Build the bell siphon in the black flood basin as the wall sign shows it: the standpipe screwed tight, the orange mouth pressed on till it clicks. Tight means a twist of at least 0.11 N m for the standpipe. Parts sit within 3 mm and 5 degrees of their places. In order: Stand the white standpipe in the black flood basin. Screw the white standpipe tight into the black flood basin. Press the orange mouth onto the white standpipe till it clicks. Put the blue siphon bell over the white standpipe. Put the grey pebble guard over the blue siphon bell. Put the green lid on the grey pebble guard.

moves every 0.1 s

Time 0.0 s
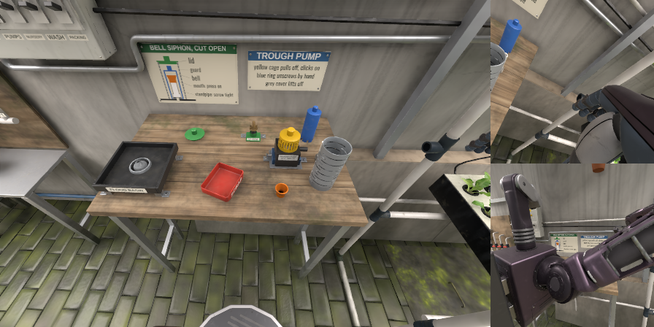C548 R598560309500600500538500592081t513490603i518589604m503590605r489590602l476588586e600506221 E522548

R499500500
R499498500
R499494500e500495499
R499489500e500489500
R498484500e501484500
R498479500e501480500
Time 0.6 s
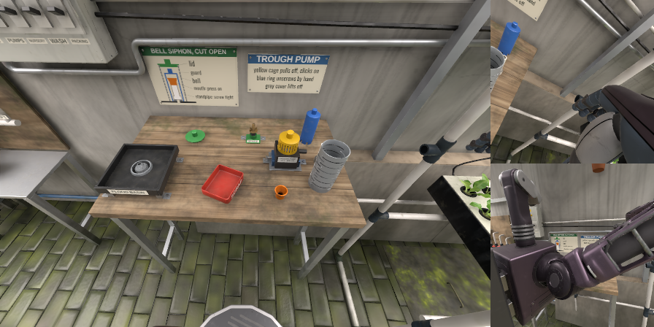C548 R598560309500600500538500592081t513490603i518589604m503590605r489590602l476588586e600506221 E522548

R499474500e500477499
R499471500e500476499
R499473500e500477499
R499475500e500478499
R499477500e500479500
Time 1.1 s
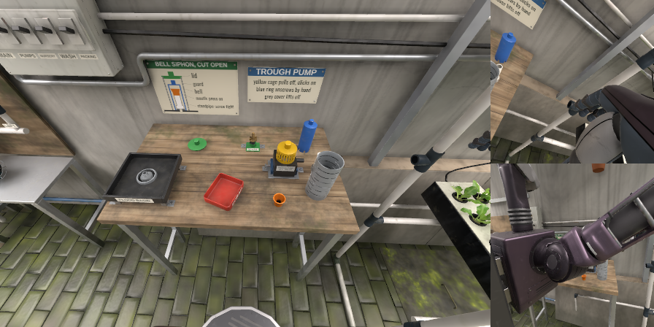C548 R598558309500600500538500592081t513490603i518589604m503590605r489590602l476588586e599505221 E522548

R498479500e501479500
R498477501e501478500
R498477501e501478500
R499477500e500478499
R499479500e500479499
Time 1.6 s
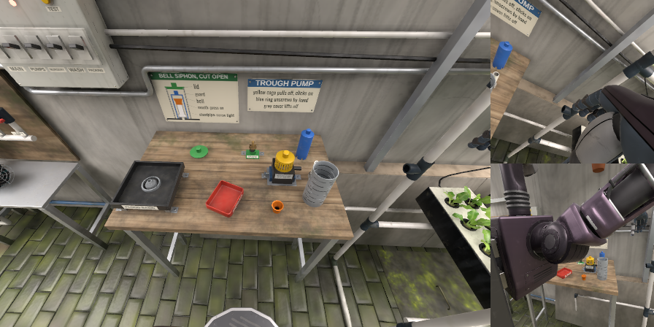C548 R597558309500600500538500592081t513490603i518589604m503590605r489590602l476588586e599505221 E522548

R499479500e501480499
R499478500e501479500
R498476500e500478499
R498478500e500479499
R498479500e501480500
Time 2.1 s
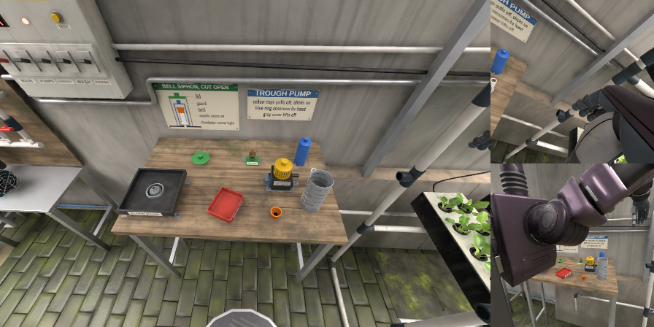C548 R597558309500600500538500592081t513490603i518589604m503590605r489590602l476588586e599506221 E522548

R499478500e501479499
R499477500e501478499
R499477500e500478500
R498478500e501478500
R498480500e501479500
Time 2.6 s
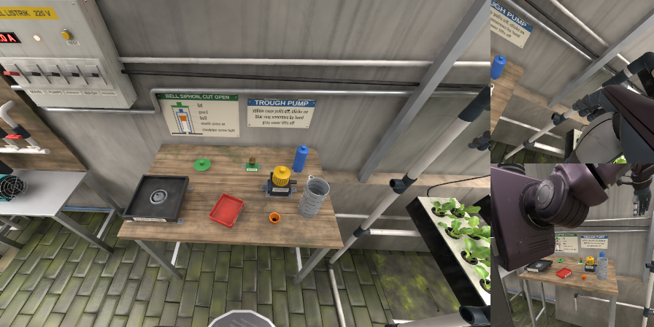C548 R598558309500600500538500592081t513490603i518589604m503590605r489590602l476588586e599506221 E522548

R499484500e502481500
R499490500e501488500
hold
hold
hold
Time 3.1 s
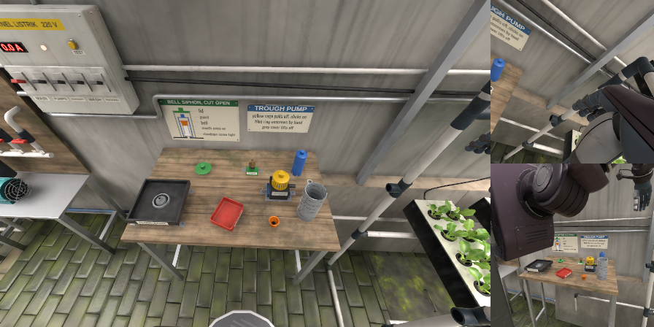C548 R598560309500600500538500592081t513490603i518589604m503590605r489590602l476588586e600506221 E522548

hold
hold
B504506506
B511516516
B519527527
B525537537
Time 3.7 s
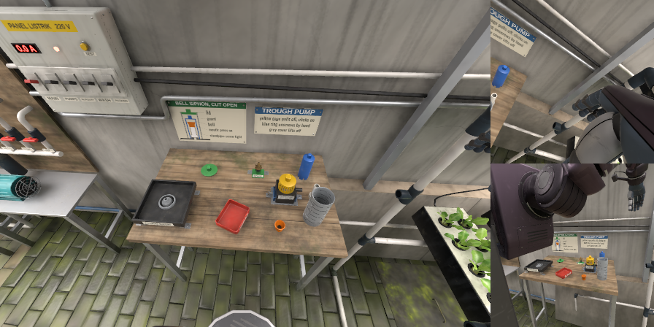C547 R597560309499600501538500592081t513490603i518589604m503590605r489590602l476588586e597506227 E522548

B530545546
B534550550
B535552552
B534552552
B531548548
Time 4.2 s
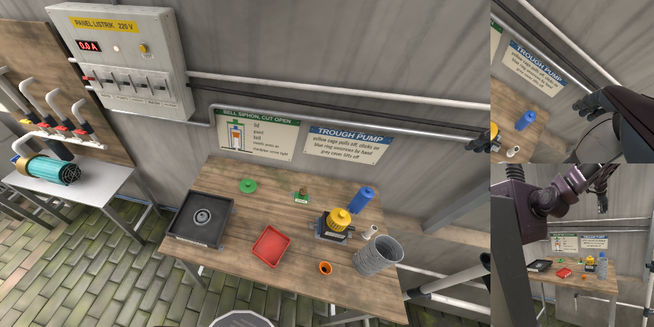C548 R597560309500600500538500592081t513490603i518589604m503590605r489590602l476588586e599506220 E522548

B528542542
B523535535
R500499497 B517525526
B509513514
hold
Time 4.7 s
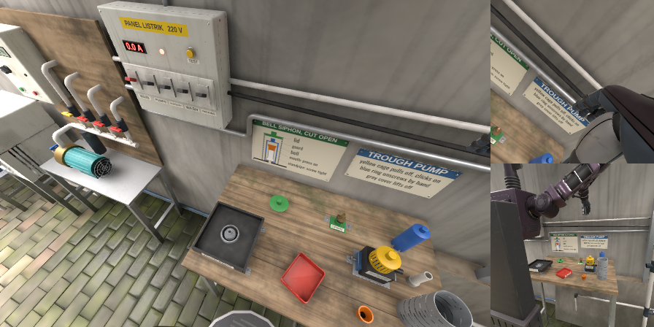C548 R598560308500600499538500592081t513490603i518589604m503590605r489590602l476588586e601506218 E523548

hold
hold
hold
hold
hold
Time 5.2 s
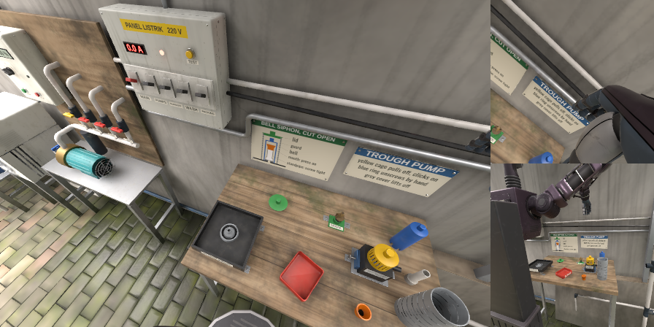C548 R597560309500600500538500592081t513490603i518589604m503590605r489590602l476588586e599506222 E522548

hold
hold
hold
hold
hold
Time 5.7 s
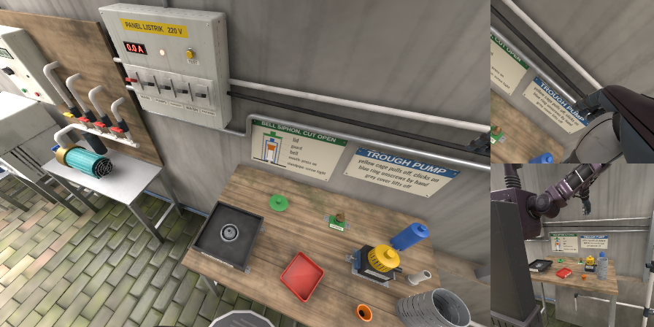C548 R598560309500600500538500592081t513490603i518589604m503590605r489590602l476588586e599506221 E522548

hold
R502499500501500499500
R509497499503500497500
R517495499505500495500e502504490
R524493498507499493500e502504487
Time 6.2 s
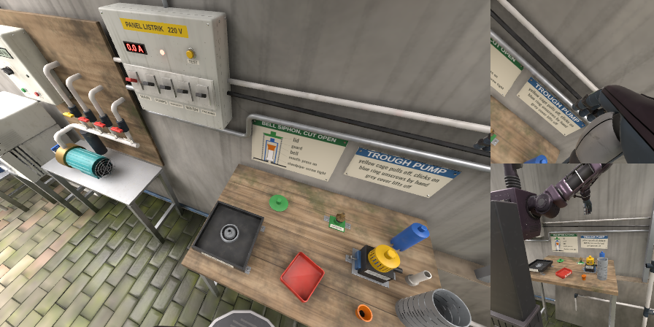C548 R601559309503600504538495592081t513490603i518589604m503590605r489590602l476588586e600507219 E522548

R530491497508498491500e503506483
R536490495510498489500e504510480
R541491493510498487500e504513478
R545491490511497484500e504516476
R547493487511496482500e505519475
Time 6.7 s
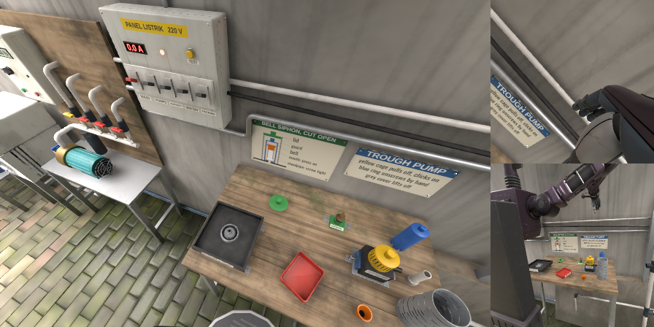C548 R619555307520596518532476591081t513490603i518589604m503590605r489590602l476588586e602512209 E522548

R547496485510495480500e506523475
R545500484509493478500e506526476
R541506485507491476500e507531478
R534512487505490475500e507535481
R526519491503487474500
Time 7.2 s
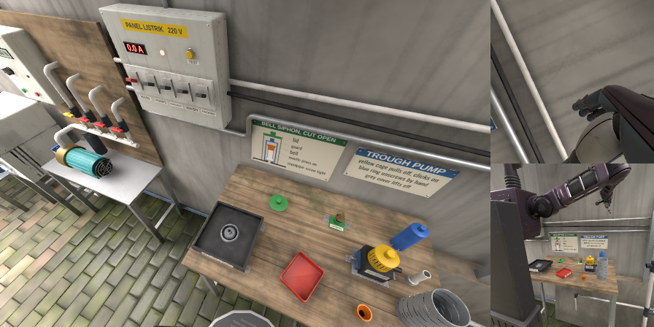C548 R645555300551576539504453588081t513490603i518589604m503590605r489590602l476588586e605526198 E522548

R517526497502484473500
R506533505500480471500
R493539513498477470500
R479543521496473469500
R466546527496469468500
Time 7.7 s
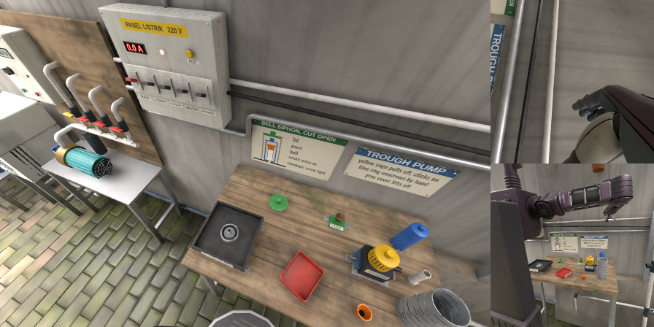C548 R648569302564549559456461581081t513490603i518589604m503590605r489590602l476588586e609546198 E522548

R453549531495465467500e508536522
R443550532495461466500e507535527
R435551529494458465500e507526533
R432550524494455464500e507513539
R433550515493452463500e506504542
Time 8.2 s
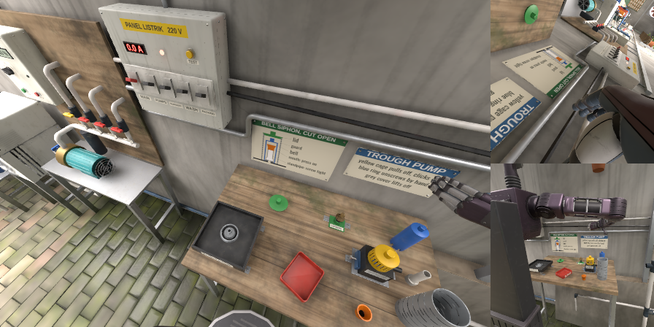C548 R620593318535524591406510533081t513490603i518589604m503590605r489590602l476588586e612560212 E522548

R440550506492451463500e504500542
R451550496490451463500e502497541
R466546487488452463500e500492539
R483541480487452463500e499485539
R500534475485455464500e498480537
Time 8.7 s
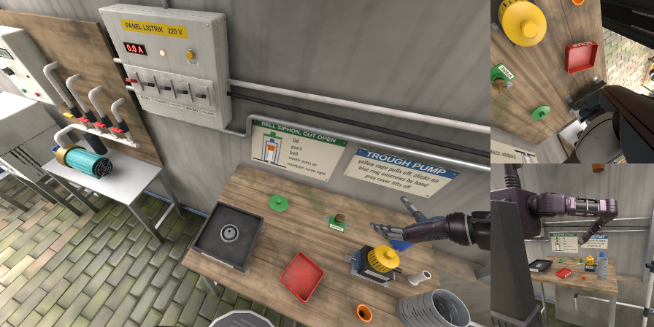C548 R593620316466540585448567447081t513490603i518589604m503590605r489590602l476588586e613557232 E522548

R517525472483458465500e496478531
R531513472482462465500
R542503473481467466500e493472526
R549494475481471468500e492470524
R553484477481474469500e492472519
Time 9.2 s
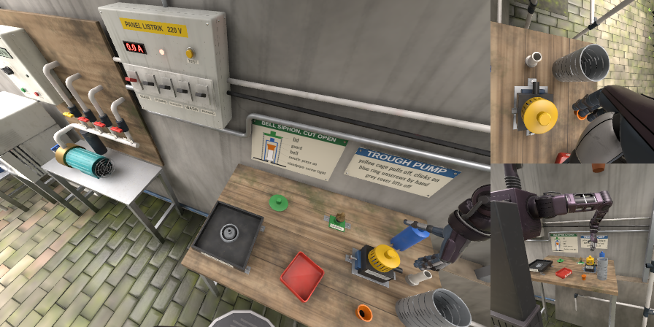C548 R607627303459581543525555420081t513490603i518589604m503590605r489590602l476588586e610544246 E522548

R550479481482477472500
R543479486484481475500
R534482491487485480500
R526485494490488484500
R518488497492491488500
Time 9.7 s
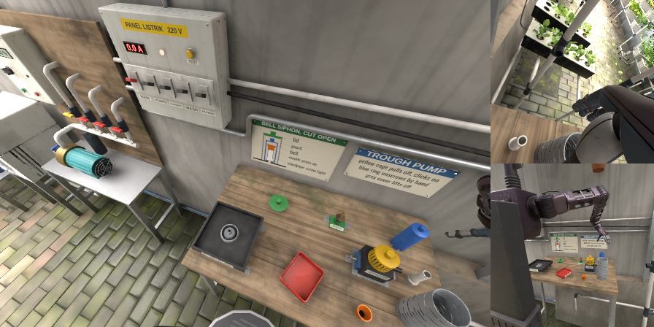C548 R633618294492599506569510429081t513490603i518589604m503590605r489590602l476588586e607537251 E522548

R512491497494494492500
R506495499497496495500
R502498499
R499499499
hold
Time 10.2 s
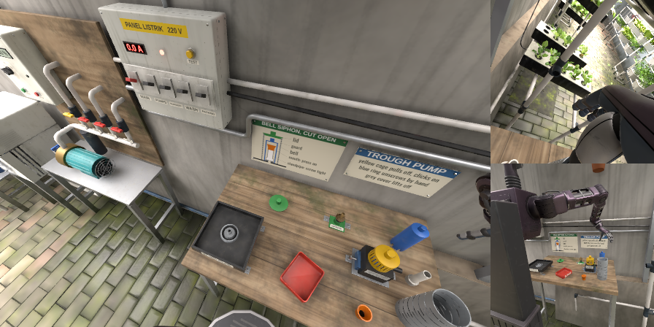C548 R637615293500600501574500433081t513490603i518589604m503590605r489590602l476588586e607536252 E522548

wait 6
Rt500509501i500491501m500490500r500491500l500493504
R498499500t500512501i500488501m500488500r500488500l500491504
Rt500513501i500487501m500488500r500488500l501491504
Rt500512500i500489500m500488500r500488500l501491503
R498499499t500512500i500489500m500488500r500488500l500490502
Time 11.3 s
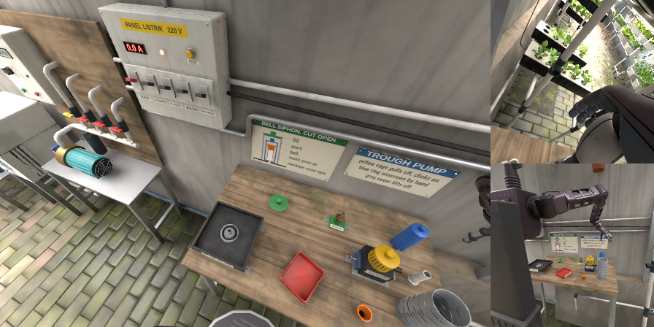C548 R637615293500600501574501433058t513504605i518574606m503575605r490576602l477577591e607536252 E522548

Rt500505500i500499500m500499500r500494500l500494501
Rt501523497i500489499m500494499r500495500l500494500
Rt500501500i500499500m500499500r500497500
Rt502523495i500485498m500490499
Rt500493500i500501500m500498500
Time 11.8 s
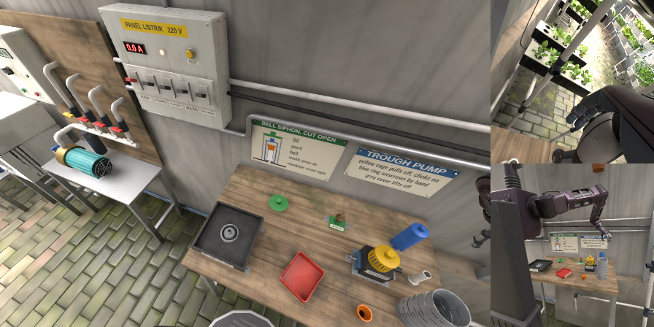C548 R637615293500600501574501433033t513520604i518564605m503567605r490566602l477568592e607536252 E522548

R498503500
R498511500t499487502
R498522500
R499535499
R499545499
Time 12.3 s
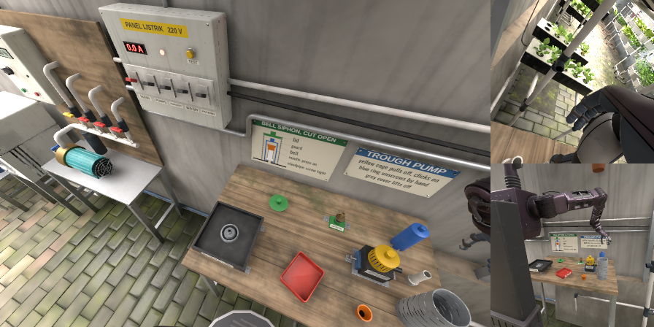C548 R636622293500600501574501433040t513513605i518565605m503566605r490566602l477568592e607540255 E522548

R498551500e497535513
R497553500
R497553499e495546508
R498552499e493549506
R498552498500500500500e489549505
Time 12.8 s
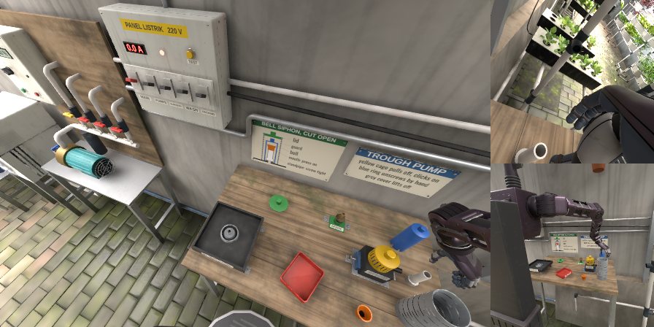C548 R636648293500600500574500433040t513513605i518565605m503566605r490566602l477568592e604561260 E522548

R498547499e485544509
R498538499e485537507
R498528500500500499500e486530504
R499520499
R499514499
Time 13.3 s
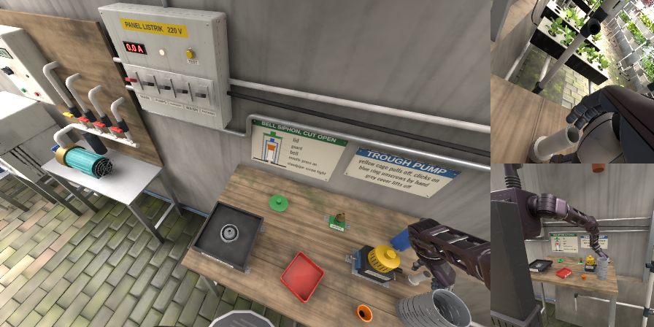C548 R636669292500600500574500433040t513513605i518565605m503566605r490566602l477568592e597579263 E522548

R499507500
hold
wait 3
R499499499
hold
R500498499
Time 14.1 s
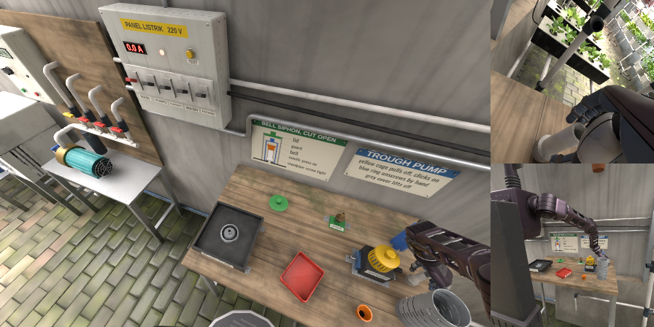C548 R636671293500600500574500433040t513513605i518565605m503566605r490566602l477568592e595581264 E522548

hold
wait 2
Rt500506500i500495500m500496500r500495500l500494500
hold
Rt500506500i500495500m500496500r500495500l500495500
Rt500505500i500495500m500496500r500495500l500495500
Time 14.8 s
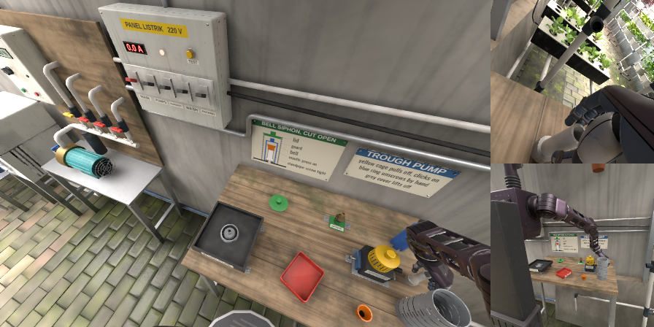C548 R636671293500600500574500433031t513518605i518561605m503562605r490561602l477562592e595581264 E522548

Rt500505500i500495500m500496500r500495500l500495500
Rt500505500i500495500m500496500r500495500l500495500
Rt500505500i500495500m500496500r500495500l500495500
Rt500505500i500495500m500496500r500495500l500495500
Rt500503500m500496500r500495500l500495500
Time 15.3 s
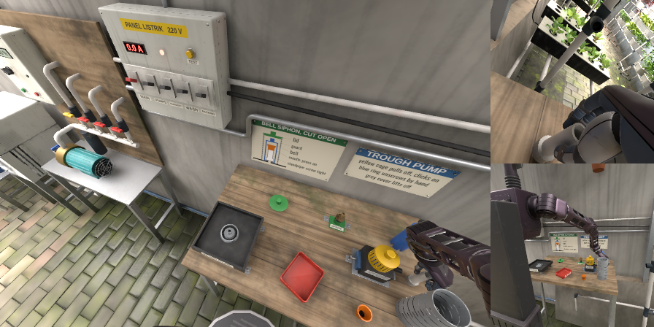C548 R636671293500600500574500433019t513524605i518554606m503556605r490554602l477555592e595581264 E522548

Rt500500499i500500499m500496500r500494500l500495500
Rm500496500r500494500l500495500
Rt500504499i500498499m500501500r500497500l500498500
Rt501511497i500494499m500500499
Rt501516496i500492499m500499499
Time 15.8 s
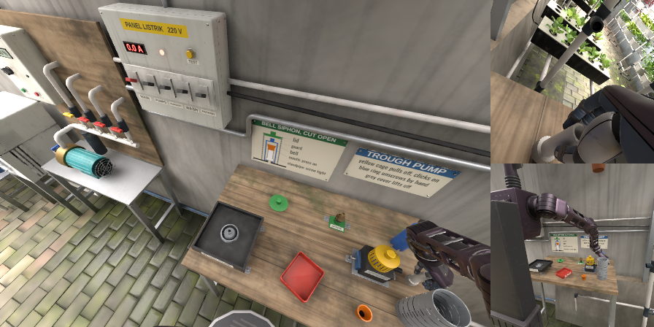C548 R636671293500600500574500433017t513524604i518554605m503554605r490547602l477549592e595581264 E522548

R498496500t501513497m500497499
R498487500i499492498m500496499
R499474500m500495498
R499459500
R498449500i499491497
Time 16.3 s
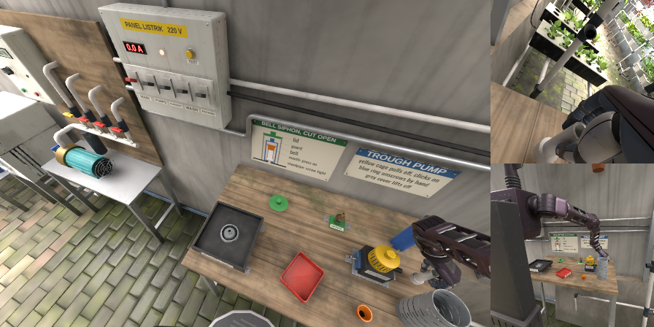C548 R636662293500600500574500433015t512526604i518553606m503555605r490548602l477549592e601572261 E522548

R496444500t501513496i499490497
R492442499t502515495m501495498
R487443498t502516495i500490497e512458485
R480447497
R471455495e499450499
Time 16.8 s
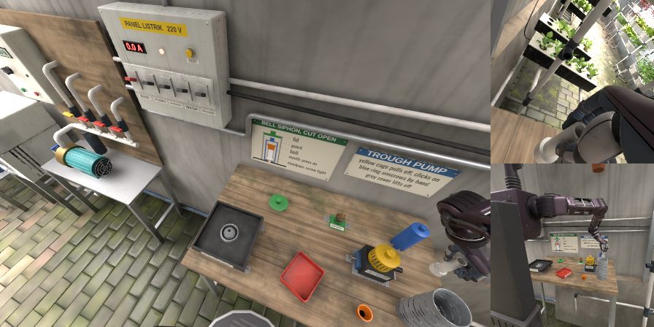C548 R631633293500600500574500433014t513527604i518553606m503555605r490548602l477549592e608550253 E522548

R462467491e495455503
R455484488e495470503
R465496490500500501500e497488502
R483501495
Rt501513496
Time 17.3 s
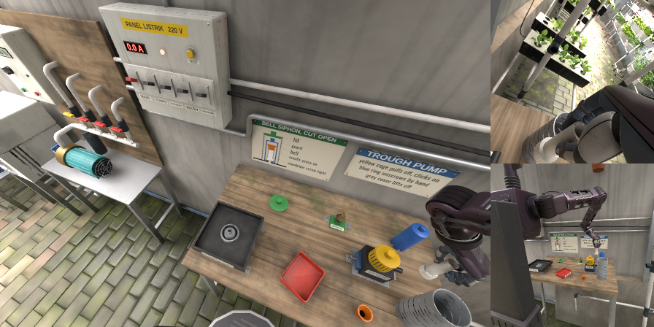C548 R617625288500600501575501433014t513527604i518553606m504555605r490548602l477549592e607537254 E522548

Rt501510497i499492497m500496499
R498500500
hold
B500501506
B500504519
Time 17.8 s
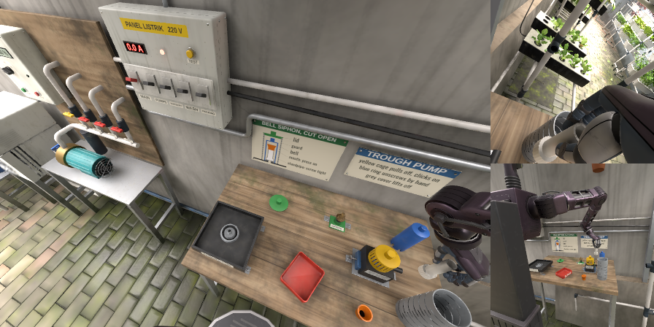C548 R616626288499600501575501433015t513526604i518552605m503554605r490548602l477549592e606538254 E522548

B500508535
B499511549
B499513560
B499514568
B499515571
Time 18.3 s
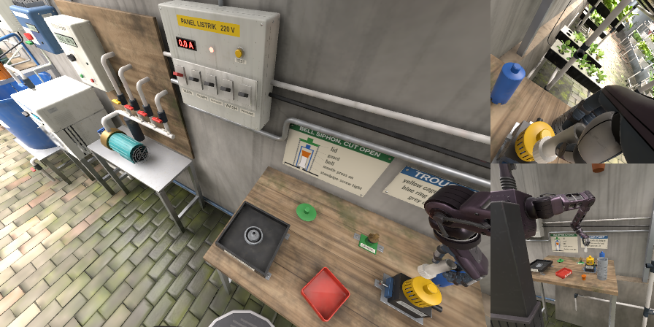C548 R616626289499600500575501433015t513526604i518552605m503554605r490548602l477549592e605538258 E522548

B499515571
B499514566
B499512558
B499510547
B500507533
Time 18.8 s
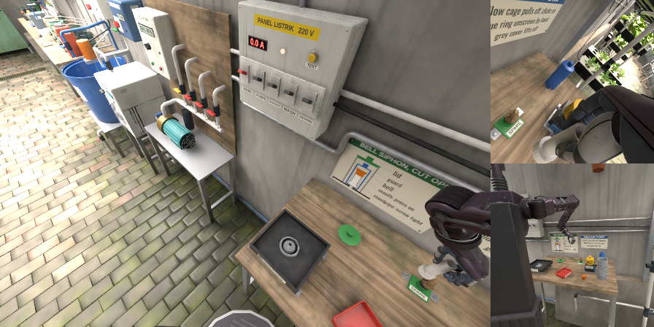C548 R616626288499600500575501433015t513526604i518552605m503554605r490548602l477549592e606538256 E522548

B500504517
hold
hold
hold
hold
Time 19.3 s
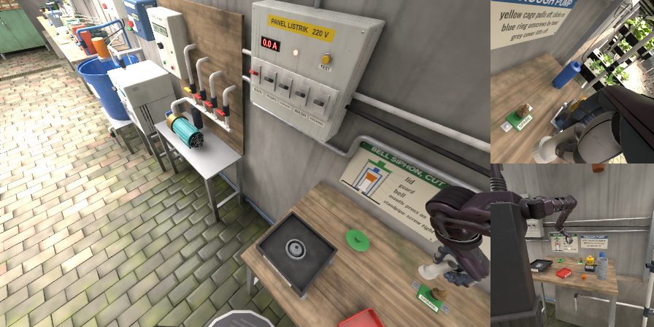C548 R616626288499600501574501433015t513526604i518552605m503554605r490548602l477549592e606538254 E522548

hold
R490503505500495500500
R483507510500490500500
R474509515500485499500
R467510517500482499500
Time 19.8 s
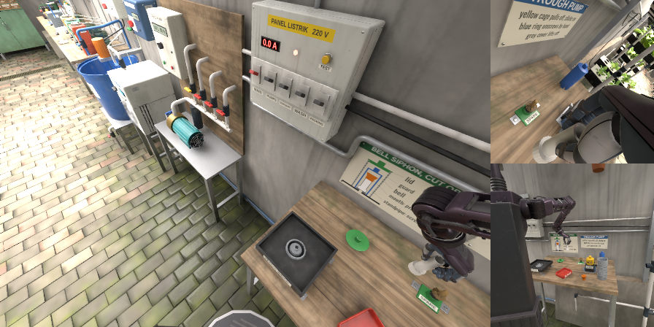C548 R612628291499600500580501440015t513526604i518552605m503554605r490548602l477549592e604538259 E522548

R462511517500480500500
R462511517500480500500
R462511515500481499500
R462510514500481499500
R461510513500480500500e481505525
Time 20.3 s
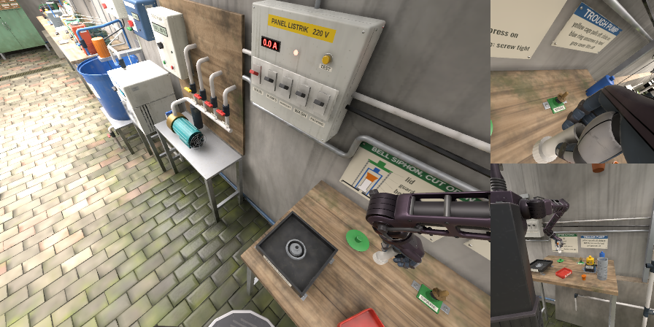C548 R592634300501600500596499474015t513526604i518552605m503554605r490548602l477549592e597542271 E522548

R461510512500480500500
R460510511500480500500
R460510511500480499500
R460510511500480499500e474507524
R460510510500480500500e472506523
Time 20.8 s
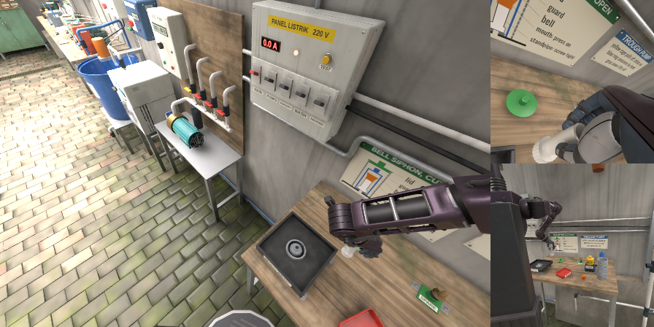C548 R573640306502600500600498509015t513526604i518552605m503554605r490548602l477549592e586546283 E522548

R460510509500480500500e472507521
R461510509500481499500e472511519
R461511509500481499500e473513517
R461512509500481500500e474513515
R461512509501480500500
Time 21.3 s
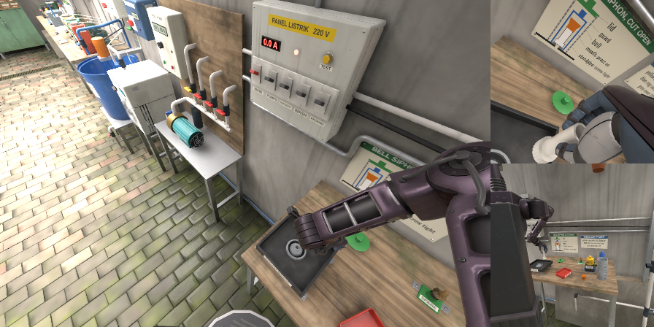C548 R554645311503600500591497542015t513526604i518552605m503554605r490548602l477549592e572550293 E522548

R463513509501481500500
R470513508500484500500
R479512506500488500500
R489508503500493500500
hold
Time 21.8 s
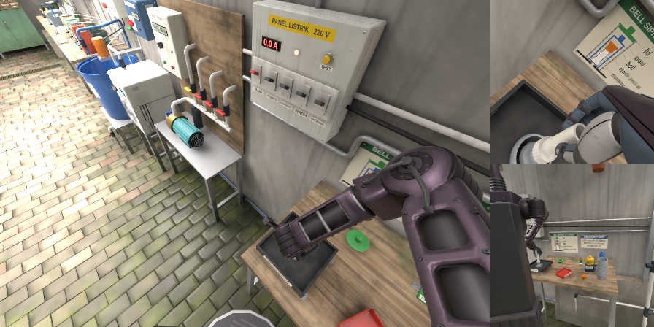C548 R541651315503600501578497563015t513526604i518552605m503554605r490548602l477549592e563556296 E522548

hold
hold
hold
R501504499
R502509498
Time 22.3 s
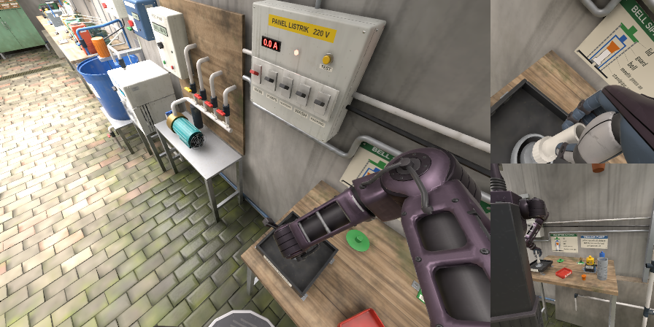C548 R541652315503600501578497563015t513526604i518552605m503554605r490548602l477549592e563557296 E522548

R501511498
R500510499
R499509500
R499508500
R499505500
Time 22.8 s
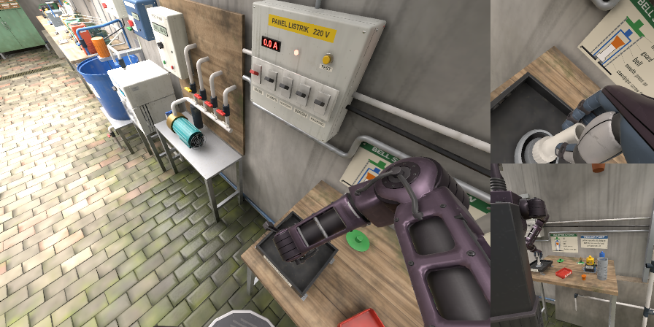C548 R541657314503600502578497563015t513526605i518552605m503554605r490548602l477549592e562561296 E522548

hold
Rt502512496i499491497m501496498
Rt502514496i499490497m501495498
Rt502515495i499489496
R500501499500507500500
R500501500500520500500
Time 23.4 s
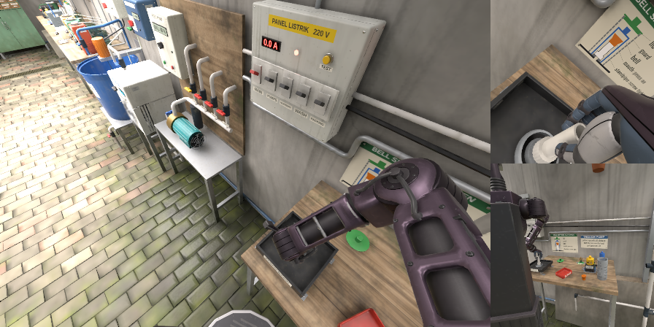C548 R542657315503600502581497558014t513526604i518551605m504554605r490548602l477549592e562562296 E522548

R500501500500536500500
R501501500500548500500e486510503
R501501500500556500500e480506505
R501501500500559500500e481504505
R501501500500559500500e485505503
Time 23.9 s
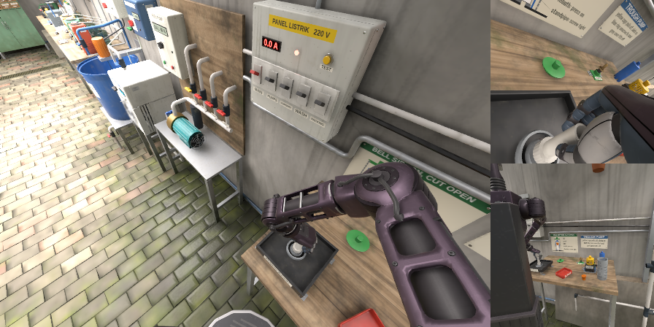C548 R543657315503600499597497475014t512525604i518551605m504554605r490548602l477549592e557565297 E522548

R501501499500560500500e490505501
R501501499500559500500e494507500
R501501499500559500500e501508498
R501501499500560500500
R500501498500559501500t504516496
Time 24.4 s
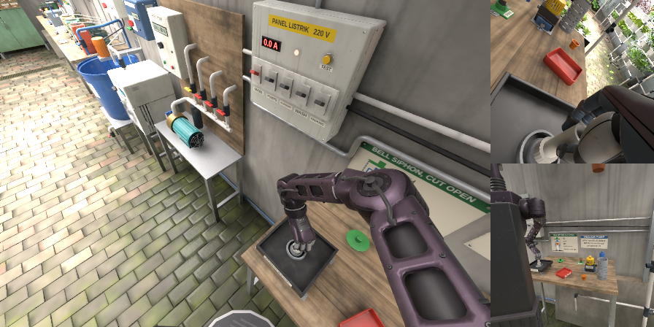C548 R543658315501600497528497404014t511526604i518551605m504554605r490548602l477549592e555569297 E522548

R500501498500559501500
R500501498500559500500
R500501498500560500500
R499501498501559500500
R499501498501559500500
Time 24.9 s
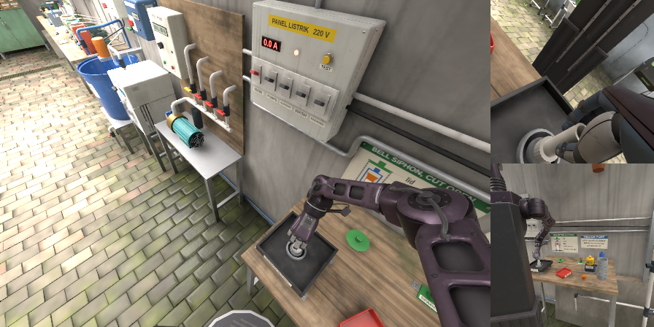C548 R543658314498600499434498425014t512526605i518551605m504554605r490548602l477549592e573571289 E522548

R499501499500559501500
R499501499500560501500
R499501499500560501500
R498501500500559500500
R498501500500559501500
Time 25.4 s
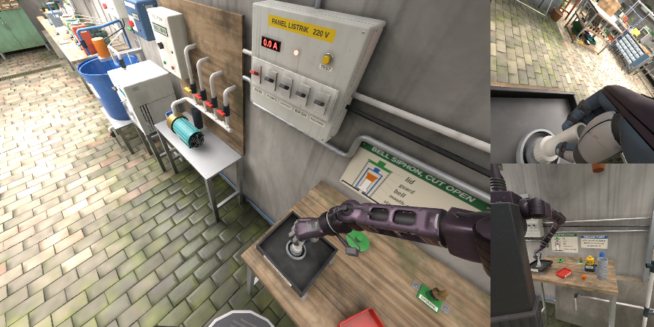C548 R542658314498600501401498517014t513526605i518552605m504555605r490548602l477549592e592567276 E522548

R497501501501559501500
R497501501501560501500e500487503
R498501502500559501500e500500500
R498501501500559500500e505523488
R498501501500559500500e507545476
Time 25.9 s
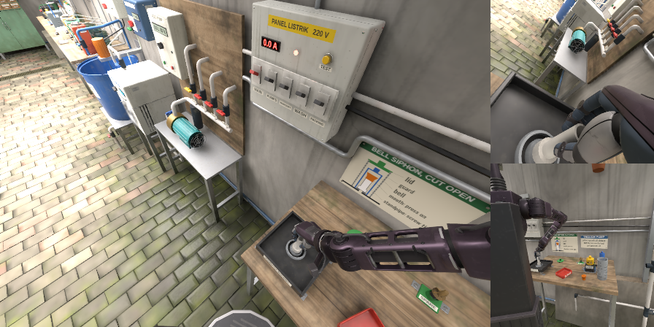C548 R541658314498600504454496589014t514525605i518550605m504553604r490548602l477549592e594565274 E522548

R500502500499559499500e499553478
R501501500499553500500
R500501500500542499500e484529502
R500501500500532499500e484516509
R498502499500528500500e480501522
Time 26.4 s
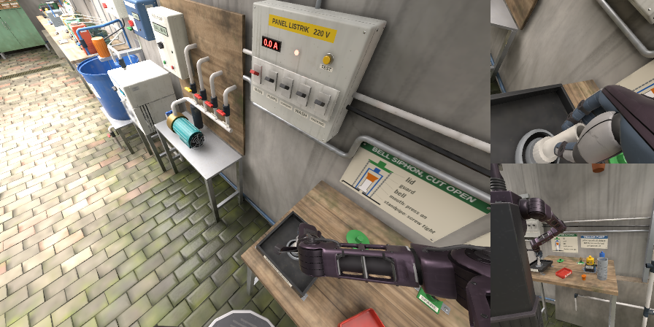C548 R541658314502600503537497593014t514526605i518551605m504554605r490548602l477549592e590583270 E522548

R497503499499530501500e462469551
R499502500499540500500e439449568
R502501501500548499500t503513496m500493498e435456556
R502500501500547498500e448476533
R501500500500539499500e466490517
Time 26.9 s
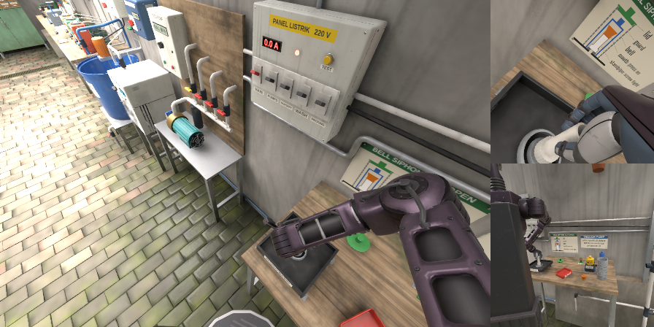C548 R542658315503600501588497548013t514527605i518551605m504555605r490548602l477549592e567567293 E522548

R501500499500523499500
R500500499500509500500
hold
Rt500514495
hold
R500501499t500507498i499495498m500497499
Rt501500500i500500501m500499500
Rt500498500i500502500m500502500r500502500l500502500
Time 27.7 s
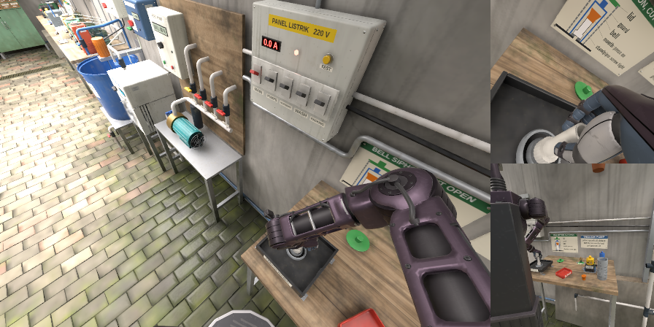C548 R542658315503600501594497535014t514526605i518551605m504554605r490548602l477549592e562566295 E522548

Rt500496500i500504500m500505500r500505500l500505500
Rt500491500i500508500m500509500r500513500l500510500
Rt499492499i500510500m500506500r500511500l500511500
Rt499496499i500505500m500502500r500508500
hold
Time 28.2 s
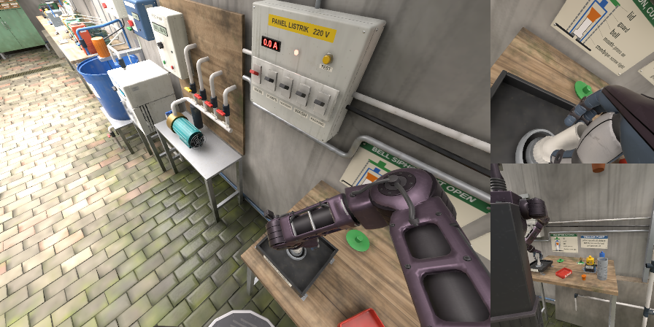C548 R542658315503600501594497535032t514517604i518561605m504562605r490560602l477561592e562567295 E522548

R499499499500493499500t499501500e497495502
R499500499500481500500e505496499
R499501499499465500500e521503491
R500501499499453500500e540509480
R500501499500446500500e550511471
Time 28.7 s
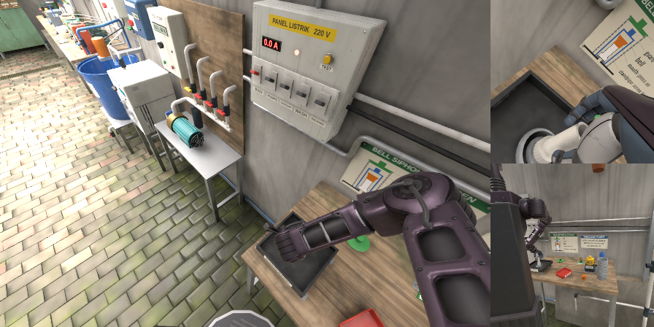C548 R542659314503600501571497571031t513518604i518561605m504561605r490561603l477562592e570567292 E522548

R500501499500443501500e554509464
R499501499500443501500e552506460
R499500500501443500500e545503460
R499500500501442500500
R499500500501441500500
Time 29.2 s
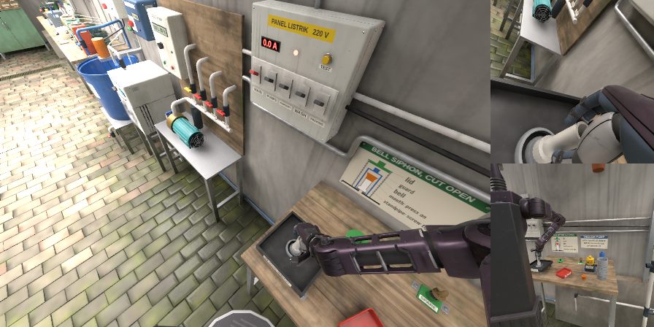C548 R541660315501600503480498598031t513518604i518561605m504561605r490561603l477562592e591569276 E522548

R499500500500441500500
R500501500499442500500
R500501500499443500500
R501501500499443500500
R499500500499443500500e487513509
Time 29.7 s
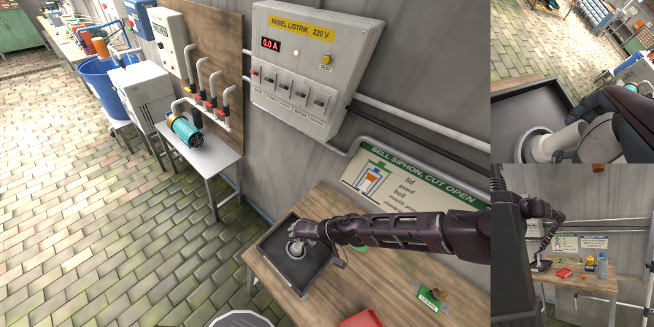C548 R542660315499600502406498535031t513518604i518561605m504561605r490561603l477562592e591565277 E522548

R499500500499443500500e482521511
R499501498499443499500
R499501498500442499500e469519519
R498500499500442499500
R498501499499443499500
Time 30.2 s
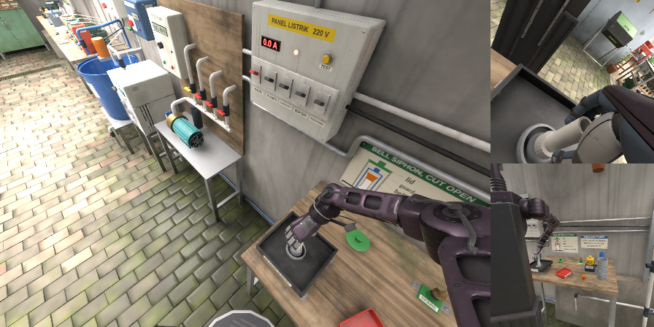C548 R542660314498600500420499439030t513518604i518561605m504561605r490561603l477562592e578573285 E522548

R498500499499443499500
R498501498500443499500
R498500499500443499500
R498500499500442499500e466491515
R498500499500443499500
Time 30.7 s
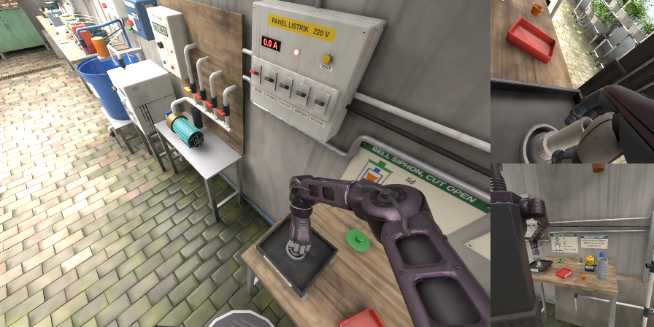C548 R542661314500600499507499400030t513518604i518561605m504561605r490561603l477562592e559574294 E522548

R499500498500442499500e483490508
R499501498500443499500
R499501499500443500500e498494502
R499501499500443500500e506496499
R499501499500444500500e512498497
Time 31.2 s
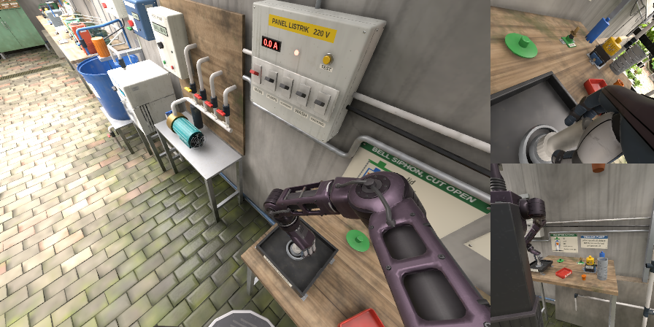C548 R542662314501600499588499453030t513518604i518561605m504561605r490561603l477562592e556570296 E522548

R499500500501444500500e514496497
R499500500501443500500
R499501500500443500500
R499501499500443500500e519493495
R499501499500448500500e534504486
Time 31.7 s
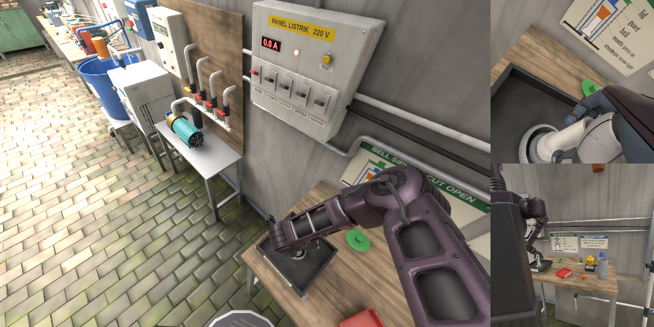C548 R542662314501600500587500549030t513518604i518561605m504561605r490561603l477562592e562566295 E522548

R500501499500457501500e540511480
R500501500500470500500e530507484
R500500501501486500500
hold
hold
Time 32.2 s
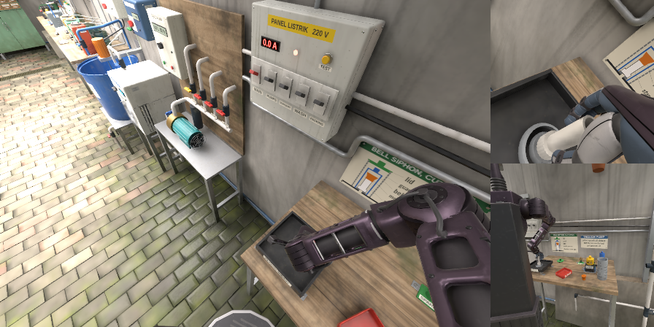C548 R542663314500600500557500582030t513518604i518561605m504561605r490561603l477562592e573569290 E522548

hold
hold
hold
hold
R500500500
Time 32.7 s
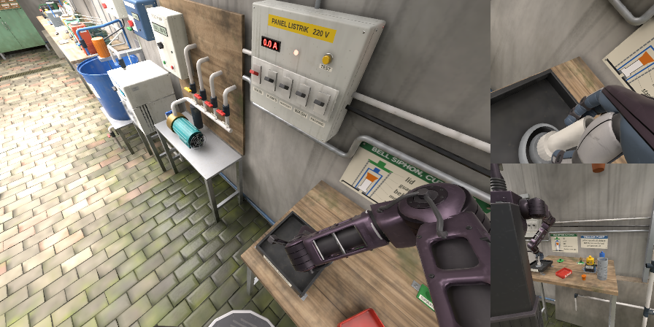C548 R542663314500600500557500582030t513518604i518561605m504561605r490561603l477562592e573569290 E522548

hold
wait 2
Rt500505500i499496500m500496500r500494500l500495500
R498500499e504503497
Ri500496500m500496500r500494500l500495500e505505496
Rt500504500i500496500m499496500r500494500l500495500
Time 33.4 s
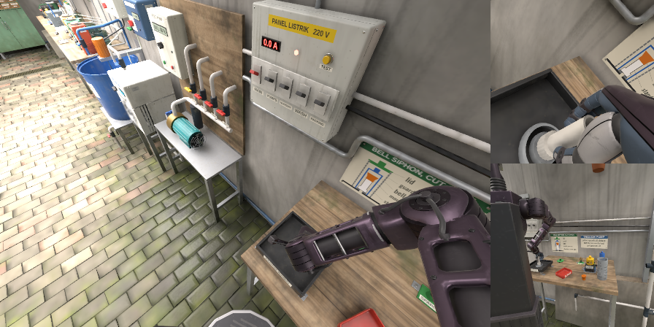C548 R542663314500600500558500582023t513522604i517557605m504557605r490556603l476558592e574570289 E522548

Rt500504500i500496500m499496500r500494500l500495500
Rt500499500i500496500m500496500r500494500l501495500
Ri500496500m500496500r500494499l501495500
Ri500501500m500496500r500494499l500495500
Rm500496500r500494500l500495500
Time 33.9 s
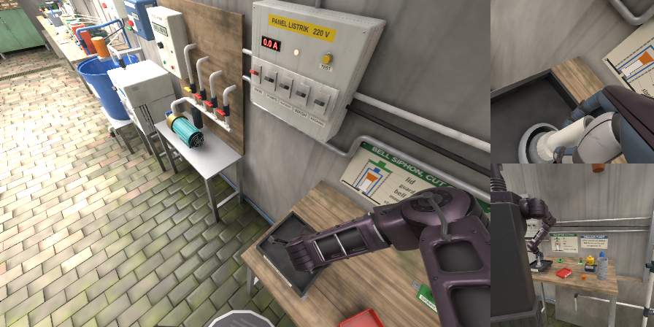C548 R542663314500600500558500582019t513521604i518554605m503551605r489546602l477550592e574570289 E522548

Rm500495500l500495500
Rt500504500i500498500m501500500r500503500l500501500
Rt500509498i500495499m500499499l500502500
Rt500509498i500495499
Rt501509498i500495499m500497499
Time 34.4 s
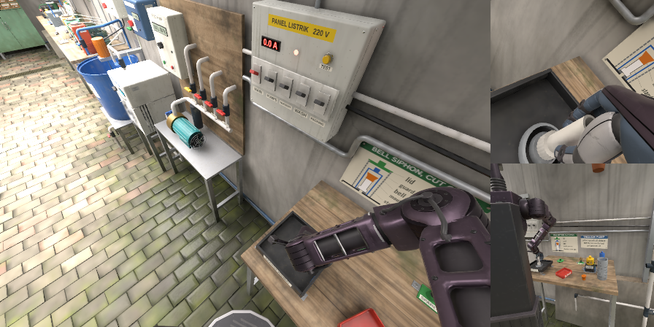C548 R542663314500600500558500582016t513524604i518554605m503550605r489547602l477549592e574570289 E522548

Rt501509498i500494499m500497499
Rt501511497i500493498e503503497
R498499500500507500500m500497498
R498500500500519500500t502513497i499492498m501495499r500498500l500498500
R498500500500534500500m501495499e483508507
R498500500500546500500i499492498e468497517
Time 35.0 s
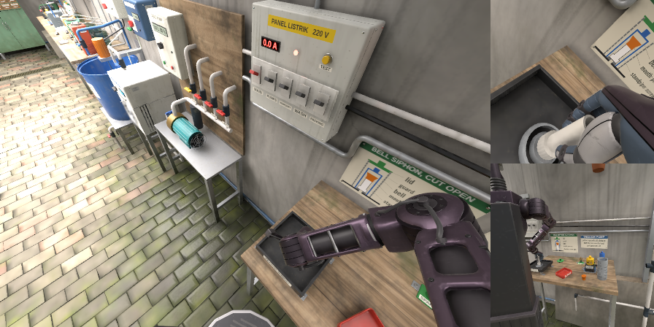C548 R542663314500600500576500565014t512524604i518553606m504550606r489546602l477547592e572573289 E522548

R498500500500553500500t503515496i499491497m500495498e461491521
R498500501500556499500t503517494i499489496m500494497e465493516
R499500501500557499500t504518494e473498510
R499500500500557500500e480500506
R499500500500557500500e486502503
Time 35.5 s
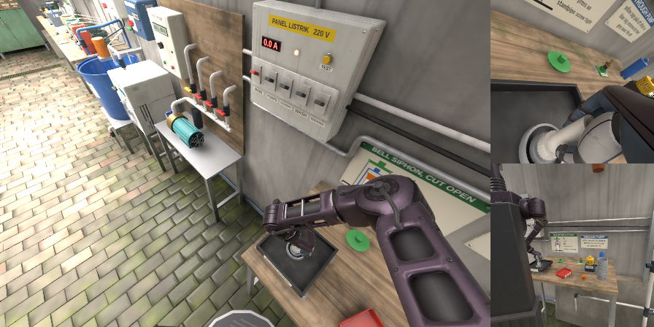C548 R542663314500600500597500477014t512525604i517553605m503549605r489545602l477547592e558571296 E522548

R499500501500557500500e490504501
R500499501500556500500e495505500
R500500500500556500500e501506498
R500500500500556500500
R500500500500557500500
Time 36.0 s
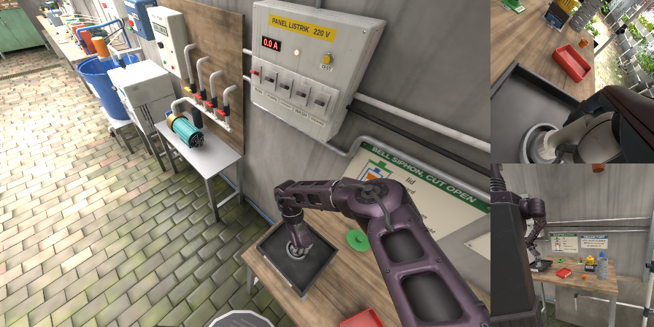C548 R542663314500600499535499407014t513525604i517553605m503549605r489545602l477547592e556574295 E522548

R500500500500557500500
R500500500500557500500e526504489
R500500500500556500500
R500500499500556500500
R500500499500556500500e545501475
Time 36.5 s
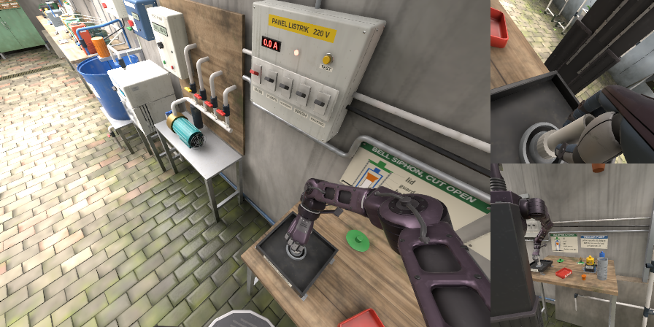C548 R542663314500600499442499418014t513525604i517553605m503549605r489545602l477547592e570576289 E522548

R500500499500556500500
R500500499501557500500
R500499499501556500500
R499500498500557500500
R499500499500557500500
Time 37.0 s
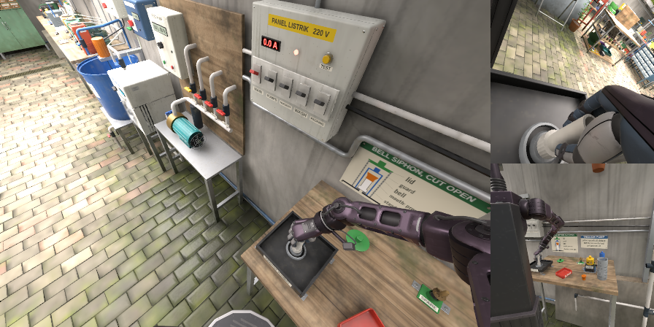C548 R542663314500600500400500502014t513525604i517553605m503549605r489545602l477547592e589573276 E522548

R498499499500556500500
R497499499501554501500
R497499499501554501500i500488496m500496498e491482514
R498499500501555500500e497499503
R498499499500556499500i500491497m500497499e505520489
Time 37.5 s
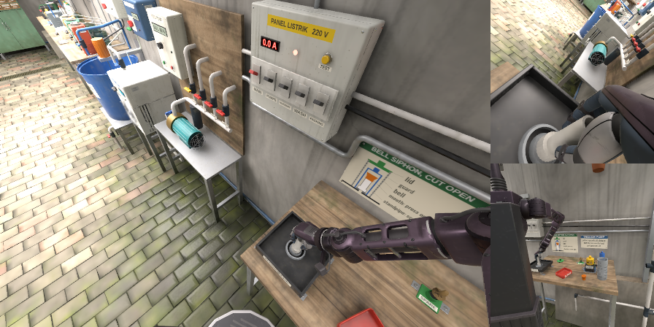C548 R541663315498600501445498583014t512523604i518551605m503548605r489545602l477547592e589565278 E522548

R498499499499556499500e508539478
R498500499499556499500e503550474
R499500499499555499500
R499500499500554499500e480535500
R496500499500548500500e470507526
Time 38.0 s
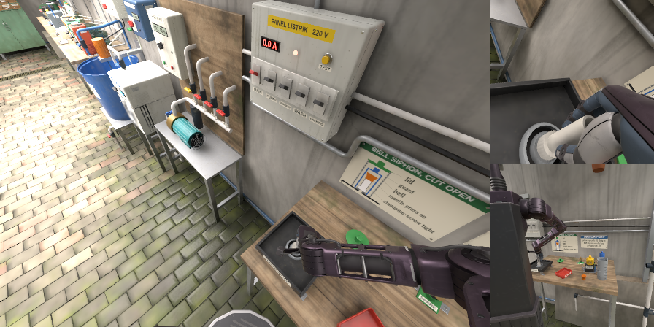C548 R542663315500600500537500593014t511524604i518552605m503549605r489545602l477547592e588585272 E522548

R496500499500543500500e456474552
R498500500500539499500t506517495i499488496m501495498e450461556
R499499501500536498500e454470541
R499499501500526499500e471486521
hold
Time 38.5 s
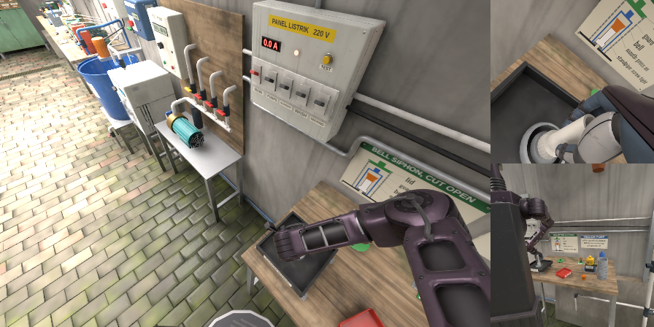C548 R542663314500600500585500552014t512525604i518553605m503550605r489545602l477547592e569573291 E522548

R499499501500503500500
hold
hold
Rt503512497i499492498m500497499
Rt501503500i500498500m500499500
Rt500498500i500502500m500502500r500502500l500502500
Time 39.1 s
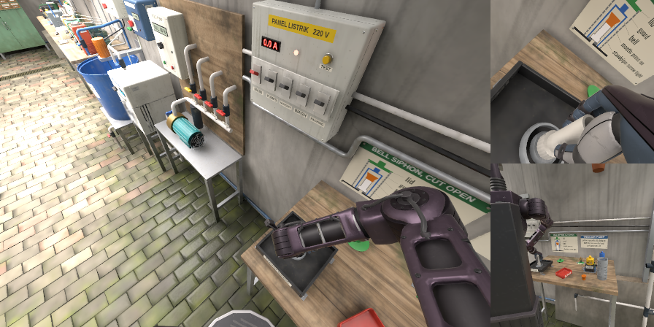C548 R542663314500600500587500550015t513524605i518554606m503550606r489545602l477547592e568573291 E522548

Rt500497500i500504500m500504500r500504500l500504500
Rt500494499i500507499m500509499r500509500l500508500
Rt500493499i500507499m500512499r500513500l500511500
Rt500496500i500504500m500508500r500511500
Rt500499500i500501500r500507500l500508500
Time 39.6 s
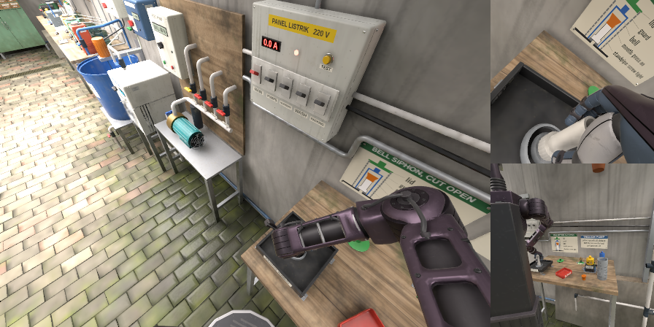C548 R542663314500600500587500550032t513517604i518561605m503562605r489559602l477559592e568573291 E522548

R499500499500496499500m501500500
R499500499500484500500e509499496
R499500499499469500500m500499500e523503487
R500500499500455500500e534504479
R500500499500447500500e542503471
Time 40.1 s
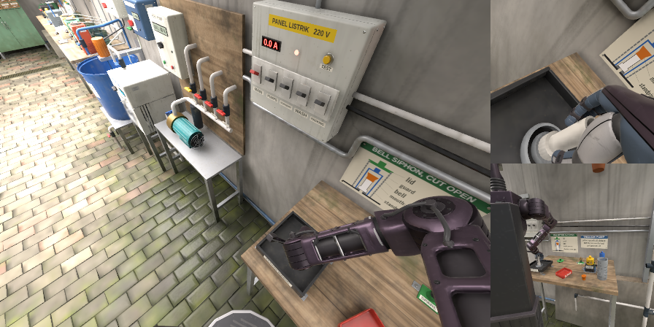C548 R542663314500600500562500579031t513518604i518561605m503561605r489561602l476562592e576573287 E522548

R499499499500443500500e545502465
R499499499500442500500e543502461
R499499500501441501500e535496467
R499499500501441501500
R499499500501441501500
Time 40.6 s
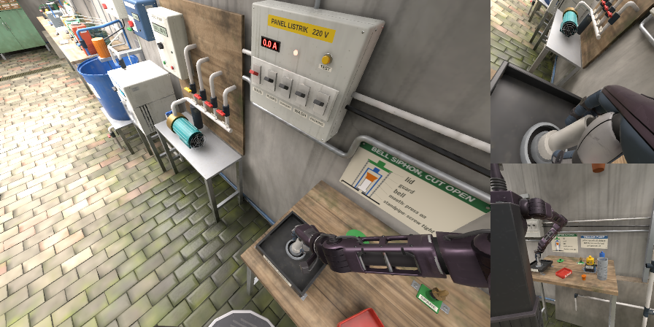C548 R542663314500600500467500595031t513518604i518561605m503561605r489561602l477562592e593572273 E522548

R499499501500442500500
R499499501500442500500
R499499500500442500500
R499499499500442500500e483504516
R499499499499442500500e482516512
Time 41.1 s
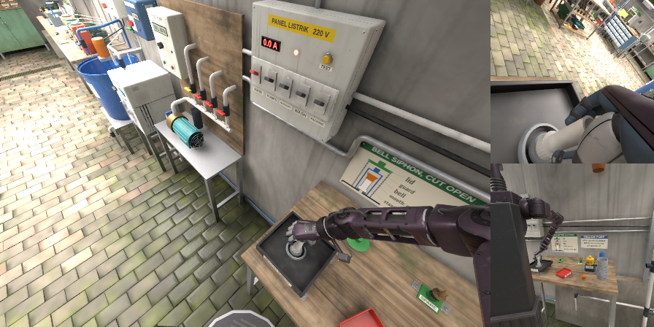C548 R542663314499600501401499512031t513518604i518561605m503561605r489561602l477562592e588566279 E522548

R499500499499442499500e480525509
R500500499499443499500
R499500499499442499500e465519518
R498499499500442500500
R498499498500442500500
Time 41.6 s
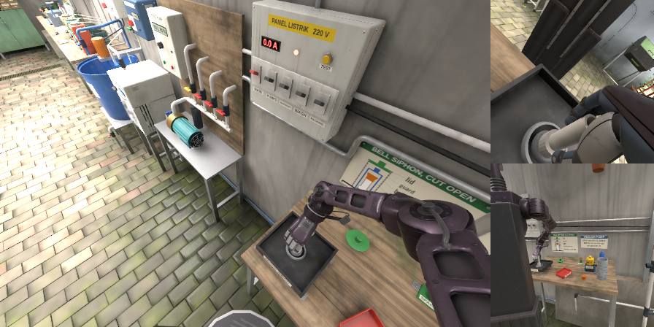C548 R542663314499600500430500429031t513518604i518561605m503561605r489561602l477562592e574576287 E522548

R498499499500442499500
R498499499500442499500
R497499499500442499500
R497499499500442499500
R498499499500442499500
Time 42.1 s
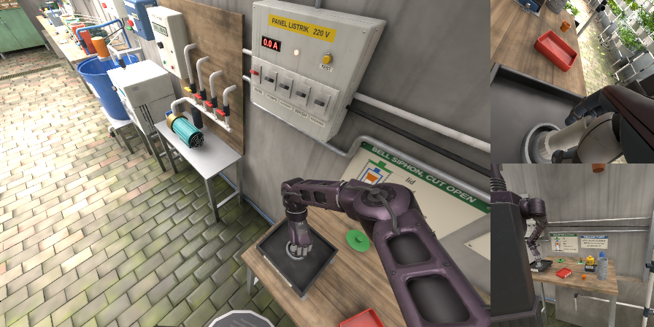C548 R542663314500600500533500405031t513518604i518561605m503561605r489561602l477562592e558575294 E522548

R499499499500442499500e488489507
R499500498499442500500e497492503
R499500499500443500500e503495501
R500500499500443500500e510496498
R499499500501442500500e512495498
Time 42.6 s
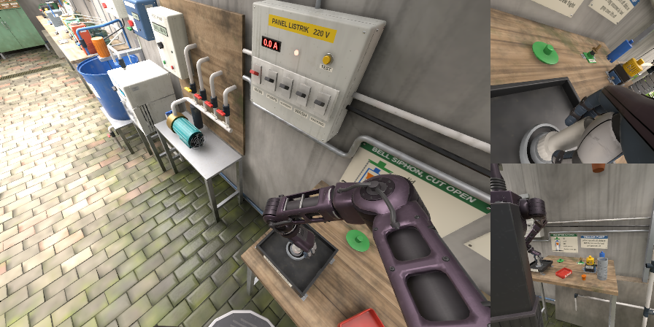C548 R542663314500600499598500478031t513518604i518561605m503561605r489561602l477562592e557571296 E522548

R499499500501442500500
R499499500501442500500e513488499
R499499499500445500500e519493495
R499500499500454500500e528501489
R499500500500465500500e528505487
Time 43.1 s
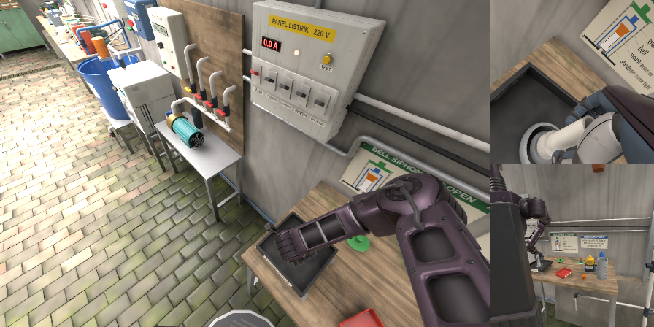C548 R542663314500600499577500564031t513518604i518561605m503561605r489561602l476562592e566568294 E522548

R499500500501482500500
R499500500501494500500
hold
hold
hold
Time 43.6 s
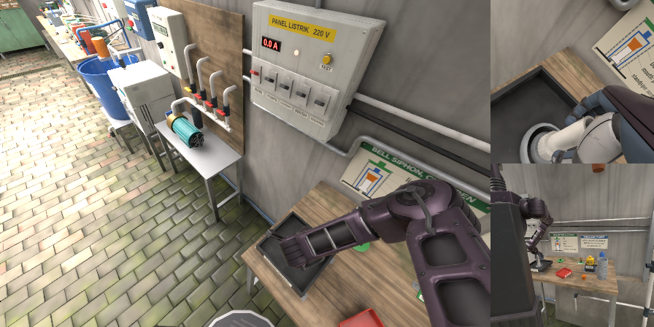C548 R542663314500600500570500572031t513518604i518561605m503561605r489561602l476562592e570569292 E522548

R500499500500500500500
Rt500505500i500496500m500495500r500495500l500495500
Re504503497
Ri500496500m500495500r500495500l500495500
Rt500504500i500496500m500495500r500495500l501495500
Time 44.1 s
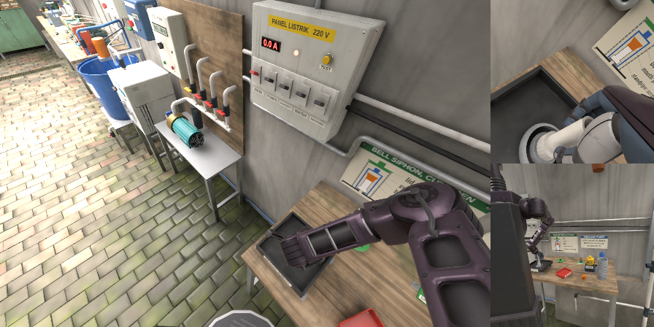C548 R542663314500600500570500572021t513522604i518557605m503556605r489556602l476557592e571570291 E522548

Rt500504500i500496500m500495500r500495500l501494500
Rt500499500i500496500m500495500r500495500l500494500
Ri500496500m500495500r500495500l500495500
R499500500t500501500i500499500m500499500r500496500l500496500
Rt501509498i500497499m500499499l500498500
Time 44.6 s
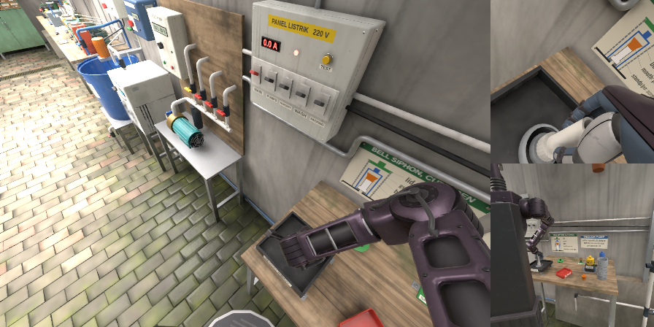C548 R542663314500600500570500572018t513522605i518553605m503551606r489548602l477549592e571570291 E522548

Rt501516496i500494498m500497498
R498500499500504500500t502519494i500491497m501495498
R499500500500516500500
R500500500500529500500t501517495i499490497m501494498r500499500l500499500e491509502
R500500500500542500500e478504509
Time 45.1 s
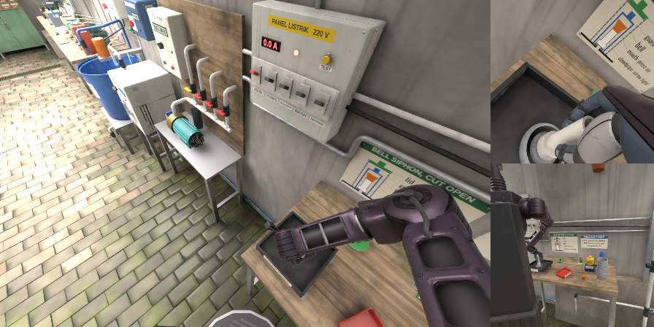C548 R542663314499600500587500550014t512525604i518552605m504551605r489547602l477548592e569572291 E522548

R499500501500551499500e470497513
R499500500499555499500t502518494e470496512
R499500500500556500500e477499508
R500500500500556500500e483502505
R500500500500556500500e487504503
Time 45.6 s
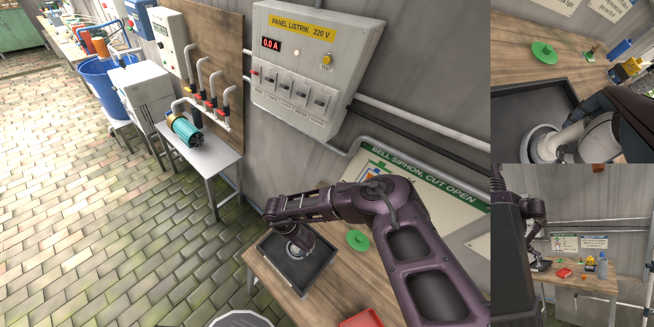C548 R542663314500600500591500458014t511525604i518552605m504551606r489547602l477548592e557571296 E522548

R500500500500556500500e492505501
R500500500500555500500t504518494m500493497e498506499
R500500500500555500500
R500500499500555500500e511509494
R500500499500556500500
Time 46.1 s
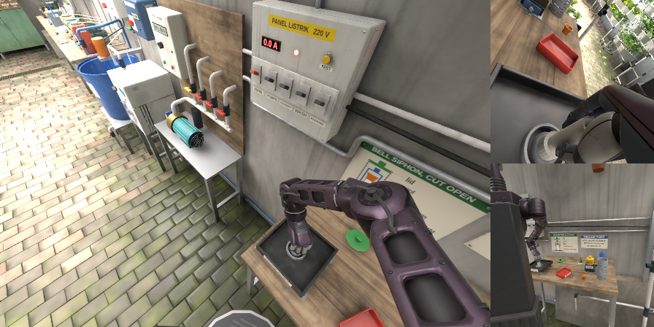C548 R542663314500600500517499401014t512525604i518553605m503551606r489547602l477548592e557575295 E522548

R500500499500556500500
R500500499500556500500
R500500499500555500500
R500500499501555500500t504517495
R500500499501555500500
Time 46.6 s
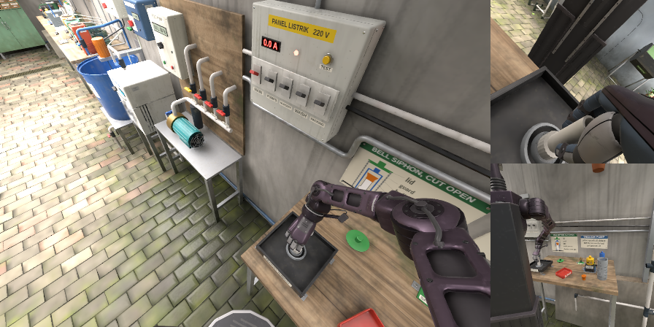C548 R542663314500600499428500431014t513525604i518553605m503551605r489547602l477548592e572577288 E522548

R500500499500555500500
R500500499500555500500
R500500499501555500500
R499500499501556500500
R499500499501556500500t501516494i499489496
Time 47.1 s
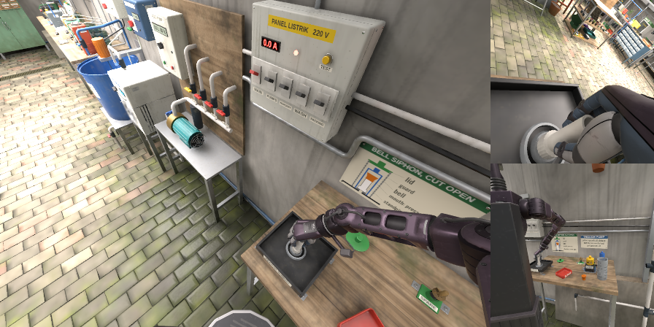C548 R542663314500600499402500521014t514526604i518554606m503551605r489547602l477548592e590572276 E522548

R498500499500555500500
R497499499500555501500e495478512
R498499500500556500500e493490510
R499499500500556499500e500508498
R499499499500552499500e506527485
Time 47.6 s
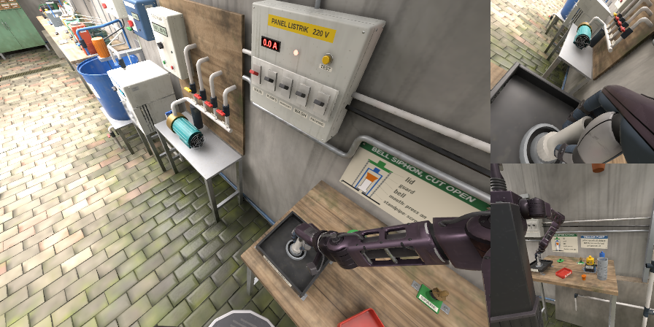C548 R542663314499600500462500592014t513524604i518552605m503550605r489547602l477548592e590566278 E522548

R499500499500545499500e508535479
R500500499500534499500e504534480
R500500499500519499500
hold
Rt506517495
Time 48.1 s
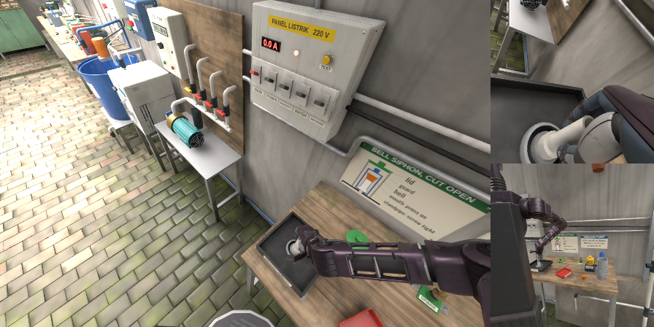C548 R542663314500600500501500600014t511525604i518553605m503551605r489547602l477548592e592578271 E522548

hold
Rt506515496i499491498m500495498
Rt502507498i500496499m500498499e502503497
Rt500499500i500500499m500501500
R499501500t500497500i500502500m500503500r500503500l500503500e501505496
Rt500495500i500504500m500504500r500505500l500505500e500504497
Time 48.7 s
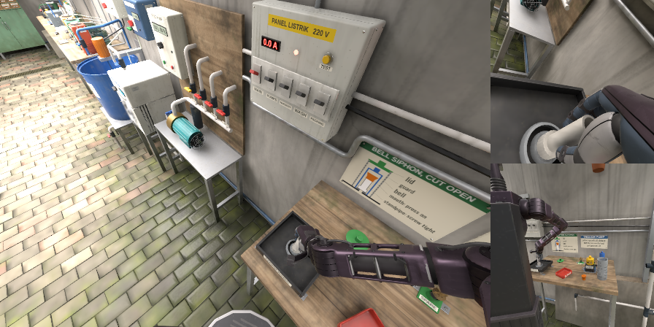C548 R542663314500600500501500600017t511524604i518555605m503552605r489547602l477548592e592578270 E522548

R499503500500497504500t501487500i500513500m500515500r500517500l500517500
R499505500500492510500t501489500i500513500l500517500e510503485
R501507500499490514500i499508500r500512500
R502508500499489515500r500507500l501507499
R501508501498489515500t501499500
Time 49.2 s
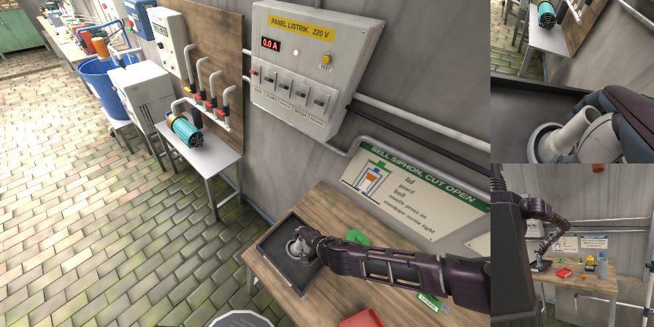C548 R542667314481598497487500599043t512512604i518567605m503567605r489566602l477568592e596580264 E522548

R501508501498488515500i500499500l500502500
R501508501497489514500
R500508500497491513500
R499505500498494509500
R499502499
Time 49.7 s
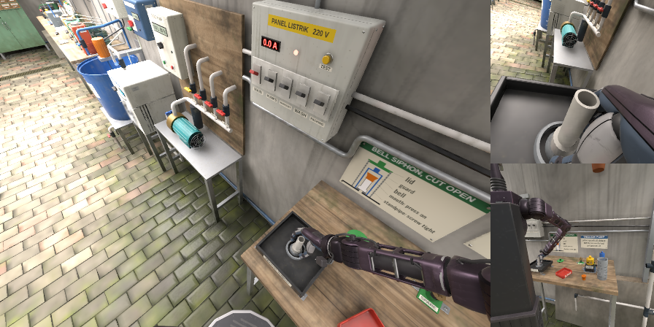C548 R542670314462592489472500596043t512511604i518566605m503567605r489567602l477569592e596582263 E522548

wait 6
R498500500
hold
hold
hold
Rt500505500i500495500m500495500r500495500l500496500
hold
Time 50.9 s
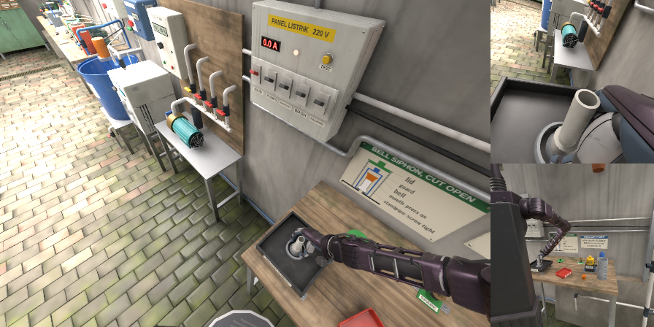C548 R542670314462592489472500596038t512513604i518564605m503565605r489565602l477567592e596582263 E522548

Rt500505500i500495500m500495500r500495500l500496500
Rt500504500i500495500m500494500r500495500l500496500
Rt500504500i500495500m500495500r500495500l500496500
Ri500495500m500494500r500495500l500496500
Rt500504501i500499500m500499500r500495500l500495500
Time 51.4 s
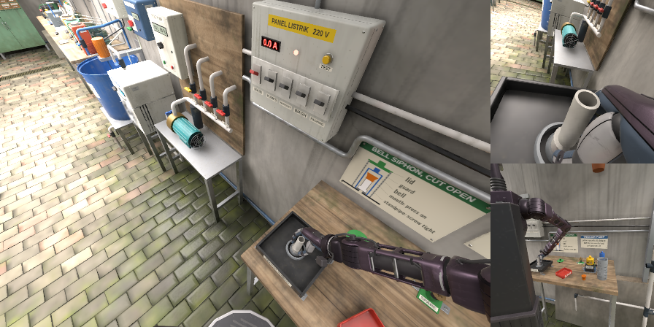C548 R542670314462592489472500596028t513518604i518559606m503558606r489557602l477561592e596582263 E522548

Rt500506499i500496499m500498499r500495500l500493500
Rt501517496i500490498m501495498r500496500
Rt503526491i499485496m501491497
R499499500500501500500t503526491i499484495
R499499500500505500500t503527490i499482494m500489496r500497500l500497500
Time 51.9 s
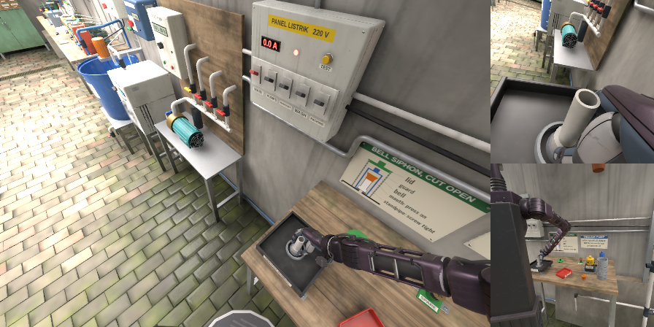C548 R542670314462592489472500596025t513521604i518558606m503559606r489553602l477555592e596582263 E522548

R499499500500510500500
R499499499500515500500
R499499499500518499500
R499500499500519499500
R500500499500519500500
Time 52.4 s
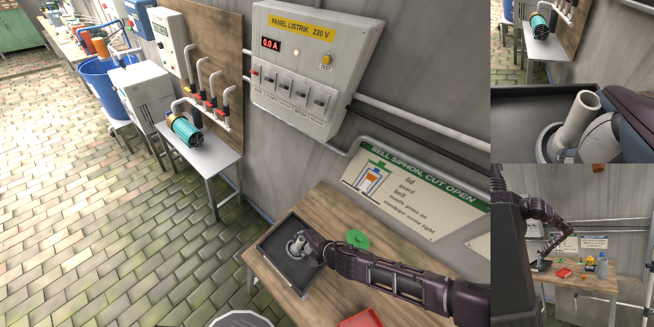C548 R542670314461592499500501600024t510521604i519557606m503558606r489550602l476552592e597588255 E522548

R500500499500519500500e498515484
R500500499500520500500t508526490m501488496
R500500499501520500500
R500500499501519500500
R500499499500516500500
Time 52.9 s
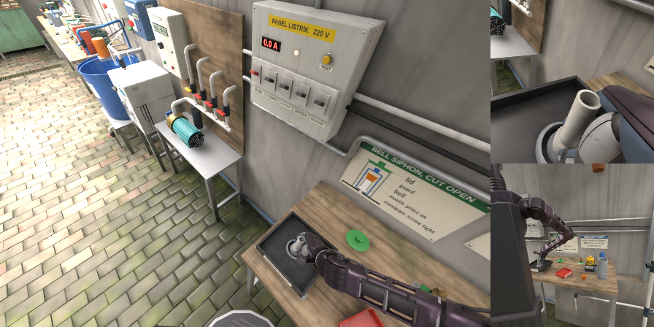C548 R542670314463592512531500595024t508522604i519557606m503559606r489550602l476552592e595596248 E522548

R500499500500512500500t510526490e496506498
R500500500500507500500
Rt512526491
hold
Rt513526490
Rt514528490i498481494
R499500500500504500500t514530488i497480493
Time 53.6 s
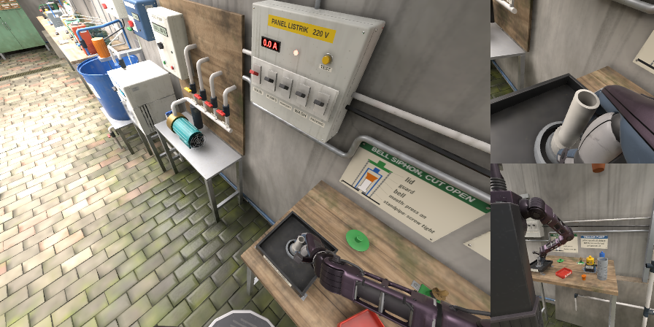C548 R542670314464592515539501592024t509522604i519557606m504558606r489550602l476552592e594597248 E522548

R499500500500509500500t514531487m500487495
R498500500500512500500
R498500500500513500500t514531487
R497500500500509500500m500490496
R497500500500505500500
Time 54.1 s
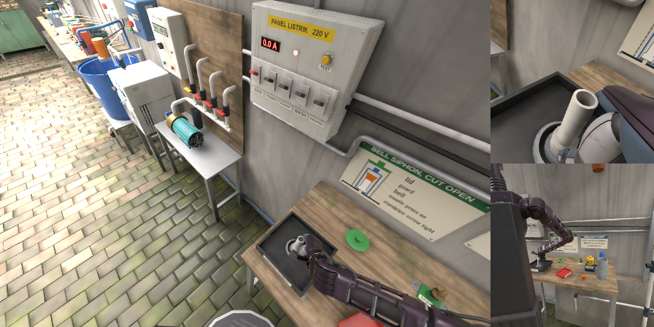C548 R542670314466592520552501585023t508522604i517558606m503557605r489550602l476552592e592601247 E522548

Rt517531486i500479492
hold
hold
R497499501t512521494i498485496m501493498
R497498502t502504499i498496499m500499499
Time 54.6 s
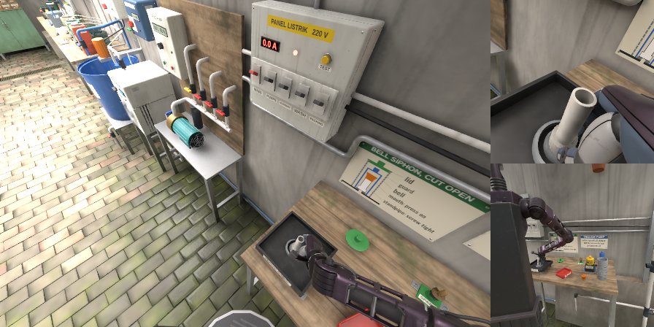C548 R542670314467592520554501584023t509522603i520559606m502557605r489550602l476552592e591601247 E522548

Rt499498500i498501500m500502500r500502500l500502500
Rt499496500i499503500m500504500r500504500l500504500
Rt501493500i499506499m500507500r500509500l500509500
R498498500t504482500i499516499m501518500r500519500l500521500
R499492500t505484500i499513499m501514500r500517500l499517500
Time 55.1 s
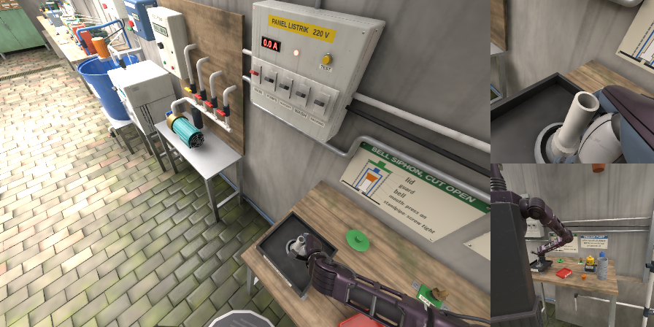C548 R542669314467592521554501584048t509509604i518570606m502570606r489564603l476568593e592601246 E522548

R499484500t504491501i499508500m501508500r500514500l501511499
R499472500r500507500l501504499e510487503
R499462500e513482504
R499457500e514480504
R499458500t500501500
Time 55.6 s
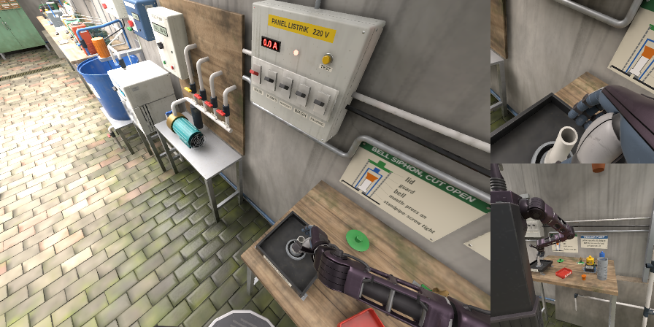C548 R542652314467592521554500584057t512504605i518574606m503574605r489574603l477575592e596594247 E522548

R499467500
R499477500
R498488500
hold
hold
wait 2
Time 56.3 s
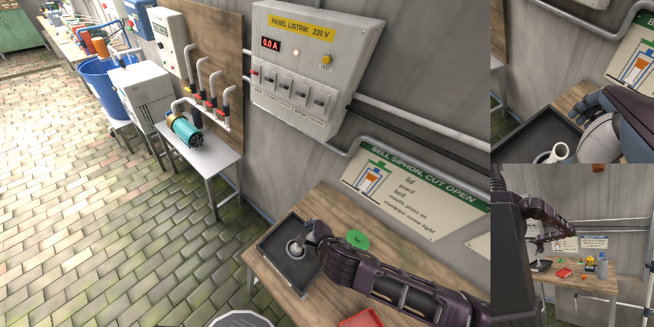C548 R542644314467592521554501584056t512505605i518574606m503574605r489574603l477575592e599590248 E522548

B499499500
B494495498
B484487494
B472477490
B463469487
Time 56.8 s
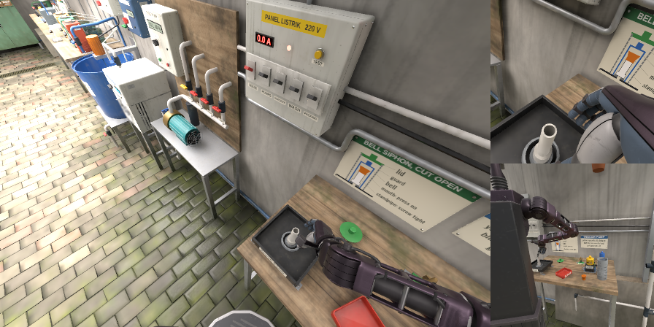C548 R542645313467592520554501584056t512505605i518574606m503574605r489574603l477575592e599590248 E522548

B457464485
B455462485
B456463485
B461467487
B468474489
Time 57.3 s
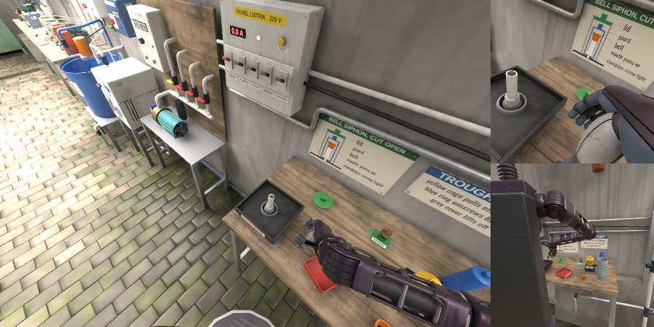C547 R541644315467592521554500584056t512505605i518574606m503574605r489574603l477575592e597590252 E522548

B478482492
B490492496
hold
hold
B500500500 E495501
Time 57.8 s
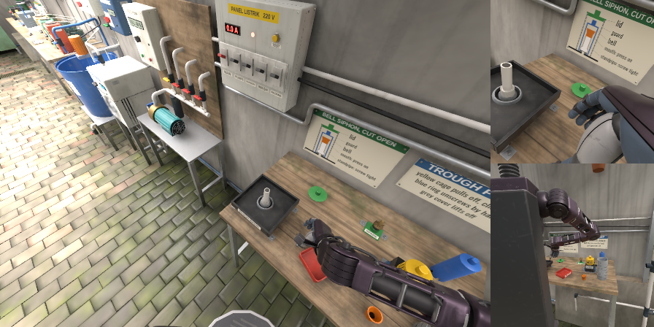C548 R542644314467592521554501584056t512505605i518574606m503574605r489574603l477575592e599590248 E522548

E474506
E443513
E408520
E383526
E372528
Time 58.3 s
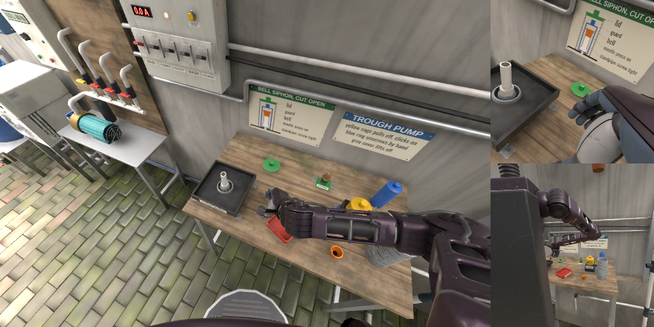C553 R508643326461592506517501598056t512505605i518574606m503574605r489574603l477575592e586589287 E500553

E379527
E403522
E438514
hold
hold
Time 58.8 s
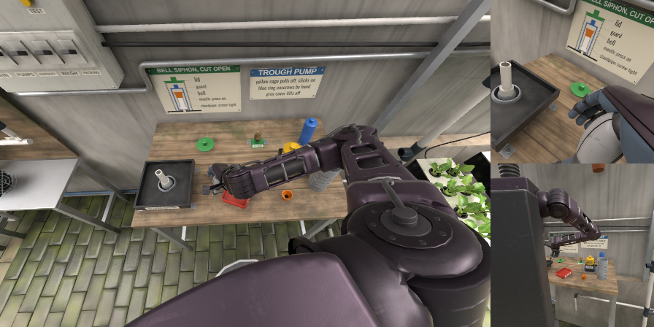C558 R471642324462592490476501597056t512505605i518574606m503574605r489574603l477575592e558588320 E476558

hold
hold
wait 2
R508503500500501499500
R518507501501503497500
R531511503501505494500
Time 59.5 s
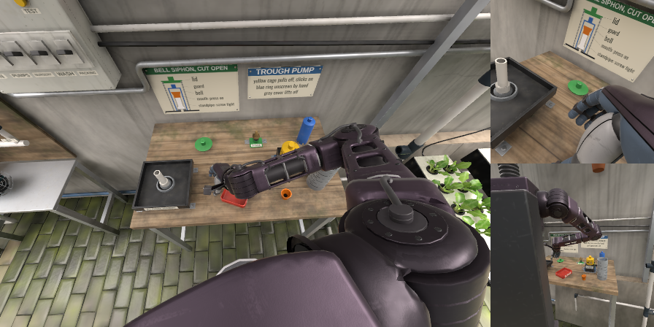C558 R474643324464593491477501597056t512505605i518574606m503574605r489574603l477575592e560587319 E476558

R540513504502506493500
R546515505502506492500e528490491
R549516506501507491500
R550517507501507491500
R549518506501507491500
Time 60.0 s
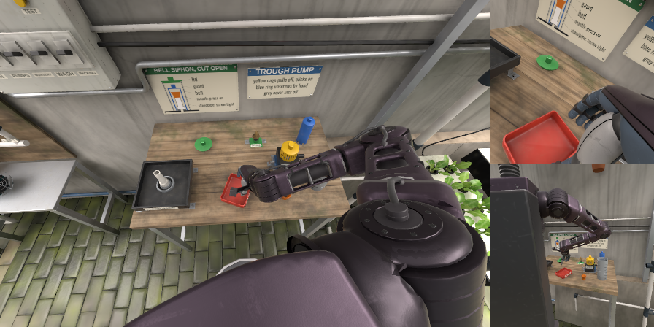C558 R494650327475597496487501599056t512505605i518574606m503574605r489574603l477575592e573583314 E476558

R549518505501507491500
R548519504501507491500e519490490
R548520503500507491500
R548522502500507491500
R545523502500507491500
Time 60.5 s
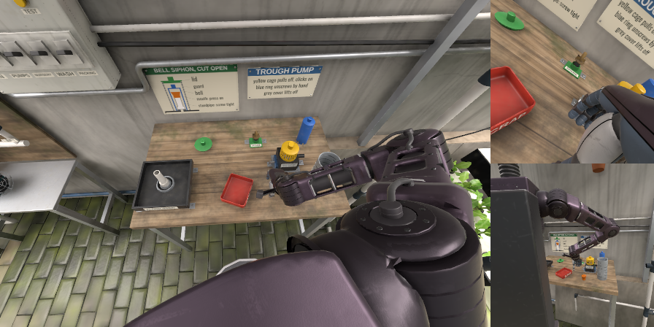C558 R522661330491600499501501600056t512505605i518574606m503574605r489574603l477575592e582579308 E476558

R540523501500507492500
R528520501500505494500
R516516500500503495500
R506509500500502497500
hold
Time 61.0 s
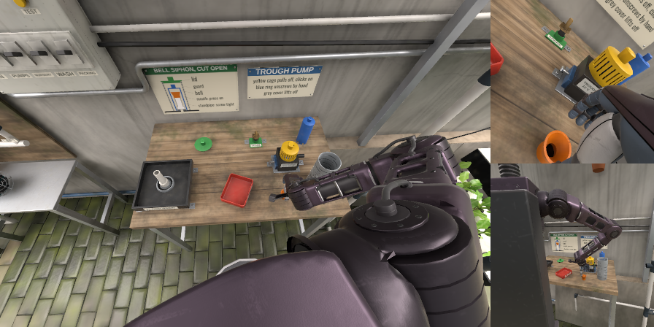C558 R536670331500600500508500600056t512505605i518574606m503574605r489574603l477575592e584581306 E476558

R499500500
hold
hold
R500506499
R501513498
R501517498
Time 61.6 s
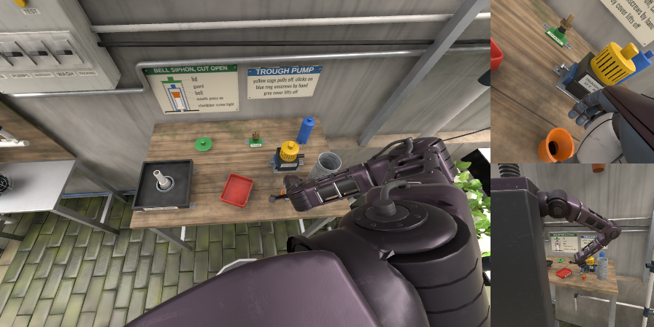C558 R536672331501600500509500600056t512505605i518574606m503574605r489574603l477575592e583583306 E476558

R501518498e493508501
R500516499
R499513500
R499508499500500501500
hold
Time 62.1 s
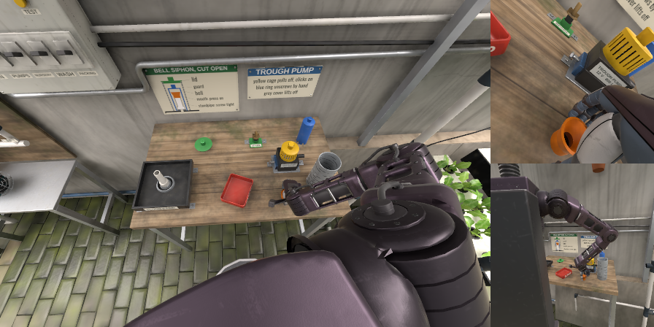C558 R537681330500600500509500600056t512505605i518574606m503574605r489574603l477575592e580587306 E476558

hold
hold
Rt500505500i500497500m500495500r500496500l500495500
hold
Ri500497500m500495500r500496500
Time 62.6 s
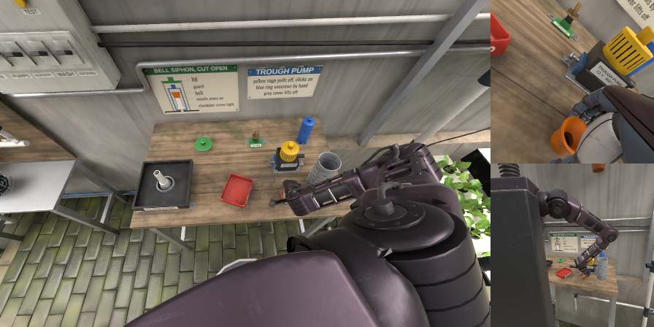C558 R537680330499600500509500600049t512509605i518572606m503569605r489570603l477570592e580587306 E476558

Rt500504500i500496500m500495500r500495500l500496500
Rt500504500m500495500r500495500l500495500
Rt500504500i500496500m500495500r500495500l500495500
Rt500504500i500495500m500495500r500495500l500496500
Rt500504500i500495500m500495500r500494500l500495500
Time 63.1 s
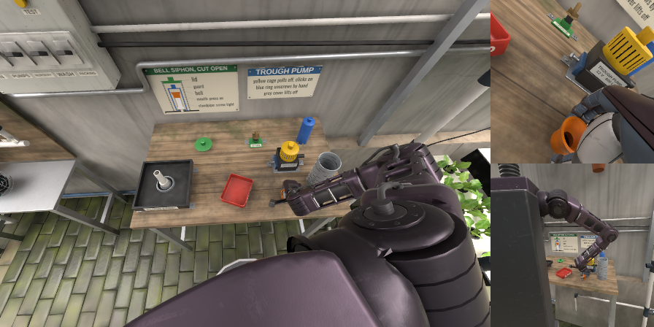C558 R537680330499600500509500600039t512513605i517567606m503563605r489564603l477565592e580587306 E476558

Rt500504500i500495500m500495500r500494500l500495500
Rt500504500i500494500m500495500r500494499l500495500
Rt500505500i500494500m500495500r500494500l500495500
Rt500505500i500494500m500494500r500494500l500495500
Rt500505500i500493500m500494500r500495500l500495500
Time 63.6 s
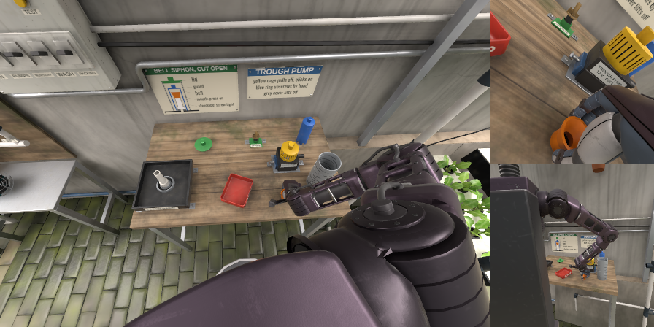C558 R537680330499600500509500600026t513519605i517558606m503556606r489555602l477557592e580587306 E476558

Rt500499500i500493500m500500499r500494500l500495500
Rt500505499i500497499m500498499l500495500
Rt501512497i500495498m500497498
Rt502518495i500494497m500495498
Rt501514497i500494498m501496499
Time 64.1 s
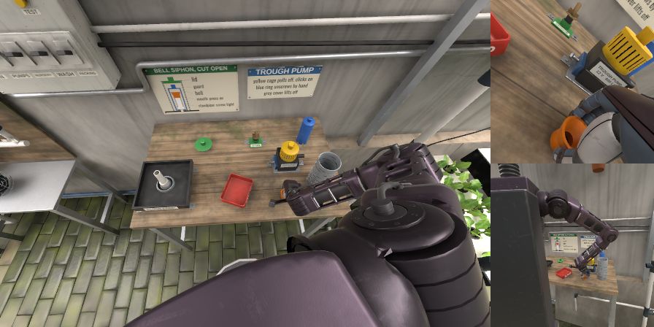C558 R537680330499600500509500600023t513520604i518556606m503555605r489549602l477551592e580587306 E476558

R498495500500499499500i500493498m501495499
R495487501500498499500i499492498
R487477503500495500500m500494498
R476468505500492500500
R467463506500489500500t501513497i500491498
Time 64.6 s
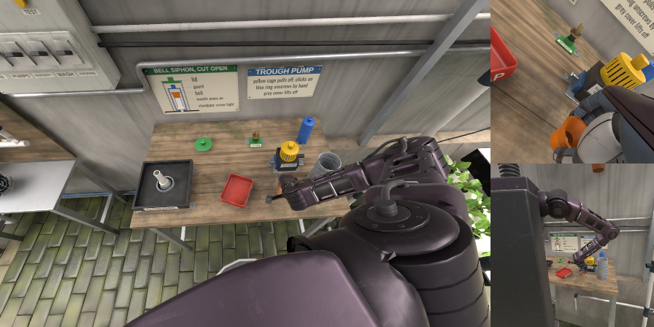C558 R530670332500600500501500600022t513521604i517557605m503555606r489549602l477550592e581583307 E476558

R461460507500487500500e496486514
R458461508500486500500
R456462508500486500500t501514497
R454465508500486500500t501515496i499491497
R453469508500487500500i499490497m500494498
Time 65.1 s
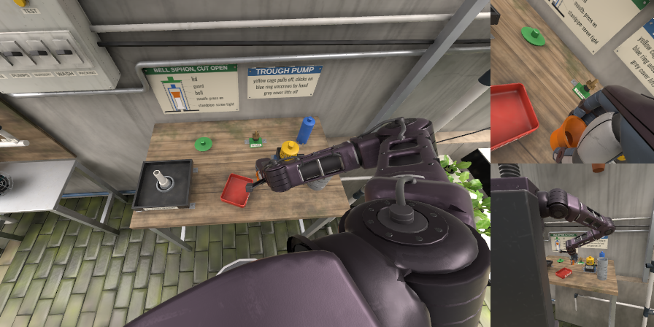C558 R511653335500600500479500598022t513521604i518556606m503555606r489549602l477550592e577578314 E476558

R449473507500486500500e473496521
R447477507500486500500t501516496e468496522
R445482508500486500500
R444486507500487501500
R443489506500487501500
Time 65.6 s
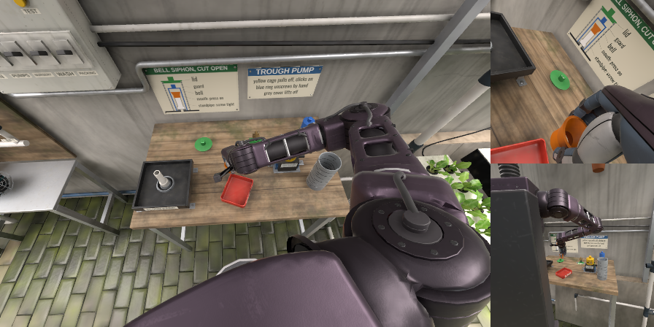C558 R482642340500600500455500589022t513521604i517556605m503555606r489549602l477550592e560577325 E476558

R443492504500487500500m501493497e456499515
R442494503500486500500e454497513
R442495502500486500500e454498509
R443497500500486501500e454498506
R443499498500487501500
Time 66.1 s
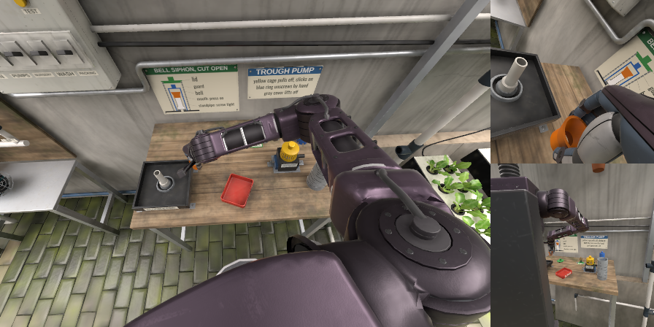C558 R456640341500600499436501577022t513521604i517556605m503555605r489549602l477550592e536577330 E476558

R443501497500487500500
R442501496500487500500
R444503496501487501500
R447506495501487501500
R456508494500489500500e459500487
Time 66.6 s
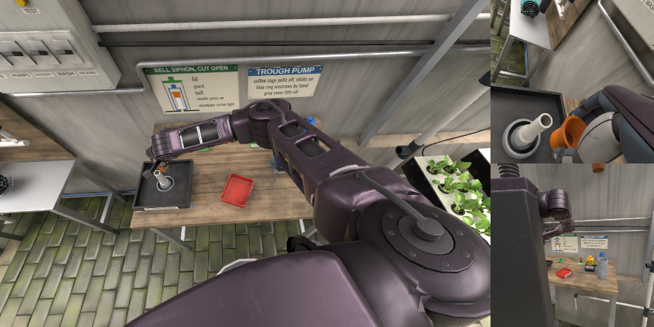C558 R428641340500600499420501560022t513521604i517556605m503555605r489549602l477550592e512577327 E476558

R469509493500492500500e469500489
R483507495501495501500
R494503497
hold
hold
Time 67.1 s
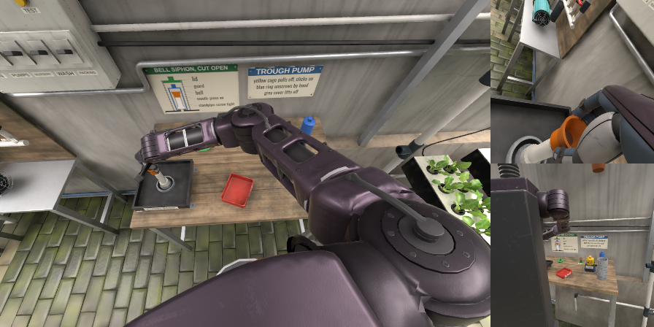C558 R419644338500600500416500553022t513521604i517556605m503555605r489549602l477550592e503577324 E476558

hold
R500500498
hold
R501500498
hold
hold
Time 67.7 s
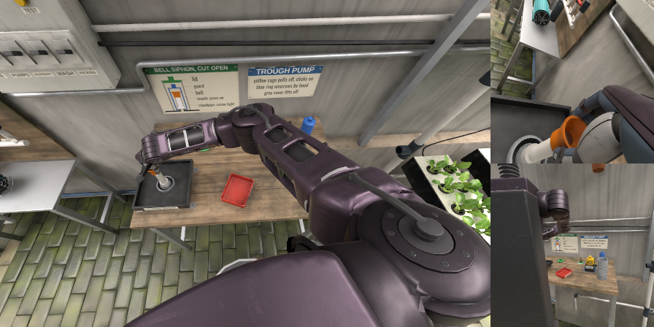C558 R420644338500600500416500554022t513521604i517556605m503555605r489549602l477550592e504578324 E476558

hold
R500505499503500500500
R500509500505500501500t500516495m500494498
R500511499504500501500
R500509499
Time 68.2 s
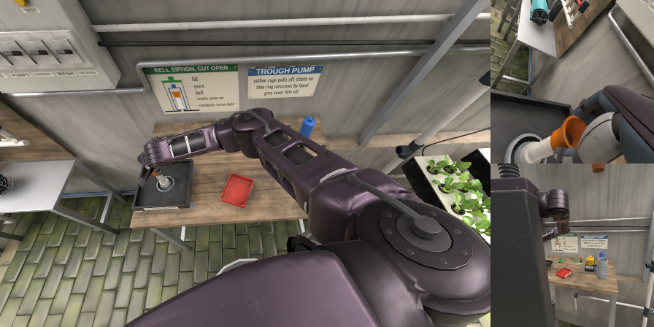C558 R420647338499600504416497554022t512521604i517556605m503555606r489549602l477550592e504580323 E476558

R500509498
R500508498
R500505499
hold
hold
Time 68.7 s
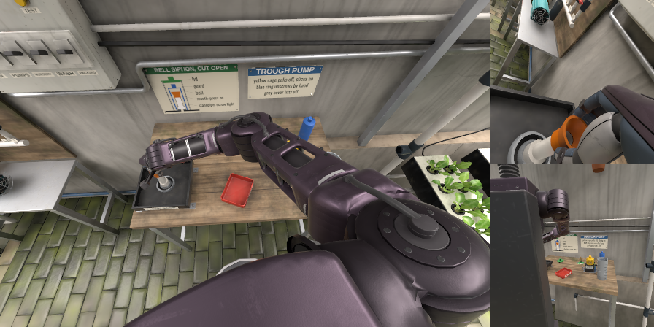C558 R420650338499600504416497554022t512521604i517556605m503555606r489549602l477550592e503582322 E476558

R500504499t501521494i500487496m501492497
R500509499t504535484i499479492m501487495
R500512499t507546472i499472487m501484493
R500514499i499472487m501484493
R500514499t508546471r500499500
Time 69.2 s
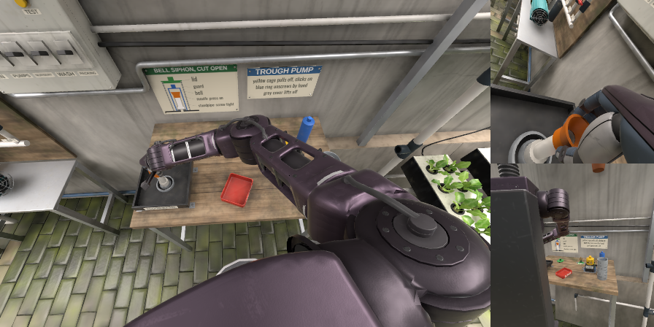C558 R419651339498600505416495553020t511523603i518556605m502555605r489549602l477550592e501583322 E476558

hold
hold
hold
R499514501
R499516501
hold
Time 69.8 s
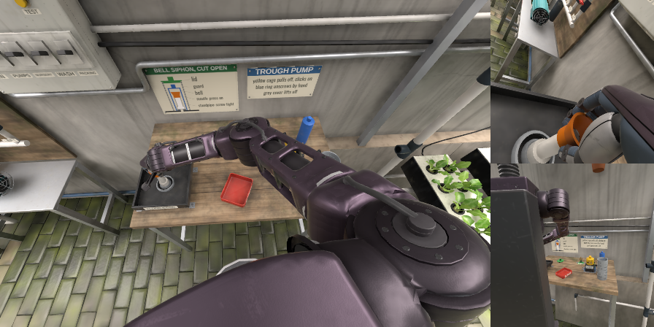C558 R419652339498600505416495553018t509525603i520555605m502557605r489548602l477550592e501584321 E476558

hold
R500506502t508535482i497479492m502486495
R500501502t503513496i499493498m501495499
R500501502t500499500i500501500m500501500r500501500l500501500
R500501501t500497500i500503500m499503500r500504500l500504500
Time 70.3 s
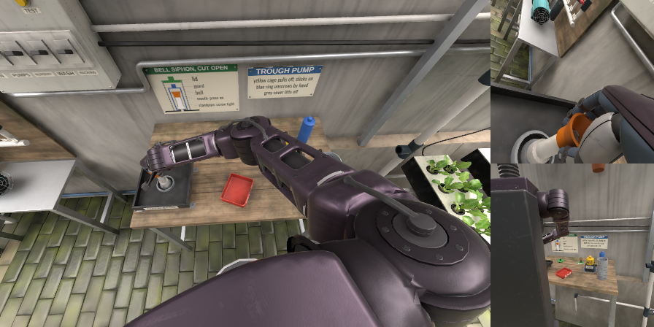C558 R420652338499600505416496553021t509523603i520556605m502557606r489548602l477551592e503583321 E476558

Rt500496500i500505500m499505500r500506500l500506500
Rt502485500i500516500m500514499r500518500l499517501
Rt504484501i498516500m501510500l499516500
R499498499t503490501i498508500r500512500l500514499
R499492499t502498501m501501500r500507499l501506499
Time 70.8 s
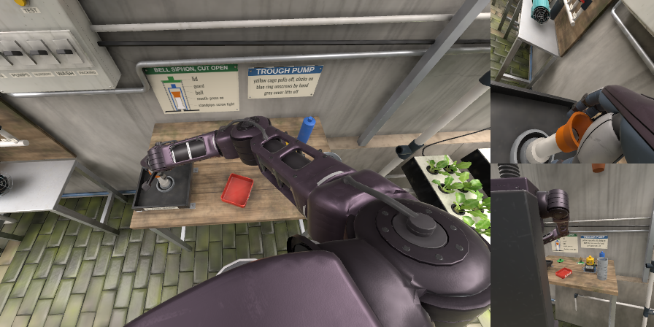C558 R420652338499600504416497554051t512507604i518572605m502570606r489566603l476569592e503583321 E476558

R499484499499500499500e501488506
R500477499497500499500e502483509
R500474498497500499500e502483509
R499478496497500499500e501486507
R497485493
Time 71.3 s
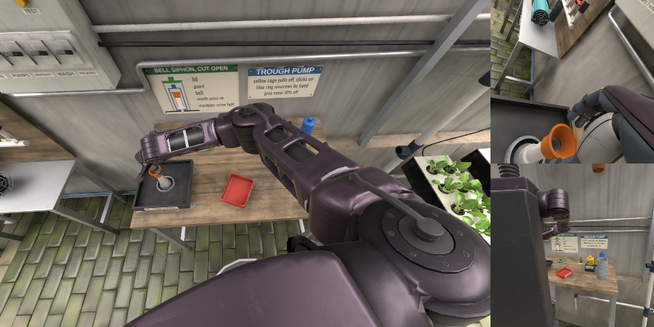C558 R420642338500600501416500554049t512508605i518570605m503570606r489570602l476572592e504577324 E476558

R498493494
hold
hold
hold
Rt500506500i500495500m501495500r500495500l500496500
hold
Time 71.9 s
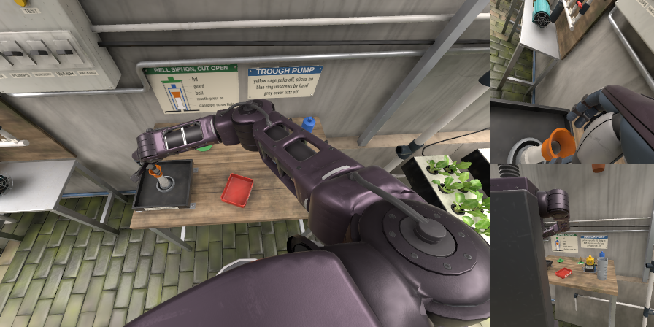C558 R419641337501600500416501554044t512511605i518568605m503568606r489568602l477569592e503576325 E476558

Ri500495500m500495500r500495500l500496500
Rt500505500i500495500m500494500r500495500l500496500
Ri500495500m500494500r500495500l500496500
Rt500504500i500495500m500494500r500495500l500496500
Rt500504500i500495500m500494500r500496500l500496500
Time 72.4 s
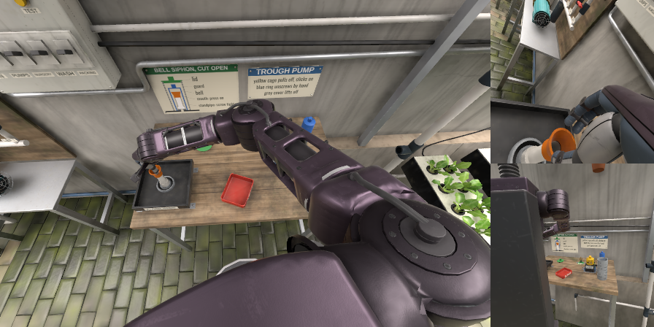C558 R419641337501600500416501554031t512517605i518561605m504560606r489561602l476564592e503576325 E476558

Rt500505500i500495500m500494500r500496500l500496500
Rt500505500i500494500m500494500r500496500l500495500
Rt500505500i500494500m500494500r500496500l500495500
Rt500505500i500494500m500494500r500496500l501494500
Rt500505500i500494500m500494500r500496500l501494500
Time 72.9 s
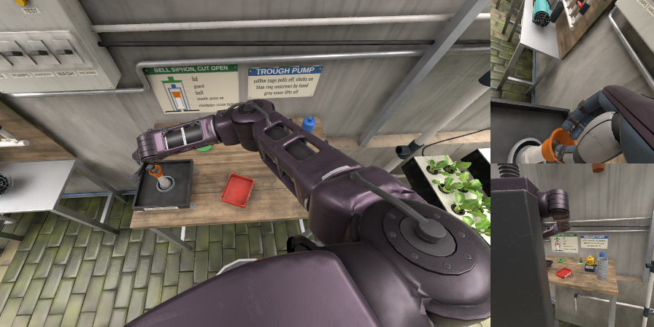C558 R419641337501600500416501554015t513524605i518553606m504551606r489555602l477557592e503576325 E476558

Rt500505500i500494500m500494500r500496500l500494500
Rt500505500i500494500m500494500r500496500l500495500
Rt500506500i500494500m500495500r500496500l500494500
Rt500506500i500494500r500496500l500494500
Rt500506499m500498499r500496500l500494500
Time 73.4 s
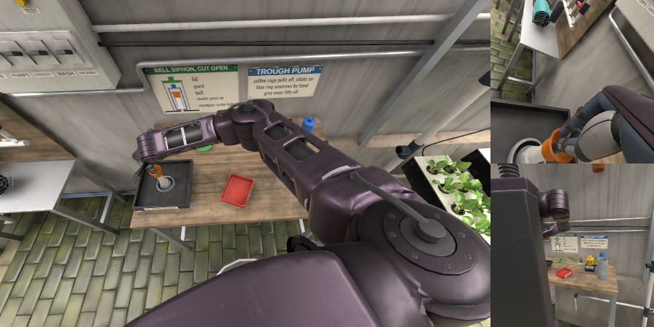C558 R419641337501600500416501554000t513532605i518544606m504543606r489549602l477547592e503576325 E476558

Rr500493500
Rt501514495i499492497m500496498
Rt502520491i498489495m500495497
Rt502510496i499495498m500498499
Rt502503499i500498499m500499500
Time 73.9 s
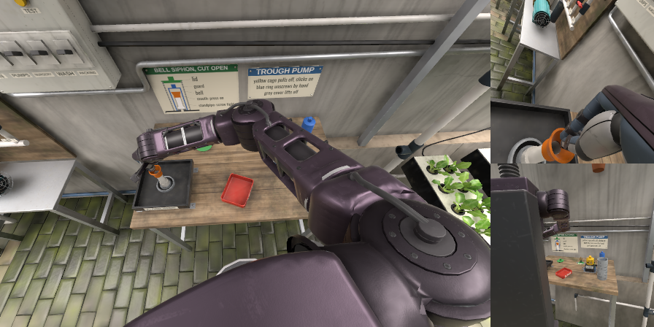C558 R419641337501600500416501554000t511535604i516541605m503541605r489542602l477544592e503576325 E476558

R499503498t502502499i502499500m501500500
R499507498
R500510499i501500500
R500510499t501503499
R500509499
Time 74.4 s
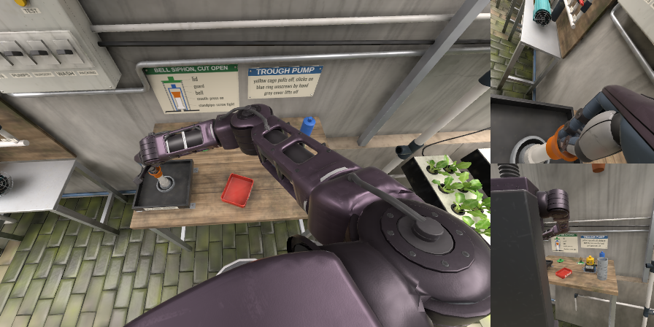C558 R419644337500600500416500554000t512534604i518541605m504541605r489541602l477544592e503578323 E476558

R500510498
R500512498r500501501
R500515497
R501515497
hold
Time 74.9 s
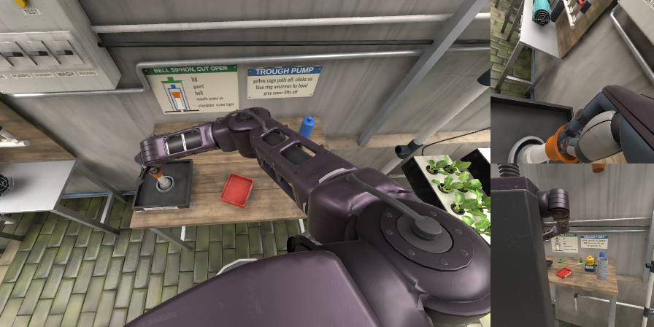C558 R418646338500600502415499553000t511533604i518538604m504541605r490538599l477544592e501579323 E476558

Rt501504499i501503501
hold
Rt501503499
R501509496
R501502496t501503498
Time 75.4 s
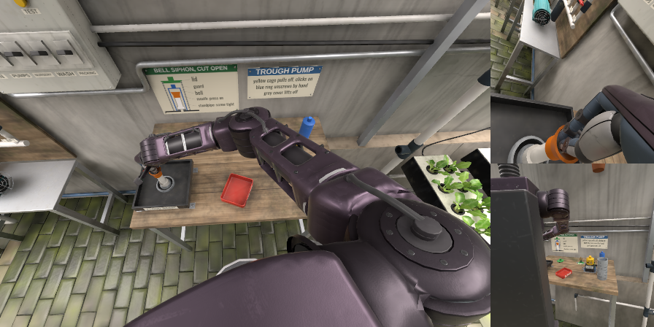C558 R418645338500600501415500553000t511533604i518539604m504541605r490537599l477544592e501579323 E476558

R501493496
R500483496
R501478500
R502481504e504486507
R502488505i500501500
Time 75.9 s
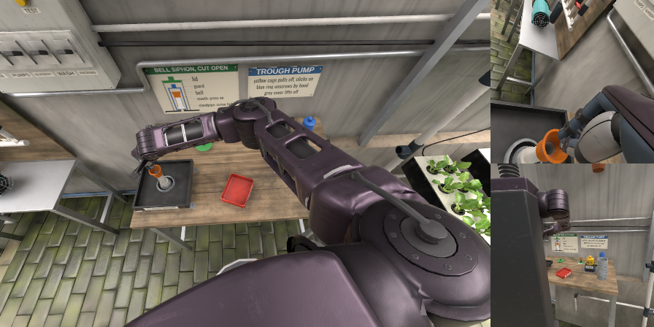C558 R420638338500600500416500554000t511533603i519540605m504541605r489542602l477544592e504575325 E476558

R501495503
Rt501503500
hold
hold
R499507496
R497515494
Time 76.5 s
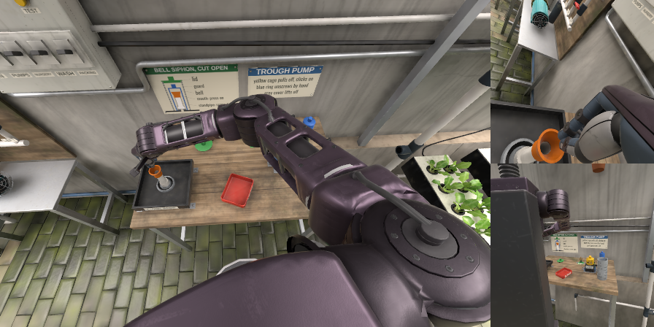C558 R420637339501600500416500554000t511533604i518540605m504541605r489542602l477544592e504574326 E476558

R497517495
R498515497
R500513498
R500511498
R501511498
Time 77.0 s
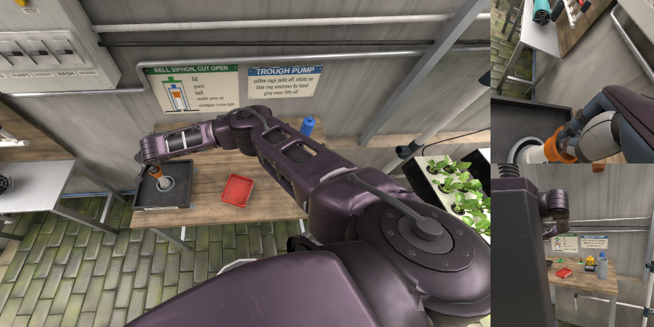C558 R419645338500600500415500553000t511533604i518540605m504541605r490540601l477544592e502578323 E476558

R501514498499500500500
R501517497
R501519497t501503499
R501518496
Ri501504501
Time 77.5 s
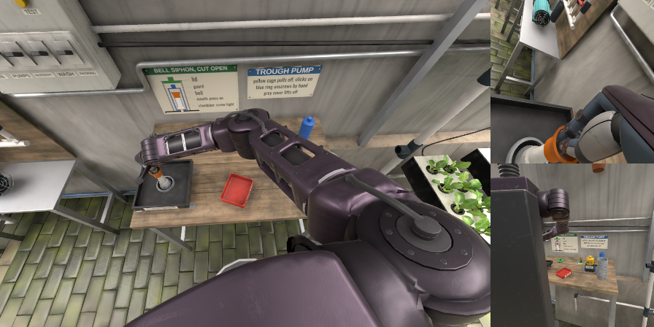C558 R418646339500600502415499553000t511532604i518538604m504540604r491536597l477544592e501580323 E476558

hold
hold
R502510496t501504498
R502502496
R501491498t501503499i501504501e504492505
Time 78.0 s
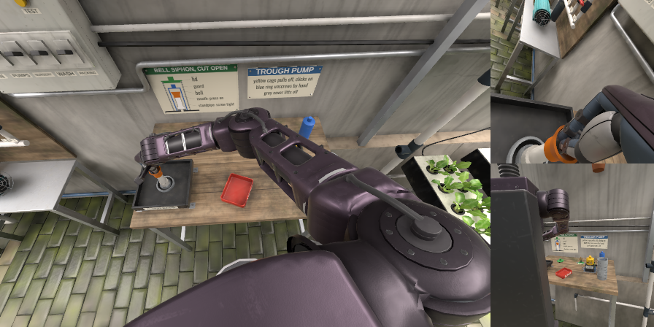C558 R418645338501600501415500553000t511533603i518539604m504541605r490537598l477544592e502579323 E476558

R500481499e504487507
R499477500e503486507
R499480499e502488506
R500489498e501494503
hold
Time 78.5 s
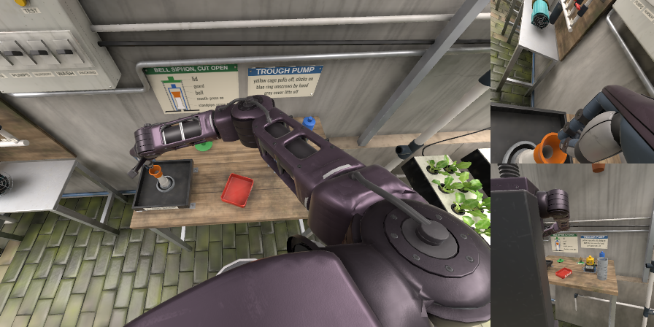C558 R419637338500600500416500553000t511533603i518540605m504541605r489542602l477544592e503574325 E476558

hold
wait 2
Rt501500500i501505501m500502501r500503501l499503501
Rt500488501i502516503m499514502r500511501l498512502
Rt500475501i501530502m499527501r499526501l499526501
Rt500472501i500532501m500527500r500527500l500523500
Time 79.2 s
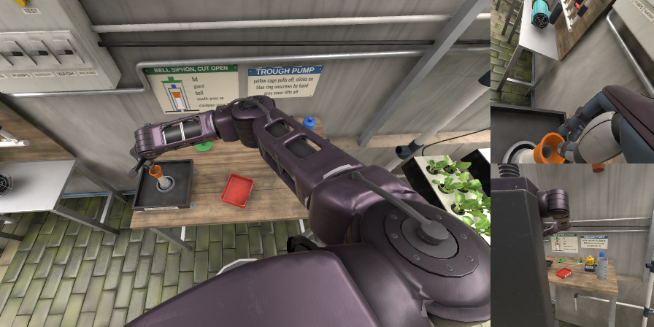C558 R419638338500600499415501553017t511523605i520552608m503554607r489553603l474556594e503574325 E476558

Ri499523499m500520499l501516498
Rt501491500i499511498r501510498l502510497
Rt501498499i499503498m500504499
Rl501504499
R500504499r500501500l501500500
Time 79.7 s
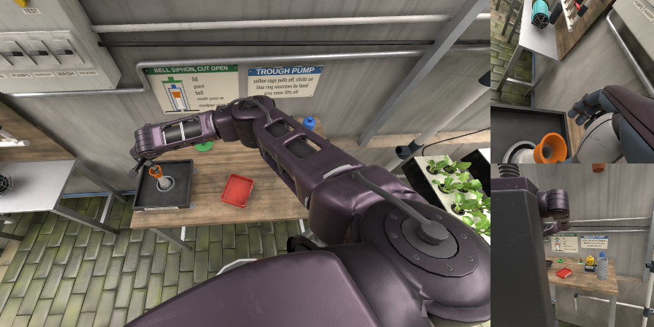C558 R419638338500600499415501553057t512505604i518574605m503574605r490573602l477576591e503574325 E476558

R502513500i499499500l501500500
R502520500
R502523500l500501500
R501522499
R501520499501500500500
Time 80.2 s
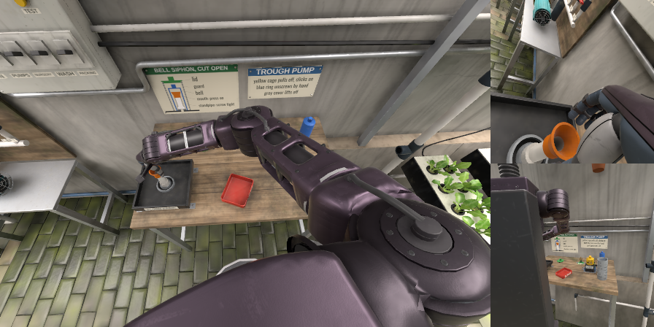C558 R419646338500600499416501553056t512505604i517573605m503574605r490574602l477576591e503579323 E476558

R500513499
R500506499
hold
hold
Rt500507500i500496500m500495500r500495500l500496500
Rl500495500
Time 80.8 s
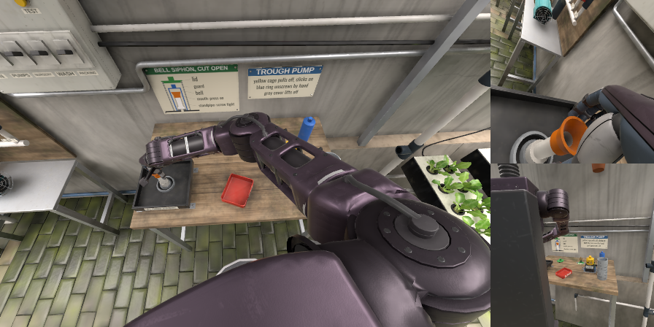C558 R420650339500600500415500553054t512506604i517573605m503573605r490573602l477575592e502581321 E476558

Ri500496500m500495500r500495500l500495500
Rt500505500i500495500m500495500r500495500l500495500
Rt500504500m500495500r500495500l500495500
Rt500504500i500495500m500495500r500495500l500495500
Rt500504500i500495500m500495500r500495500l500495500
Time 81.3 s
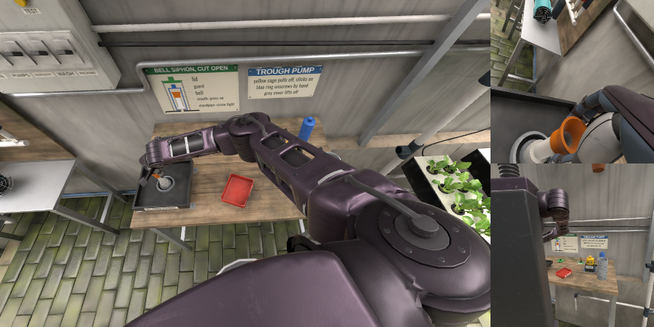C558 R420650339500600500415500553038t512514604i517565606m503564605r490565602l477566592e502581321 E476558

Rt500504500i500495500m500495500r500495500l500495500
Ri500494500m500495500r500495500l500495500
Rt500503500i500494500m500495500r500495500l500495500
Rt500503500i500494500m500495500r500495500l500495500
Rt500503500i500494500m500495500r500495500l500495500
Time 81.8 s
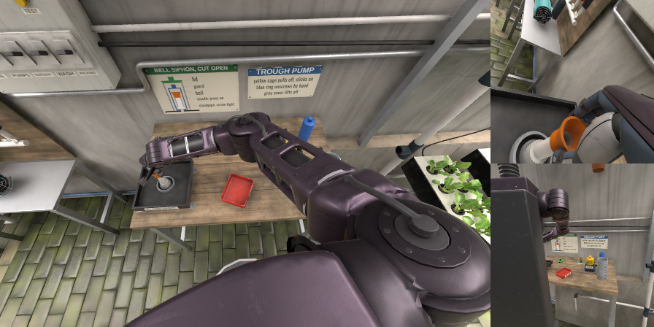C558 R420650339500600500416500553026t512518604i517557606m504557605r490557602l477558592e502581321 E476558

Rt500499500i500499499m500495500r500495500l500495500
Rt501500500i500497499m500499500r500494500l500495500
Rt501508499i500494499m500499499l500496500
Rt501515497i500491498m500498498
Rt501513497i500492498
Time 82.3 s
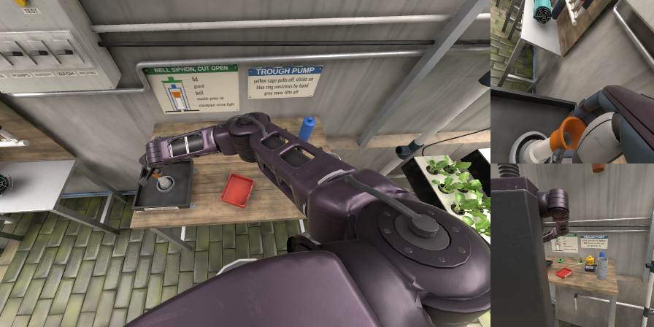C558 R420650339500600500415500553023t513520604i518556606m503555605r490550602l477551592e502581321 E476558

R500498499t501513497i500491498m500496499r500499500l500499500
R500497499m500495499l500499500
Rt501513497i499490497
Rt501515496i499489496
Rt501517495i499488496m500495498
Rt501518495
hold
Rt501509498i499494498m500497499
R500496499t500499500i499500500m501500500
Rt500498500i500502500m500502500r500502500l500502500
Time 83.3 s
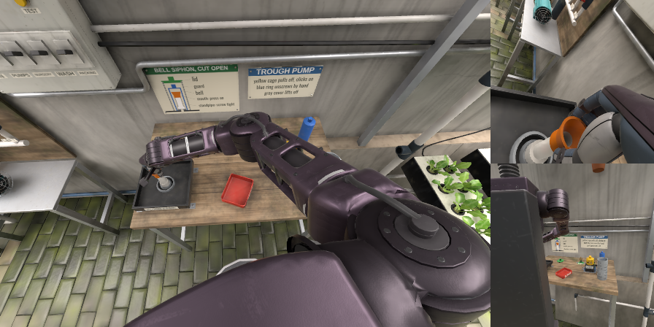C558 R420650338500600500415500553023t513520604i518556606m503555605r490549602l477550592e503581321 E476558

Rt500496500i500504500m500504500r500505500l500505500
Rt500491500i500511500m500512500r500517500l500514500
Rt500477499i500525498m500524499r500523501l500527498
Rt500482500i500520500m500520500r500525500l498524498
Rt500490500i500512500l501514498
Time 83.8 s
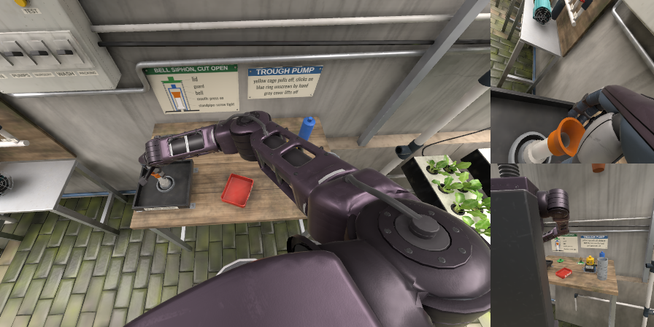C558 R420649339500600500415500553064t513500604i518578605m503576605r490572603l476576591e502581322 E476558

R500495498i500502500l501503499
R500486498i500499500l501502499
R504479502500502500500e507486509
R510477506500504500500
R522480512500507500500
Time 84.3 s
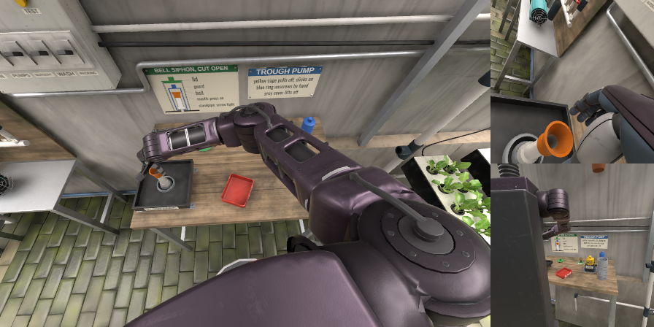C558 R422643340500600500417500556068t512499605i518580605m503580606r490580602l477581589e505577325 E476558

R536486518500510500500
R548493521500512500500
R553498521500513500500e546497511
R554501520500513500500e545497508
R553502519500513500500e544497505
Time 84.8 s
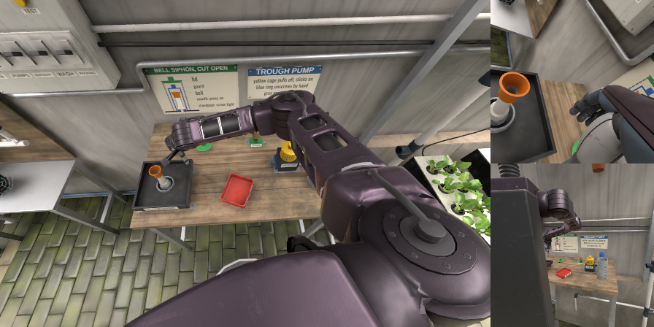C558 R441639349500600500428499570068t512499605i518580605m503580606r490580602l477581589e525575331 E476558

R552502519499513500500
R552502519500514499500
R553501520500514499500
R552501520500513500500
R552500521500513500500e537492495
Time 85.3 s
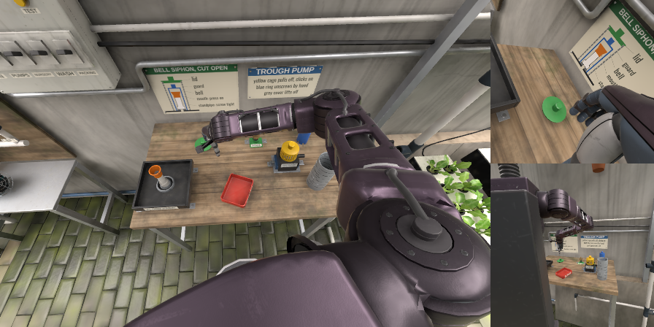C558 R468640360500600500447500585068t512499605i518580605m503580606r490580602l477581589e547574330 E476558

R552499521500513500500
R552499521500513499500
R552499521500513499500
R552499521500514500500
R552499521500514500500e527490490
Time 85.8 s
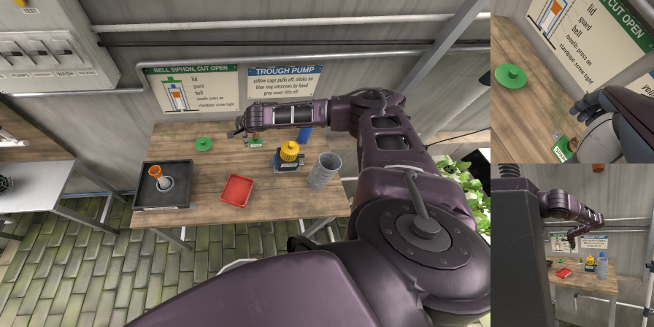C558 R498639372500600500470500595068t512499605i518580605m503580606r490580602l477581589e563570326 E476558

R552499521500513500500
R552499522500513499500
R552500522500514499500
R552499522500514500500
R553499522501513500500
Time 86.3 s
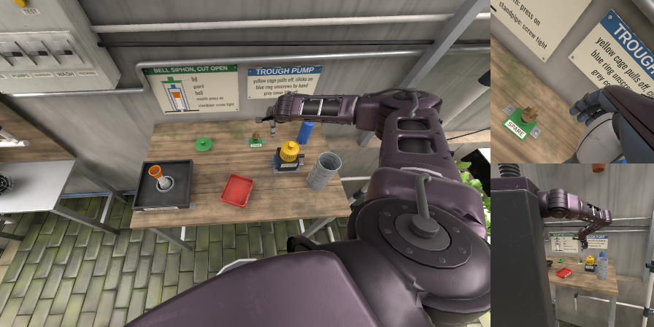C558 R524640384499600499493501600068t512499605i518580605m503580606r490580602l477581589e573567321 E476558

R552500521501513500500
R552500521500513500500e507495497
R552501521500514499500e503496499
R550501522500513499500e499499501
R548503520500513499500
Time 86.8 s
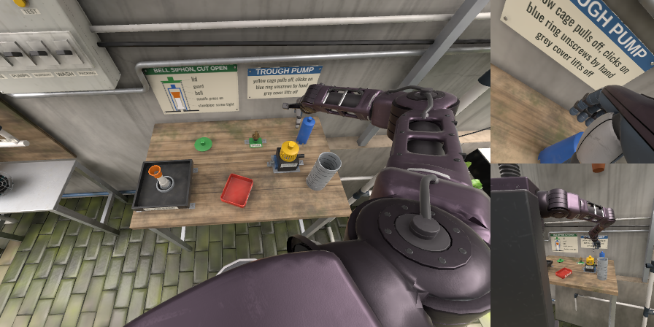C558 R551640395500600499516501599068t512499605i518580605m503580606r490580602l477581589e576565319 E476558

R540504517501511500500
R528506511501508500500
R516505506501505500500
R507503502
hold
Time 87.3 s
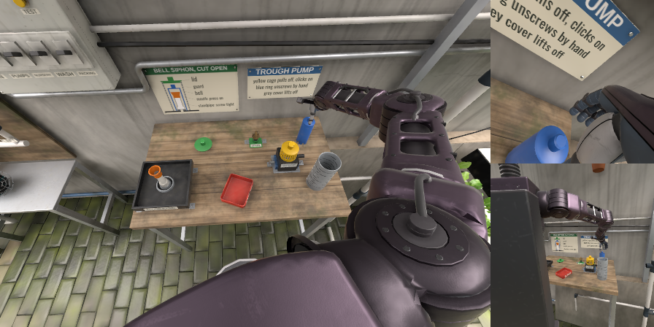C558 R564643401499600500529500596068t512499605i518580605m503580606r490580602l477581589e574568320 E476558

hold
hold
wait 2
R498498498
hold
hold
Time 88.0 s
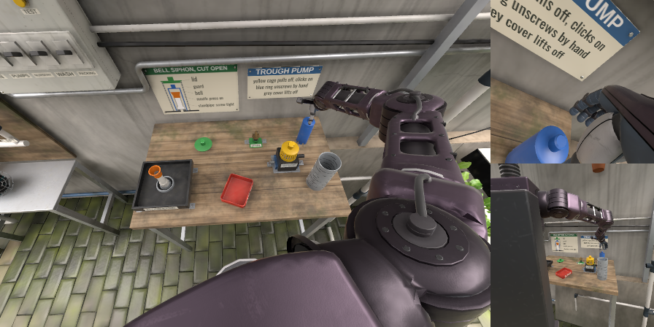C558 R564643401499600500528500596068t512499605i518580605m503580606r490580602l477581589e574568320 E476558

R499499499
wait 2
R499507499500500499500
R499516499
R499522499
R499522499
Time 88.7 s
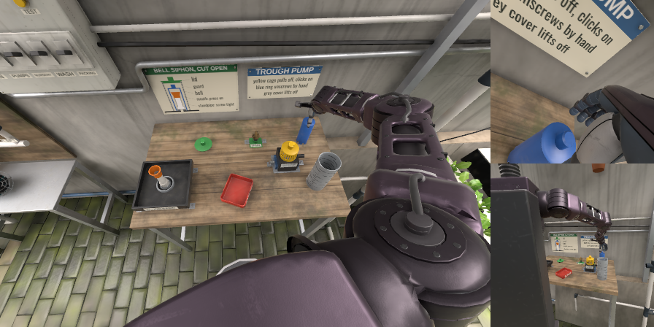C558 R564648401500600500528500596068t512499605i518580605m503580606r490580602l477581589e571571321 E476558

R499519499
R499515499
R499509498500500499500
hold
hold
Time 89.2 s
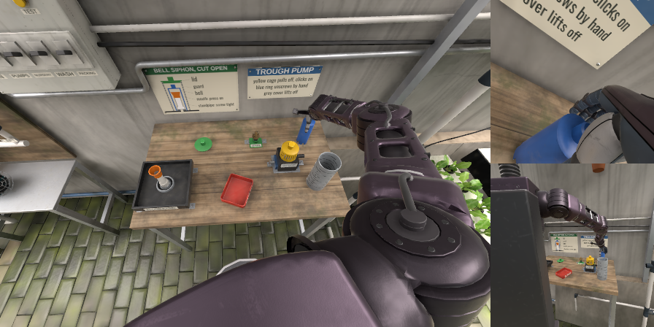C558 R564655401501600500528500596068t512499605i518580605m503580606r490580602l477581589e567576322 E476558

hold
Rt500504500i500496500m500495500r500495500l500488502
hold
Rt500504500i500496500
Rt500504500i500496500m500495500r500495500l500493501
Rt500504500i500496500m500495500r500495500l500493500
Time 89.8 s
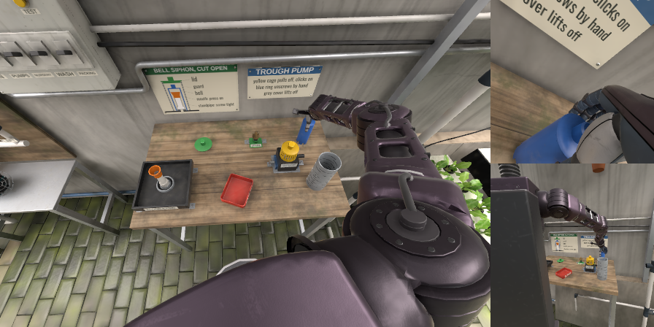C558 R564655401501600500528500596059t513503605i518575605m503574606r490574602l477568591e567576322 E476558

Rt500504500i500496500m500495500r500495500l500494500
Rt500504500i500496500m500495500r500495500l500495500
Rt500504500i500495500m500495500r500495500l500494500
Rt500504500i500495500m500494500r500495500l500494500
Rt500499500i500495500m501500500r500495500l500495500
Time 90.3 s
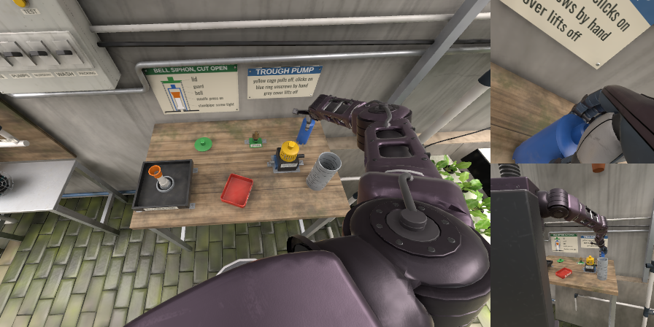C558 R564655401501600500528500596048t513508605i518569605m503568606r490567602l476559592e567576322 E476558

Ri500495500r500495500l500495500
Rt500504500i500499500m500498499l500506500
Rt501515499i499496500m500495499
Rt501523497i499492499m500493499
R499493499t501523496i499490498
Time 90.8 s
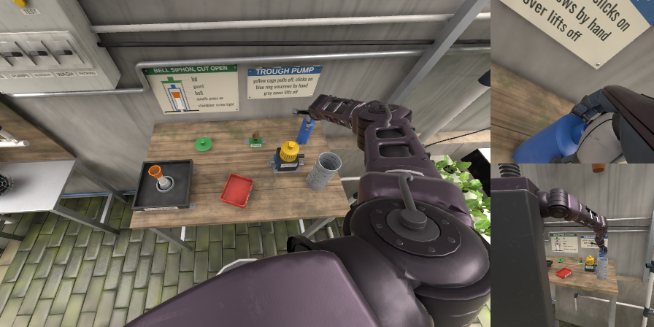C558 R564655401501600500528500596045t513510605i518567606m503568605r490562602l476562592e567576322 E476558

R499483499t501522496i500487498m500490498r500498500l501499500
R500468499i500486498m500489498
R500454498e523471495
R500445498r500497499e523468495
R499444498
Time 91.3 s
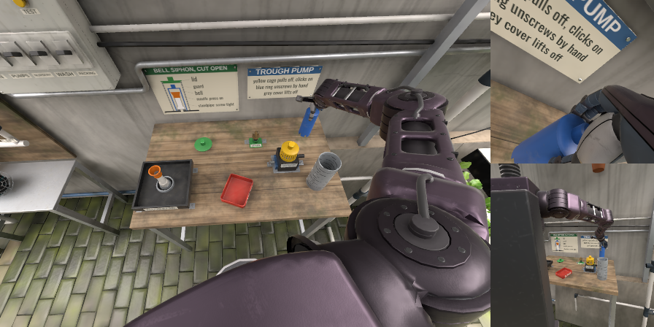C558 R564638401501600500528499596044t513510605i518566606m503567606r490560602l477561592e575565320 E476558

R499451498
R499463499
R499477499
hold
Rt500523496m501491498
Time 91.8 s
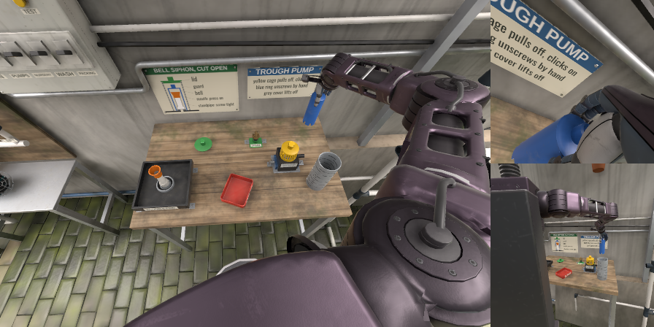C558 R564622401501600500528500596044t513510605i518566606m503567606r490560602l477561592e580558318 E476558

hold
hold
hold
B502505498
B507515494
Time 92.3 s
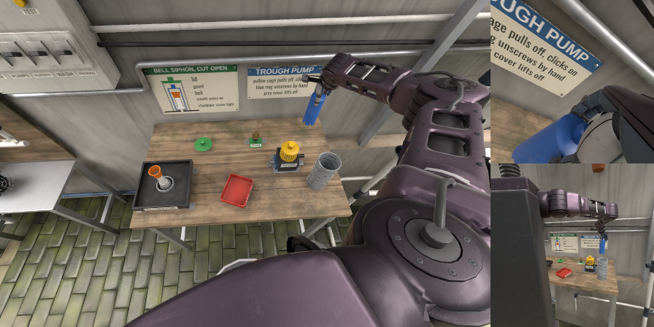C558 R564623401501600500528500596044t513510605i518566606m503567606r490560602l477561592e580558318 E476558

B512527489
R494497499 B517537486
B521545483
B524552480
Rt499523496r500499500 B527557477
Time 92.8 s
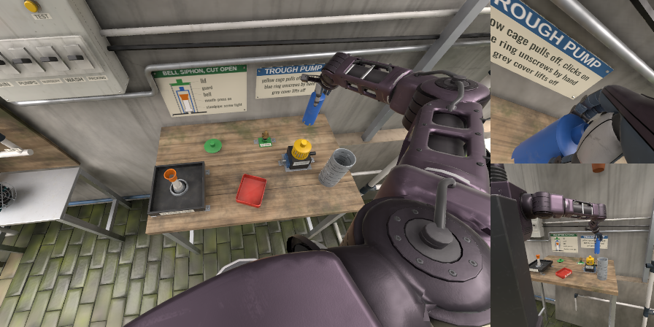C558 R563622401501600500528500596044t513510605i518566606m503567606r490560602l477561592e580558318 E476558

B528558477
B528559477
B527557477
B525553479
B522547481
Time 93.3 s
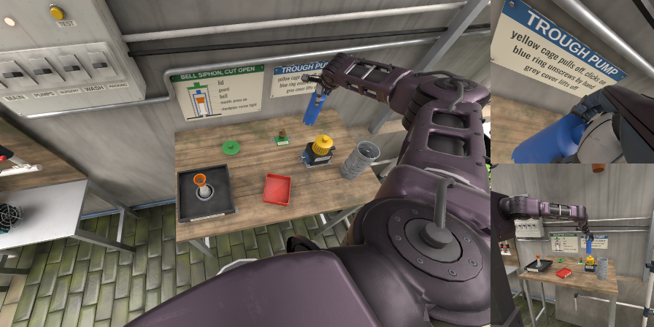C558 R564622401501600500528500596044t512510605i518566606m503567606r489560602l477561592e579558317 E476558

B518540484
B514531488
B509520492
B505510496
hold
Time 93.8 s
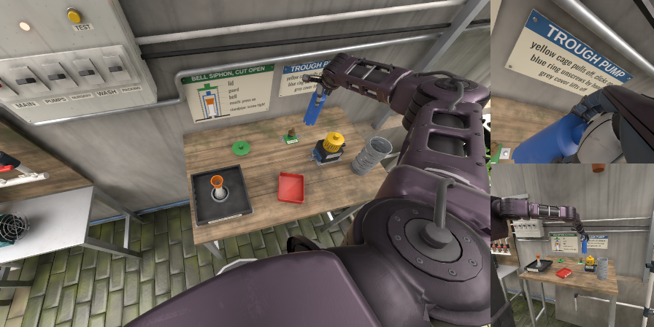C558 R565622401501600500528500596044t512510605i518566606m503567606r489560602l477561592e582558318 E476558

hold
hold
Rt502523496i499488498
R496498498500499500500
hold
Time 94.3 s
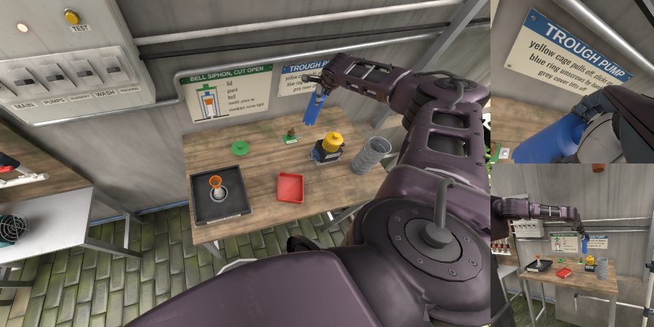C558 R564622401501600500528500596044t512510605i518566606m503567606r489560602l477561592e580558318 E476558

hold
hold
R491498493500496500500
R481497487500492500500
R470495480500487500500
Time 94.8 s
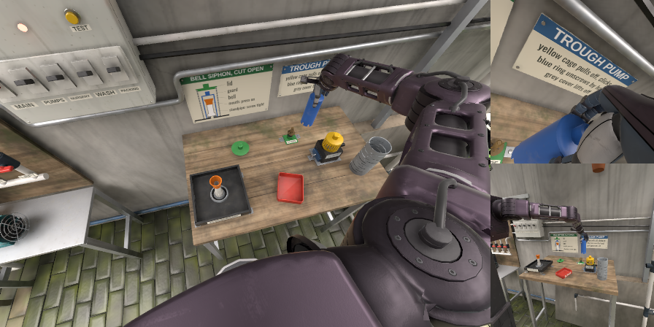C558 R560622399501600500523500597044t513510605i518566606m503567606r489560602l477561592e581558317 E476558

R463493476500483500500
R459491474500481500500
R458491473500480500500
R458491473500480500500
R458491473500480500500
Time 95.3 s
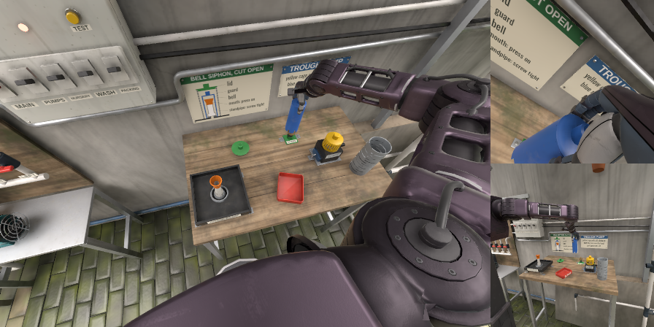C558 R543619388501600500494500600044t513510605i518566606m503567606r489560602l477561592e585557314 E476558

R459491472500481500500
R459492470500481500500e501494500
R461493468500481500500e499497501
R461494467500480500500e498498502
R462495467499480500500
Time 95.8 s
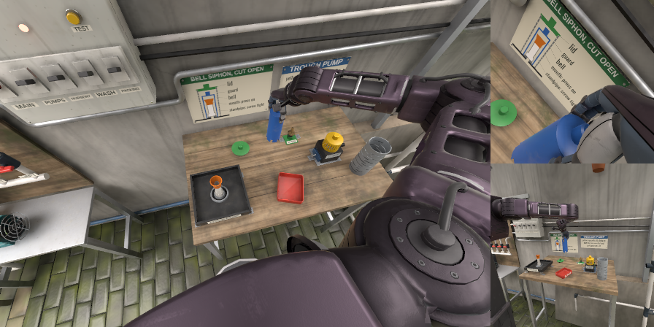C558 R523616374501600501461499592044t513510605i518566606m503567606r489560602l477561592e585556314 E476558

R463495467499480500500
R463495466500481500500
R463495466500481500500
R463496466500481500500
R463496465500480500500
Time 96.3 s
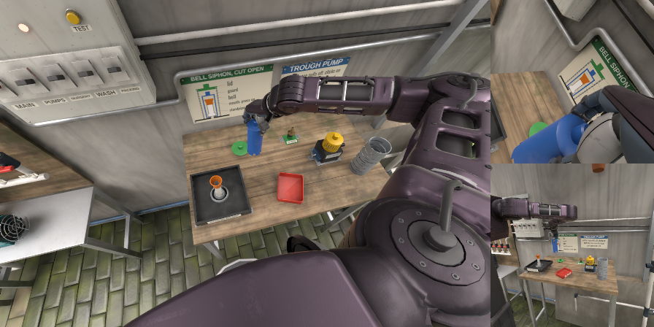C558 R503613356501600502430500572044t513510605i518566606m503567606r489560602l477561592e581556317 E476558

R463496464500480500500
R464496465500480500500e483498513
R464497465500480500500
R463498465500481500500
R464499466500481500500
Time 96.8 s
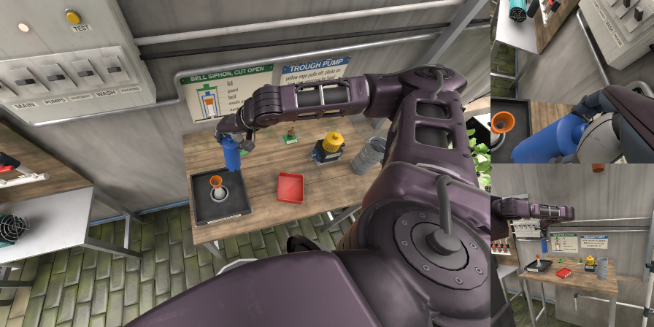C558 R485612338501600503410500544044t513510605i518566606m503567606r489560602l477561592e572557324 E476558

R465500468500482501500
R473503475499486501500
R481505483499490500500
R490504491500494500500
Rt500523496i498487498m501490498
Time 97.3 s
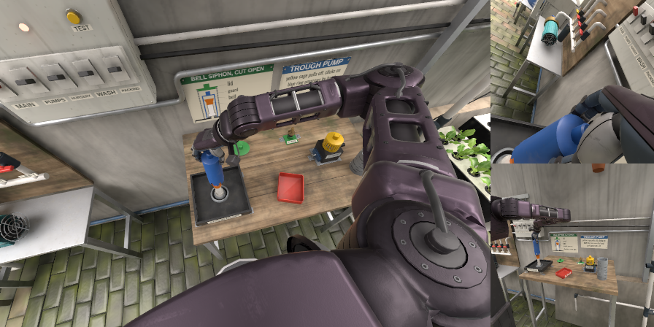C558 R474613328500600502403500523044t513510605i518566606m503567606r489560602l477561592e562560329 E476558

hold
hold
R499504500
R498510500
R498517500
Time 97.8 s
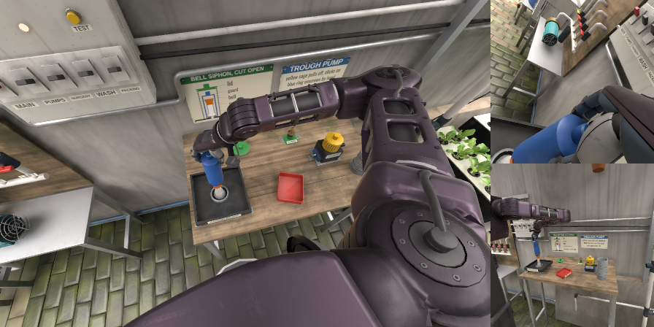C558 R473615328500600502402499522044t513510605i517566606m503567606r489560602l477561592e561561329 E476558

R499523500
R500528499
R500531498
R499533498e495515498
R499533499
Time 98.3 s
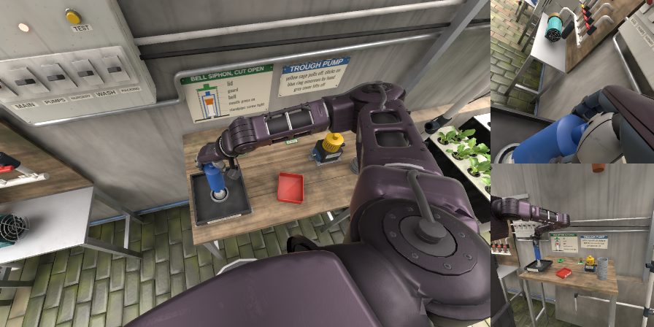C558 R473630328500600502402499522044t513510605i517566606m503567606r489560602l477561592e560568328 E476558

R499532499
R500529499
R500522498
R500515499
R499511499
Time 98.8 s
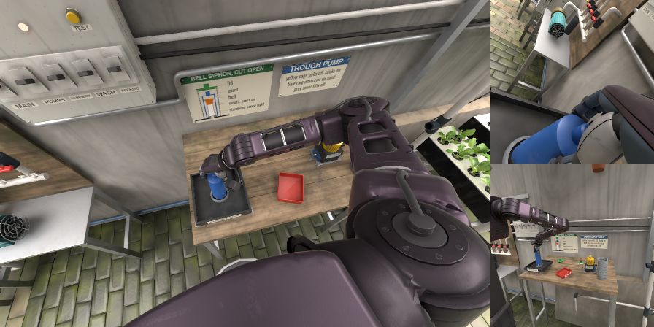C558 R473643328500600502402499522044t513510605i517566606m503567606r489560602l477561592e558575326 E476558

R499509499
hold
hold
R500501499
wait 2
R500500499500500499500t499512499i500494499m500495499r500499500
Rt501500500i500499500m500499500r500499500
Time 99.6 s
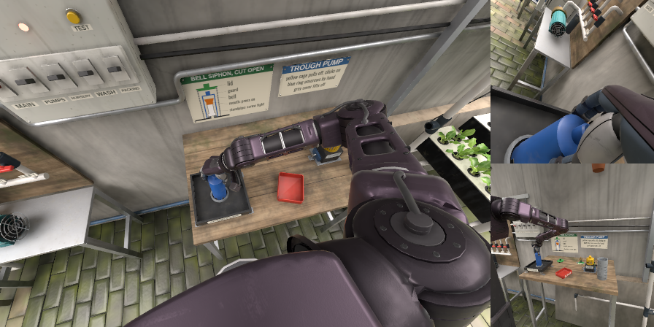C558 R473645328500600503402499522044t512510605i517566606m503567606r489560602l477561592e558576326 E476558

R499500499t500498500i500502500m500502500r500502500l500502500
Rt500496500i500504500m500504500r500505500l500505500
Rt500491500i500511500m500511500r500514500l500512500
R499498499t500480497i500521498m500521499r500525501l499522496
R499490499t500484498i500517498r500524500l500519495
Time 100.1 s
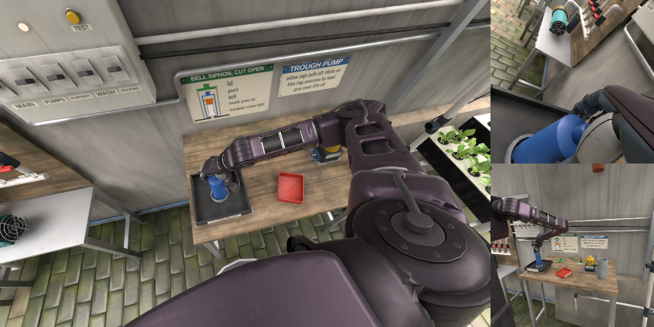C558 R473645328500600502402500522067t512499605i517578606m503578606r489574603l477574591e558576326 E476558

R500479499t500491499i500510499m500511499
R502467500500502500500l500505497
R506458501500505500500
R516458502500511500500
R528462503500517500500
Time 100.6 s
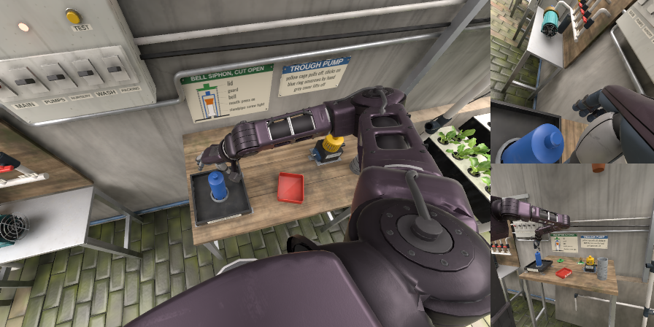C558 R476629329500600503404500529081t512490603i517589604m503589605r489589602l477585587e563569326 E476558

R538469504500520500500e536479486
R543475504499520500500e539480481
R546481504499520500500
R547486503500521500500
R548491503500521499500
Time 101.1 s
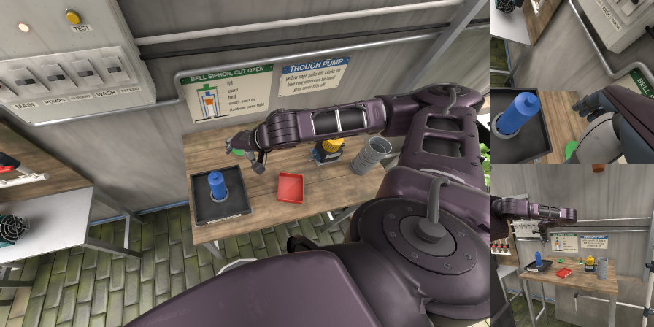C558 R498617331500600502421499561081t512490603i517588604m503589605r489589602l477585588e582560316 E476558

R549493504500520499500
R549496505500520500500
R549498507500520500500
R549501508500520500500
R549502510499520499500
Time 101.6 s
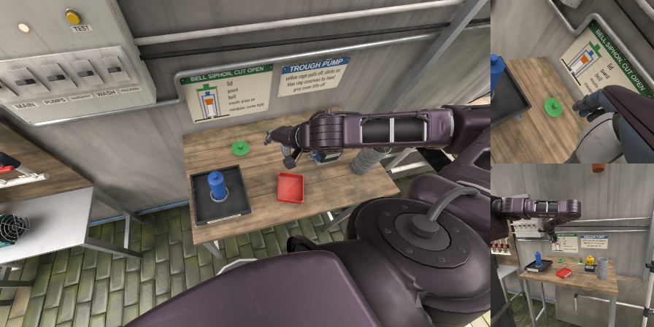C558 R523615335501600501447499585081t512490603i517588604m503589605r489589602l477585588e598553298 E476558

R548504511499521499500
R548505512500521500500
R548506513500520500500
R547507513500520500500e509493478
R547507514500521500500
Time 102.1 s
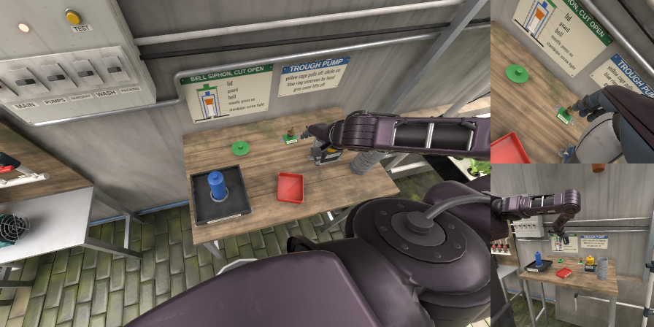C558 R545617340501600500476500597081t512490603i517588604m503589605r489589602l477585588e605546285 E476558

R547508514500521499500
R547509515500520499500
R545510515500520500500
R545510516500520500500
R546510516500520500500
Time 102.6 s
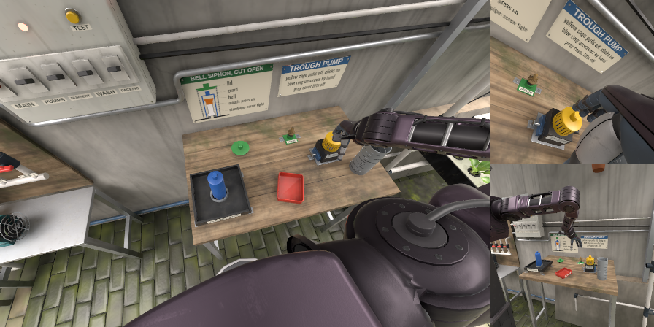C558 R569622348500600500512500599081t512490603i517588604m503589605r489589602l477585588e606544281 E476558

R546510516501520499500
R546511516501521499500
R545511516500521499500
R545511516500520500500
R546512516500520500500
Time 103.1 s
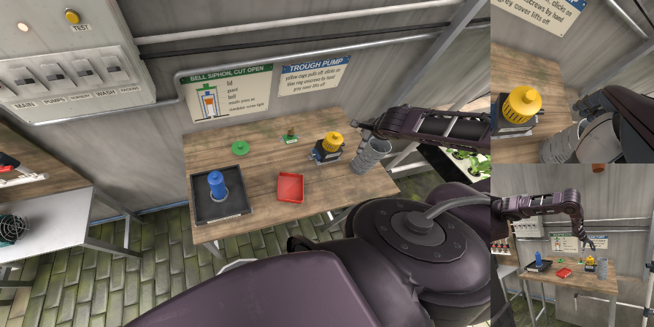C558 R596628357500600499550500587081t512490603i517588604m503589605r489589602l477585588e605546284 E476558

R545512515500520499500
R544513514500520499500
R542513512501519499500
R533512509501516500500
R522510505501513499500
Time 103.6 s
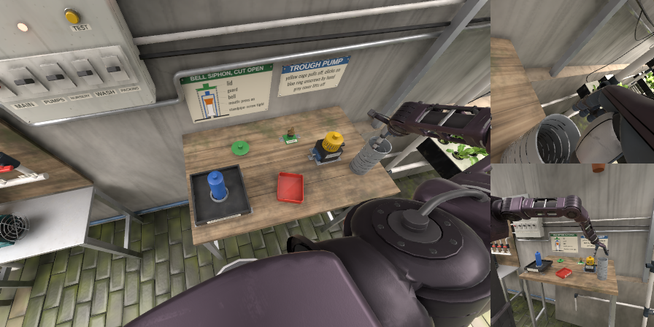C558 R617635363500600500575500566081t512490603i517588604m503589605r489589602l477585588e601551292 E476558

R511507502500518499500
R503502500500526499500
R499499500500537500500
R498499500500543500500e482510528
R498500499500541500500
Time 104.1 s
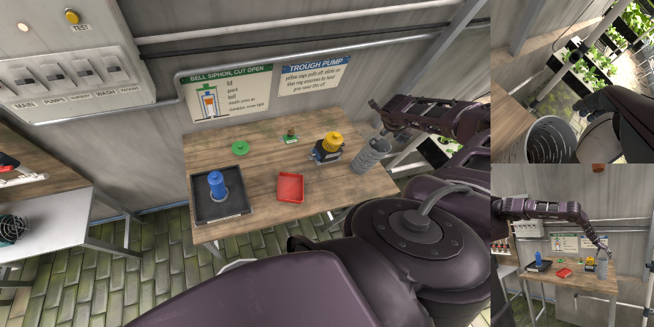C558 R621637364499600500598501521081t512490603i517588604m503589605r489589602l477585588e596556301 E476558

R498498501500533499500
R498500499499519499500
hold
R499499498500501500500
hold
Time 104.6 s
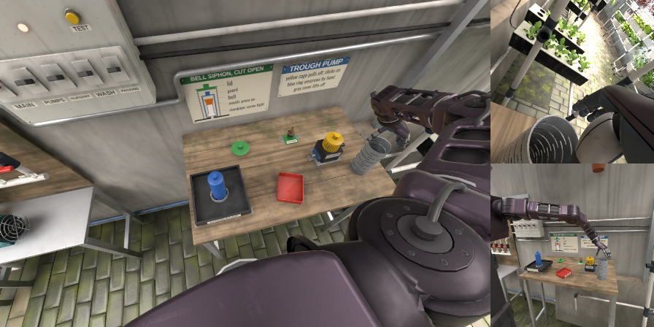C558 R621637364500600500599500489081t512490603i517588604m503589605r489589602l477585588e591559307 E476558

hold
R499505500
R498512500
R498516500
R498516500
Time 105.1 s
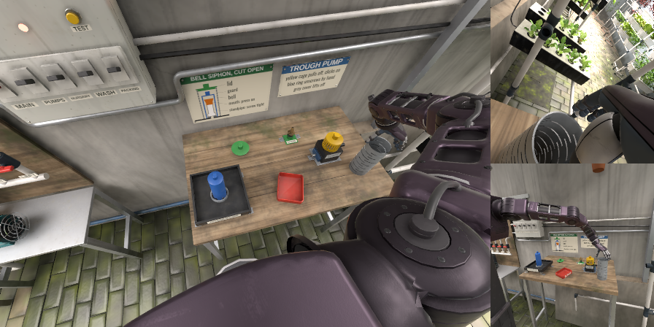C558 R620641364500600500599500490081t512490603i517588604m503589605r489589602l477585588e589561309 E476558

R499514499
R499512499
hold
R498502499
Ri501500500
R499499499
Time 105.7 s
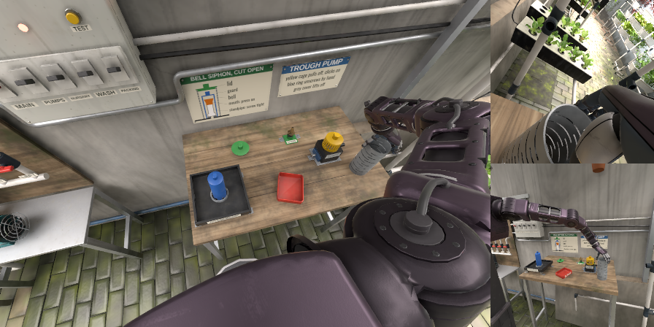C558 R620646364500600500599500490081t512490603i518589604m503589605r489589602l477585588e587564310 E476558

hold
Rt500509501m500495500r500496500l500495503
hold
Rt500503501m500495500r500496500
Rm500495500r500496500l500497501
Rm500495500r500496500
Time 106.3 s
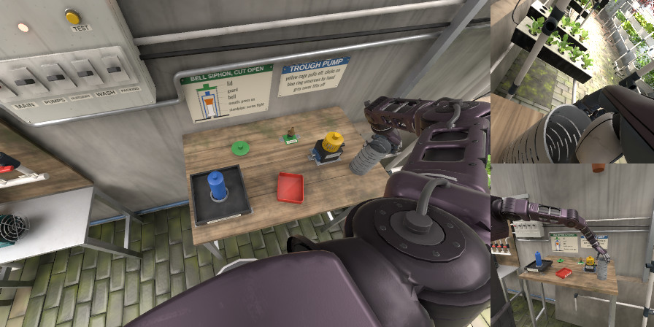C558 R620646364500600500599500490080t512494604i518588604m503584605r489585602l477580590e587564310 E476558

Rm500495500r500496500l500491502
Rt500507502i500498501m500499501l500503499
Rt500516503i499493502m500498501
Rt501524503i499489503m500495500
Rt501523502i499488503m500492500
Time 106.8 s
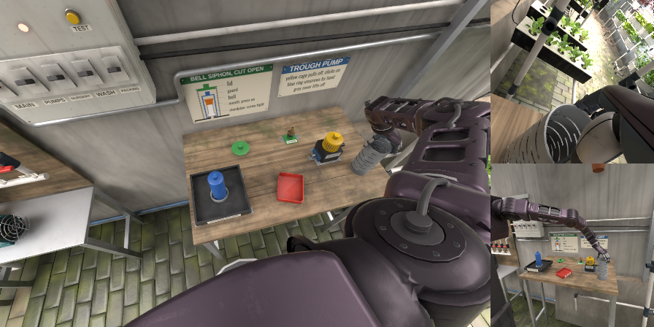C558 R621646364500600500599500490076t512497605i518588605m503584606r489580602l477581589e587564310 E476558

R500496500500499500500t501520502m501490500
R503488501500497500500t500518501i499487503
R510476504500493500500
R519467507501488500500
R527459510501483500500
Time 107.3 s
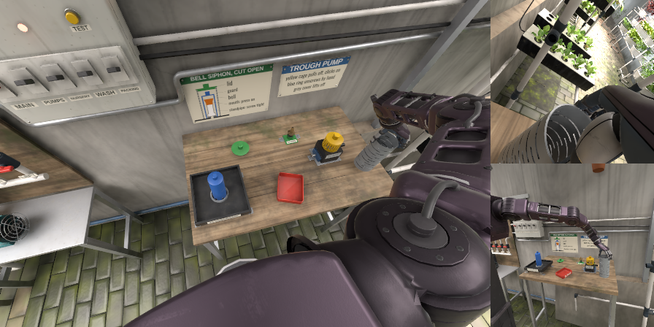C558 R625638366500600500600500499074t513498605i518586605m503583606r489580602l477581589e591560307 E476558

R529456512500481499500
R528453514500480499500
R523453515500480500500
R517451517500480500500
R509450519500480500500
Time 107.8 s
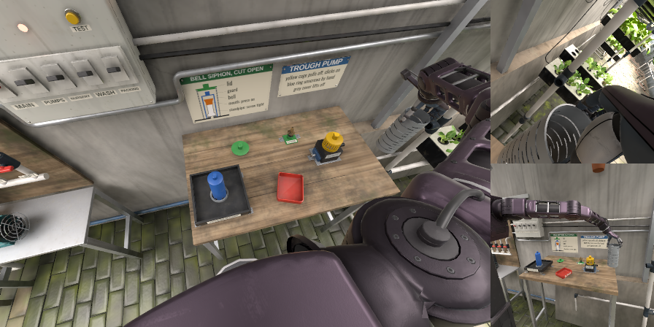C558 R637618373499600500596501529074t513498605i518586605m503582606r489580602l477581589e595553303 E476558

R496453521501480499500
R480459521501480499500t499519501i500490502
R465468519500480499500
R454477516500480500500
R448486513500480500500
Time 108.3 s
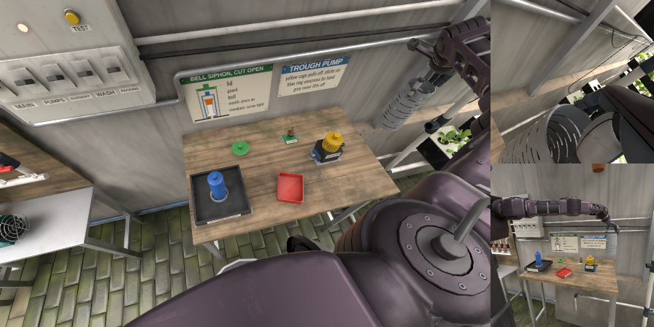C558 R627597384500600500578500563073t512498605i518585605m503583606r489580602l477581589e595550302 E476558

R445493511500480500500
R444498509500480500500
R443501507500480501500
R444502505500480501500
R443502503500479501500
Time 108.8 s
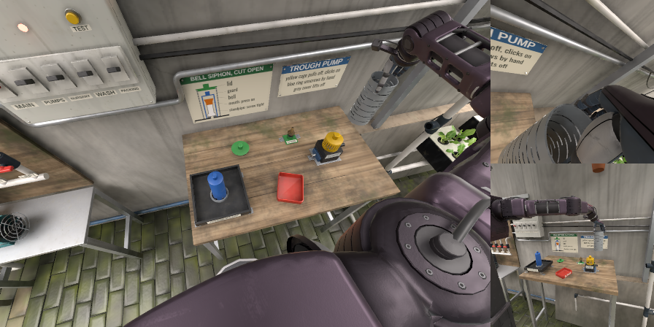C558 R600596389500600500551500586073t512498605i518585605m504583606r489580602l477581589e596549301 E476558

R443501500500479500500
R444500498500480500500
R445500495500480500500t501519502i499492502m500491500
R445499492500480501500
R444498489500480501500
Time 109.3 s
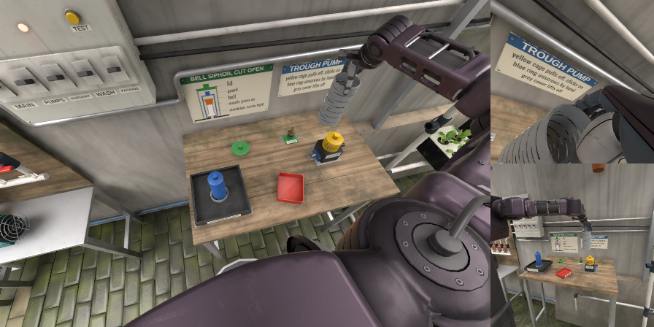C558 R575597388501600500521499598073t512498605i518585605m503583606r489580602l477581589e595550302 E476558

R444497487500480500500
R446497484500480500500
R448497481499480500500
R449497478499480501500
R449496475500480500500
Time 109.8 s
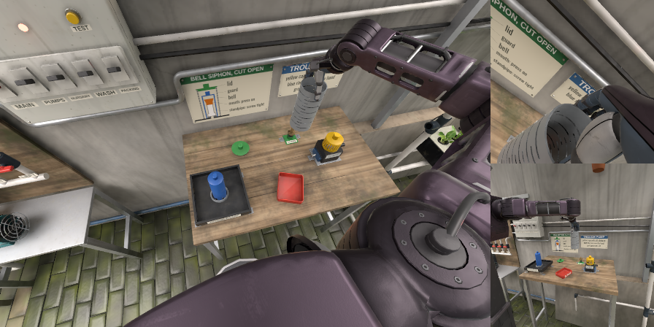C558 R548596381501600500486500599074t512498605i518586605m503583606r489580602l477581589e593551305 E476558

R451495473500480500500
R452494470500480500500
R453494468499480501500
R455494466499480501500
R457493465500480500500
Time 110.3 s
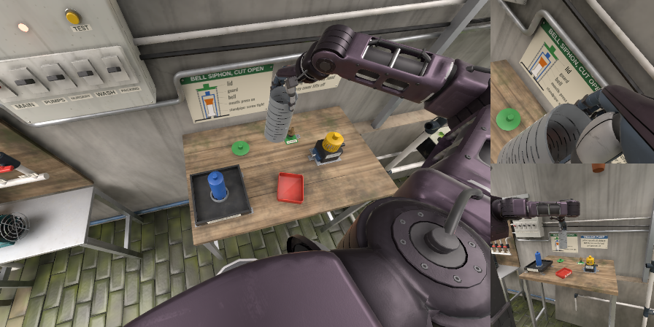C558 R524593367500600500453500588074t512498605i518586605m503583606r489580602l477581589e591551309 E476558

R458493464500480500500
R458493463500480500500
R458494462500480500500
R458494462500480500500
R458495463499480500500
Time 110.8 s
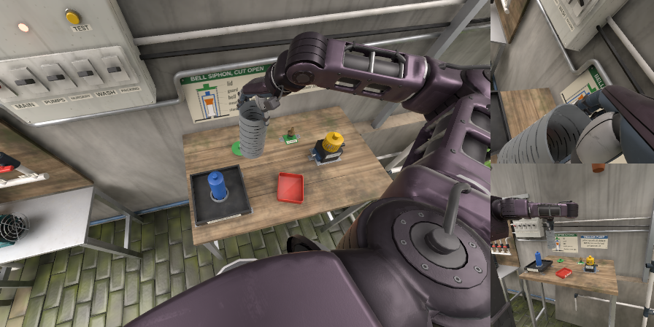C558 R503591348501600501425500566074t512498605i518586605m503583606r489580602l477581589e584553315 E476558

R457496463499480500500
R456498464499480501500t500518502i500489503
R456501466500480501500e469481522
R457506469500481500500e467478521
R464509478500484500500
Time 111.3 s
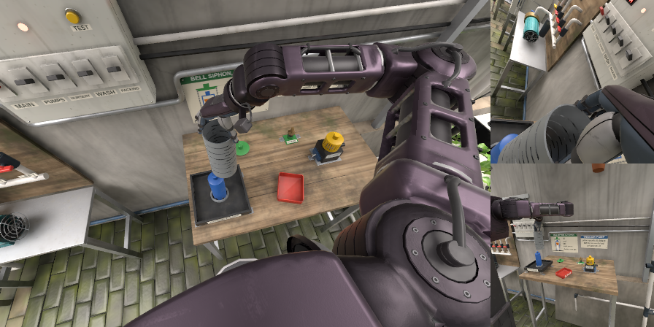C558 R480590330500600501406500534075t512497605i519586605m503583606r489580602l477581589e568549326 E476558

R475514489500488500500
R487512498500493500500
hold
R499501500500499501500
hold
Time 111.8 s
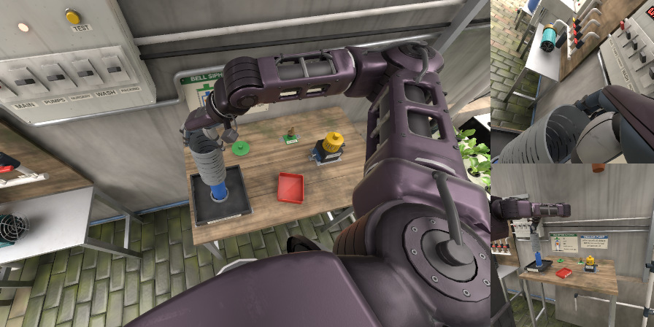C558 R473595327500600500402500522075t512496605i519586605m503582606r489580602l477581589e562551329 E476558

hold
R499503499
R500509500499500500500t501520502i498489503m500492500
R500517500
R500523499
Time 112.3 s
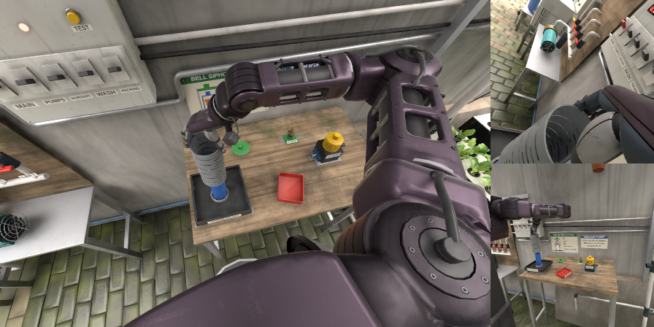C558 R473598328500600499402500522075t512496605i518587605m503582606r489580602l477581589e563553329 E476558

R499531498
R499537498
R499541499
R500542499e498520497
R500541499e497519497
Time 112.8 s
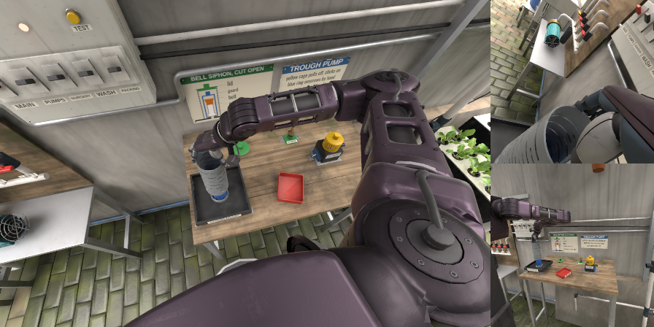C558 R473618328500600499402500522075t512496605i518586605m503582606r489580602l477581589e562563328 E476558

R500537498e497518497
R499530498
R499521498
R499510499
R500503499
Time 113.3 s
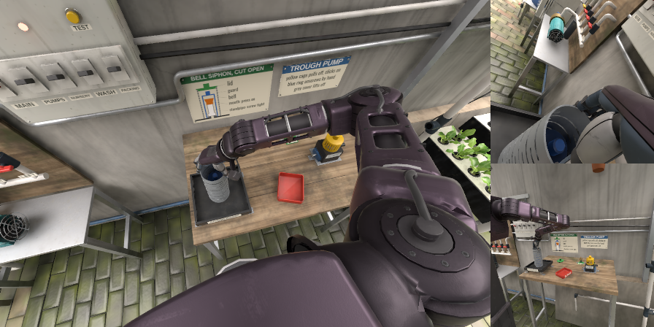C558 R473631328500600499402500522075t512496605i518586605m503582606r489580602l477581589e560570327 E476558

hold
hold
hold
R499503499501500499500
R498508499502500499500
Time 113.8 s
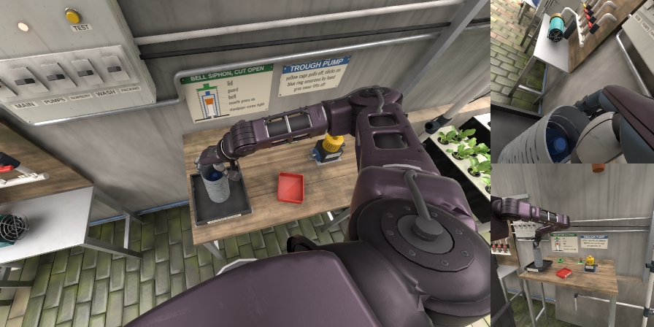C558 R473631328500600499402500522075t512496605i518586605m503582606r489580602l477581589e560570327 E476558

R498510499
R499509499
hold
hold
hold
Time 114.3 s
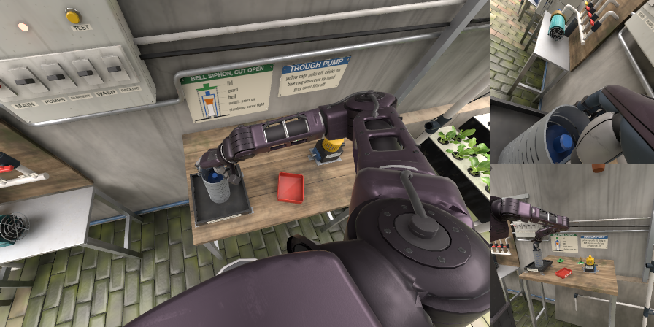C558 R473635328500600501402500522075t512496605i518586605m503582606r489580602l477581589e560572327 E476558

R499501499
hold
Rt500510502i500495502m500496500
R499500499t501500500i500501500m500500501
Rt500498499i500502499m500502500r500502500l500502499
Rt500498500m500503500r500504500l500503499
hold
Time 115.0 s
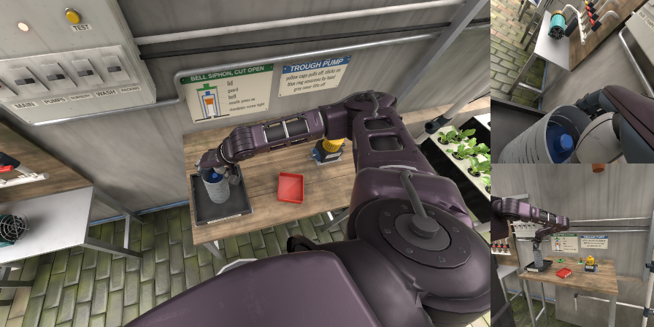C558 R473635328500600501402500522081t512493604i518588604m503584606r489583602l477583589e560572327 E476558

hold
R499495499
R499488499
R499482499t500499500m500503500r500505500l500504498
R499480499t500498499
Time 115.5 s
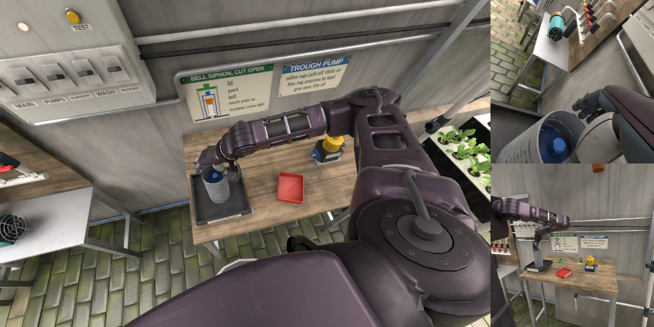C558 R473631328500600501402500522081t512493604i518588604m503586606r489585602l477584588e560570327 E476558

R500484499m501503499
R500492499
hold
hold
Rt500499500
hold
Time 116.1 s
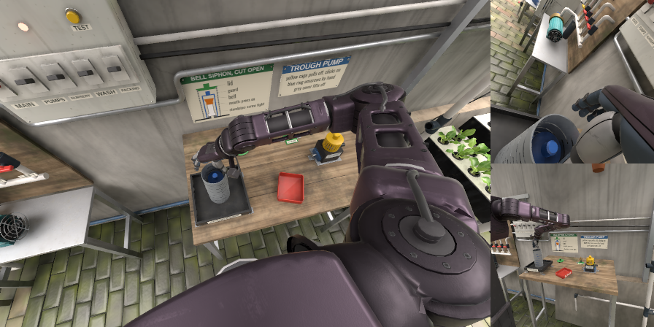C558 R473627328500600501402500522081t512491603i518588604m503589605r489589602l477587586e561568327 E476558

hold
R499500499
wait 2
R501498508500503500500t500513501i500485501m500488500r500489500l500491504
R504496519500507500500
R508493532500511500500i500487500m500488500r500489500l500492504
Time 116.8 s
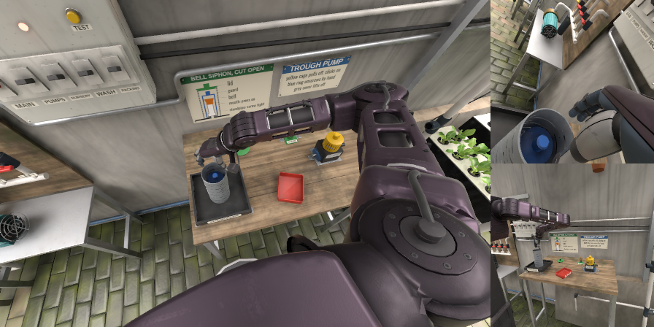C558 R474626333501600501404500528064t512500604i518575605m504578605r489579603l477580590e561567328 E476558

R510491541500514500500i500489500m500488500r500489500l500492503
R510493544500515500500t501503499i500495500m500488500r500489500l500490502e505491500
R509497543500515500500t500503498i500495500m500495500r500491500l500493501e501493501
R510502544501516500500t500509499m500496500l500496500e499497501
R513505548501517500500t500502500i500497500m500499500l500498500
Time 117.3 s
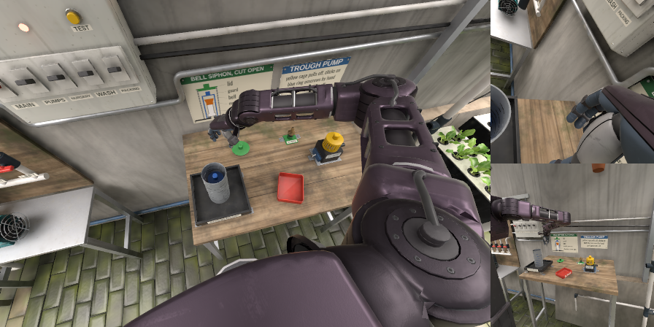C558 R480625356501600500415500552045t512509604i518566605m504567605r489567603l477570592e563564328 E476558

R515508551501518500500t501509500i500493500m500495500
R516510551500518500500t500502500i500499500m500499500
R516518547500518500500t501511499i500496499m500497499
R514528542500518500500t500501500i500503500m500501500
R512539534501518500500t500499500
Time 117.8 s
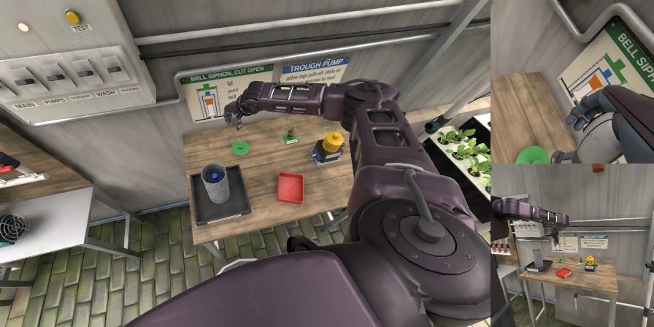C558 R487635380500600499435501576035t513516604i518563605m504564605r489567603l477568592e558568329 E476558

R510546526501518500500
R508551517501519500500
R505553511501518500500e473530495
R503552506501517500500
R502549503501516500500
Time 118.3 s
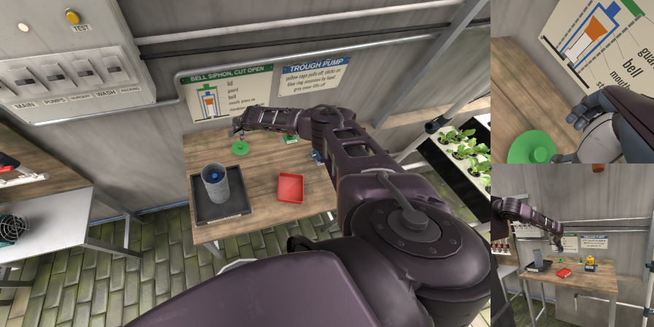C558 R491660388500600499461500592040t513513604i518565605m504565605r489567603l477568592e545582327 E476558

R501539499501513500500
R500527498501509500500
R500514498
hold
hold
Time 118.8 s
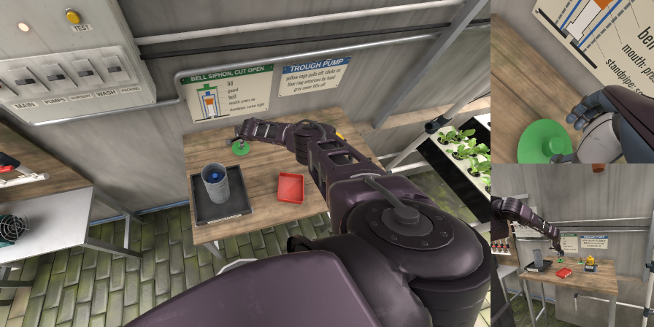C558 R492670388499600500471500596040t513513604i518565605m504565605r489567603l477568592e537590323 E476558

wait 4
R499498498
hold
hold
hold
R500508500
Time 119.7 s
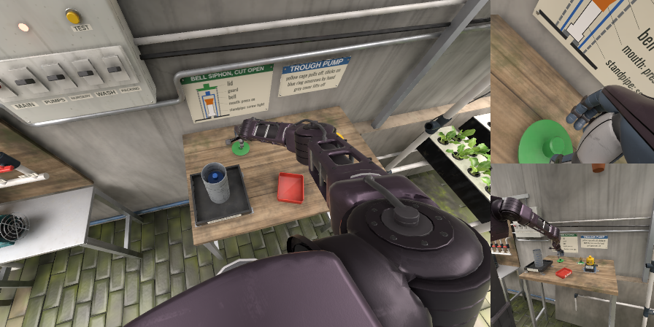C558 R491670388499600500471500596040t513513604i518565605m504565605r489567603l477568592e538590323 E476558

R501516500500500499500
R500519498
R500517498
R500511498
hold
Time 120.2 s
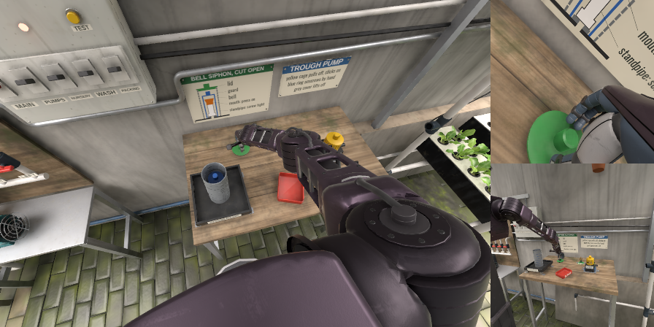C558 R492678388500600500471500596040t513513604i518565605m504565605r489567603l477568592e530594321 E476558

hold
hold
hold
Rt500505500i500495500m500495500r500494500l500496500
hold
Ri500495500m500495500r500494499
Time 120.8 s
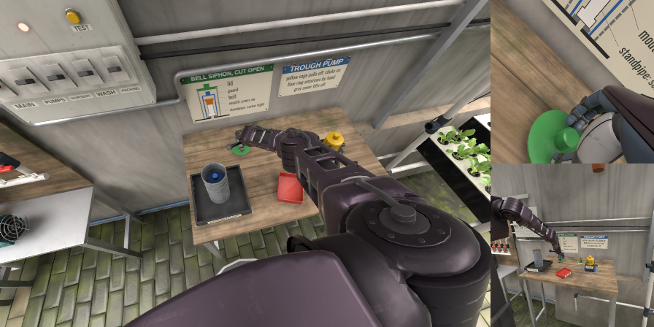C558 R492678388500600500471500596033t513516604i518562605m504562605r489562603l477565592e530594321 E476558

Rt500504500i500495500m500495500r500494499l500497500
Rt500504500i500495500m500495500r500494500l500497500
Ri500495500m500495500l500496500
Rt500504500i500495500m500495500r500495500l500496500
Rt500504500i500495500m500495500r500494500l500496500
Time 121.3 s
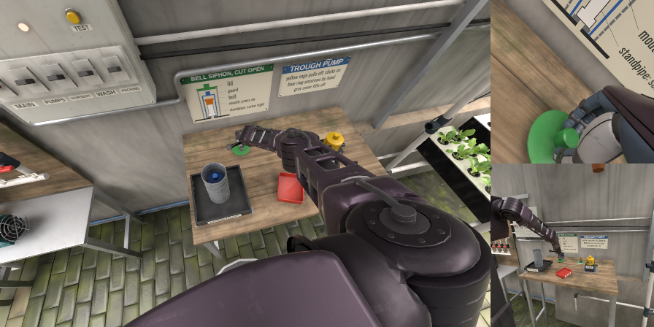C558 R492678388500600500471500596021t513521604i518555605m504555605r489555602l477560592e530594321 E476558

Rt500504500i500495500m500495500r500494500l500495500
Rt500499500i500499500m500495500r500495500l500495500
Rt500503499i500498499m500500499r500496500l500491500
Rt500510498i500496499m500499499
Rt501514496i500494498
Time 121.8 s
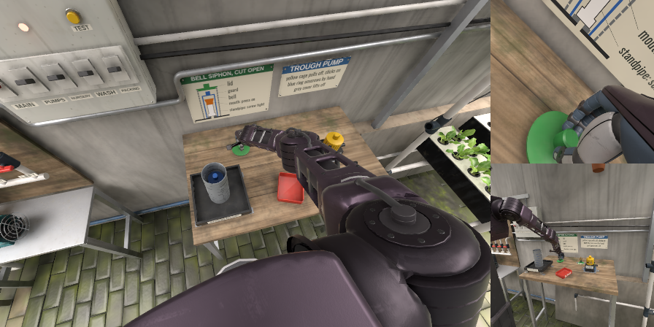C558 R492678388500600500471500596017t513522604i518552605m504552605r489547602l476551592e530594321 E476558

Rt501512497m500498499
R499498499t501512497i499492498m500495499r500499500l500498500
R499491498m500495498
R499480497500498500500i499491497
R498466494500495500500
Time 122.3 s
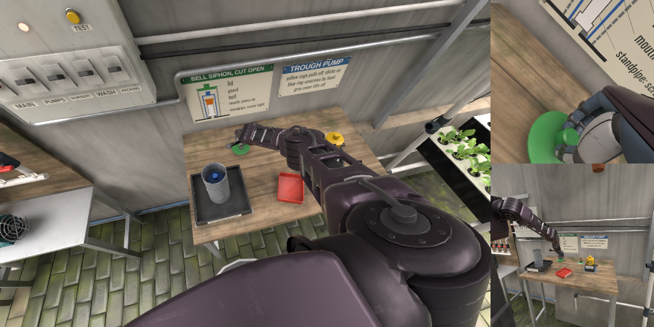C558 R492674388500600500470500596015t513524604i518552606m503552605r489546602l476547592e534592322 E476558

R497456491500492500500t501513496e538473513
R496449488500489500500
R495446486499488500500
R494445485499488500500
R493444484499488500500
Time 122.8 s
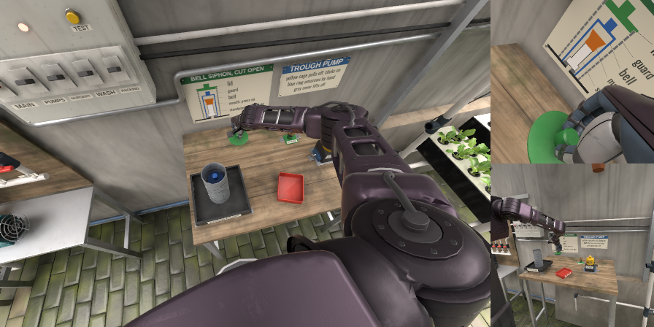C558 R490650383500600500454500589015t513524604i518552605m503552605r489546602l476547592e551578327 E476558

R492445482500488500500
R491446479500488500500e520470503
R489449476499488500500
R487454472499488500500
R483467468499488500500
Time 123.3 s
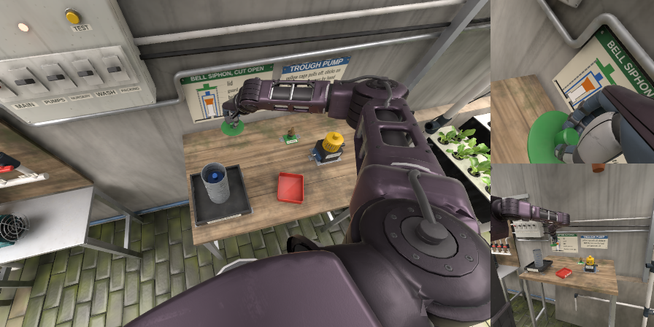C558 R485624372500600500437500578015t513524604i518552605m503552605r489546602l476547592e561565328 E476558

R480480463500489500500
R479491456500490500500
R479497450499489500500
R482500446499488500500
R486501444499488500500e498503500
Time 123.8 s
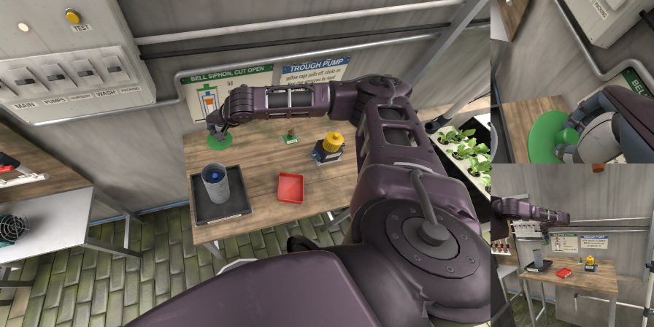C558 R476619350500600500424500564015t513524604i518552605m503552605r489546602l476547592e560565328 E476558

R491503445500489500500
R493504450500489500500
R495508463499491500500
R496509476499494500500
R498507489
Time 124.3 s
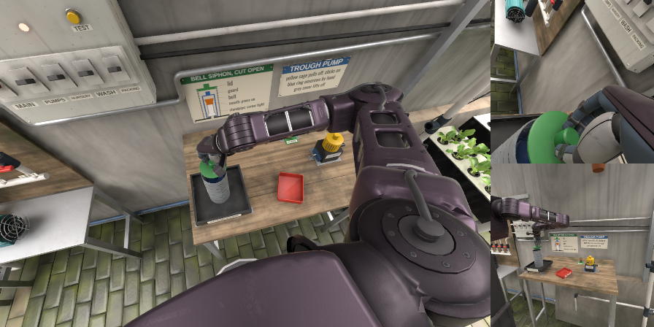C558 R473622330500600500414500551015t513524604i518552605m503552605r489546602l476547592e559569328 E476558

hold
R499500499
hold
hold
R500504498501500501500
R500508498
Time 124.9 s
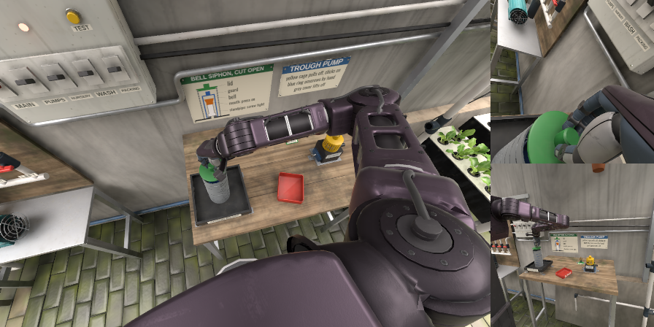C558 R473624328499600500414499551015t513524604i518552605m503552605r489546602l476547592e559570327 E476558

R500510498501500501500
R499510499501500501500
R499509499
R499508499
R500505499
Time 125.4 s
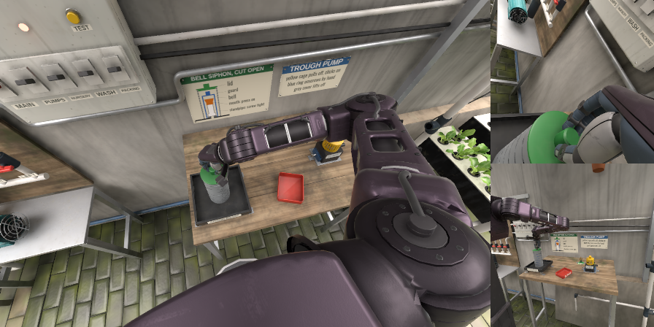C558 R473628328498600501414498551015t513524604i518552605m503552605r489546602l476547592e560573326 E476558

hold
Rt500512496
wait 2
R499500499t500506499i500495499m500498499
Rt500500501i500501500m500500501
R499499499t500498500i500502500m500502500r500502500l500502500
Rt500496500i500504500m500504500r500505500l500505500
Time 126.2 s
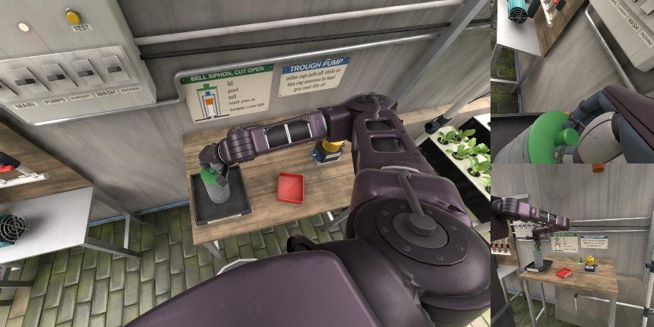C558 R473628328498600501414498551018t513522605i518553606m503553606r489546602l476548592e560573326 E476558

Rt500490499i500512499m500512499r500516500l500514500
R499499499t500479500i500522500m500521500r500527500l500525500
R499492499t500484500m500519500l499522499
R499484499i500511500r500514499l500513499
R501476499r500506499l501506498
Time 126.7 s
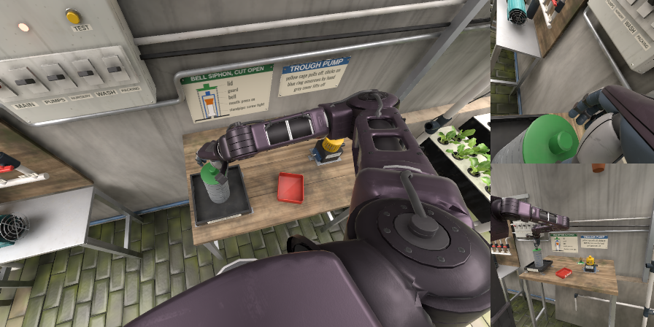C558 R473624328498600501414498551059t512504604i518575606m503575605r489574602l476573592e560572327 E476558

R504473500e506481503
R512476502
R521482504
R533486507
R541487510
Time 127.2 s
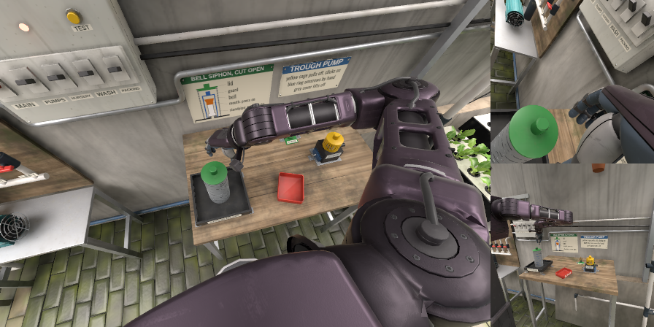C558 R484614331498600501414498551060t512503604i518576605m503576605r489576602l477576591e569563324 E476558

R542488509
R539489508
R529491506
R519494504
R509497502
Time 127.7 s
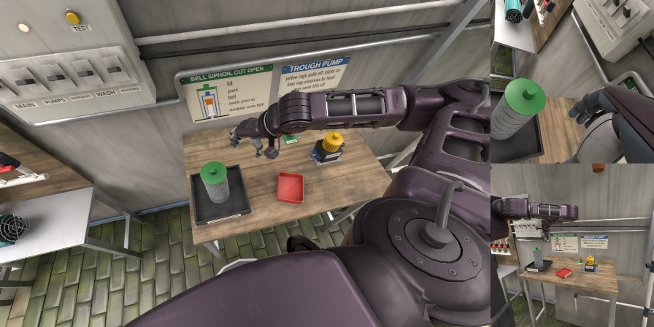C558 R499610335498600501414498551060t512503604i518576605m503576605r489576602l477576591e585557314 E476558

hold
hold
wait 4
R499501500
hold
hold
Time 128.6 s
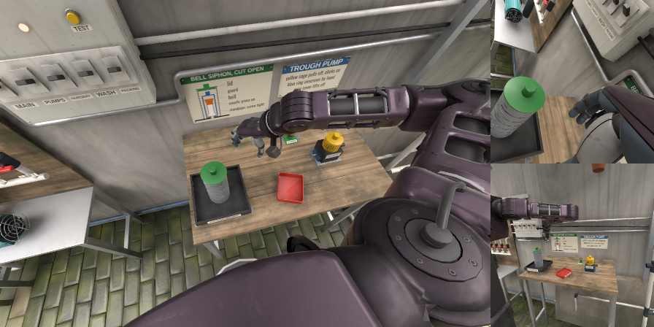C558 R499610335498600501414498551060t512503604i518576605m503576605r489576602l477576591e586556313 E476558

hold
hold
hold
hold
hold
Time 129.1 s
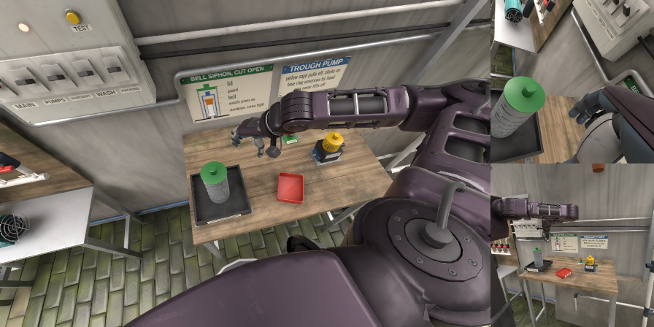C558 R499610335498600501414498551060t512503604i518576605m503576605r489576602l477576591e586556313 E476558

hold
hold
hold
hold
hold
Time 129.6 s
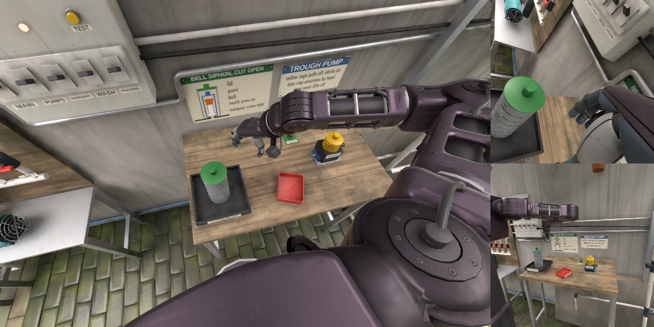C558 R499610335498600501414498551060t512503604i518576605m503576605r489576602l477576591e586556313 E476558

done
